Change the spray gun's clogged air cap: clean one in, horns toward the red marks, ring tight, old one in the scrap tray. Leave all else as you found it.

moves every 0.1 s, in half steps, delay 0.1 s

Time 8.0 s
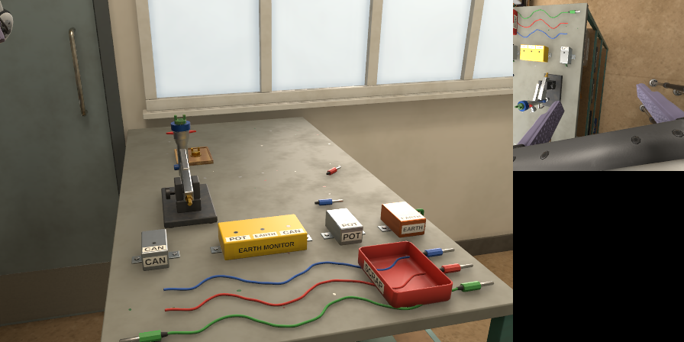C521 R369524468531592478416516447110e332517555

hold
R509500513502500496500
R522502532509502489500
R538504555515504483500
R549504574522504480500
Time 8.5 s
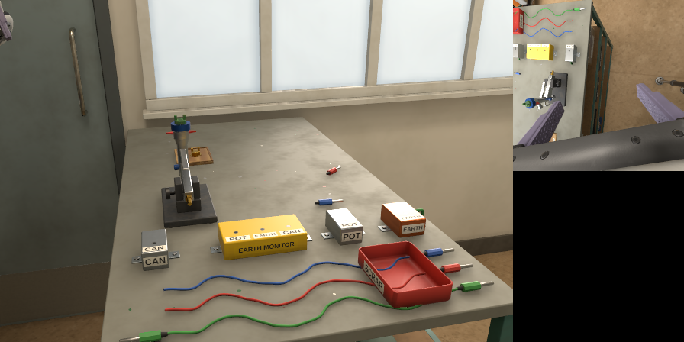C521 R372525472536591481417522449110e331518556

R554504582528504478500
R554504582534502480500e457500515
R552502582535502485500e447486508
R548502580537502491500
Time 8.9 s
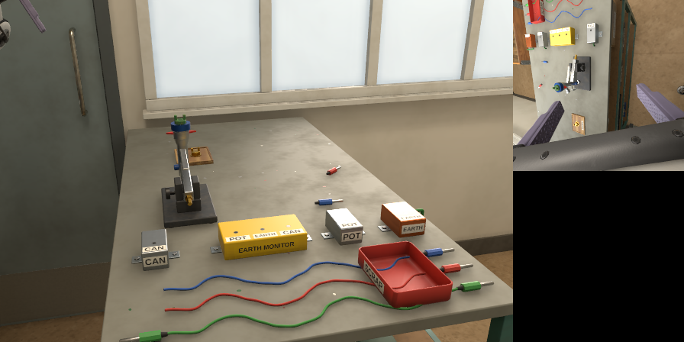C521 R383526489548588499420543458110e327522560

R546504578538500495500
R547504576538500499500e498496498
R543502573538498503500e508498497
R539502571538498505500e516498495
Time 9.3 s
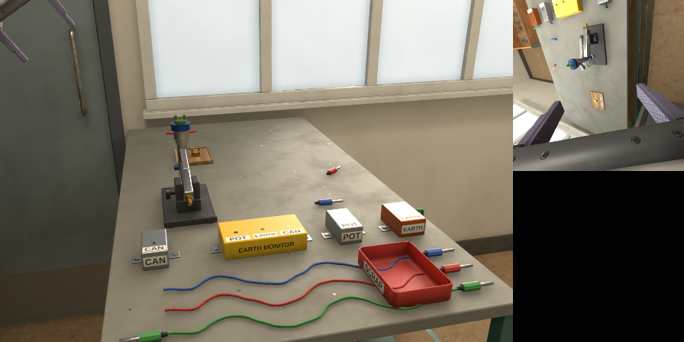C521 R392526505550584521421555472110e322521561

R537502567535498509500e517496493
R534502563533498512500e511488491
R523502544523498510500
R511500521512498505500
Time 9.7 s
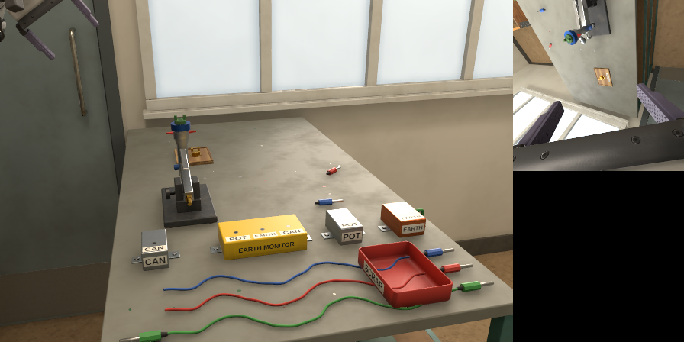C521 R400527519544580542417554485110e325520560

hold
hold
hold
B503498501
B511492503
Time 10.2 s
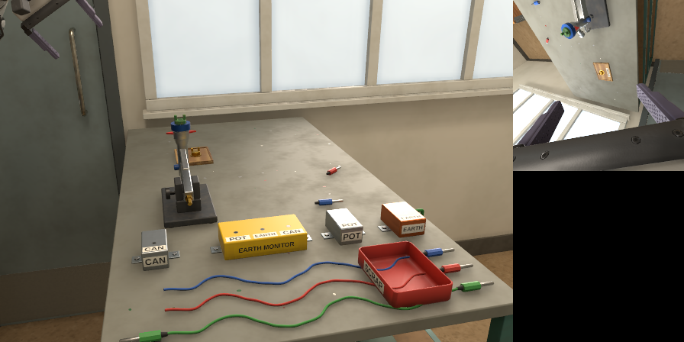C521 R400527520543579544417553486110e325519559

B523483506
R504502496 B534475509
B543469512
B549465514
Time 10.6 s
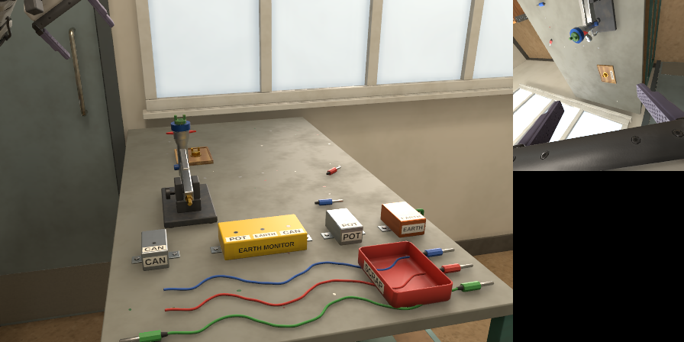C521 R410527516542579545417553484110e332519554

B552463515
B551463514
B548465513
B542469512
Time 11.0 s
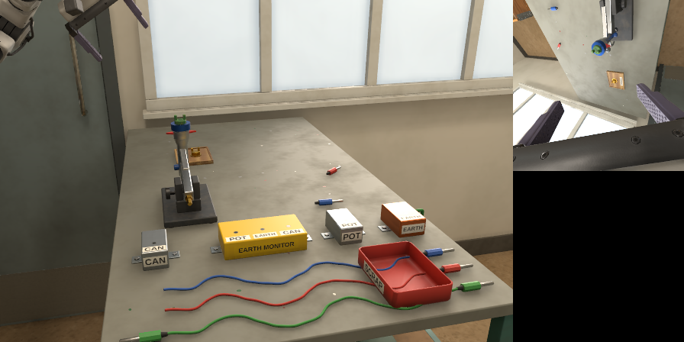C521 R431527508540579547418553481110e350519543

B533476510
B523484507
B511492503
hold
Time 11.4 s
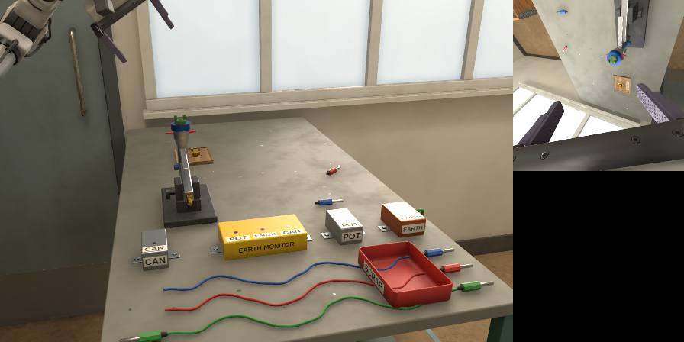C521 R443527504538579548418553478110e364519536

hold
hold
hold
hold
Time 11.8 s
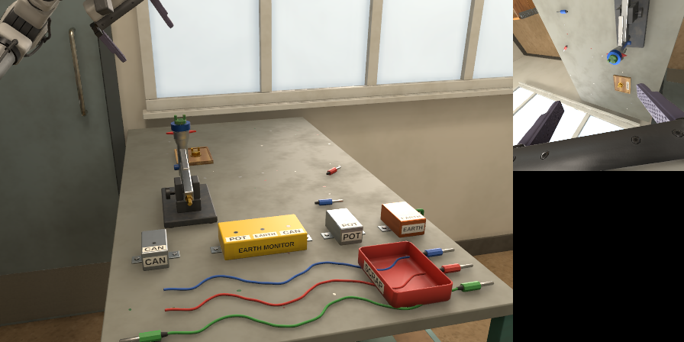C521 R442527504539579548418553478110e364518536

hold
R505520510493506510465
R511540519489510519500e495514510
R516554525484514525500e489512509
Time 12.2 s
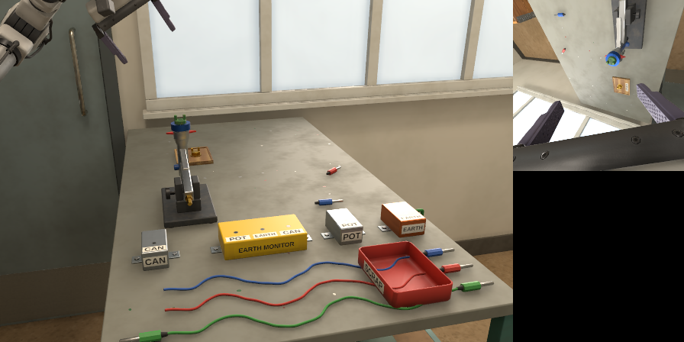C521 R443530505536582544415549479110e364520536

R516556527482516527500e493516510
R516558527478516526500e495516508
R516558529478518526500e499516508
R516558531478518526500
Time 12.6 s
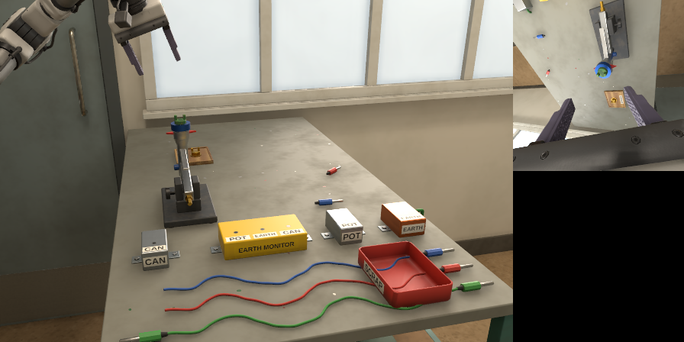C521 R447542511523593529406529484075e363523538

R516558529478518524500e513526509
R516558527478518522500e510516505
R514554527478518522500e516520505
R514548523479516518500e524530508
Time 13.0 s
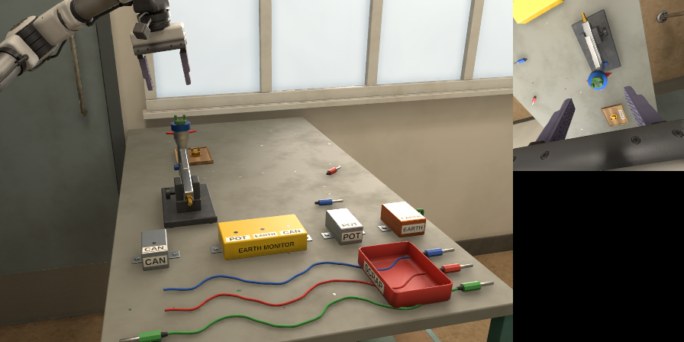C521 R450554517509599511401510494075e365527540

R513540519481514515500e518520503
R507522513489508509500
R502506504
hold
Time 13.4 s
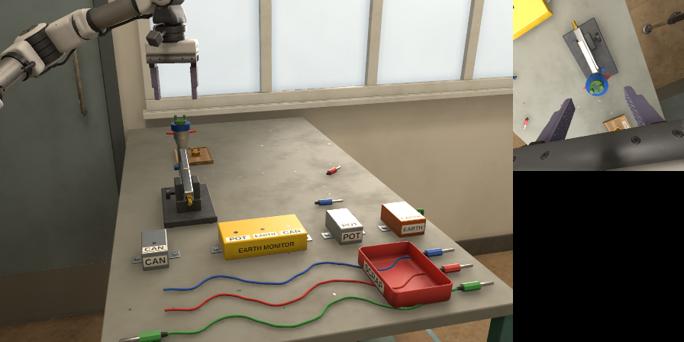C521 R452561520500600500400500501075e369531540

hold
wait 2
R498498500
hold
hold
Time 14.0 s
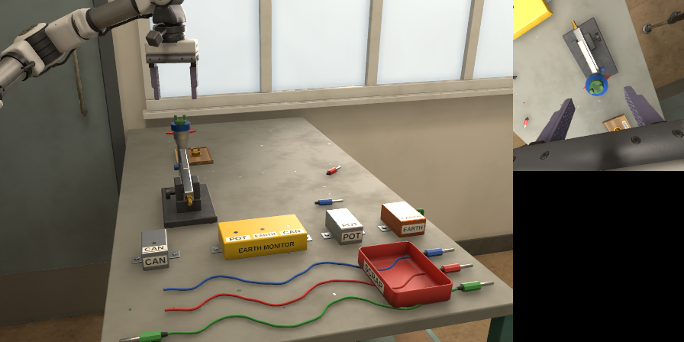C521 R452560520500600500400500501075e369531540

hold
R502514502500516500485
R504528502500530500500e496506504
R506536502500536500500e492498501
R504536502500538500500e494504504
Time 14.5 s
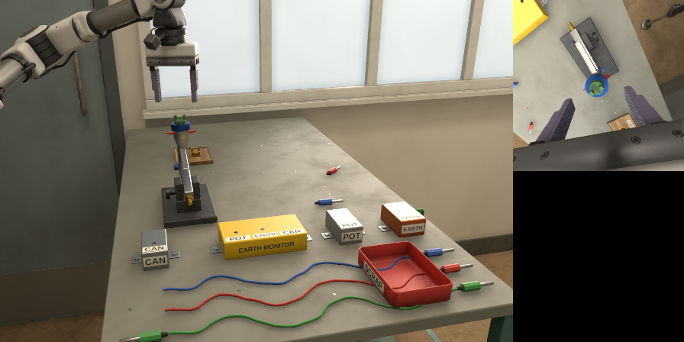C521 R452563520500600500401500512075e368532541

R502536502500538500500
R502536504500538500500
R502536502500534498500
R502536500500530498500
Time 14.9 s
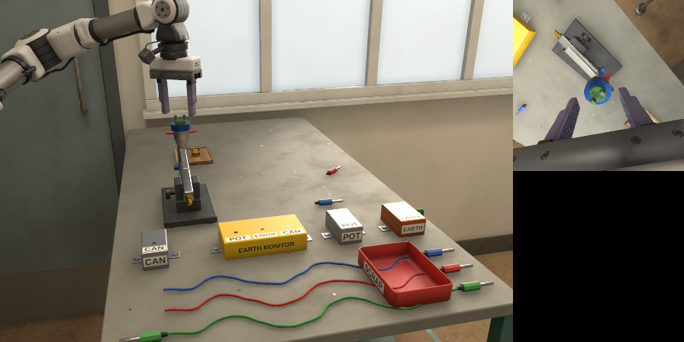C521 R453571521500600500408500538060e368535542

R500532500500518500500
R500526500
R500516500
hold
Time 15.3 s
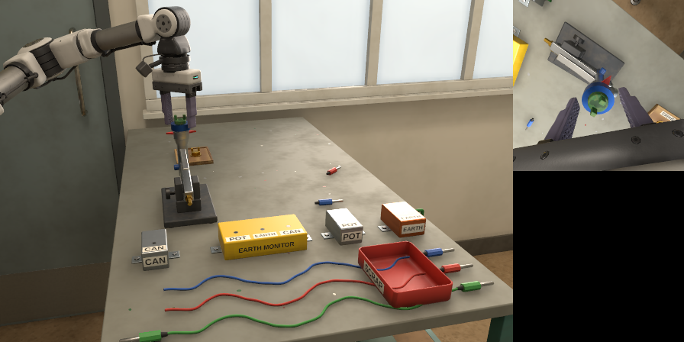C521 R453578521500600500414500551060e368540543

hold
R500500500500500500474
hold
hold
hold
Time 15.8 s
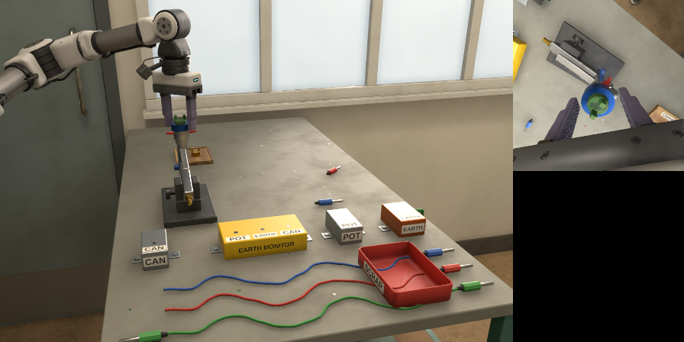C521 R453578521500600500414500551056e368540544

hold
hold
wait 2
R498498502500454500500
R498498502500406500500
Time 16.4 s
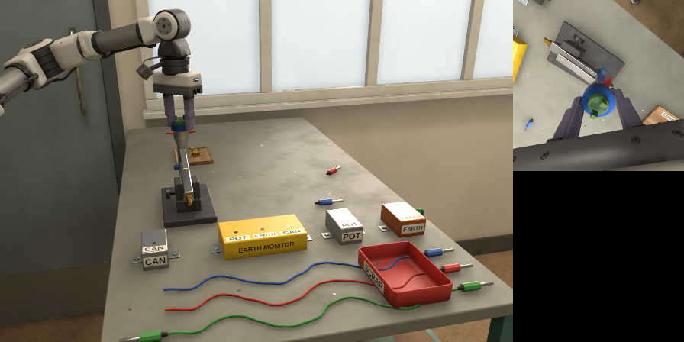C521 R453578521500600500413500549045e368540544

R500500500500384500500
R500500500500382502500
R500500500500382502500
R500500500498384500500
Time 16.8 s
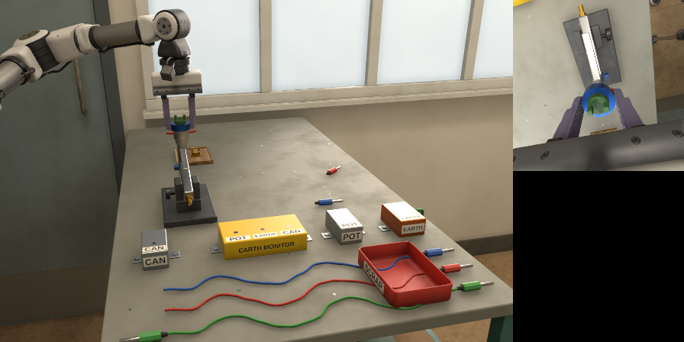C521 R453578521500600500405500470045e366535542

R500500500498384500500
R500500500498384502500e497478492
R500500500500384502500e500492496
R500500500498384502500e500496498
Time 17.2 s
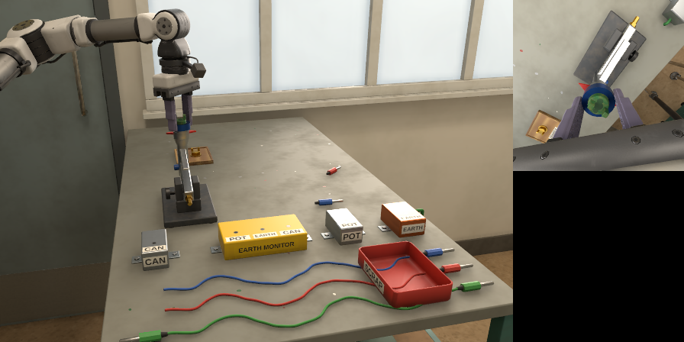C521 R453578521500600500458500409045e365529540

R500500500498384500500e500504502
R500500500498384500500
R500500500498386500500e500506502
R500500500498384500500e500506502
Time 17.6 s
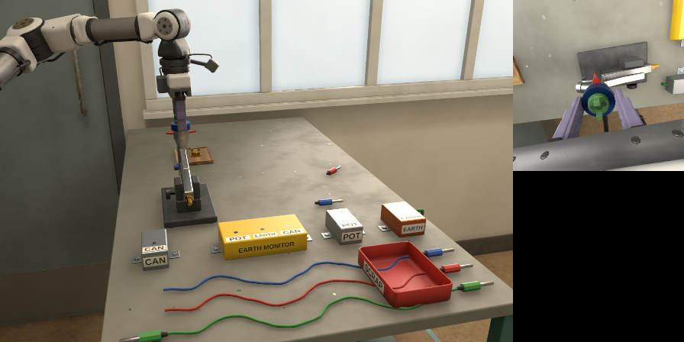C521 R453578521500600500540501408045e365528540

R500500500498384500500e502514506
R500500500498384500500e498502502
R500500500498384500500e498504502
R500500500498384498500e498504502
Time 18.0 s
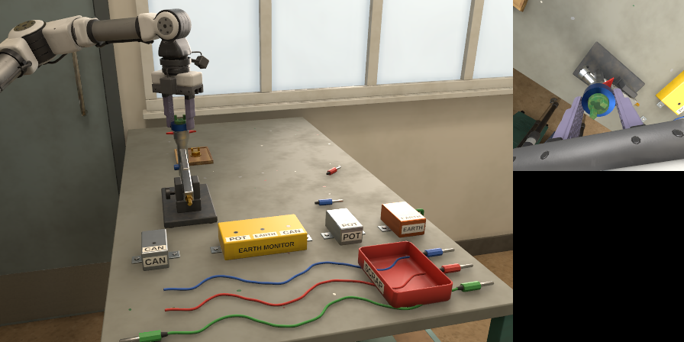C521 R453578521499600500595501468045e365529540

R500500500500384498500
R500500502500384500500e498498500
R500500502500384500500e498500500
R500500500500392500510
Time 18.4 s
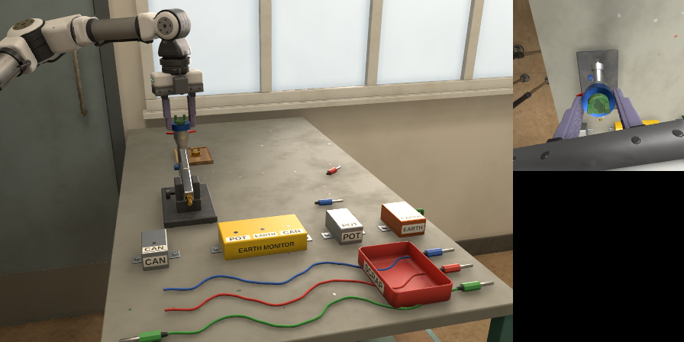C521 R453578521500600500587500549045e365528540

R500500500500432500509
R500500500500474500500
hold
R500500500500502500500
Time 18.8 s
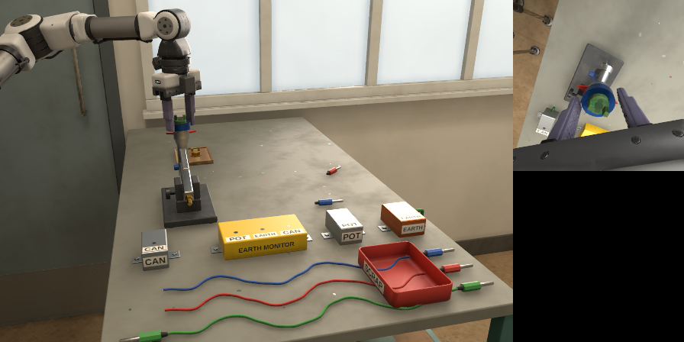C521 R453578521500600500560500580054e364526539

R500500500500516500500
R500498500500536500500
R500498500500570500500
R500498500500598500500
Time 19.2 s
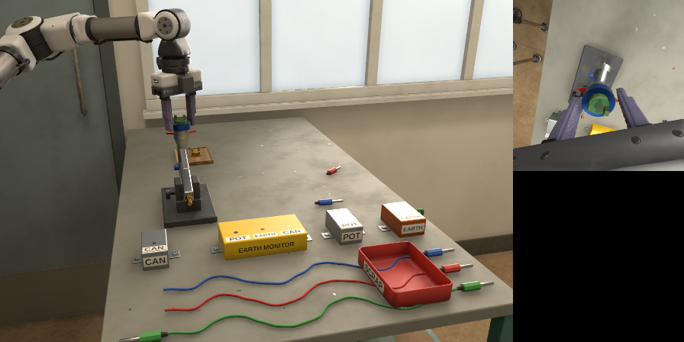C521 R453578521500600500574500567054e365527540

R500500500500612500500
R500500500500616500500
R500500500502616498500
R500500500502616498500e509538511
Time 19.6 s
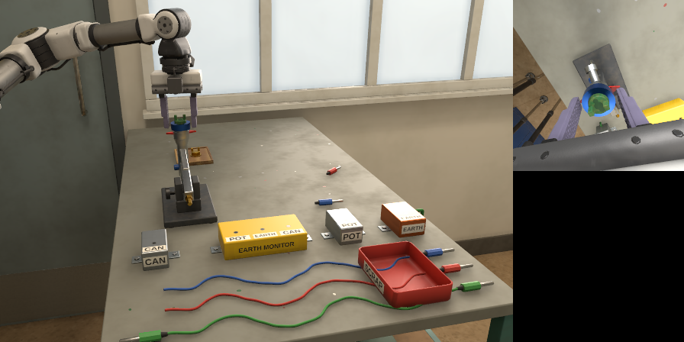C521 R453578521500600500600500493054e366533542

R500500500502616500500e508526507
R500502500500616500500e502502500
R500500500500614500500
R498500500500614500500e502506502
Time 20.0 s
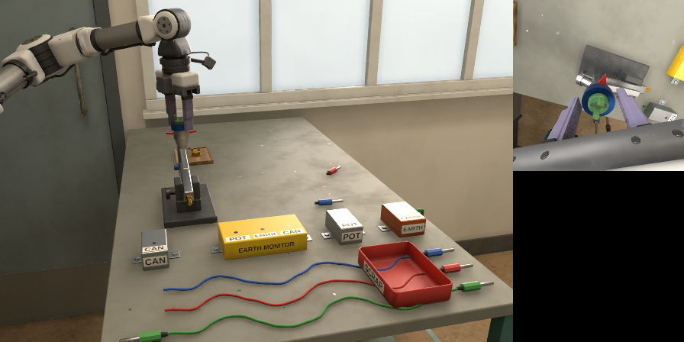C521 R453578521500600500562500421054e367538543

R500500500500616500500e500492498
R500500500502616500500
R500500500502616498500e498498500
R500500500500616500500e498498500
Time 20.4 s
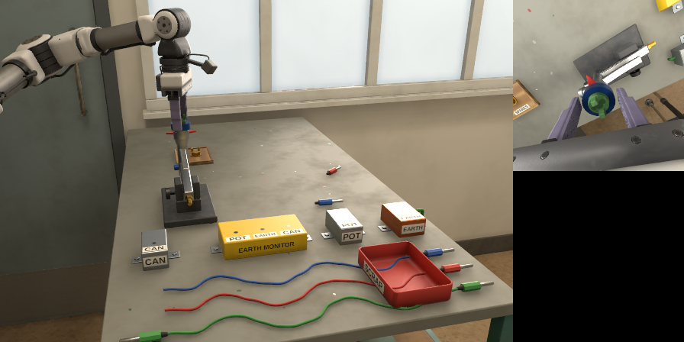C521 R453578521500600500483500401054e367537543

R500500502500616500500
R500500500500616500500e500502500
R500500500500614500500e498494498
R500500500502614500500
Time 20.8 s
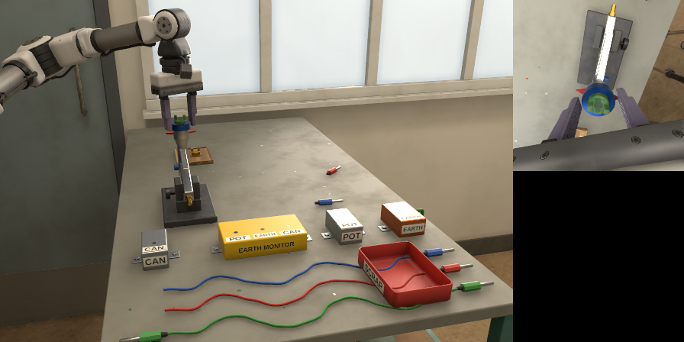C521 R453578521500600500416500447054e367538543

R500500500502616500500e500500500
R500500498500616500500e498496500
R500500500500616500500
R500500500500616500500e496496500
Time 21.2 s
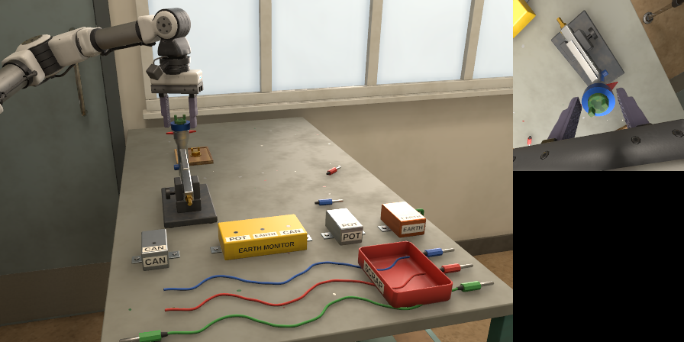C521 R453578521500600500404500526054e367538543

R502500500500616500500e498492498
R500498500502608500500
R500500500500568500500
R500502500500526500500
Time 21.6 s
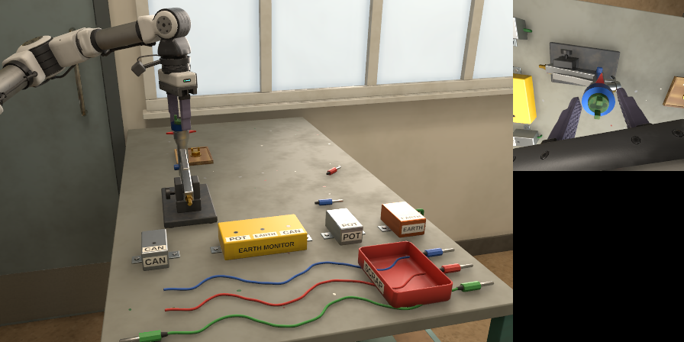C521 R453578521500600500451500587054e367538543

hold
R500500500500500500480
hold
hold
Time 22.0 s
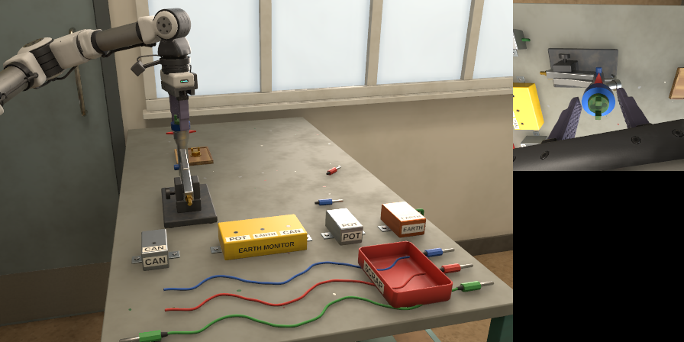C521 R453578521500600500455500589054e368539543

hold
hold
hold
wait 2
R500500500500454500500
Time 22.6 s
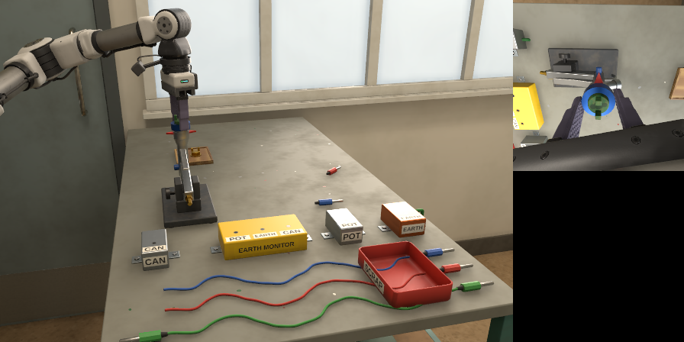C521 R453578521500600500455500589045e368539543

R500500500500408500500
R500500500500386500500
R500500500500384500500
R500500500500384500500
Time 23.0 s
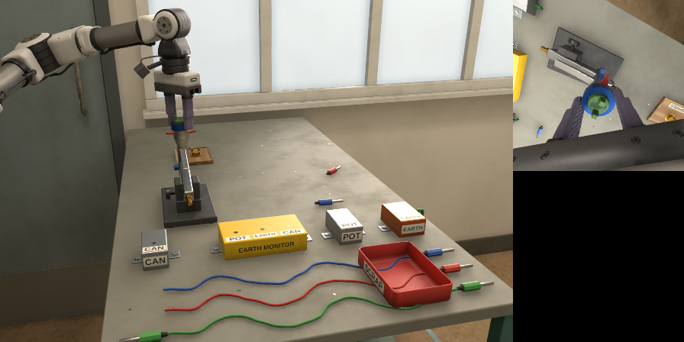C521 R453578521500600500416500554045e367536542

R500500500500386500500
R500500500498386500500
R500500500498384500500e496488496
R500500500500384500500
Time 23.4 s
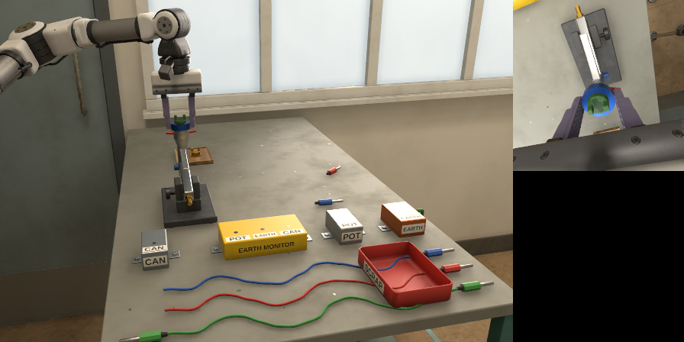C521 R453578521500600500403500475045e365529540

R500500500498384500500e502506502
R500500500498384500500e502504502
R500500500498384500500e502506502
R500500500498384500500e502502500
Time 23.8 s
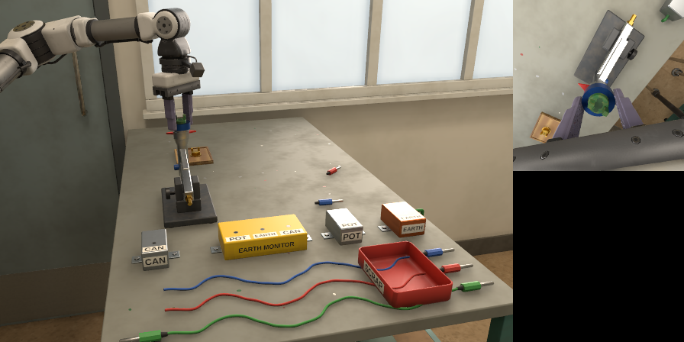C521 R453578521500600500454500411045e365529540

R500500500498386502500e502498498
R500500500498386500500e502504502
R500500500498384500500
R500500500498384500500e500506502
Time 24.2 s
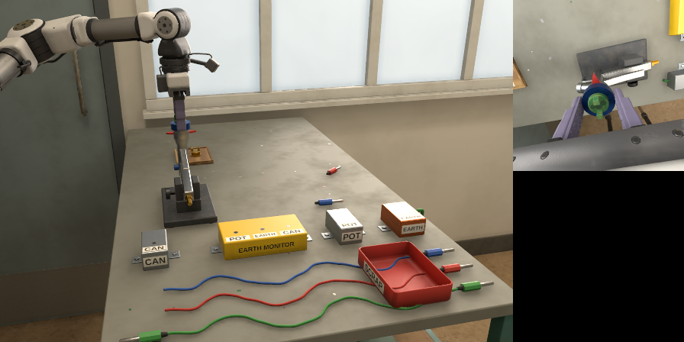C521 R453578521500600501535501406045e365529540

R500500500498384500500e500506502
R500502500498384500500e500510504
R500502500498384498500e498502502
R500502500498384498500e496496500
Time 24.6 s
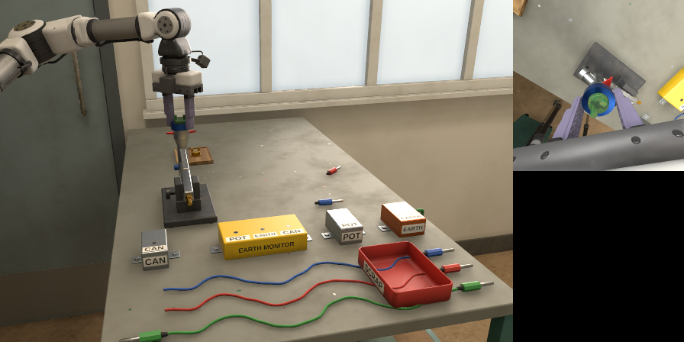C521 R453578521499600500593501463045e365529540

R500502500500384500500e498502502
R500502500500384500500
R500502500500392500510
R500502500500432500509
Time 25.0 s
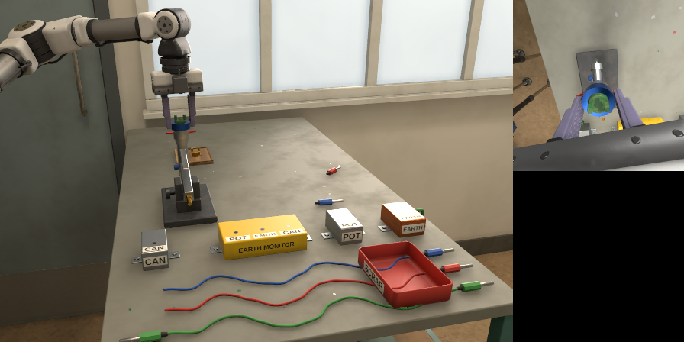C521 R453578521500600500590500544045e365528540

R500502500500474500500
hold
R500500500500502500500
R500498500500516500500
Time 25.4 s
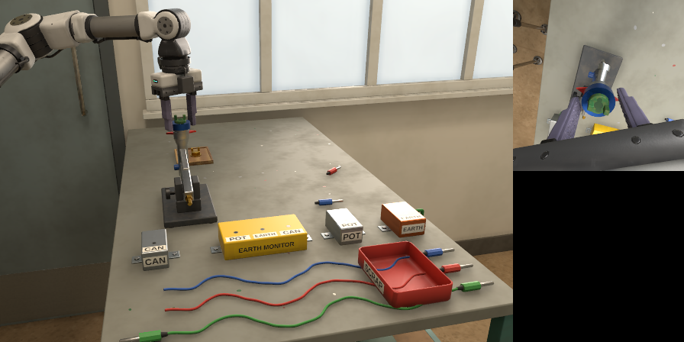C521 R453578521500600500572500569054e364525539

R500498500500536500500e504518506
R500498500500570500500
R500498500500598500500
R500500500500612500500
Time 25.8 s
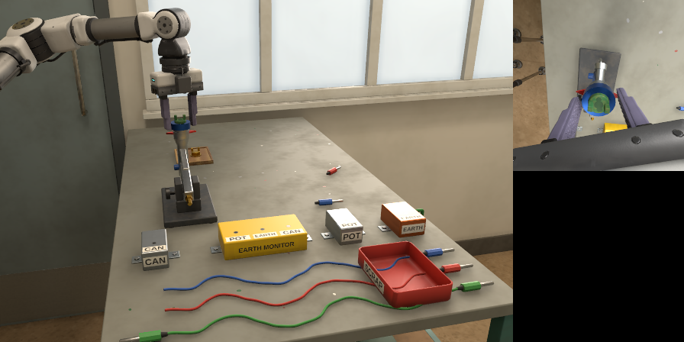C521 R453578521500600500588500548054e365529540

R500500500502616498500
R500500500502616498500
R500500500500616500500
R500500500500616500500
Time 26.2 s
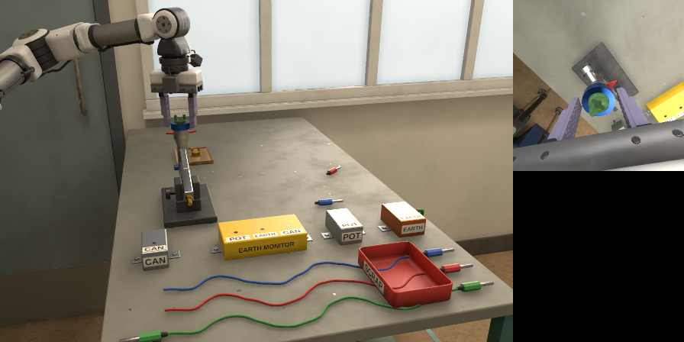C521 R453578521500600500595500468054e366535542

R500500500502616500500e502502500
R500500500502616500500
R500500500500614500500e500506502
R500502500500614500500e498496500
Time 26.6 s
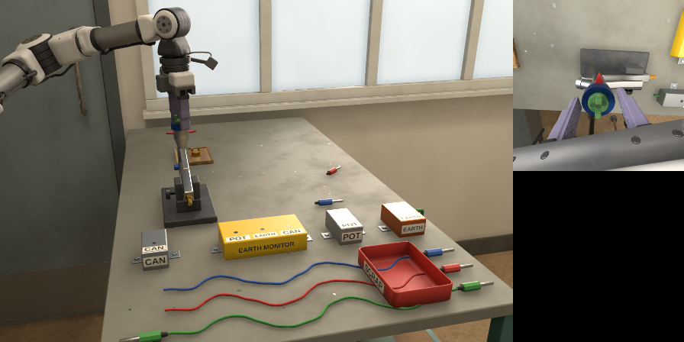C521 R453577521500600500539500408054e367538543

R500500502500616500500
R498498500500616500500e498498500
R500500500500616500500e496492498
R500500500502616498500
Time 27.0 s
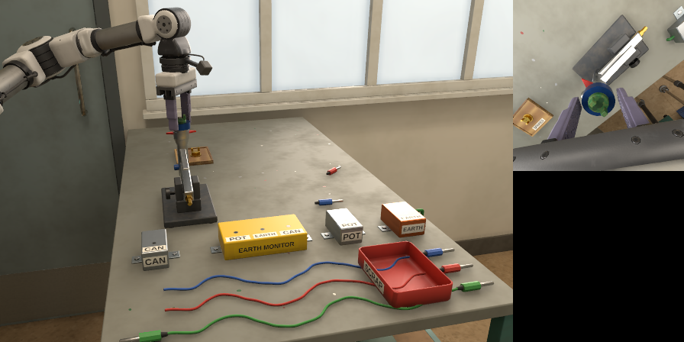C521 R453578521500600500458500409054e367538543

R500500500502616498500e500502500
R500500500500616500500e498498500
R500500500500614500500
R500500500500614500500e500494498
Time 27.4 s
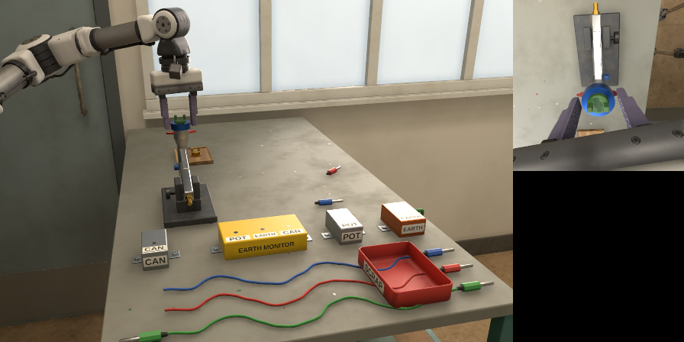C521 R453578521500600500405500470054e367537543

R500502500502616500500
R500500500502616500500e502508502
R500500500500616500500e500496500
R502500500500616500500e498490498
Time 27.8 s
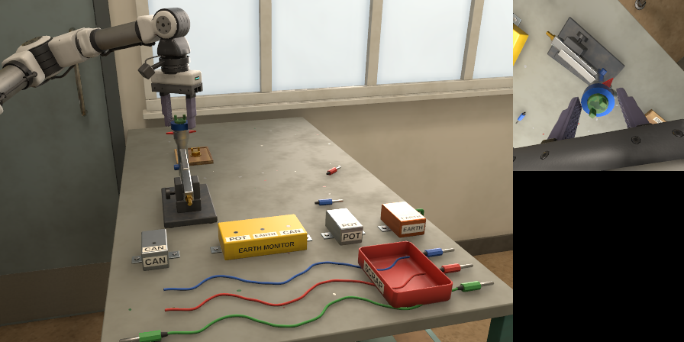C521 R453578521500600500414500551054e367539543

R500500500502608500500
R500500500502570500500
hold
hold
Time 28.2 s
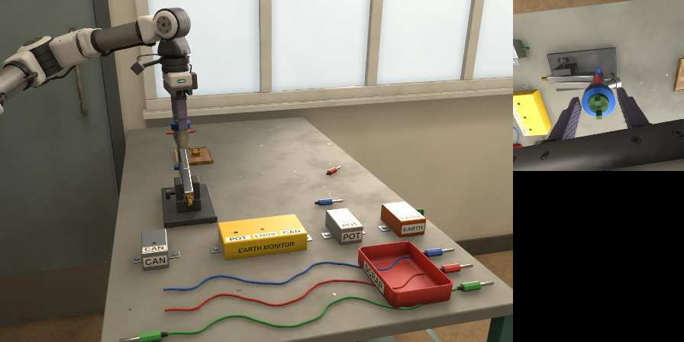C521 R453578521500600500468500595054e368539543

R500500500500500500480
hold
hold
hold
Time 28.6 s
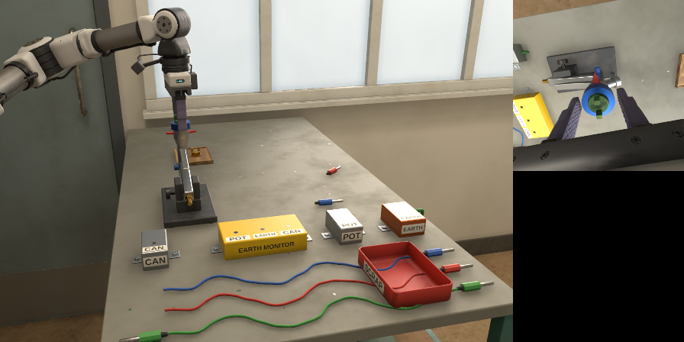C521 R453578521500600500470500595054e368539543

hold
hold
hold
hold
R500500500500454500500
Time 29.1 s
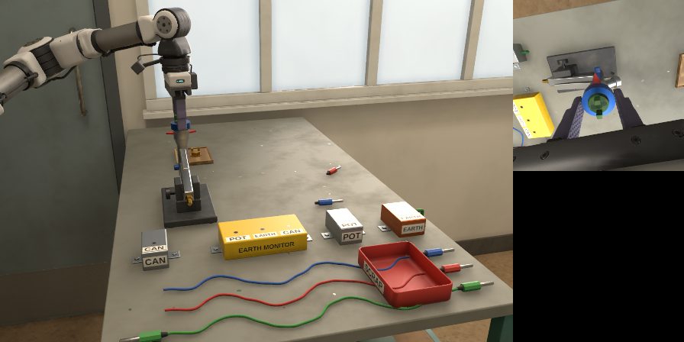C521 R453578521500600500469500595045e368539543

R500500500498406500500
R500500500498386500500
R500500500500386500500
R500500500500384500500
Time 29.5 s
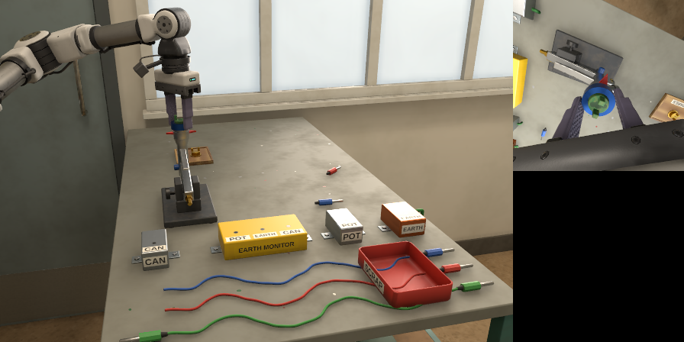C521 R453578521500600500419500559045e367535542

R500500500498384500500
R500500500498384500500
R500500500500384500500e496488496
R500500500500384500500
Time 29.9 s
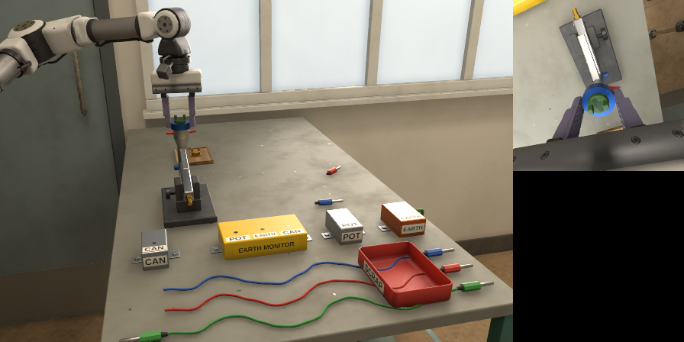C521 R453578521500600500402500479045e365529540

R500500500498386500500e500508504
R500500500500386500500
R500500500500384500500e502506502
R500502500498384500500e500506502
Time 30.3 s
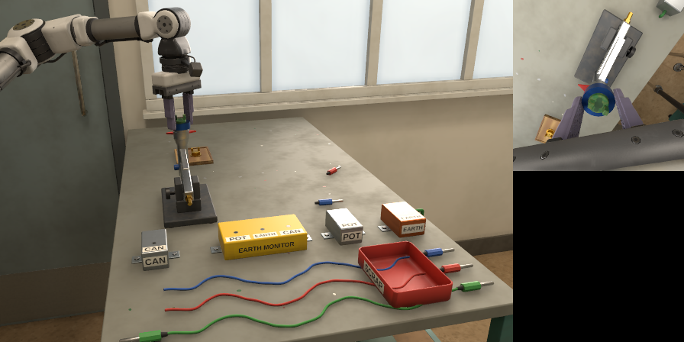C521 R453577521500600500449500414045e365528540

R500502500498384500500
R500502500498384500500e500500500
R500502500498384500500e500504502
R500502500498384500500e502516506
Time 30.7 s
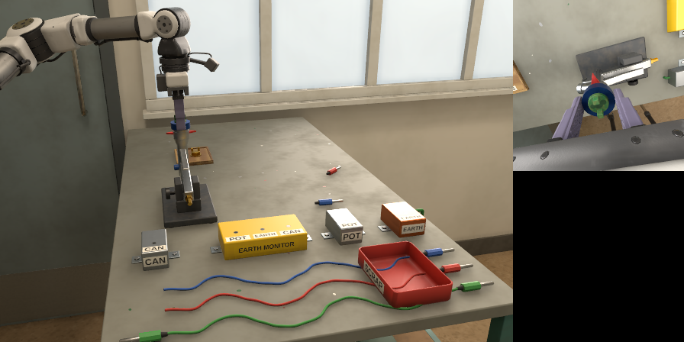C521 R453577521500600500530500405045e365528540

R500502500498384500500
R500502500498386500500e500504502
R500502500498386500500e500504502
R500502500498384500500e498504502
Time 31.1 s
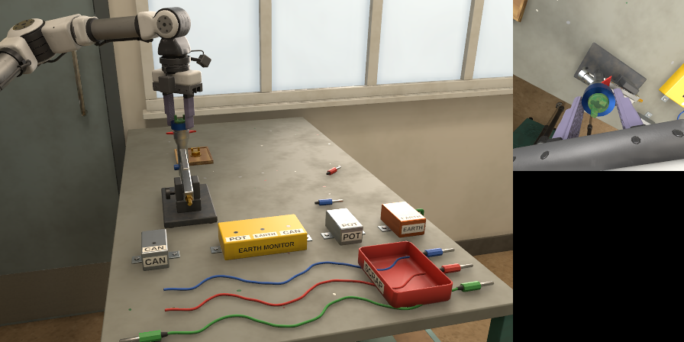C521 R453577521500600500591500458045e365528540

R500502500498384500500e500506502
R500502500500384500500
R500502500500392500510
R500502500500430500509e496484494
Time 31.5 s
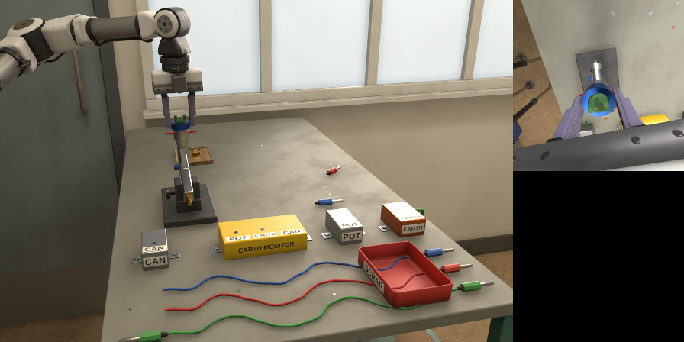C521 R453577521500600500592500539045e365528540

hold
hold
R500498500500502500500
R500498498500516500500
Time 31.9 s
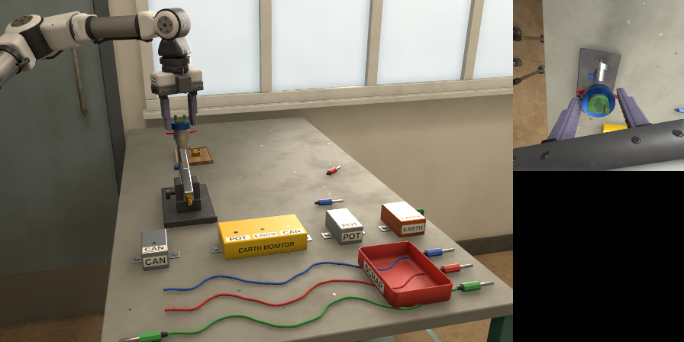C521 R453578521500600500582500557054e365526539

R500498500500536500500
R500498500500568500500
R500500500500596500500
R500500500500610498500
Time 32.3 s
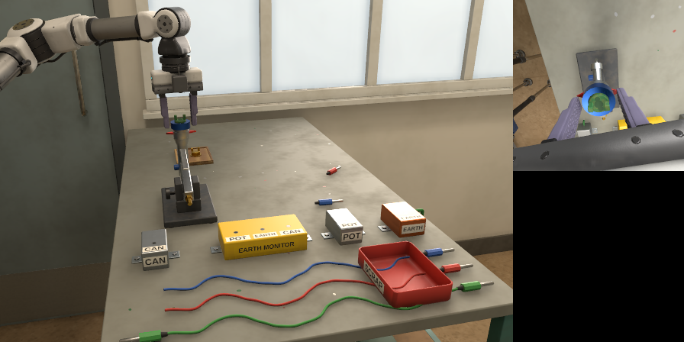C521 R453577521500600500597500525054e365528540

R500500500500614498500
R500500502502614500500
R500500500502614500500
R500500500502612500500
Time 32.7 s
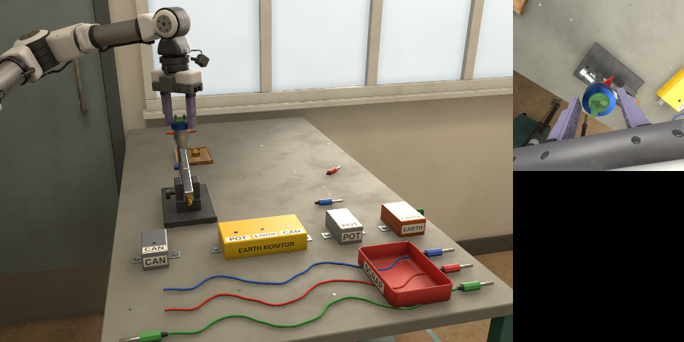C521 R453577521500600500584500446054e366535542

R500500500500612500500e500506502
R500500500500612500500
R500500500500614500500e500506502
R500502500500614500500e496492498
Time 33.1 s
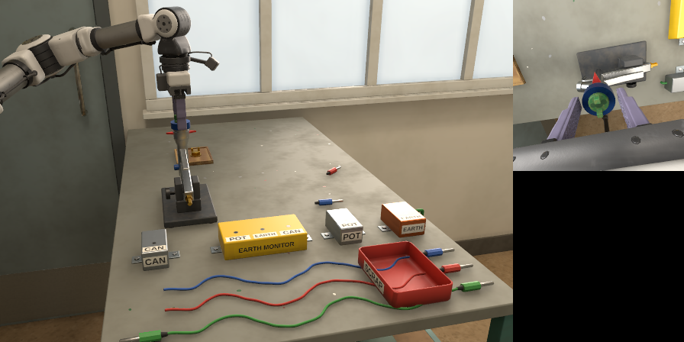C521 R453577521500600500519500402054e367538543

R500500500500614498500
R500498500502612498500e500506502
R500500500502612500500e500498500
R500500500500612500500
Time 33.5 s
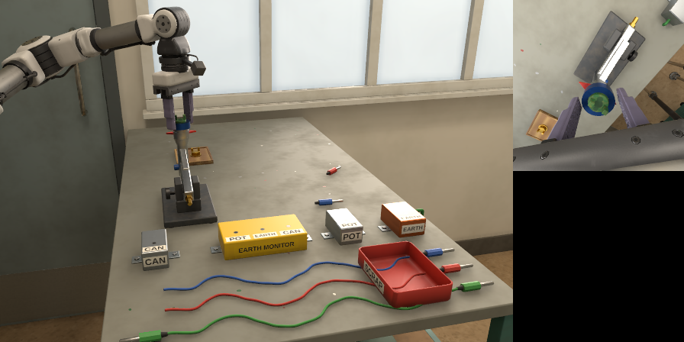C521 R453577521500600500441500419054e367538543

R500500500500614500500e500508502
R500500500500614500500e498492498
R500500500502614500500
R500500500502612500500e498492498
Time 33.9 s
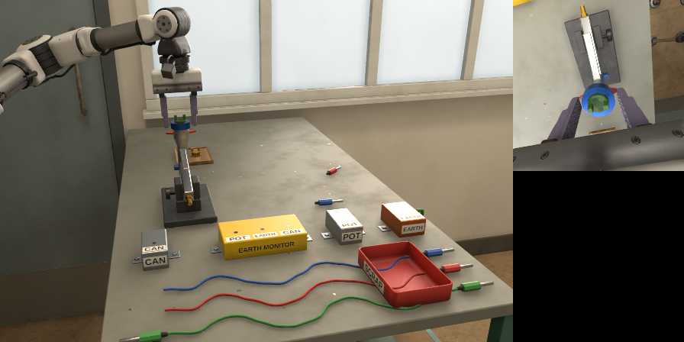C521 R453577521500600500401500488054e367538543

R500502500500612500500e498492498
R500500500500612500500
R500500500500614500500e498504502
R500500500502614500500e496496500
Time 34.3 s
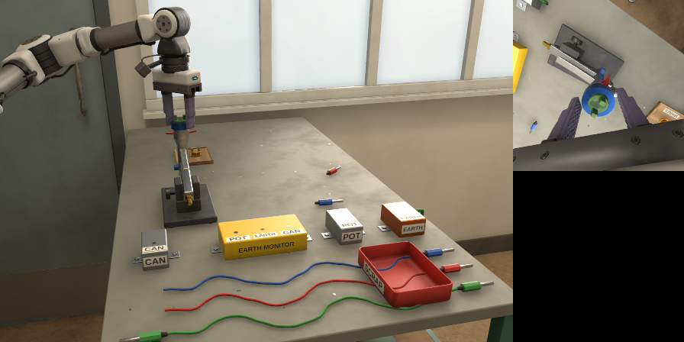C521 R453577521500600500423500564054e367538543

R500500500502614500500
R500500500500612500500
R500500500500606500500
R500500502500568500500
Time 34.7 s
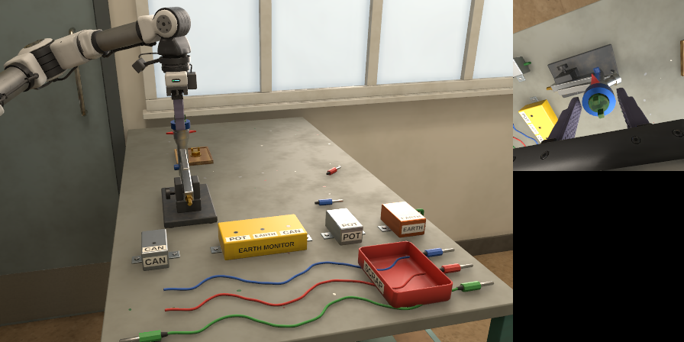C521 R453577521500600500494500600054e368540543

R500500500500526500500
hold
R500500500500500500480
hold
hold
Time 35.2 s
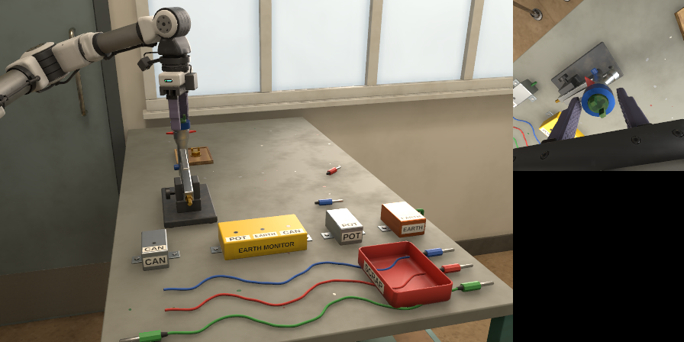C521 R453577521500600500515500599054e369542544

hold
hold
hold
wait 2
R500500500500456500500e492482497
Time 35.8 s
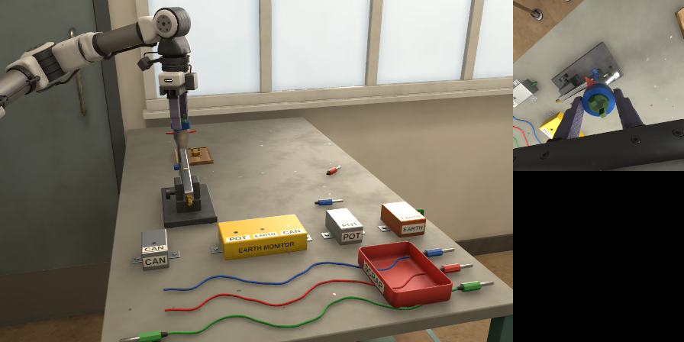C521 R453577521500600499515501599045e369542544

R500500500500412500500
R500500500500394500500
R500500500500392500500
R500500500500392500500
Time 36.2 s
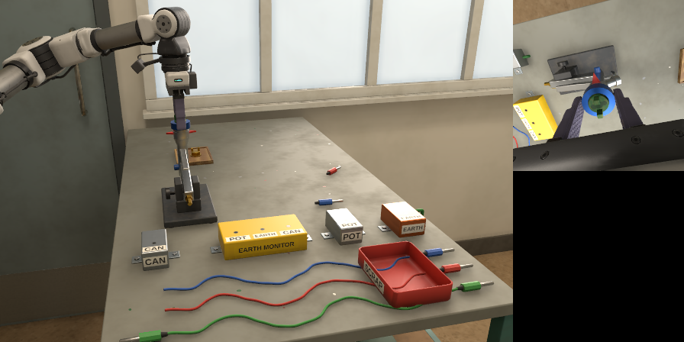C521 R453577521500600500466500594045e367538543

R500500500500392500500
R500500500498392500500
R500500500498392500500
R500502500498392500500
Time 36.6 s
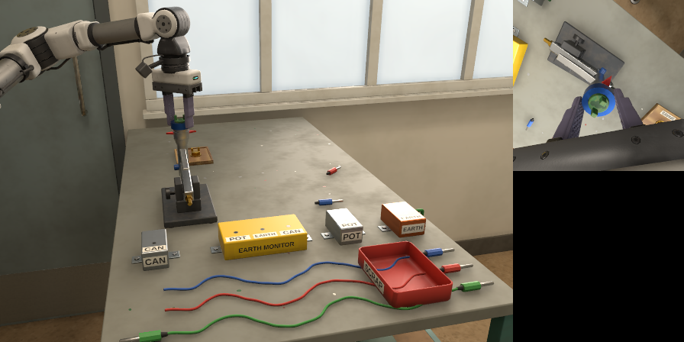C521 R453577521500600500410500543045e366532541

R500502500500392500500e498490496
R500502500500392500500
R500502500498392500500e500504502
R500502500498392500500e502508504
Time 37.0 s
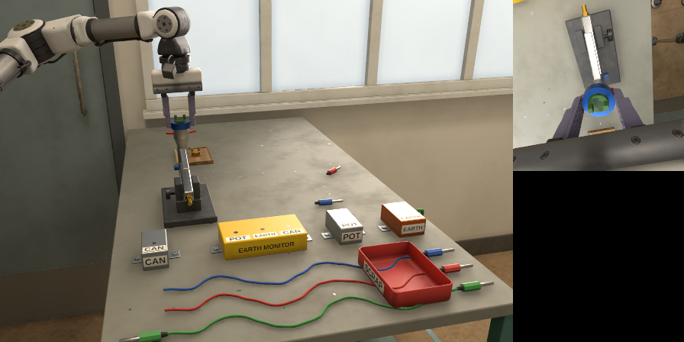C521 R453577521500600501406500467045e365528540

R500502500498392500500
R500502500498392500500e500502500
R500502500498392502500e500502500
R498502500498392502500e502508502
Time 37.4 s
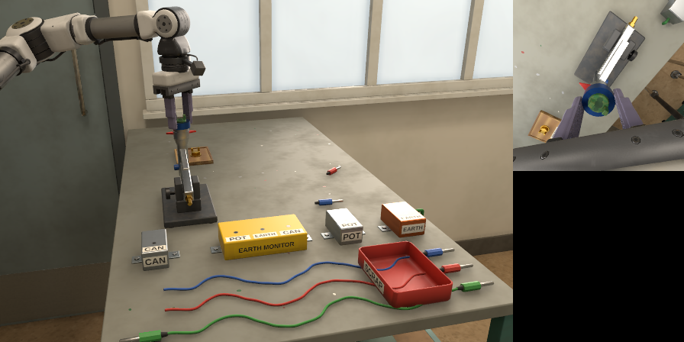C521 R453577521501600500456501410045e365528540

R498502500498392500500e502506502
R500502500498392500500
R500502500498392500500e500502502
R500502500498392500500e500504502
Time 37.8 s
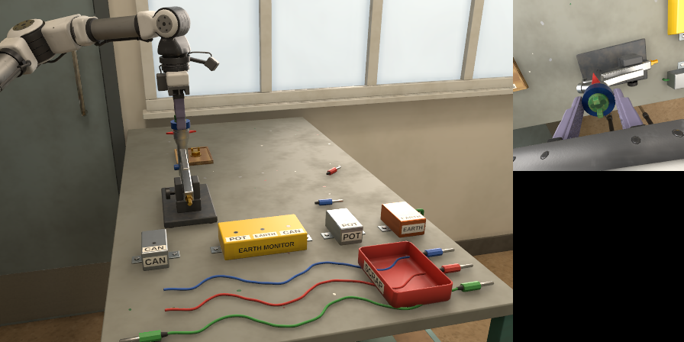C521 R453577521500600501532500405045e365528540

R500502498498396500500e500506502
R500500498498418500500e502512504
R500498498498444500500
R500496498498458500500
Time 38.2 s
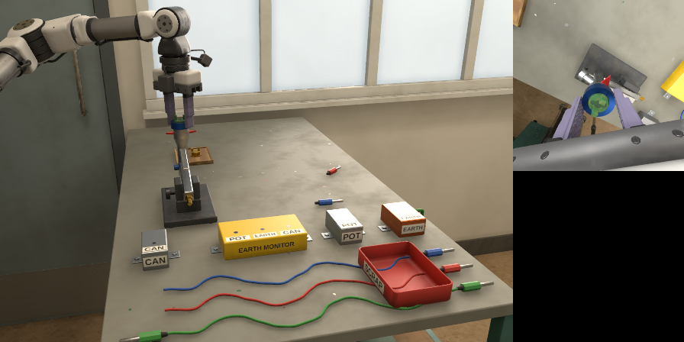C521 R453577521500600501586501449045e365529540

R500494500500462500500
R500496500500476500500
hold
hold
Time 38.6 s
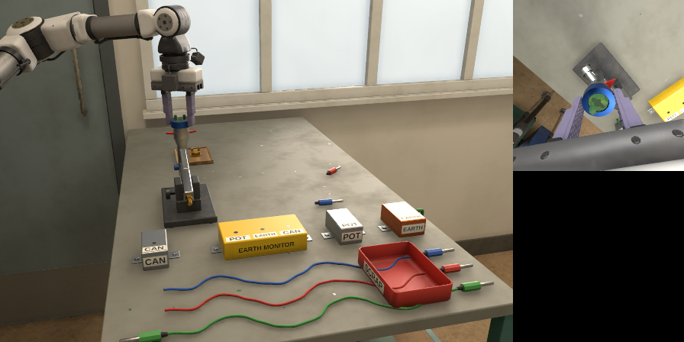C521 R453576521500600500596500473045e365527540

R500482500
R500462498
R500452500
R500450502
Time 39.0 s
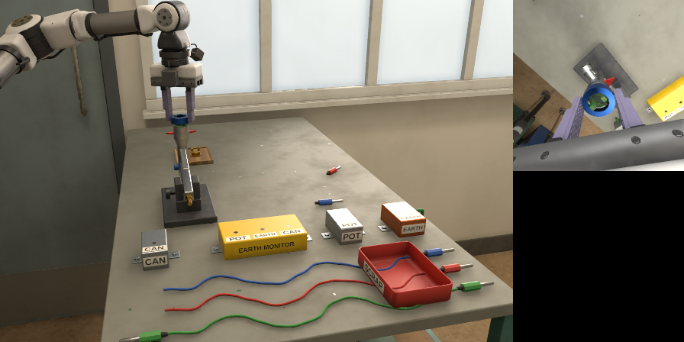C521 R453573521500600500596500473045e365525539

R501450512500504500500
R504450526500508500500
R510456553500514500500
R515470573500518500500
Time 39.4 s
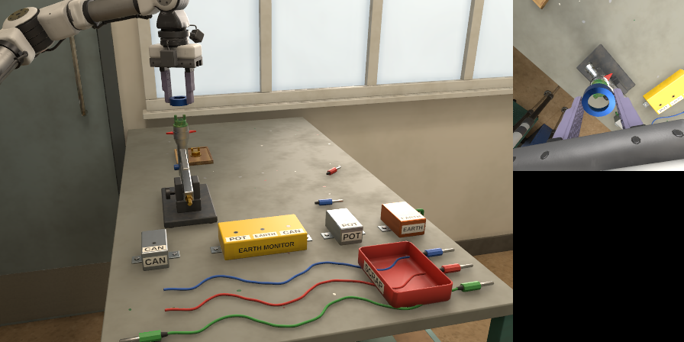C521 R453562524500600500596500471045e366522537

R516518577500520500500
R513564569500522500500
R512590561500522500500
R512594557502522498500
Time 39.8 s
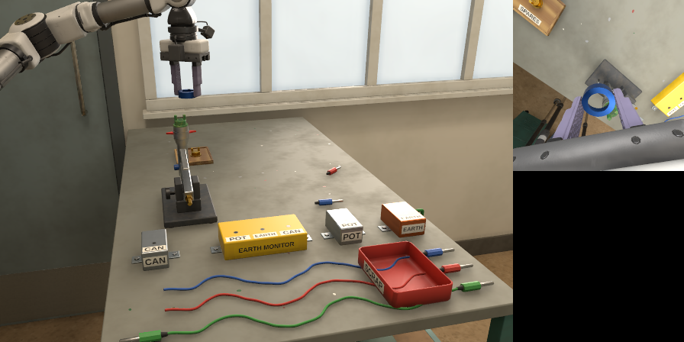C521 R456565538499600499590500457045e368526538

R512596555502522498500
R512594555500522498500
R512594555500520500500
R512594555502520500500
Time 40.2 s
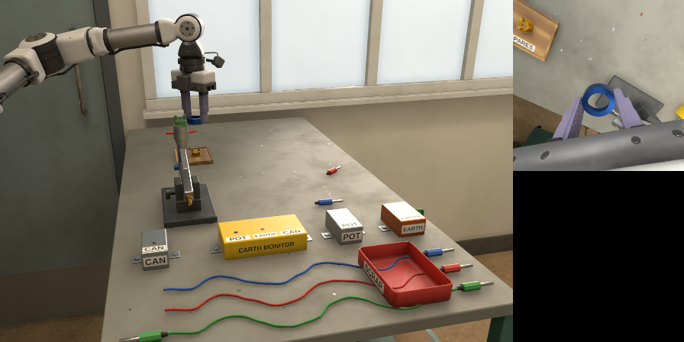C521 R458584550500600500582500443045e369538543

R512594557502522500500
R510594555500522498500
R509594543500516498500
R506592531502510498500
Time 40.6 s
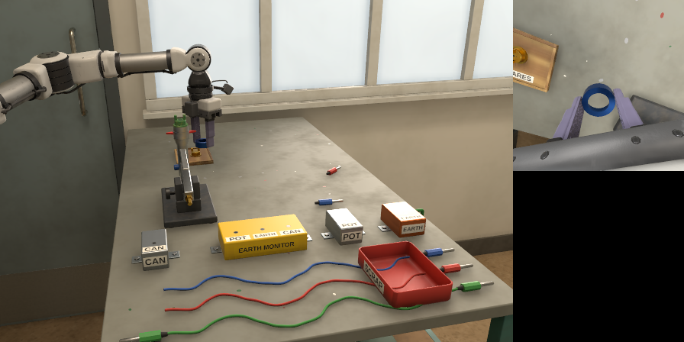C521 R461605562500600500572500431045e372549544

R505578514
R502560506500502500500
R500538500
R498524500
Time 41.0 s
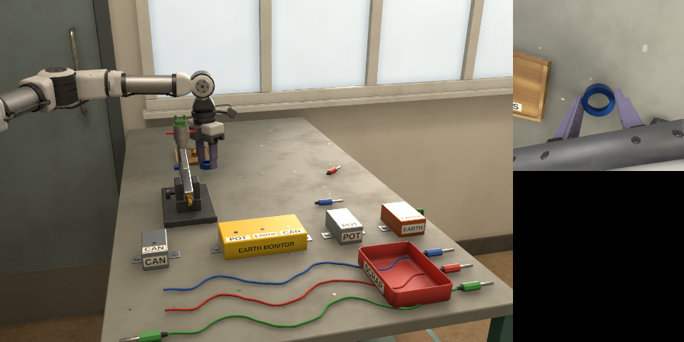C521 R462621566500600500569500428045e374557545

R500516500
R500514500
R500508500
hold
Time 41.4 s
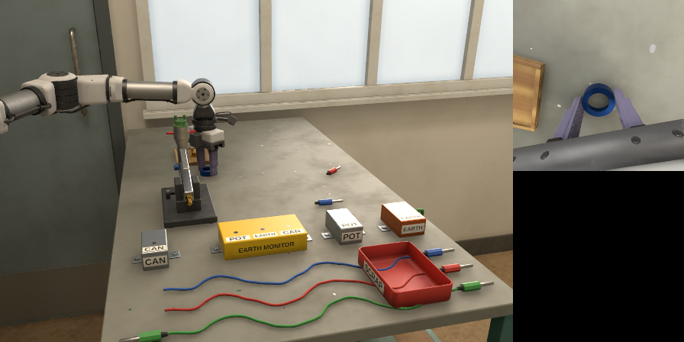C521 R461625566500600500569500427045e374559545

hold
R500504500500500500517
hold
hold
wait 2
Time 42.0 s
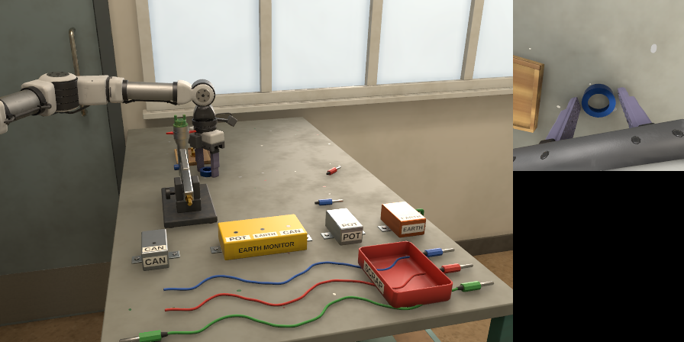C521 R461626566500600500569500427062e374560545

hold
R500488500
R500466500
R500444498502500498500
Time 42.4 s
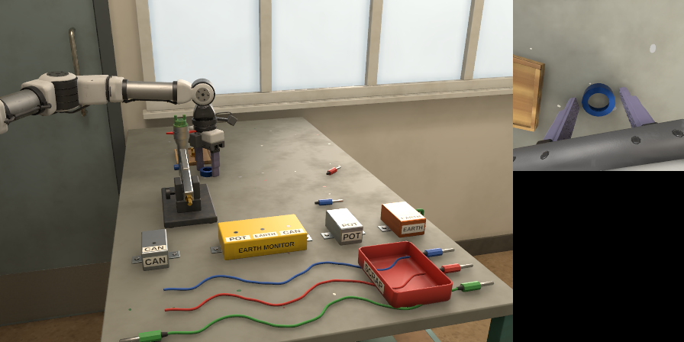C521 R461624566500600500569500427062e374559545

R498432496502502494500e484474503
R499420492507504488500
R499406486511506481500
R499394482516506477500
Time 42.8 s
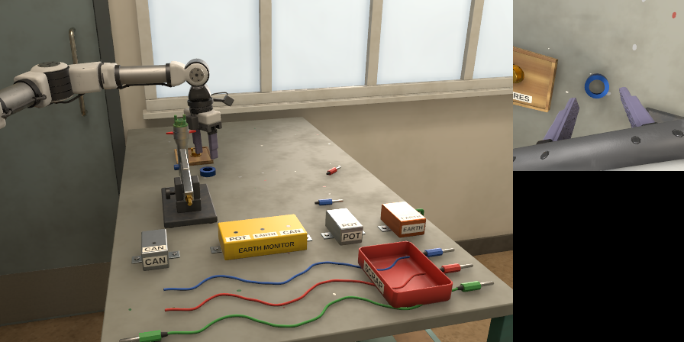C521 R461609564506600504567499426062e370553545

R497392482516506475500
R497392480518508475500
R496392476518508475500
R494394468518508475500
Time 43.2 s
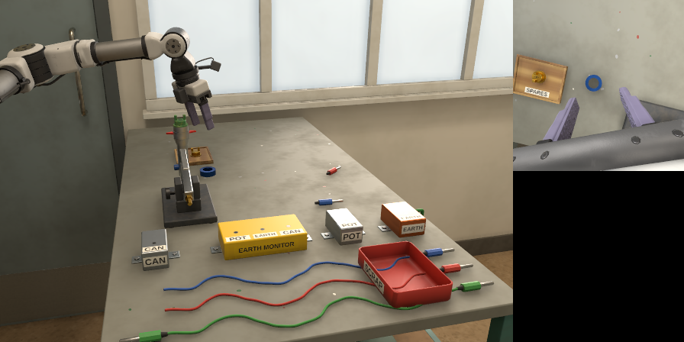C521 R461586560525596515563496422062e358543546

R491400457518508475500
R484416441518508475500
R477434424518506475500e444478492
R474456412518506477500
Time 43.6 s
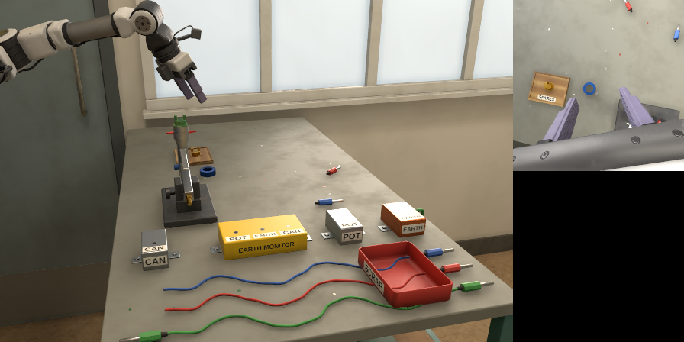C521 R459567550543587526558496418062e347534544

R473480404520506477500
R473498404520506477500
R473512408518506479500
R476516422515506483500
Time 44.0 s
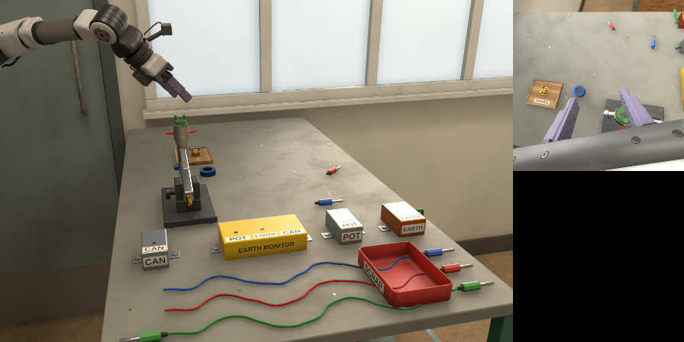C521 R453562530558574535554498416062e336531542

R482514441511504487500
R489508463507502490500
R495504484
hold
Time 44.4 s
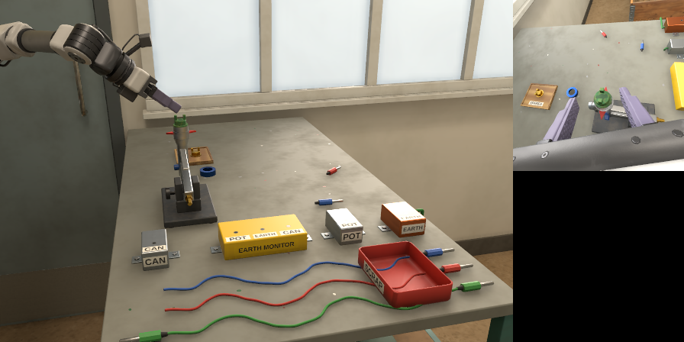C521 R449565519565565539552500414062e333531541

hold
hold
hold
R514516507500500500490
R523530514
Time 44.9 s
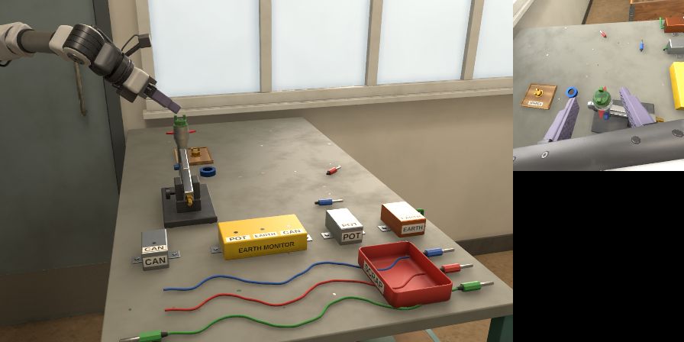C521 R450565519565565539552500414062e333531541

R523534512
R515528509
R510522507
R506518504
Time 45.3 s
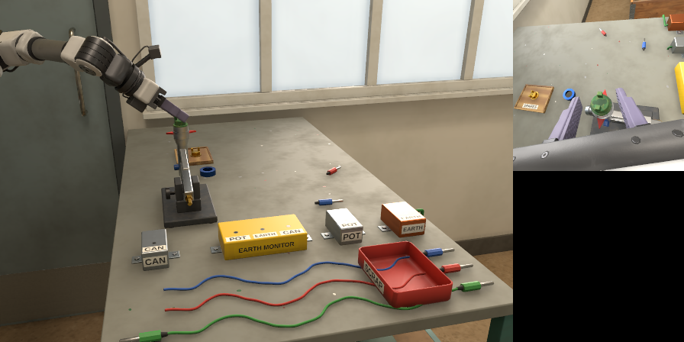C521 R454572521565566539552500414052e337534543

hold
R500504500
hold
R500500500500500500464
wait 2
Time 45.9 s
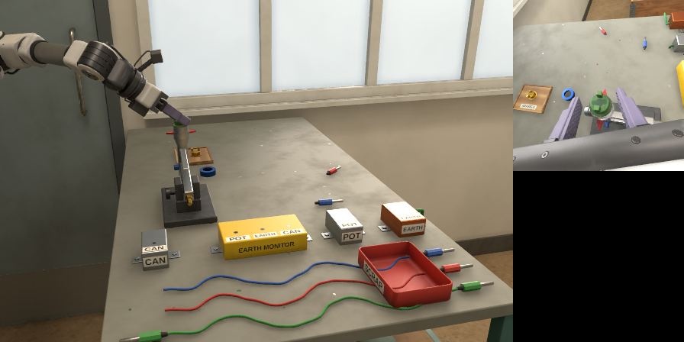C521 R454574522565565539552500414052e338535543

hold
hold
hold
hold
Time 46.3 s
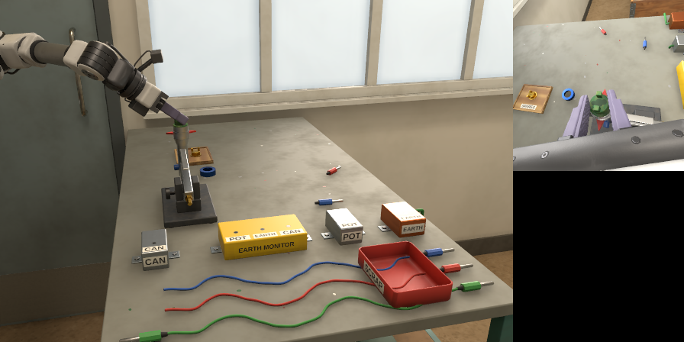C521 R454574522565565539552500414027e338535543

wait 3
R500482500
R500464500
R506456494
R515456487500502500500
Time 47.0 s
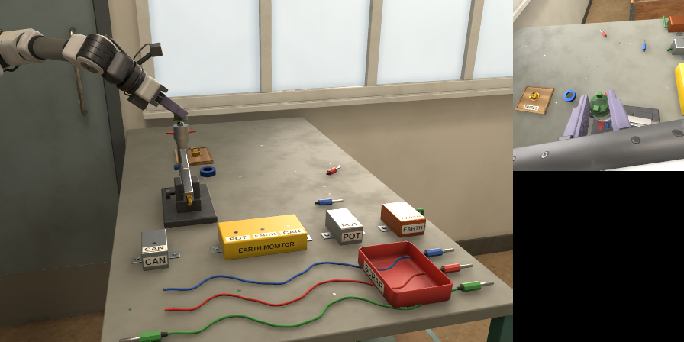C521 R455569522565565539552500414027e338533543

R536456471500506500500e548494501
R557456454500510500500e578504506
R576460441500512500500e596492497
R583464436500512500500e607500494
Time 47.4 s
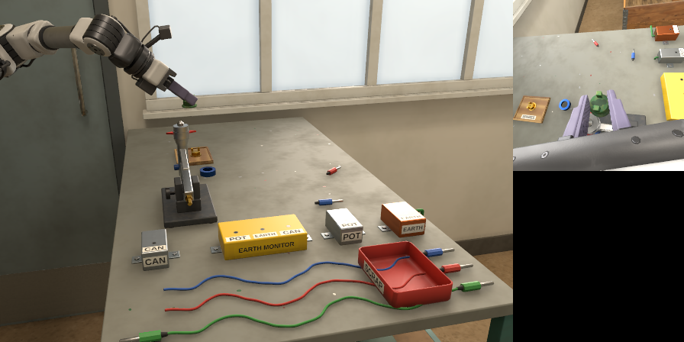C521 R464560515566566536548500412027e347531543

R585474432500512500500e613514490
R589484430500512498500e610508482
R591494430500512498500
R589498428500514498500
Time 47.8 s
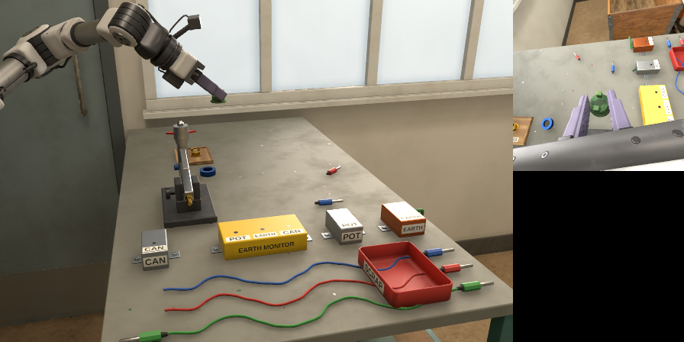C521 R482555501569566530540500408027e370532540

R589498430500514500500
R589498430500514500500
R589500428500512498500
R589500428500512498500
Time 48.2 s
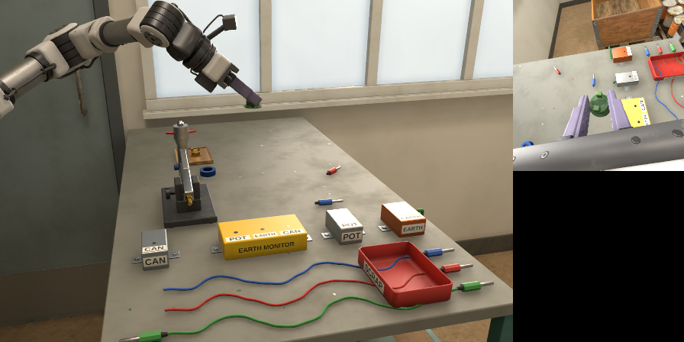C521 R501555486571566523531500405027e390531532

R589498430500514498500
R589500430500514498500
R589504430498512498500
R589508430498512500500
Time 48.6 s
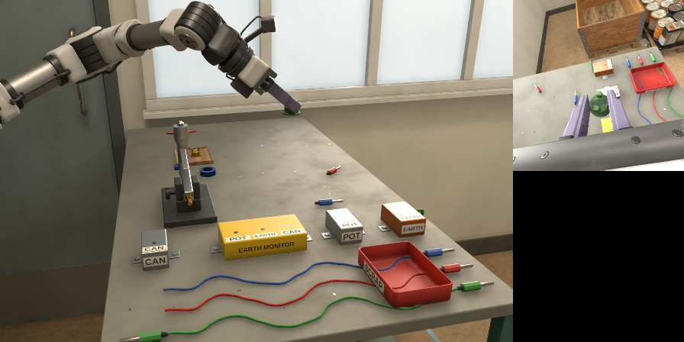C521 R520555471573566517522500402027e407532520

R589516432500514500500
R587526434500514498500
R585540436500512498500
R581550440500512498500
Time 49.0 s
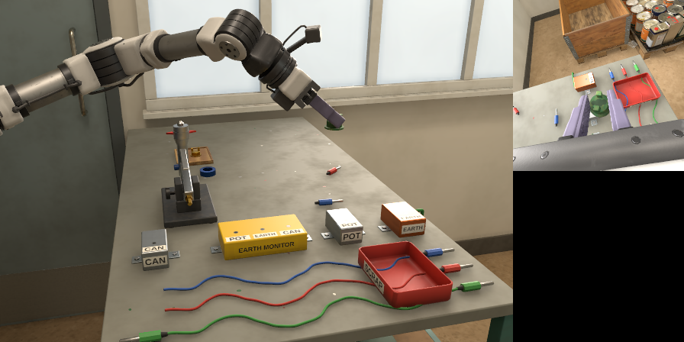C521 R538559456574566510513500401027e421536505

R574564443500512498500
R568574449500514498500
R559584456500514498500
R553592462500512498500
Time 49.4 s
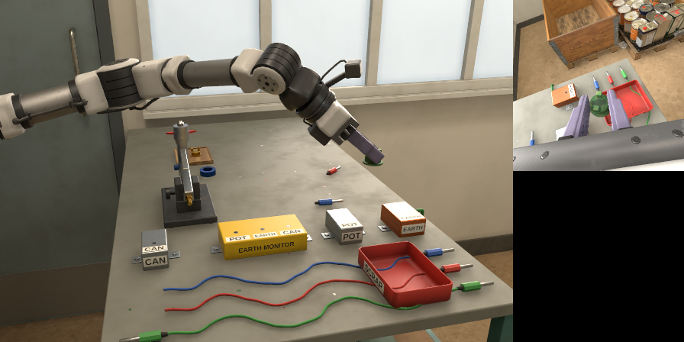C521 R553573444575566503504500400027e431545490

R546598467498512498500
R540600471498512500500
R534600476500512500500
R530592480500510498500
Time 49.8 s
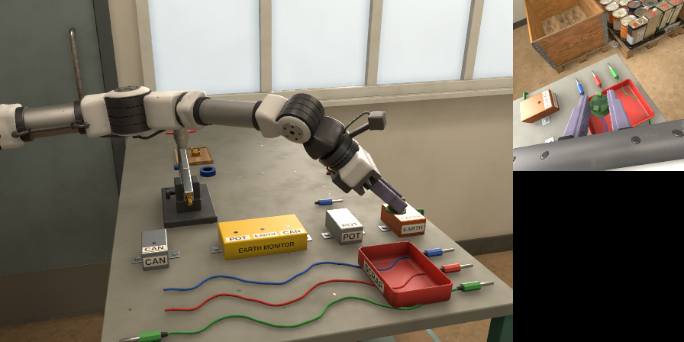C521 R562593437575566496495500400027e436556479

R523574486500508498500
R517552489500506500500
R508526495
R502508498
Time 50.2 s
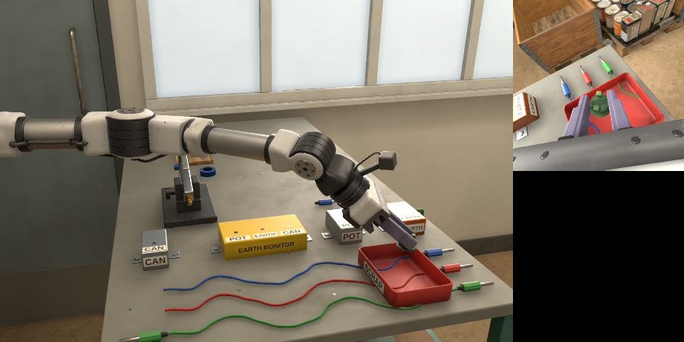C521 R567607434575566492489500401027e438565471

hold
hold
R500518498
R500538496
R501552492
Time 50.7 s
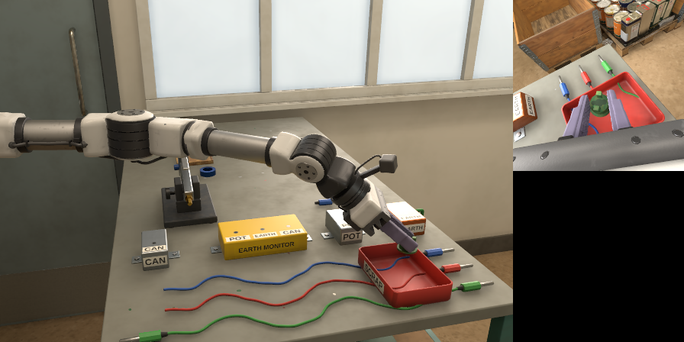C521 R567609433575566492489500401027e438566470

R501552492
R498542494
R498528498
R500518500
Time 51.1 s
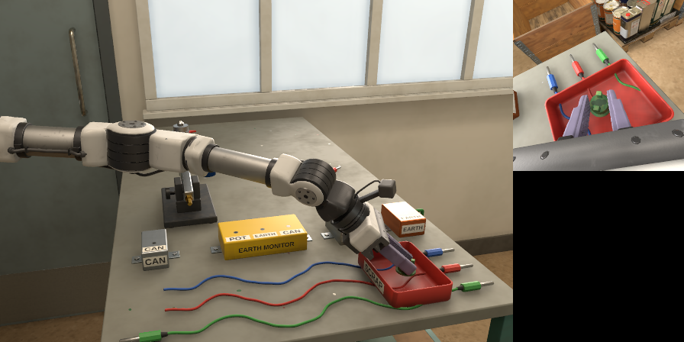C521 R567619432575566492489500401027e438571467

R500514500500500500523
hold
R500502500
hold
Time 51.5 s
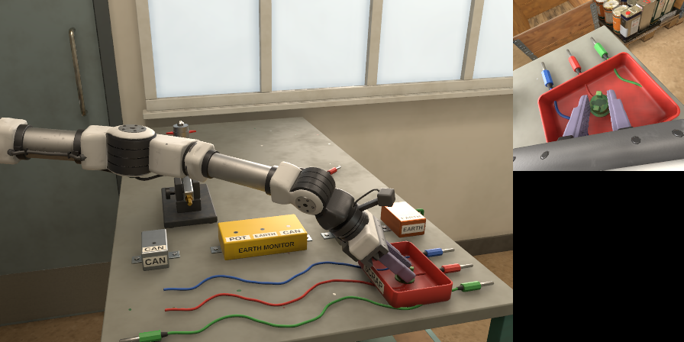C521 R567622432575566492489500401027e438573467

hold
hold
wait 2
R500478500
R500454500
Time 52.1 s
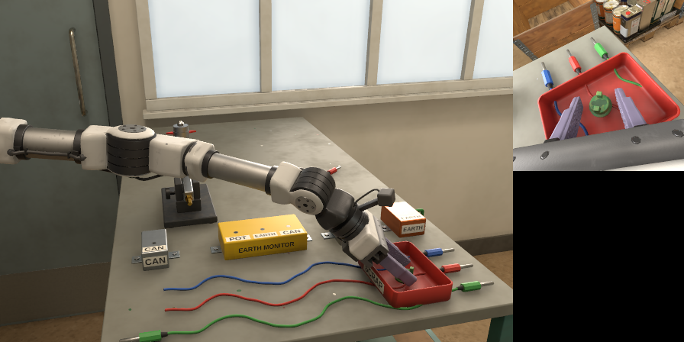C521 R567622432575566492489500401050e438573467

R498436504
R491432509500500500516
R482426525500496500500
R471422544500492500500
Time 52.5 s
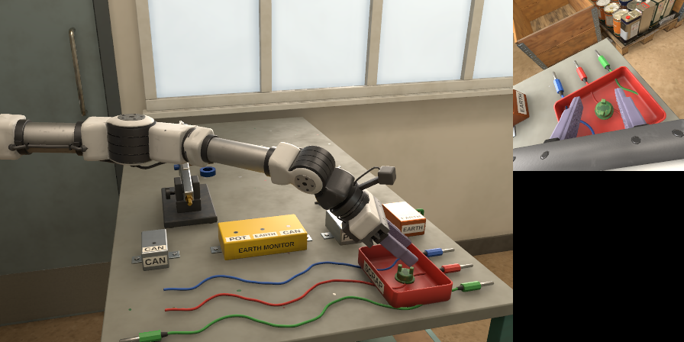C521 R566611433575566492489500401050e438567471

R462418555500488502500
R455416561500488502500
R453418565500488502500
R451422569500488502500
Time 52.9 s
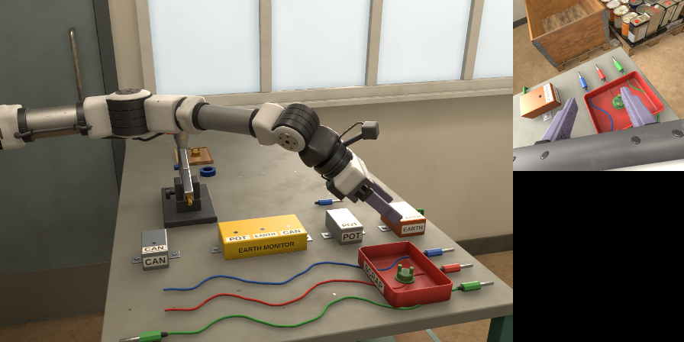C521 R559594443575566497497500400066e434557486

R448432574500488502500
R444442580500488502500
R440456586500488502500
R437468590500488502500
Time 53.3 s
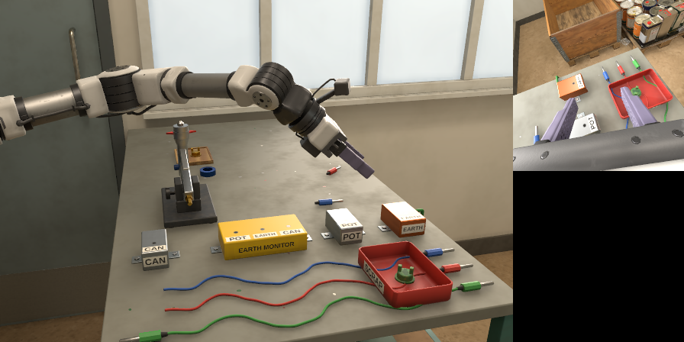C521 R548579459575567504505500400066e426549502

R435482592500488502500
R435492594500488502500
R435498596500488504500
R433502595500486504500
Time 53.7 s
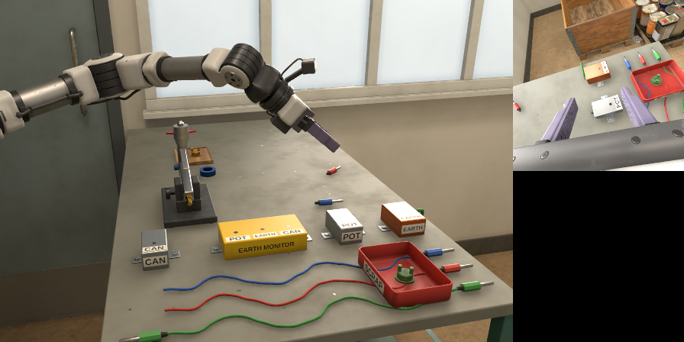C521 R534574477574567511514500401066e414545518

R433502595500488502500
R433502595500488502500
R435502596500488502500e422492550
R435500594500488502500
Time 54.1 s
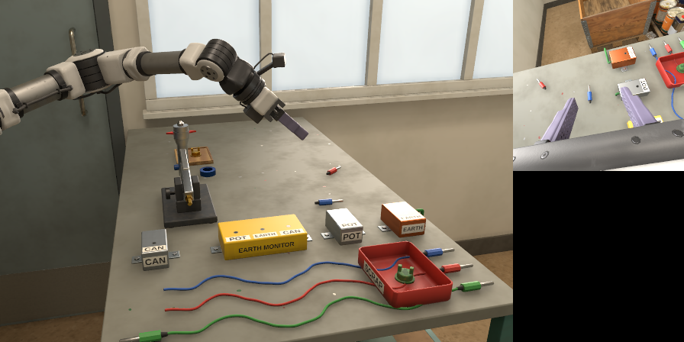C521 R520574498571568517523500403066e399544531

R433500593500488502500
R433500593500486502500
R433502593500486502500
R433500593500488502500
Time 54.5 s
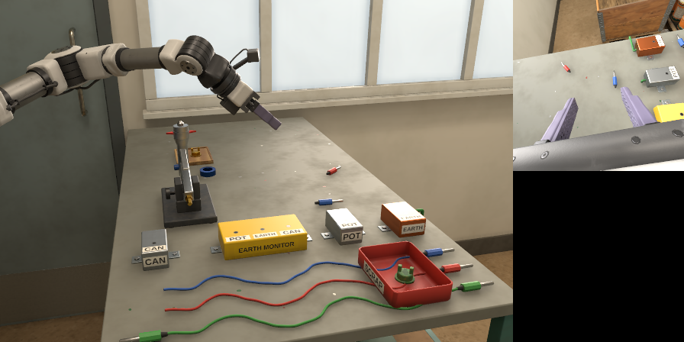C521 R506574517569569523532500405066e383543539

R433500593500488502500
R435500594498488502500
R435502594498488502500
R433504595500488502500
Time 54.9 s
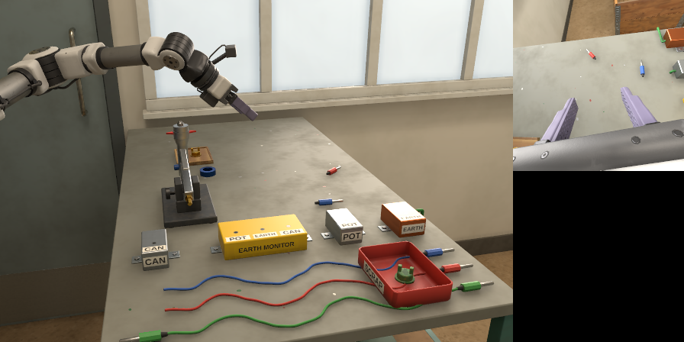C521 R492574537566570529540500408066e367545545

R433508593500488502500
R433512591500488500500
R435520592500486500500
R435530592500486502500
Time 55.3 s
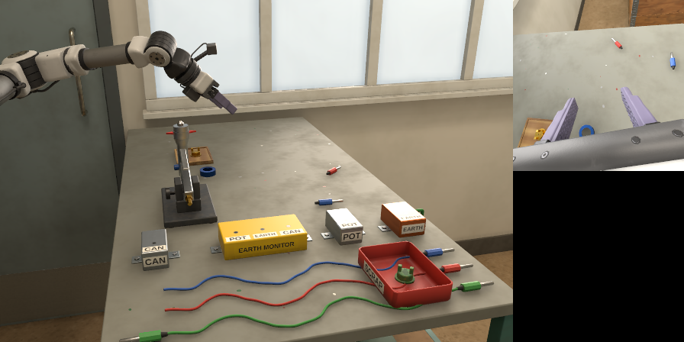C521 R478576556563570534548500412066e352547547

R437538590500488502500e446516500
R438546586500488502500
R440554582500488500500
R444562578498486500500
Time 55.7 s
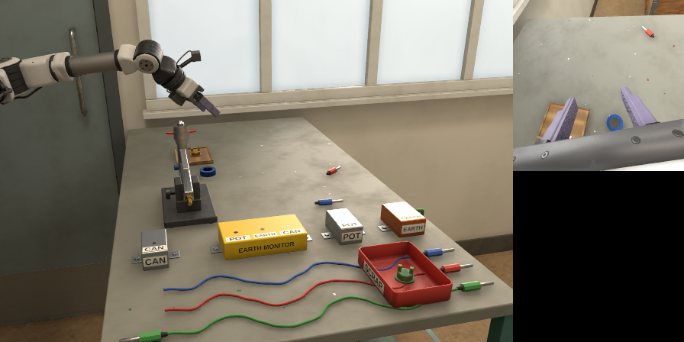C521 R464583575559571539556500417066e340551547

R448568574500486502500
R451574571500488502500
R453576563500488502500
R460572555500490500500
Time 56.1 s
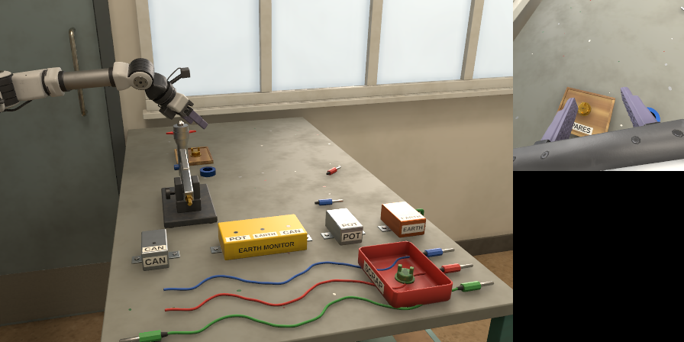C521 R453597591554572544563500422066e332560547

R469558542500492500500
R478542530500494500500
R489522515500496500500
R496508506
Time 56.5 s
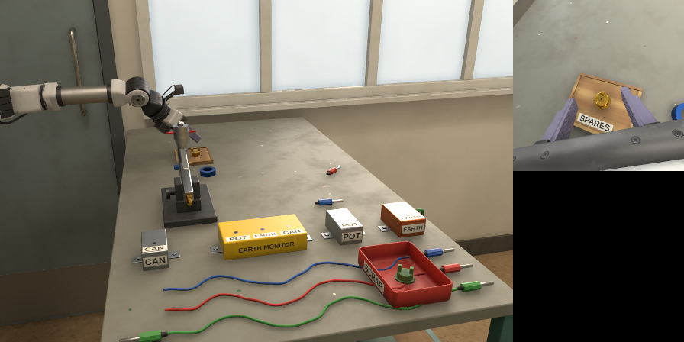C521 R446610600551572547568500426066e329567546

hold
hold
R510518503500500500486
R520538507
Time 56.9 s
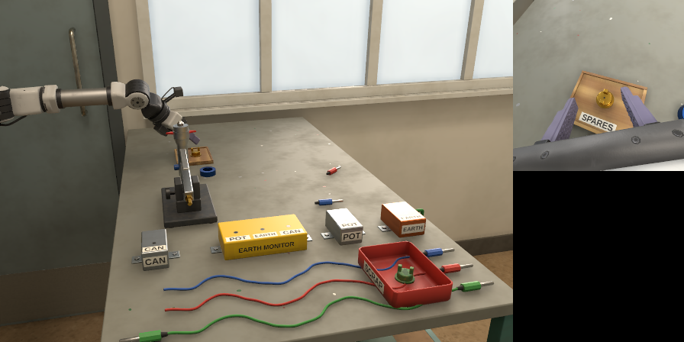C521 R445611601551572548568500427066e329567546

R522542508
R516534505
R508524505
R506520502
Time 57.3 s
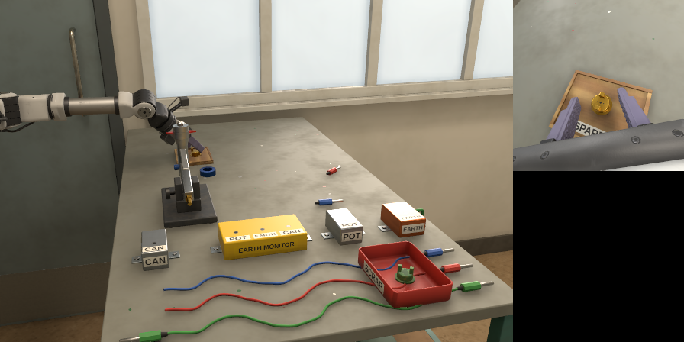C521 R449619602551572547568500427052e333571547

R504512502
hold
hold
R498500500500502500464
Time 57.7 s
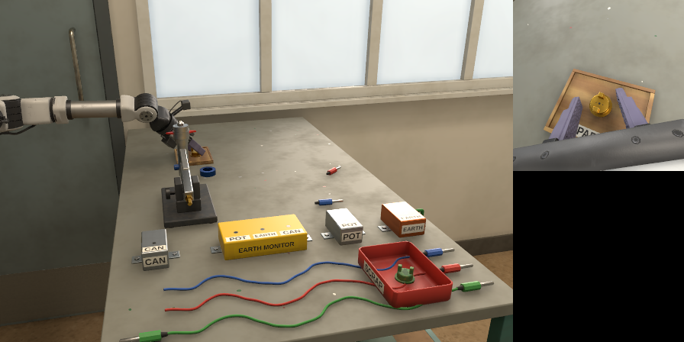C521 R450621602551572547568500427052e334573547

hold
R500500500
hold
hold
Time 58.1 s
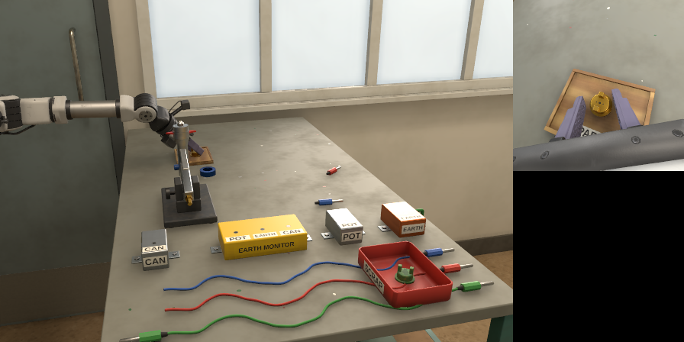C521 R450621602552572547567500426033e334573547

hold
hold
hold
R500476498
R498452494
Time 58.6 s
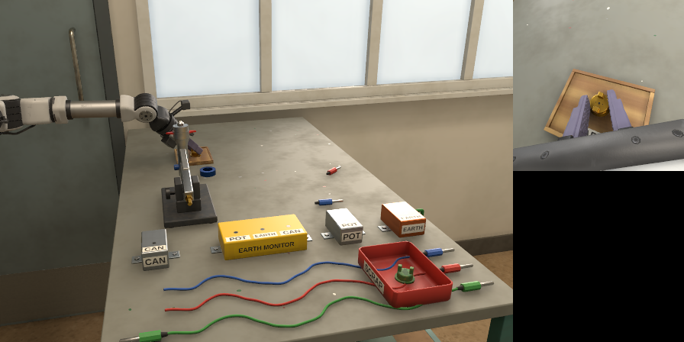C521 R450621602551572547567500426027e334573547

R497436480
R499432464e490454501
R498424444e484450501
R495420427
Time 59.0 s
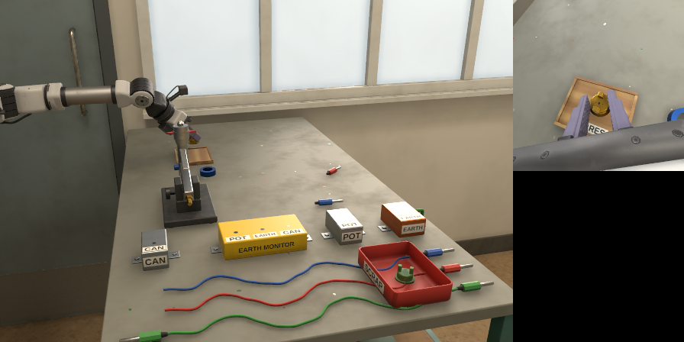C521 R449608597551572547568500426027e332566547

R494418421
R494424417
R494426415
R494428411
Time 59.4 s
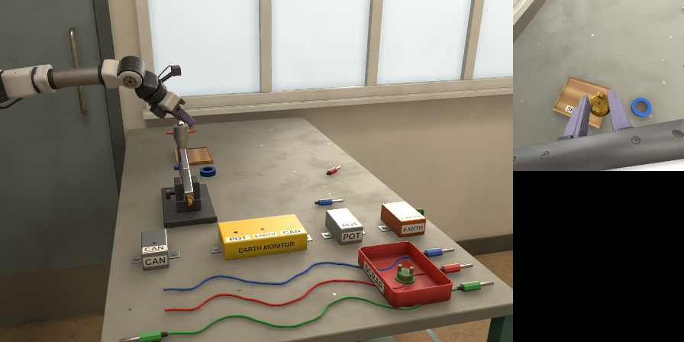C521 R448591580552571547568500426027e328557546

R495434407
R495440403498502502500
R495444401
R495448399
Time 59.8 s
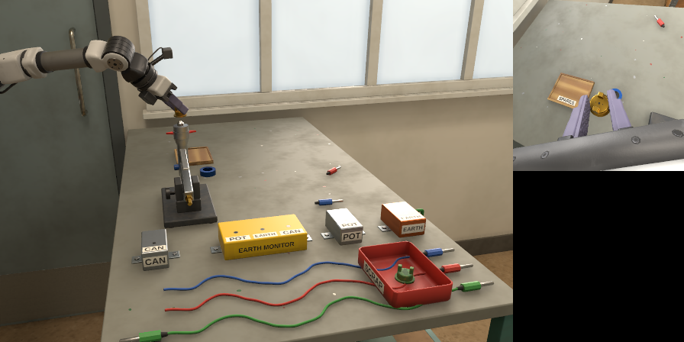C521 R447577561551572547567500426027e327547545

R495458401
R495466407e517454491
R495472425500500500500e517462493
R498480448
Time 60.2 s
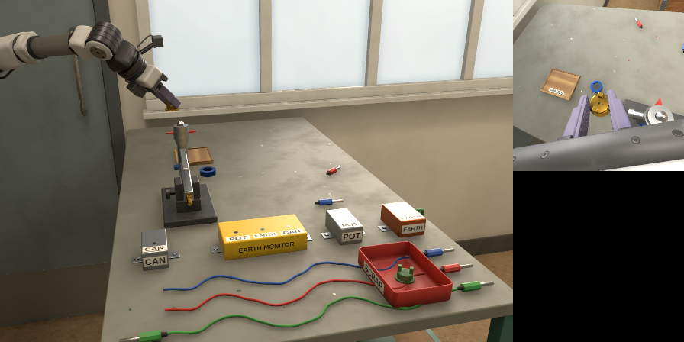C521 R446568541551572547567500426027e330538543

R500490472
hold
hold
hold
hold
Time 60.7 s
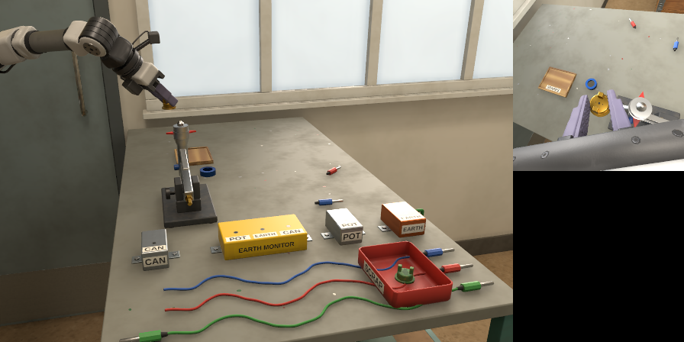C521 R446566536551572547567500426027e332535543

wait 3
R511504481
R525506462
R534508446
R534508444
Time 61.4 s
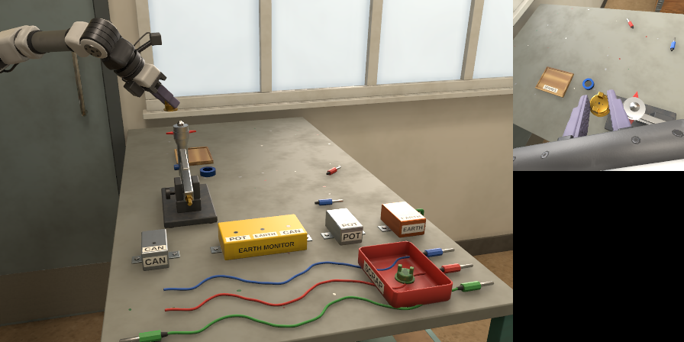C521 R448567532552572547567500426027e336534543

R527510454
R520514467
R511516483
R505518492
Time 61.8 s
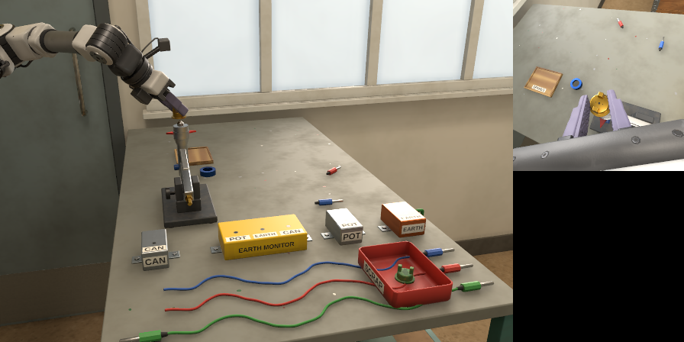C521 R454569523551572547567500426027e347531543

R500516498
R500514500
R500512502
R500512500
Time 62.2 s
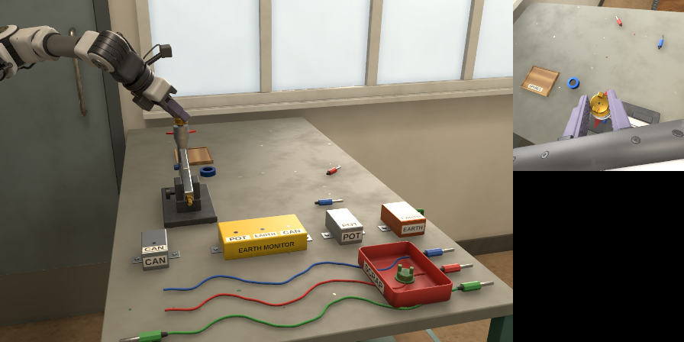C521 R454572522551572547567500426027e348532543

R500508500
hold
hold
R500506500500500502525
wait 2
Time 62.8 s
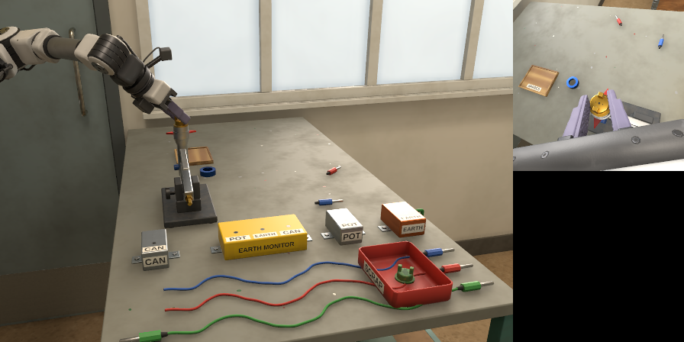C521 R454573522552572547567500426027e348533543

hold
hold
hold
R496486498
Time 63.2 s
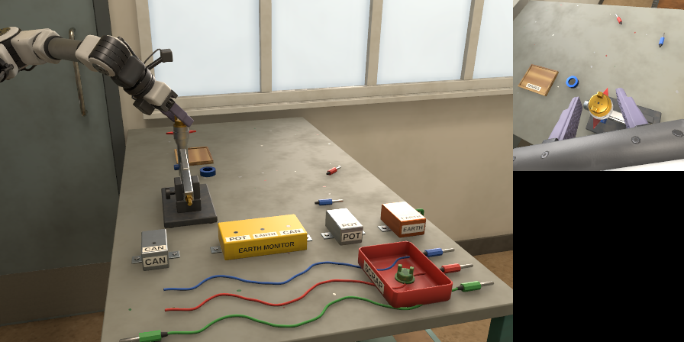C521 R455574522551572547567500426052e348533543

R490466493
R490448501498500502518
R497438520494500506500
R507434547489500511500
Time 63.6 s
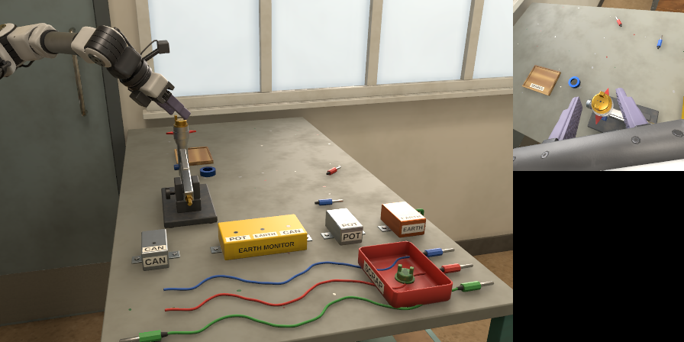C521 R453568522551572546567500426052e347531543

R515432569485500517500
R520446584483500519500e525520508
R521472594481498519500e539536513
R522518590481498519500
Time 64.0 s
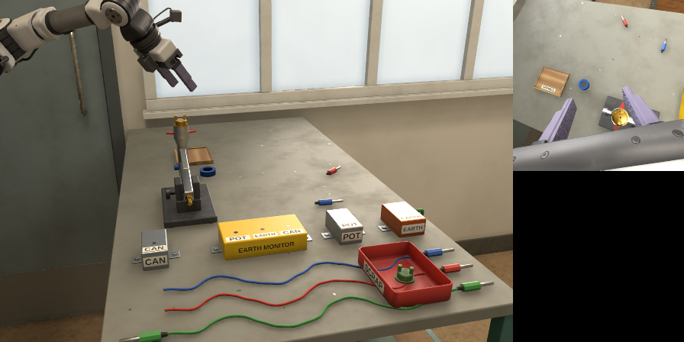C521 R455555535543582539567500426070e348530542

R517562573483498519500
R512592555485498519500
R509604547483498519500e522532508
R507608541483498519500
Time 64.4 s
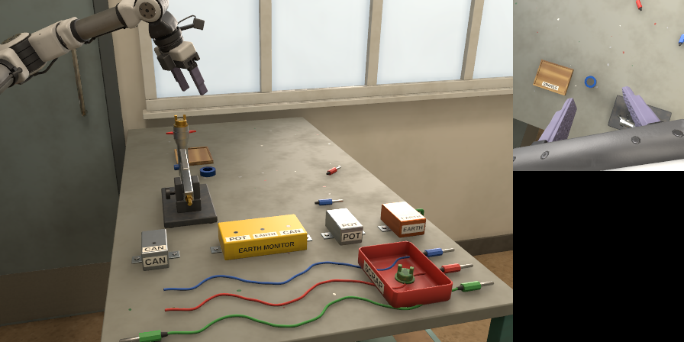C521 R459565550530592527568499427070e356538545

R507606541483498519500
R507606539483500519500
R507608539483498519500
R507606537485498517500
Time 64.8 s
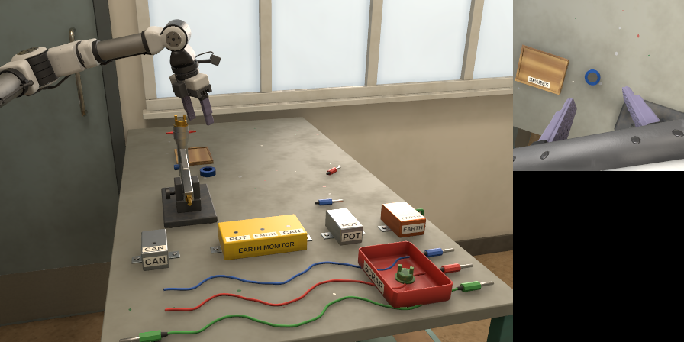C521 R460588559516598514569499428070e362546546

R506602532485498517500
R502588522487500515500
R499570510489500513500
R500544502493500508500
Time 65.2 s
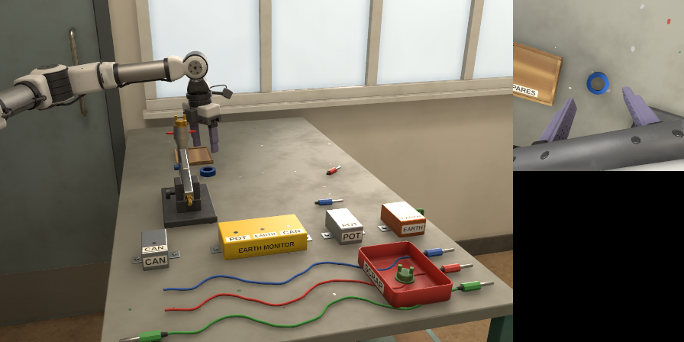C521 R461609565503600503570500429070e371556545

R500520500
hold
hold
hold
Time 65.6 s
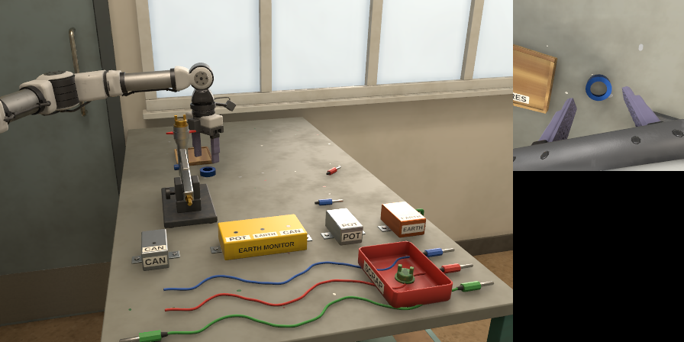C521 R461615566500600500570500429070e373559545

R500500500
R500506500500490500490
R500518500500476500500
R502528500500466500500
R502530500500462500500
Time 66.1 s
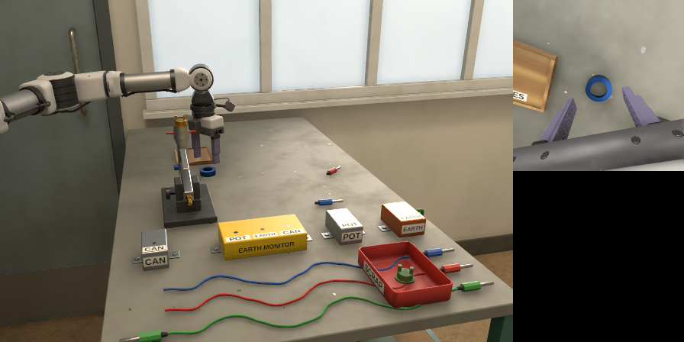C521 R461616566500600500575500434066e373559545

R502528500498470500500
R500526500498484500500
R500524500500496500500
R500522500
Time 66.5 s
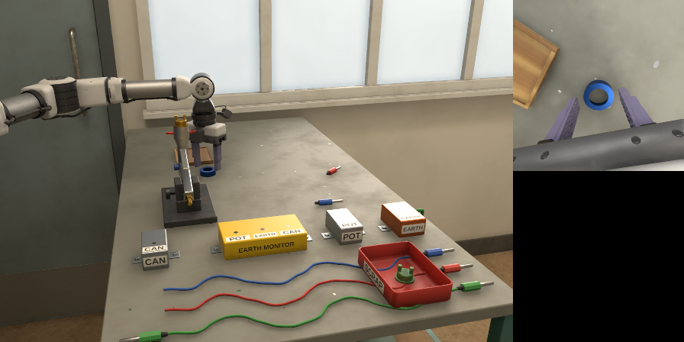C521 R461622566500600500587500451060e373562545

R500516500
hold
hold
R500498502500500500474
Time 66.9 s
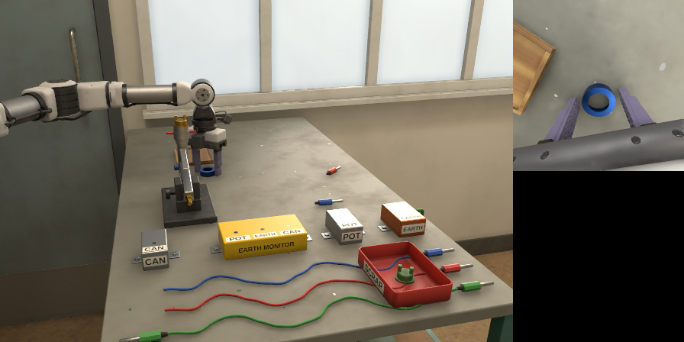C521 R461626566500600500587500451060e373564545

hold
R500500500
hold
hold
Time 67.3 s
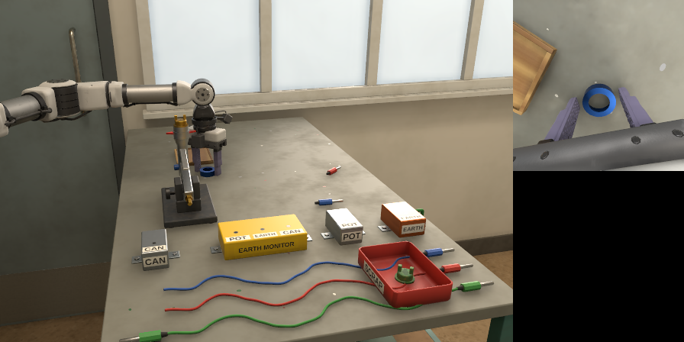C521 R461625566500600500587500451053e373564545

hold
hold
hold
R500476500
R500452496
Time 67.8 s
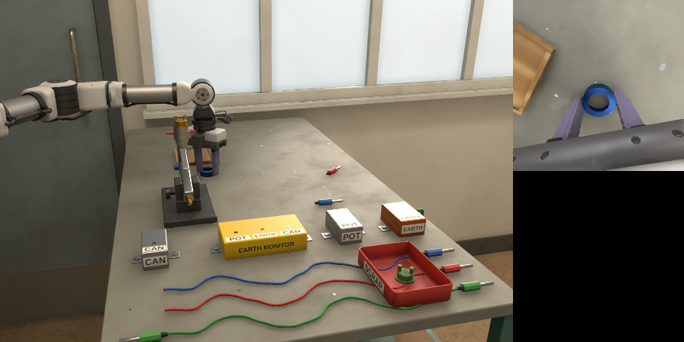C521 R461625566500600500587500451045e373564545

R497428488500492500500
R496416478500484500500
R494406469500476500500
R493402461498472502500e492458497
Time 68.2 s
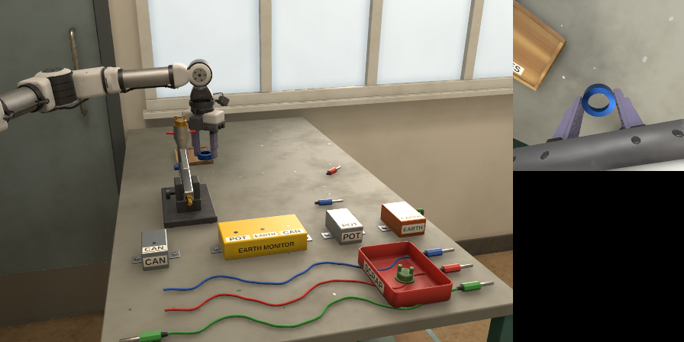C521 R461610563500600500591500458045e372557545

R491400457498468502500
R491400457500468500500
R489402457500470500500
R489402457498470502500
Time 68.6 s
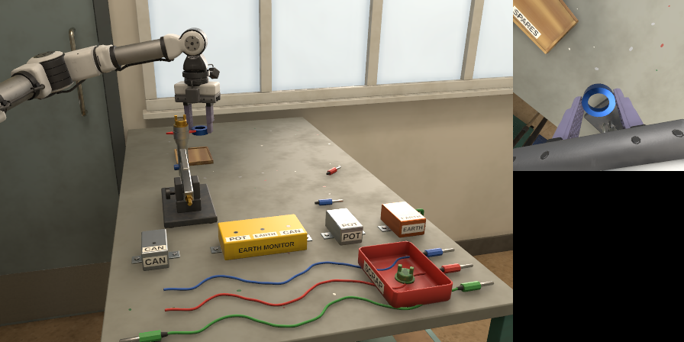C521 R459589554501600501598500479045e371547544

R491402453498470502500
R490408447500470500500
R487426431500470500500
R482448416500468500500
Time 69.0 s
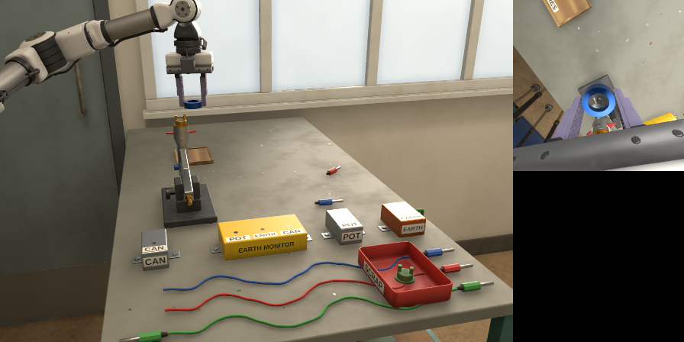C521 R457569544500600500600500502045e370536542

R481472408498470502500
R482492410498474502500
R487510431498482502500
R491522455500488500500
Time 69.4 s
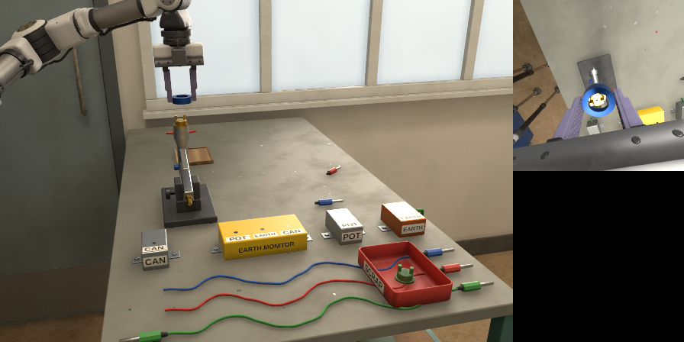C521 R453564525500600500598500522045e368529540

R496530478
R498530494
R500526500498500500500
R500522500
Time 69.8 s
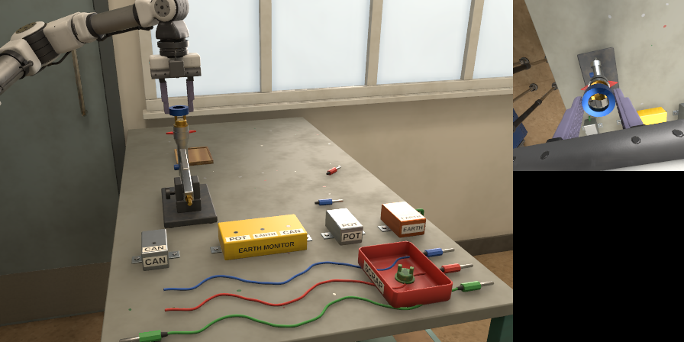C521 R453569521500600500597500525045e367530541

R500512500
hold
hold
R502500500
R504502500
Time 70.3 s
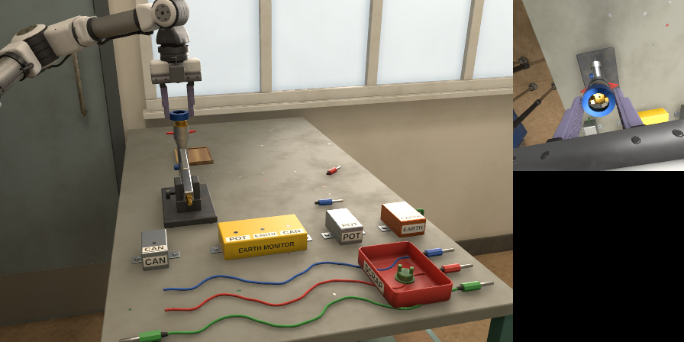C521 R453572521500600500597500525045e366532541

R504506500
R502510500
R500508500
hold
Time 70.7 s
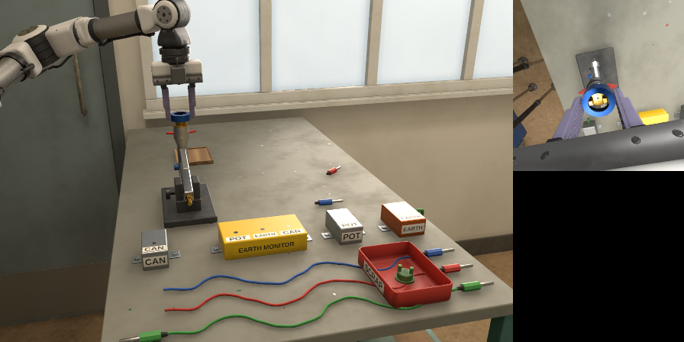C521 R453573521500600500597500525045e367532541

hold
R498500500
R498498500
R498500500
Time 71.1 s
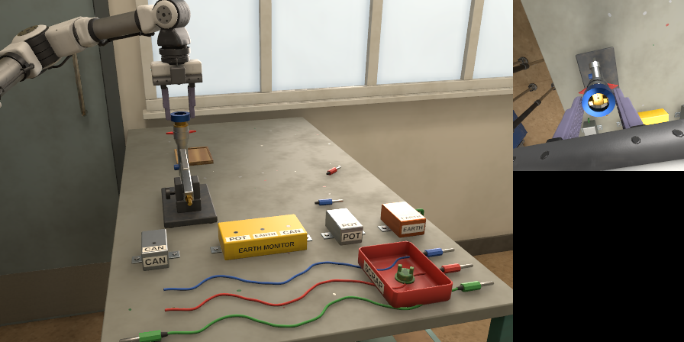C521 R453572521500600500597500525045e367532541

R500504500e502510502
R500506500
hold
hold
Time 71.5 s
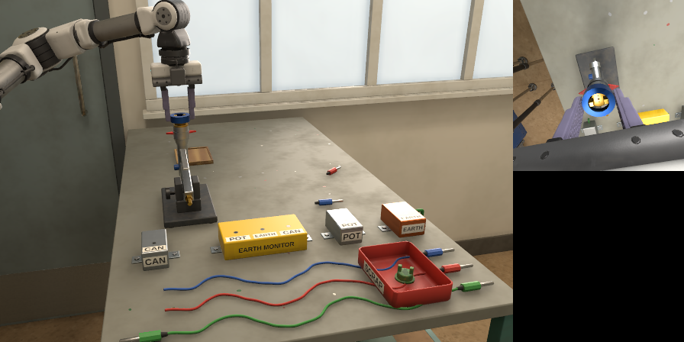C521 R453573521500600500597500525045e367533542

hold
hold
R502504500
R502508500
R500510500
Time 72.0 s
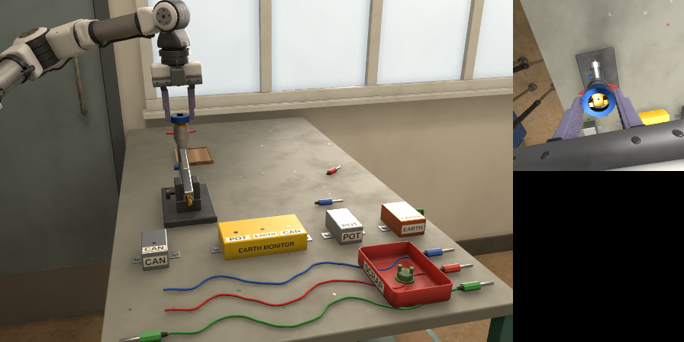C521 R453574521500600500597500525045e367533542

R500510500
R500508500
R500506500
R498506500
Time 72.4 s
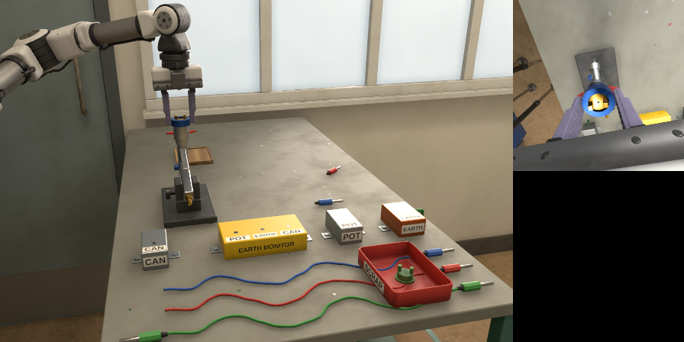C521 R453576521500600500597500525045e367534542

R498506500
R500504500
hold
hold
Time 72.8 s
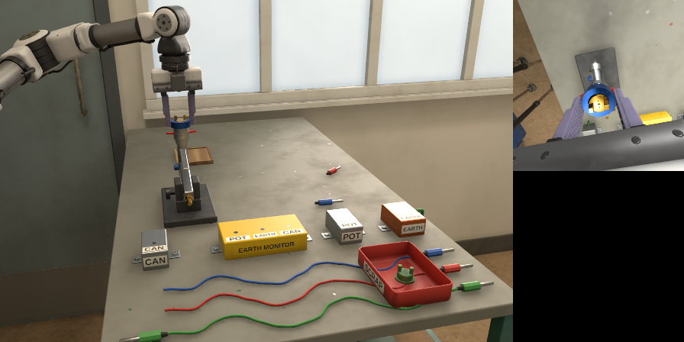C521 R453577521500600500597500525045e366535542

hold
R500504500
R500506500500508500500
R500504500500546500500
R500502500502588500500
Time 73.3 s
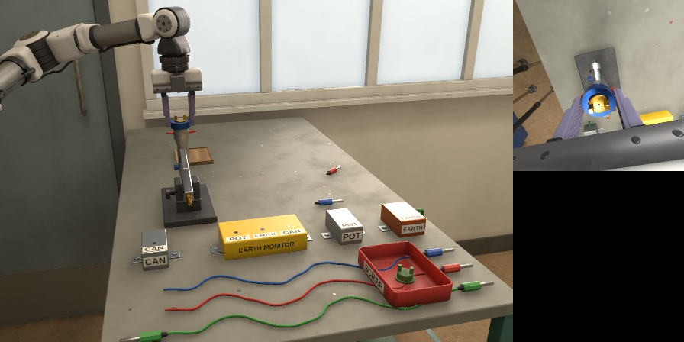C521 R453577521500600500598500520045e366535542

R500502500502610500500e504512502
R500502500500616500500e500500500
R500502500500618500500
R500502500500616500500e498496500
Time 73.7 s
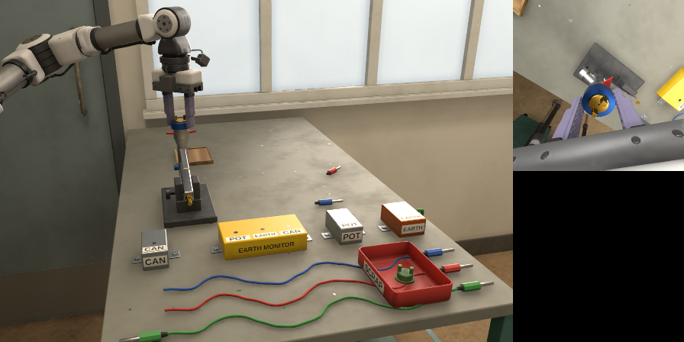C521 R453577521500600500583500445045e367537543

R500502500500616500500
R500502500502616498500e500508502
R500502500500616500500e496498500
R498502500500616500500e498492498
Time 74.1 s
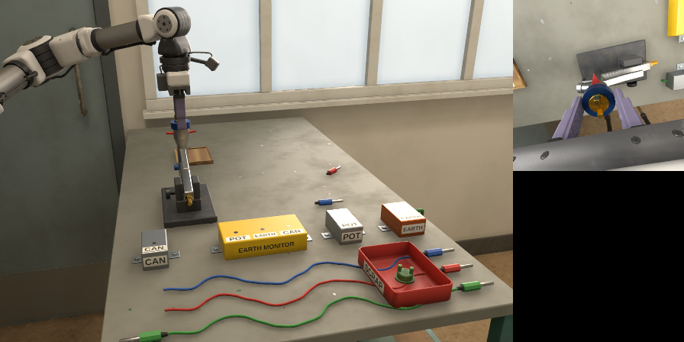C521 R453577521500600500515500401045e368538543

R498502502502616500500
R500502502502616500500e498498500
R500502502502614500500
R500502502502614498500e498506502
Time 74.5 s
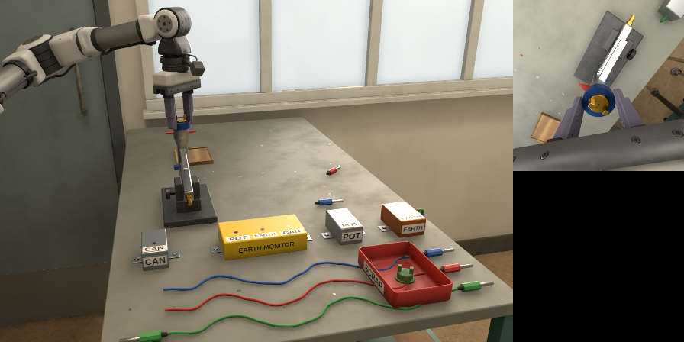C521 R453577521500600500436500423045e367538543

R500502502502616498500e496496500
R500502502502616498500
R500502502502616498500e500506502
R500502502502616498500e498492498
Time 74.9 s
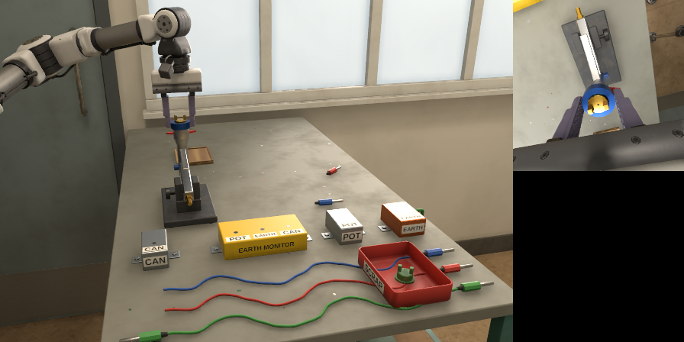C521 R453577521500600500400500495045e368538543

R500500502500616498500
R502500502500616498500e498498500
R502500502500616498500e496496500
R502500502500614498500
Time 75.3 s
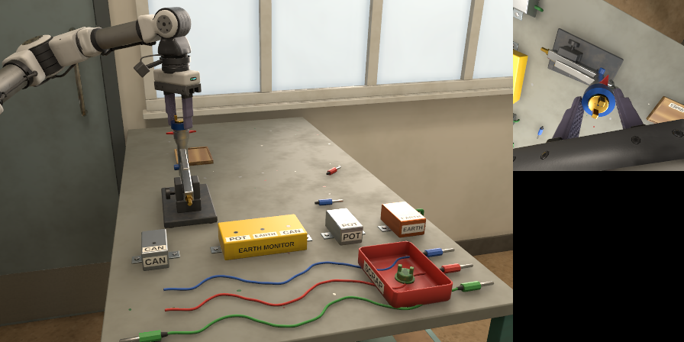C521 R453577521499600500430500571045e367538543

R502500502500614498500
R502500502500608498510
R502500502500570498509
R502500502500528498500
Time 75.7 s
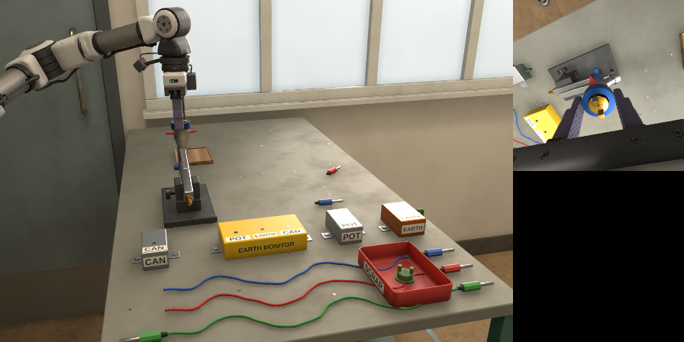C521 R453577521499600500500500600045e368541544

hold
R500500500500496500500
R500500498500482500500
R500500498500464500500
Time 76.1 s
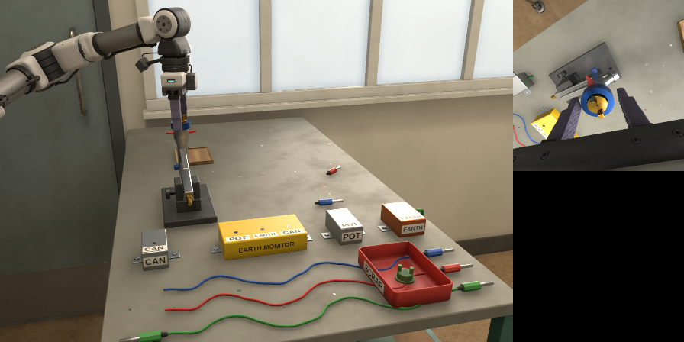C521 R453577521500600500503500600055e368542544

R500500498500434500500e492478495
R500500498500408500500
R500500500498396500500
R500500500498394500500
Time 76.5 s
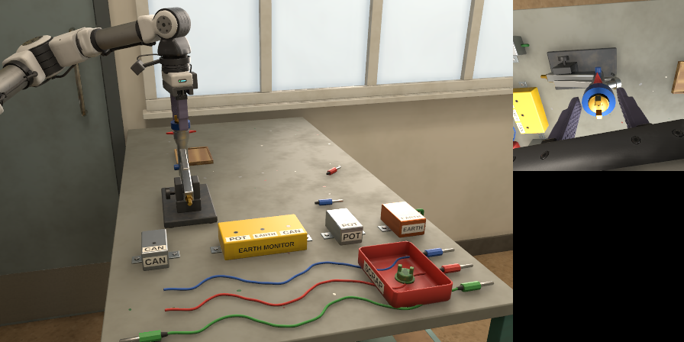C521 R453577521500600500453500588054e367538543

R500500502500392500500
R500500500500392500500
R500498498498392500500
R500500500498394500500
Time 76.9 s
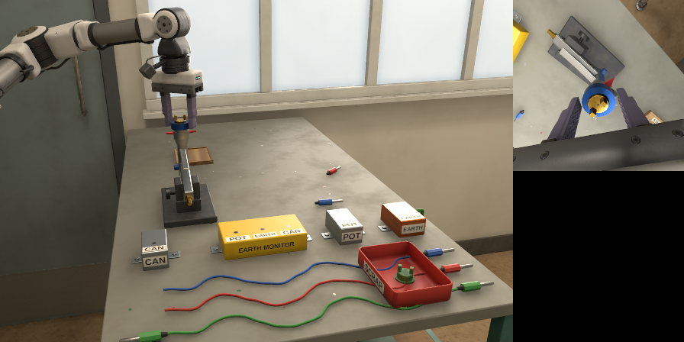C521 R453578521500600500404500530054e366532541

R500500500498394500500e496482494
R500500500500392500500e498494498
R500500500500392500500e500498500
R500500500498392500500e502506502
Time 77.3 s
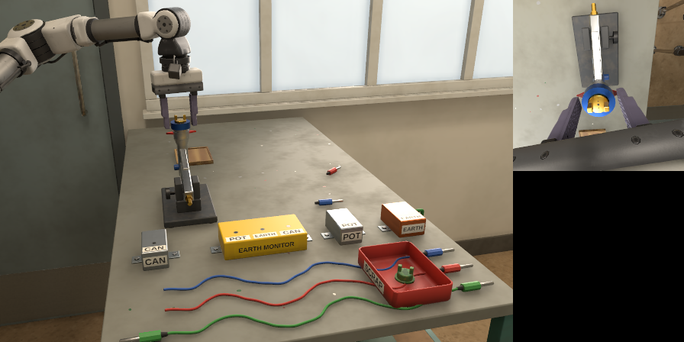C521 R453577521500600500411500454054e365529540

R500500500498392500500
R500500500500394500500e500500500
R500498500500394500500e502504502
R500500500498392500500e500500500
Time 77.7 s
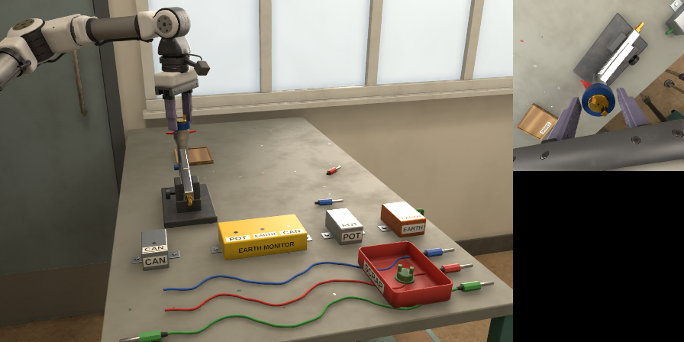C521 R453577521500600500468500405054e365528540

R500500500498392500500e500504502
R500500500500392500500
R500502500500394500500e500500500
R500500500500394500500e502502500
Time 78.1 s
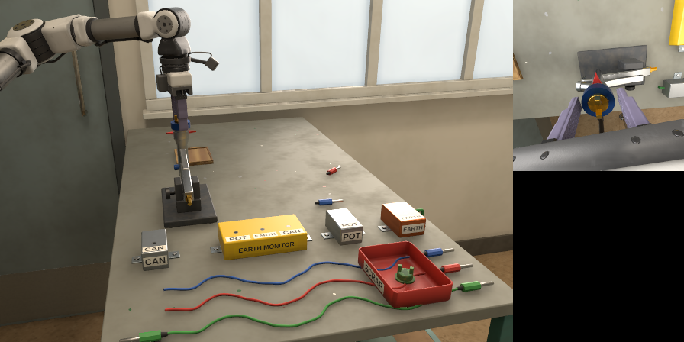C521 R453577521500600500544500410054e365528540

R500500500498392500500e500500500
R500498500498392500500e502504502
R500500500498392500500
R500502500500400502500e500496498
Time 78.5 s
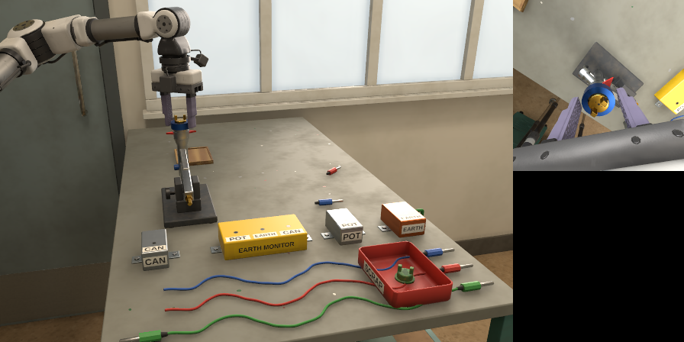C521 R453577521500600500594499467054e365529540

R500500500500436502500
R500500500500476500500
hold
R500500500500500500480
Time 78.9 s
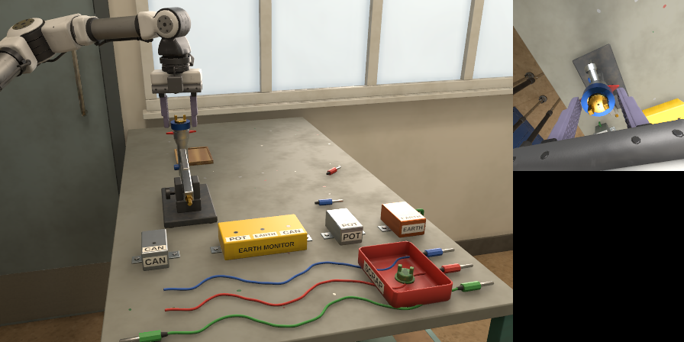C521 R453577521500600500600500505054e365528540

hold
hold
hold
hold
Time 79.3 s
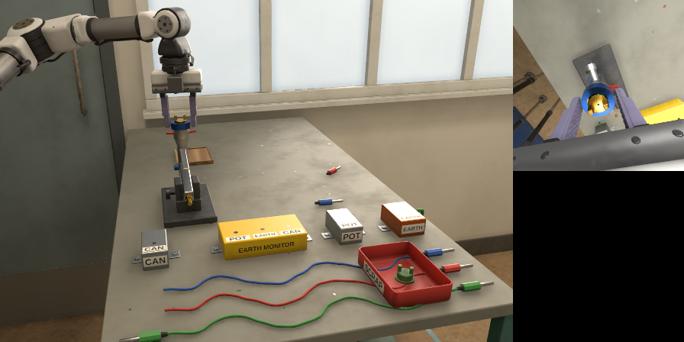C521 R453577521500600500600500505046e365528540

hold
hold
hold
R500500500500546500500
R500500500500590500500
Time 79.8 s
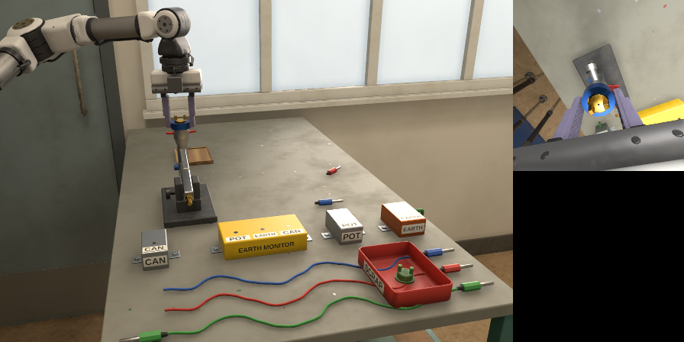C521 R453577521500600500600500502045e365528540

R500500500500610498500
R500500500500612498500
R500500500502614500500
R500500500502612498500
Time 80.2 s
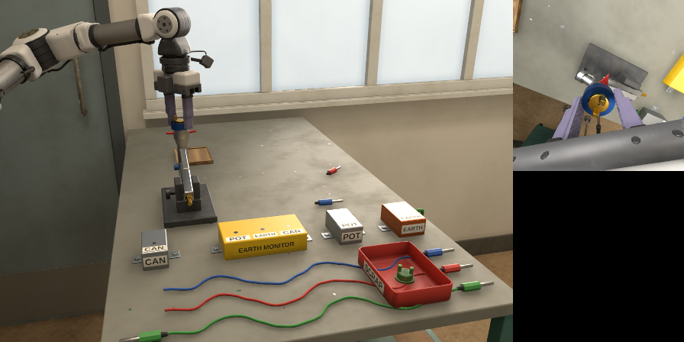C521 R453577521500600500572500430045e366534542

R500500500500612498500e504516504
R500500500500612500500e502502500
R500500500500614500500
R500500500500614500500e502502500
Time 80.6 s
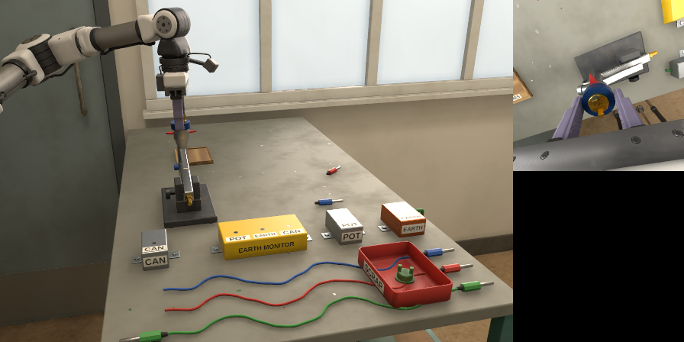C521 R453578521500600500499500400045e367537543

R500498500502612500500e500494498
R500498500502612498500
R500498500502612500500e500500500
R500498500502614498500e498492498
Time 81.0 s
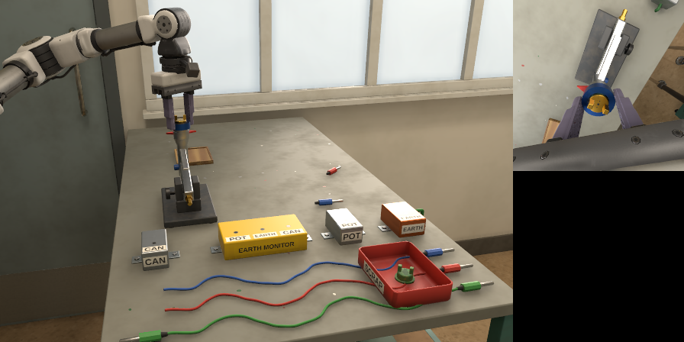C521 R453578521500600500427500432045e367538543

R500498500500614498500
R500498500500612500500e498492498
R500498498500612498500e498490498
R500498500500612498500
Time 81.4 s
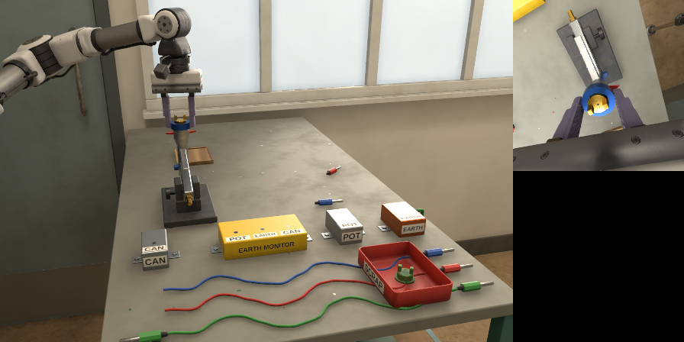C521 R453578521500600500400500507045e367538543

R500498500502614500500e500498500
R500498500502614498500e496496500
R500498500500612498500
R500498500500612500500
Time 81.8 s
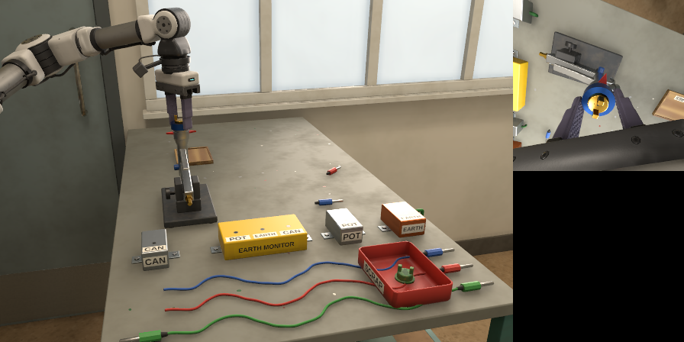C521 R453578521500600500437500578045e367537543

R498498500500612500500e508516503
R500498500500606500510e498490498
R500498500500568500509
hold
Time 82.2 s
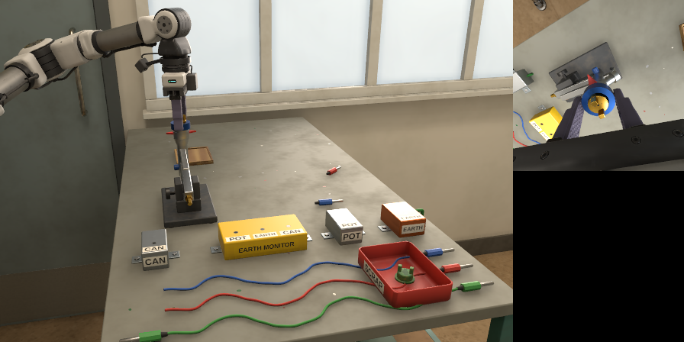C521 R453578521500600500508500600045e368540543

R500498500500504500500
hold
hold
R500500500500498500500
R500502500500484500500
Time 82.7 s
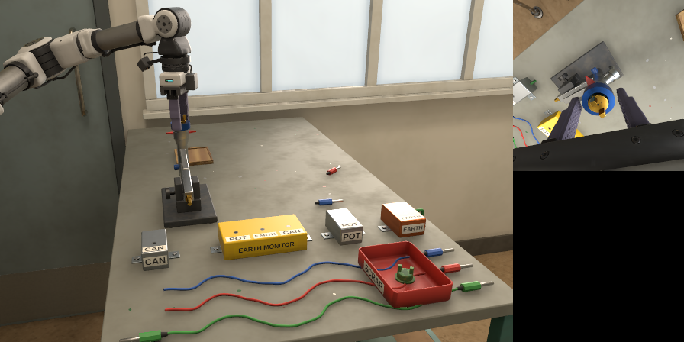C521 R453577521500600500512500599054e368539543

R498502500500464500500
R500502500500432500500
R500500500500406500500
R500500500500394500500e491468491
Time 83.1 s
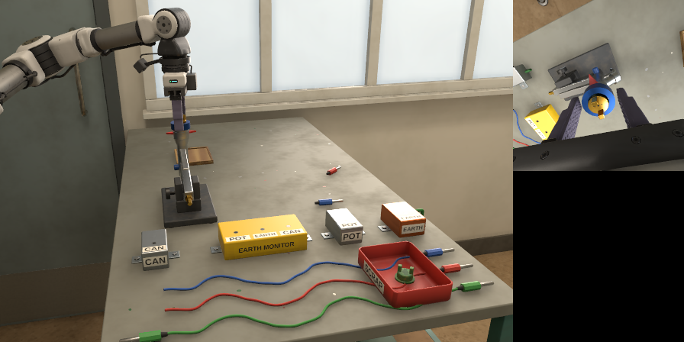C521 R453578521500600500486500599054e367537543

R500500500500392500500
R500500498498392500500
R500500500498390500500
R500500500498390500500e496482494
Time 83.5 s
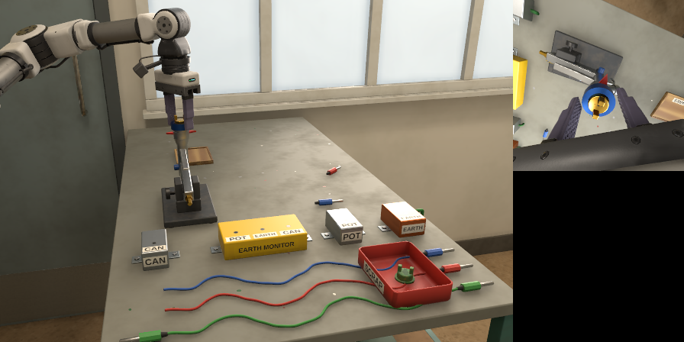C521 R453578521500600500421500561054e365531541

R500500500500392500500e500494498
R500500500500392500500e498498500
R500500500498390500500e502506502
R500500500498390500500
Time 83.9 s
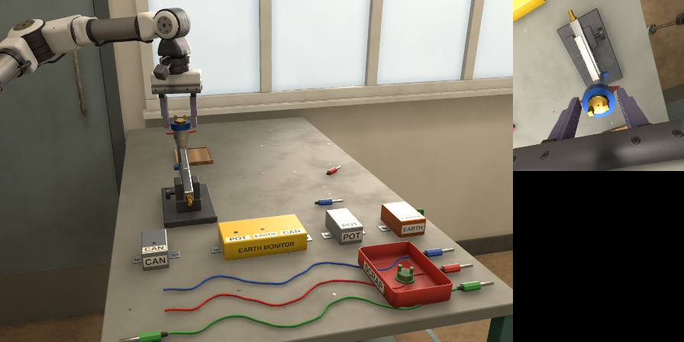C521 R453578521500600501401500487054e365528540

R500500500498392500500e502506502
R500498500500392500500e500500500
R500500500500390500500e500496498
R500500500500390500500e500500500
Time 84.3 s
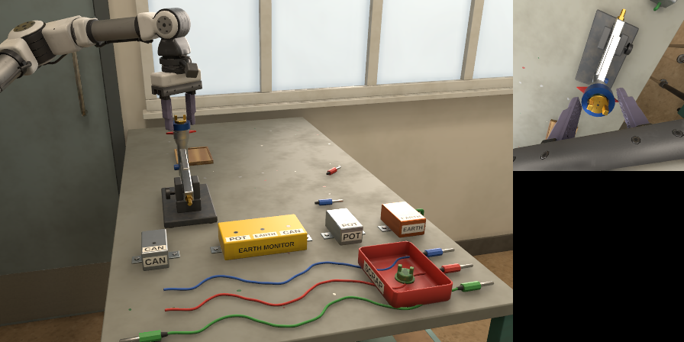C521 R453578521500600500440500420054e365529540

R500500500498392500500
R500500500498392500500e502506502
R500500500500390500500e502504502
R500502500500390500500e500500500
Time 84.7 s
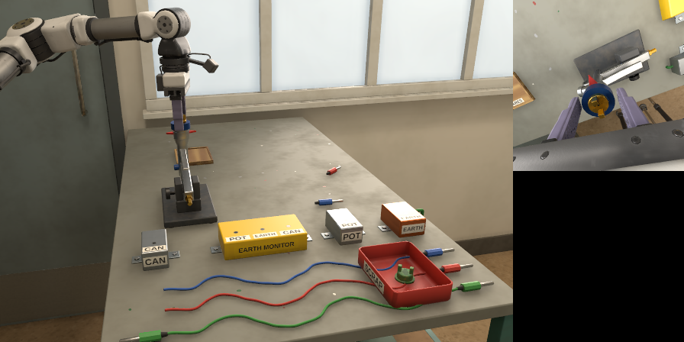C521 R453578521500600500514500401054e365528540

R500500500500390500500e500500500
R500500500498392500500
R500500500498392500500e502506502
R500500500500390500500
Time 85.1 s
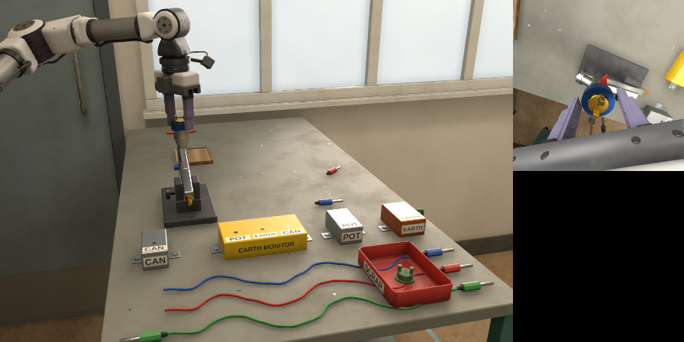C521 R453578521500600500580500440054e365528540

R500500500500398500500e502500500
R500498500500434500500
hold
hold
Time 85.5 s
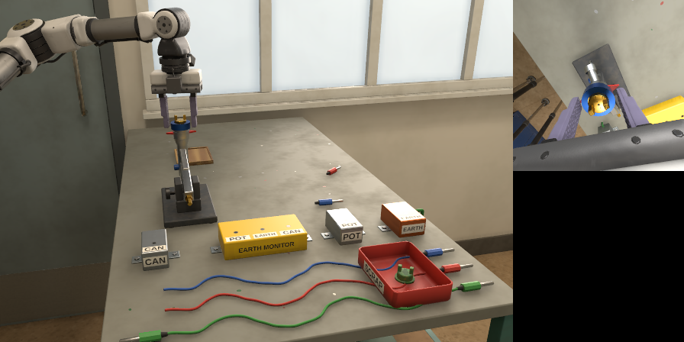C521 R453578521500600500600500503054e365528540

R500500500500500500480
hold
hold
hold
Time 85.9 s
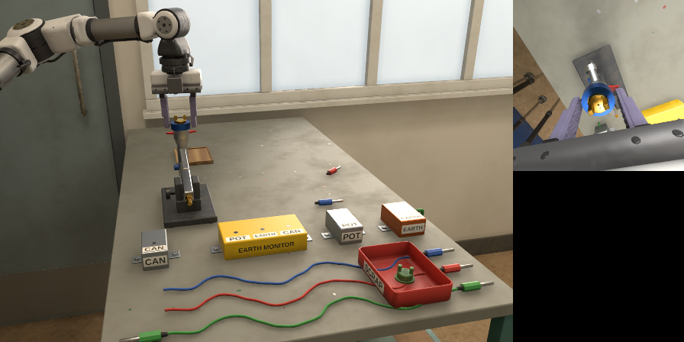C521 R453578521500600500600500505045e365528540

hold
hold
R500500500500546500500
R500500500500592500500
R500500500500612500500
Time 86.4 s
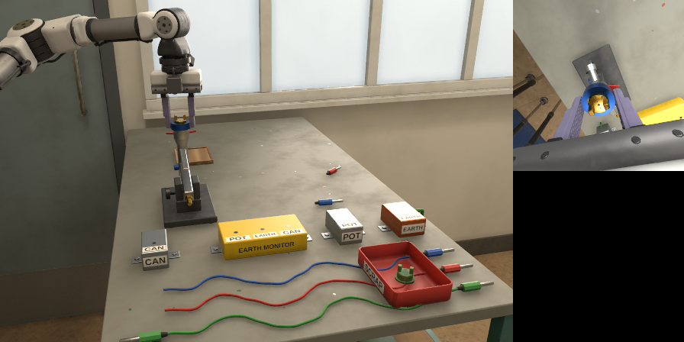C521 R453578521500600500600500494045e365529540

R500500500500612500500
R500500500502612500500
R500500500502612500500
R500500500502612500500e502510502
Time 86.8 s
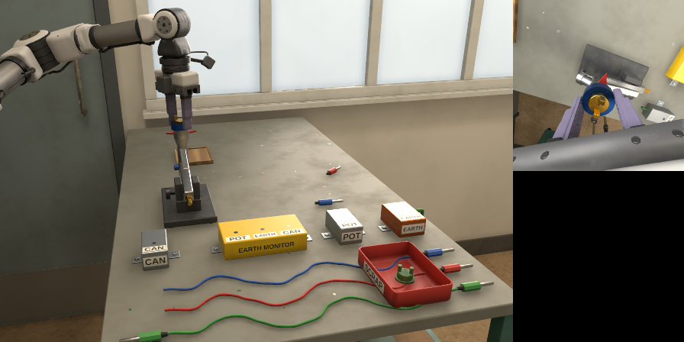C521 R453578521500600500564500423045e366536543

R500500500502612500500e502502500
R500500500502612500500
R502500500502614500500e500494498
R502500500502614498500
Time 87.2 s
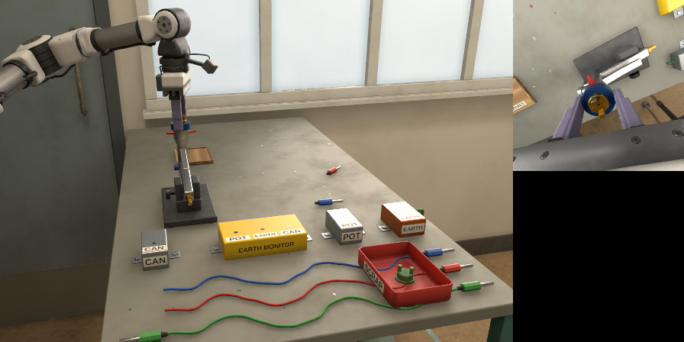C521 R453578521500600500489499401045e367538543

R500500500502612498500e500506502
R500500500502612498500e498492498
R500500500502614498500
R500498500502614498500e500508502
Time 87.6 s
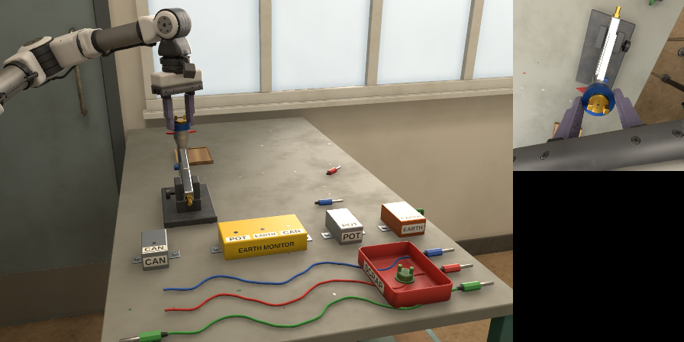C521 R453578521499600499420499440045e367538543

R500498500502612498500e496494500
R500498498500612498500e494494500
R500498498500612498500
R500498498500614498500e496498500
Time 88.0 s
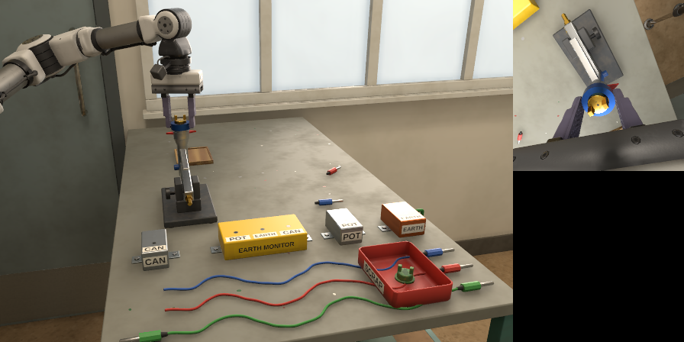C521 R453578521499600500401499517045e368537543

R500498498500614498500e494494500
R500498500500612498500
R500498500500612498500
R500498500500612498500e496500502
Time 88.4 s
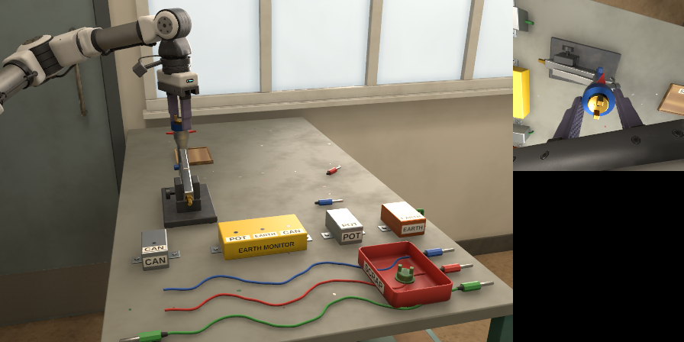C521 R453578521499600501445499583045e368538543

R500498500500606498510e492490499
R498498500500568500500
hold
R498498500500504500500
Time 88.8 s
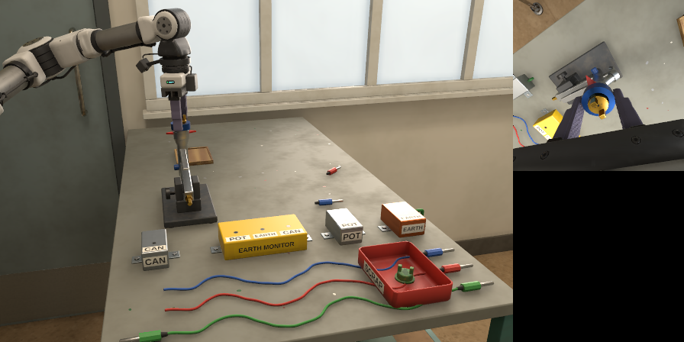C521 R453578521500600500511500599045e368539543

hold
hold
R502502500500496500500
R502502500500484500500
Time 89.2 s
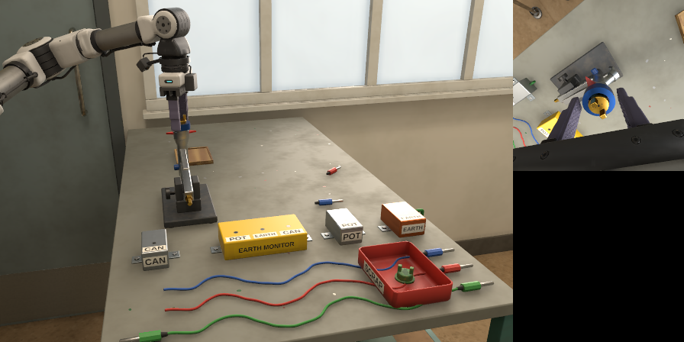C521 R453578521500600500512500599055e367539543

R500502500500464500500
R500500500498434500500
R500500500498408500500
R500500500500396500500
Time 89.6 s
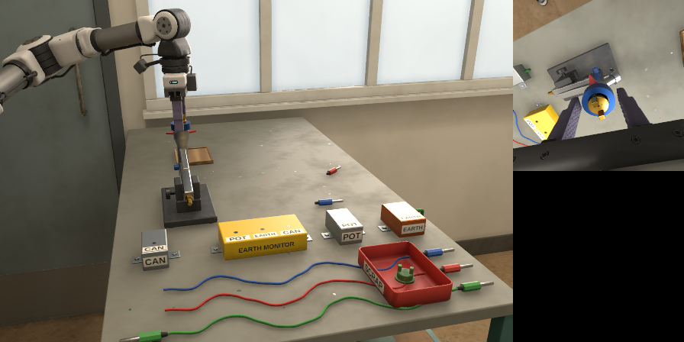C521 R453578521500600500486500599055e367537543

R500500500500392500500
R500500498498392500500
R500500500498392500500e493464487
R500500500498392500500e495470490
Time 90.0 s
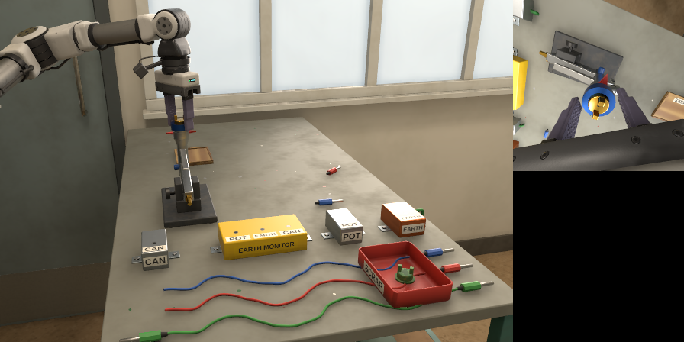C521 R453578521500600500421500562055e366532541

R500500500500392500500e498494498
R500500500500394500500
R500500500498394500500e502508502
R500498500498392500500e500504502
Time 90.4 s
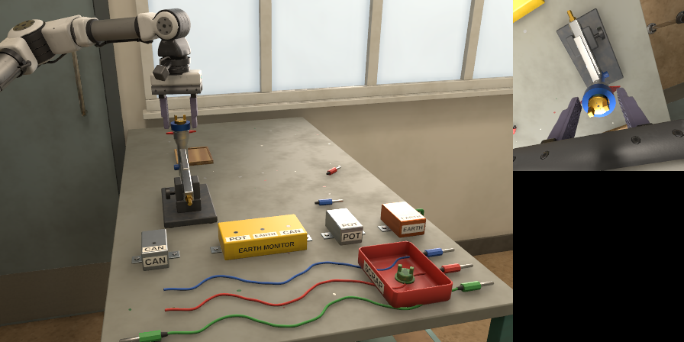C521 R453578521500600500401500489055e365528540

R500500500498392500500e500498500
R500500500500392500500e500500500
R498502500500392500500
R500500500498392500500e502508502
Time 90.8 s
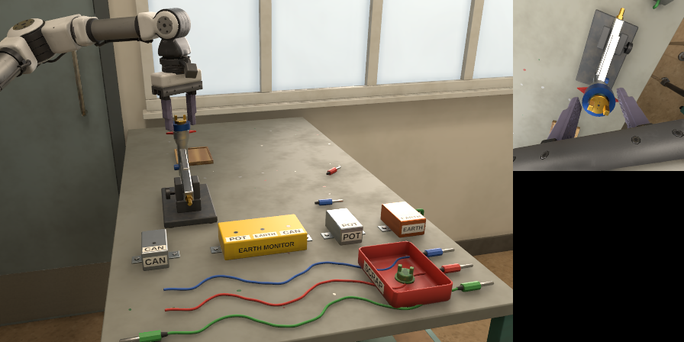C521 R453578521500600500437500422055e365529540

R500498500498392500500
R500500500498392500500e500496498
R500500500500392502500e502500500
R500500500500392502500e502500500
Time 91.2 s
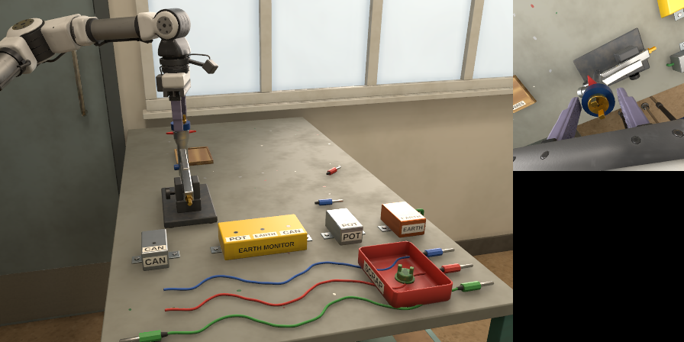C521 R453578521500600500510500401055e365528540

R500500500500392500500e502508504
R500500500500392500500
R500502500498392500500e500506502
R500500500500392500500e500506502
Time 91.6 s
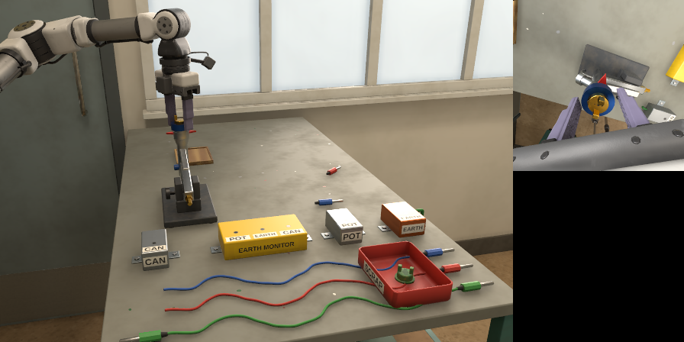C521 R453578521500600500577500437055e365528540

R500500500500400500500
R500498500500436500500
hold
hold
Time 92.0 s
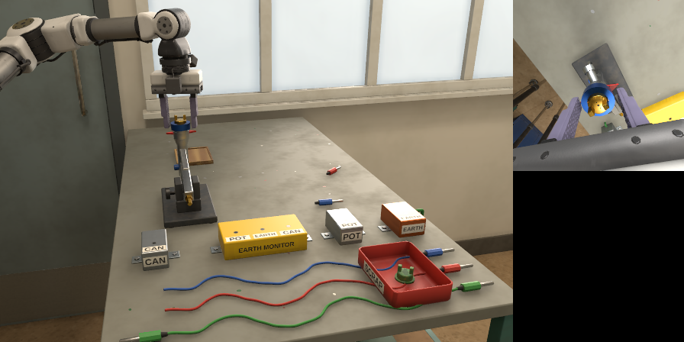C521 R453578521500600500600500497055e365527540

R502500500500500500480
R500500500
hold
hold
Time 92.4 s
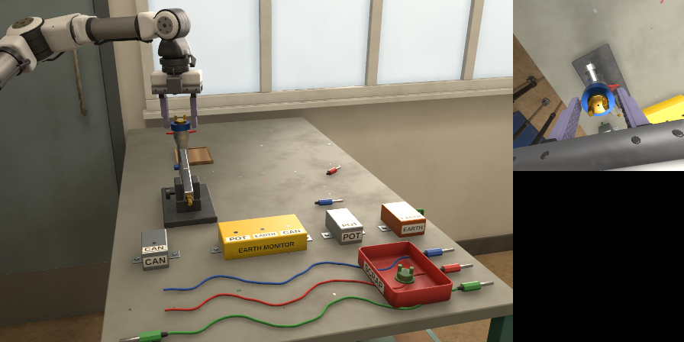C521 R453578521500600500600500499055e365527540

hold
hold
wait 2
R500500500500546500500
R500500500500590500500
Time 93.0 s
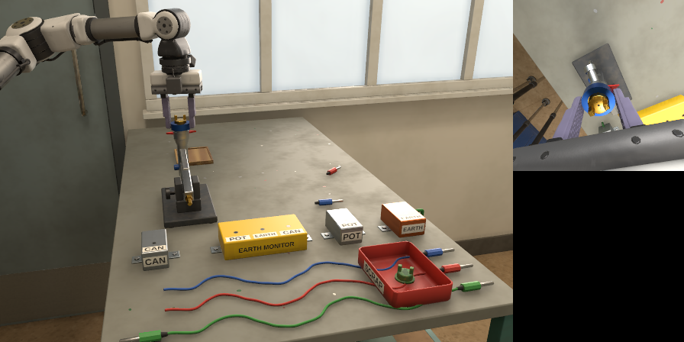C521 R453578521500600500600500497045e365527540

R500500500500610500500
R500500500502612500500
R500500500502614500500
R500500500500614500500
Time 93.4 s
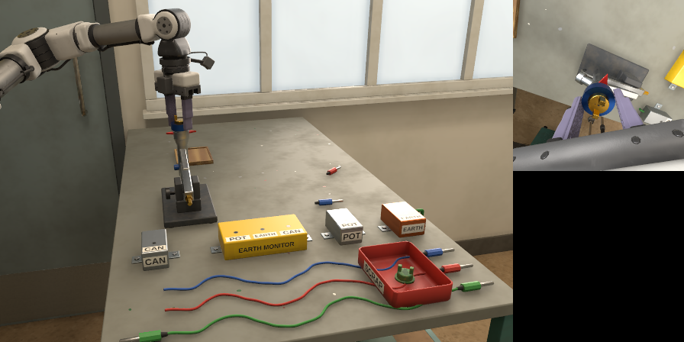C521 R453578521500600500568500426045e366533542

R500500500500612500500
R502500500500612500500e500508502
R502500500500612498500
R502500500502612498500e500502500
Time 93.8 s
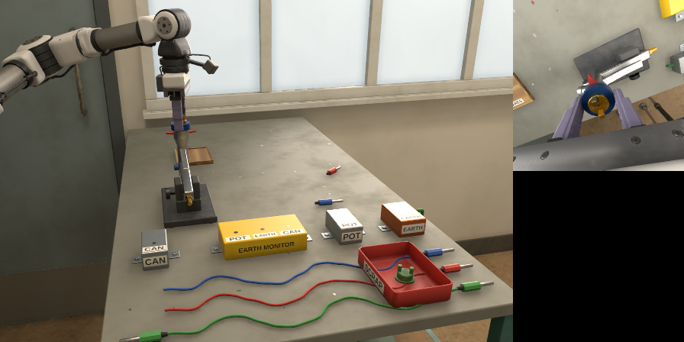C521 R453578521500600500493500400045e367538543

R502500500502614500500e496488498
R500500500502614500500
R500500500500612498500e500506502
R500500500500612498500e498494498
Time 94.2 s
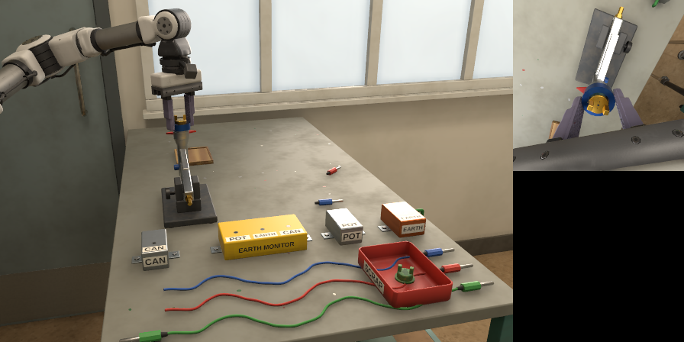C521 R453578521499600500423500437045e367538543

R500498500502612498500
R500498500502614498500e502502500
R500498498502614498500e498496500
R500498498500612498500
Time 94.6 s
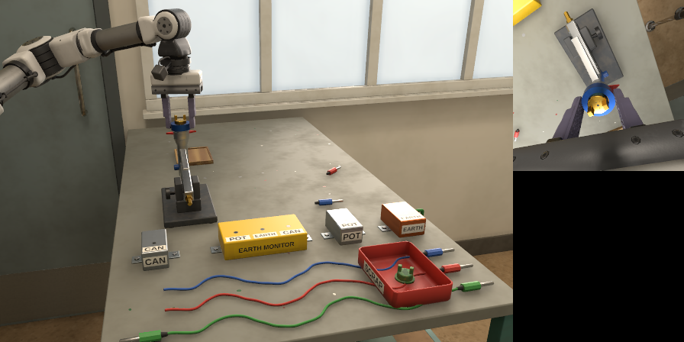C521 R453578521500600500401500513045e367538543

R500498500500612500500e500506502
R500498500500612500500e496492498
R500498500500614498500
R498498500500606500500
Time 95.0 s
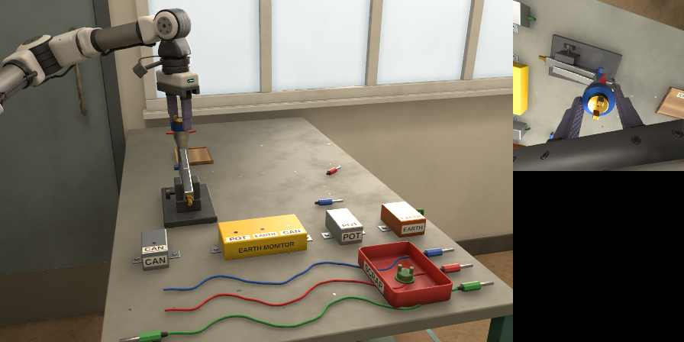C521 R453578521500600500441500580045e367538543

R498498500500570500500
R500500500
hold
hold
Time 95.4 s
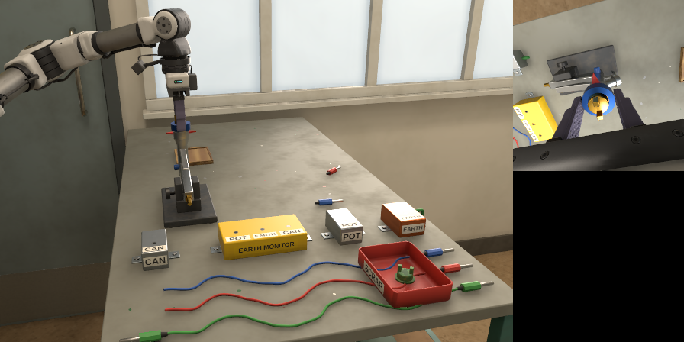C521 R453578521500600500477500597045e368540543

R500500500500502500519
hold
hold
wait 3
R500488500e496486498
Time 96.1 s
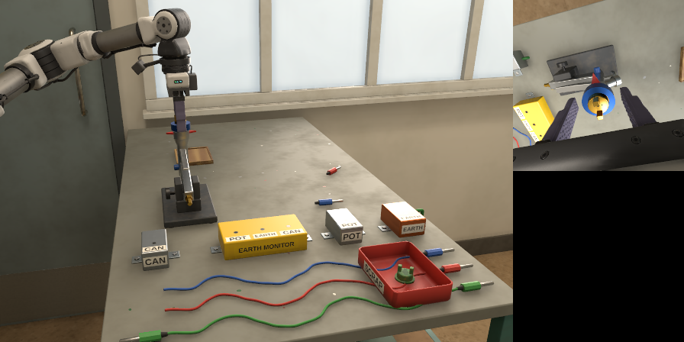C521 R453578521500600500477500597064e368540543

R500468500
R496452498502498498500
R492448493502496496500
R487454491505490490540
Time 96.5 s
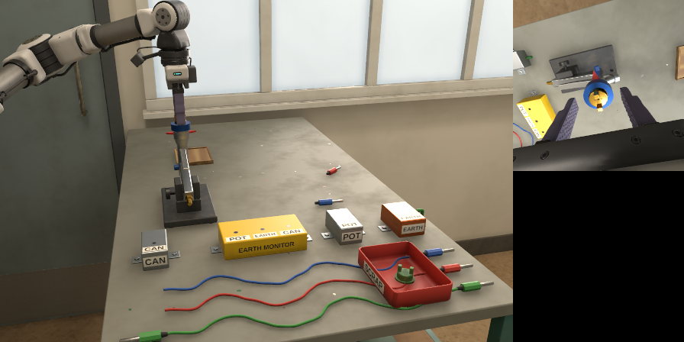C521 R453572521500600500477500597064e368537543

R479466488507480484540
R475474486509474481540
R473478484510472477540
R471482482508472476538
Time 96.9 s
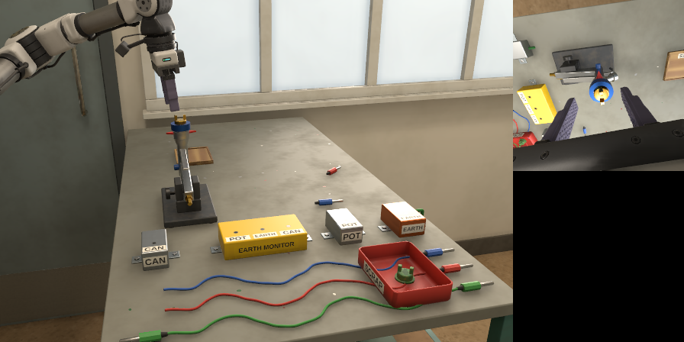C521 R449564518510599506465498594072e361532542

R471484482508472476500
R473482484506472476500
R473482484504474476500
R479488488503482480500
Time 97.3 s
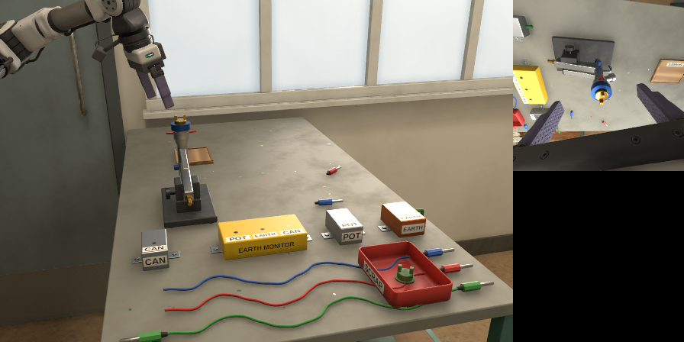C521 R443560515525595516446501584110e349529542

R490494495503492490500
R498500498
hold
hold
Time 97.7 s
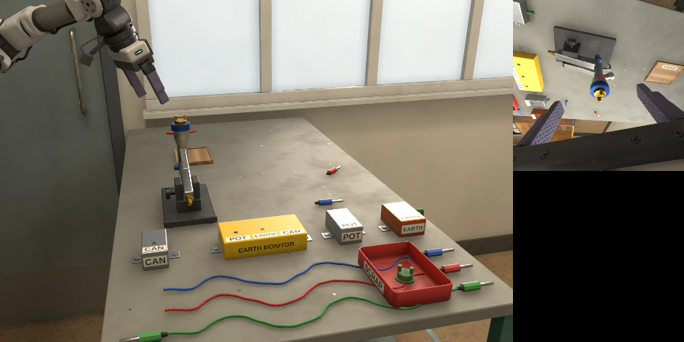C521 R440559513532592520440504580110e344529542

hold
hold
hold
hold
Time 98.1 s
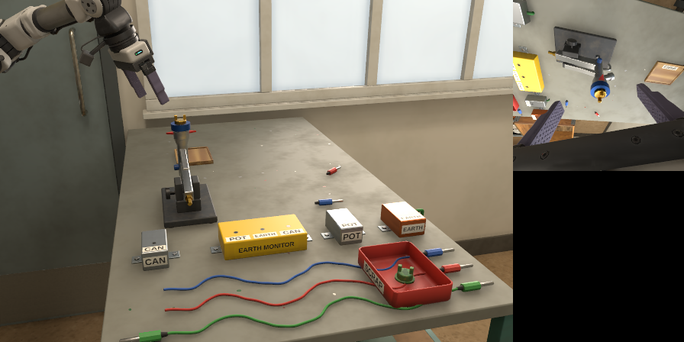C521 R440559513532593520440504580110e344529542

hold
hold
hold
hold
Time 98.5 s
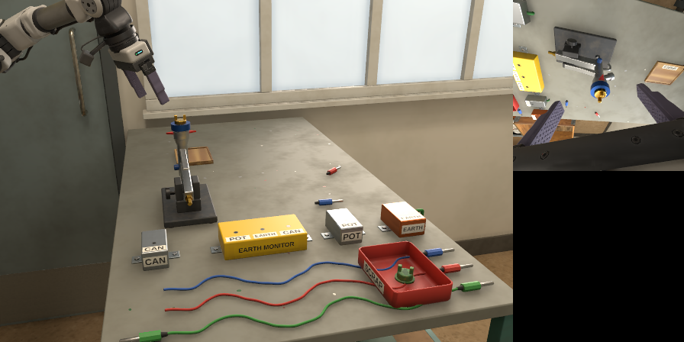C521 R440559513532593520440504580110e344529542

done
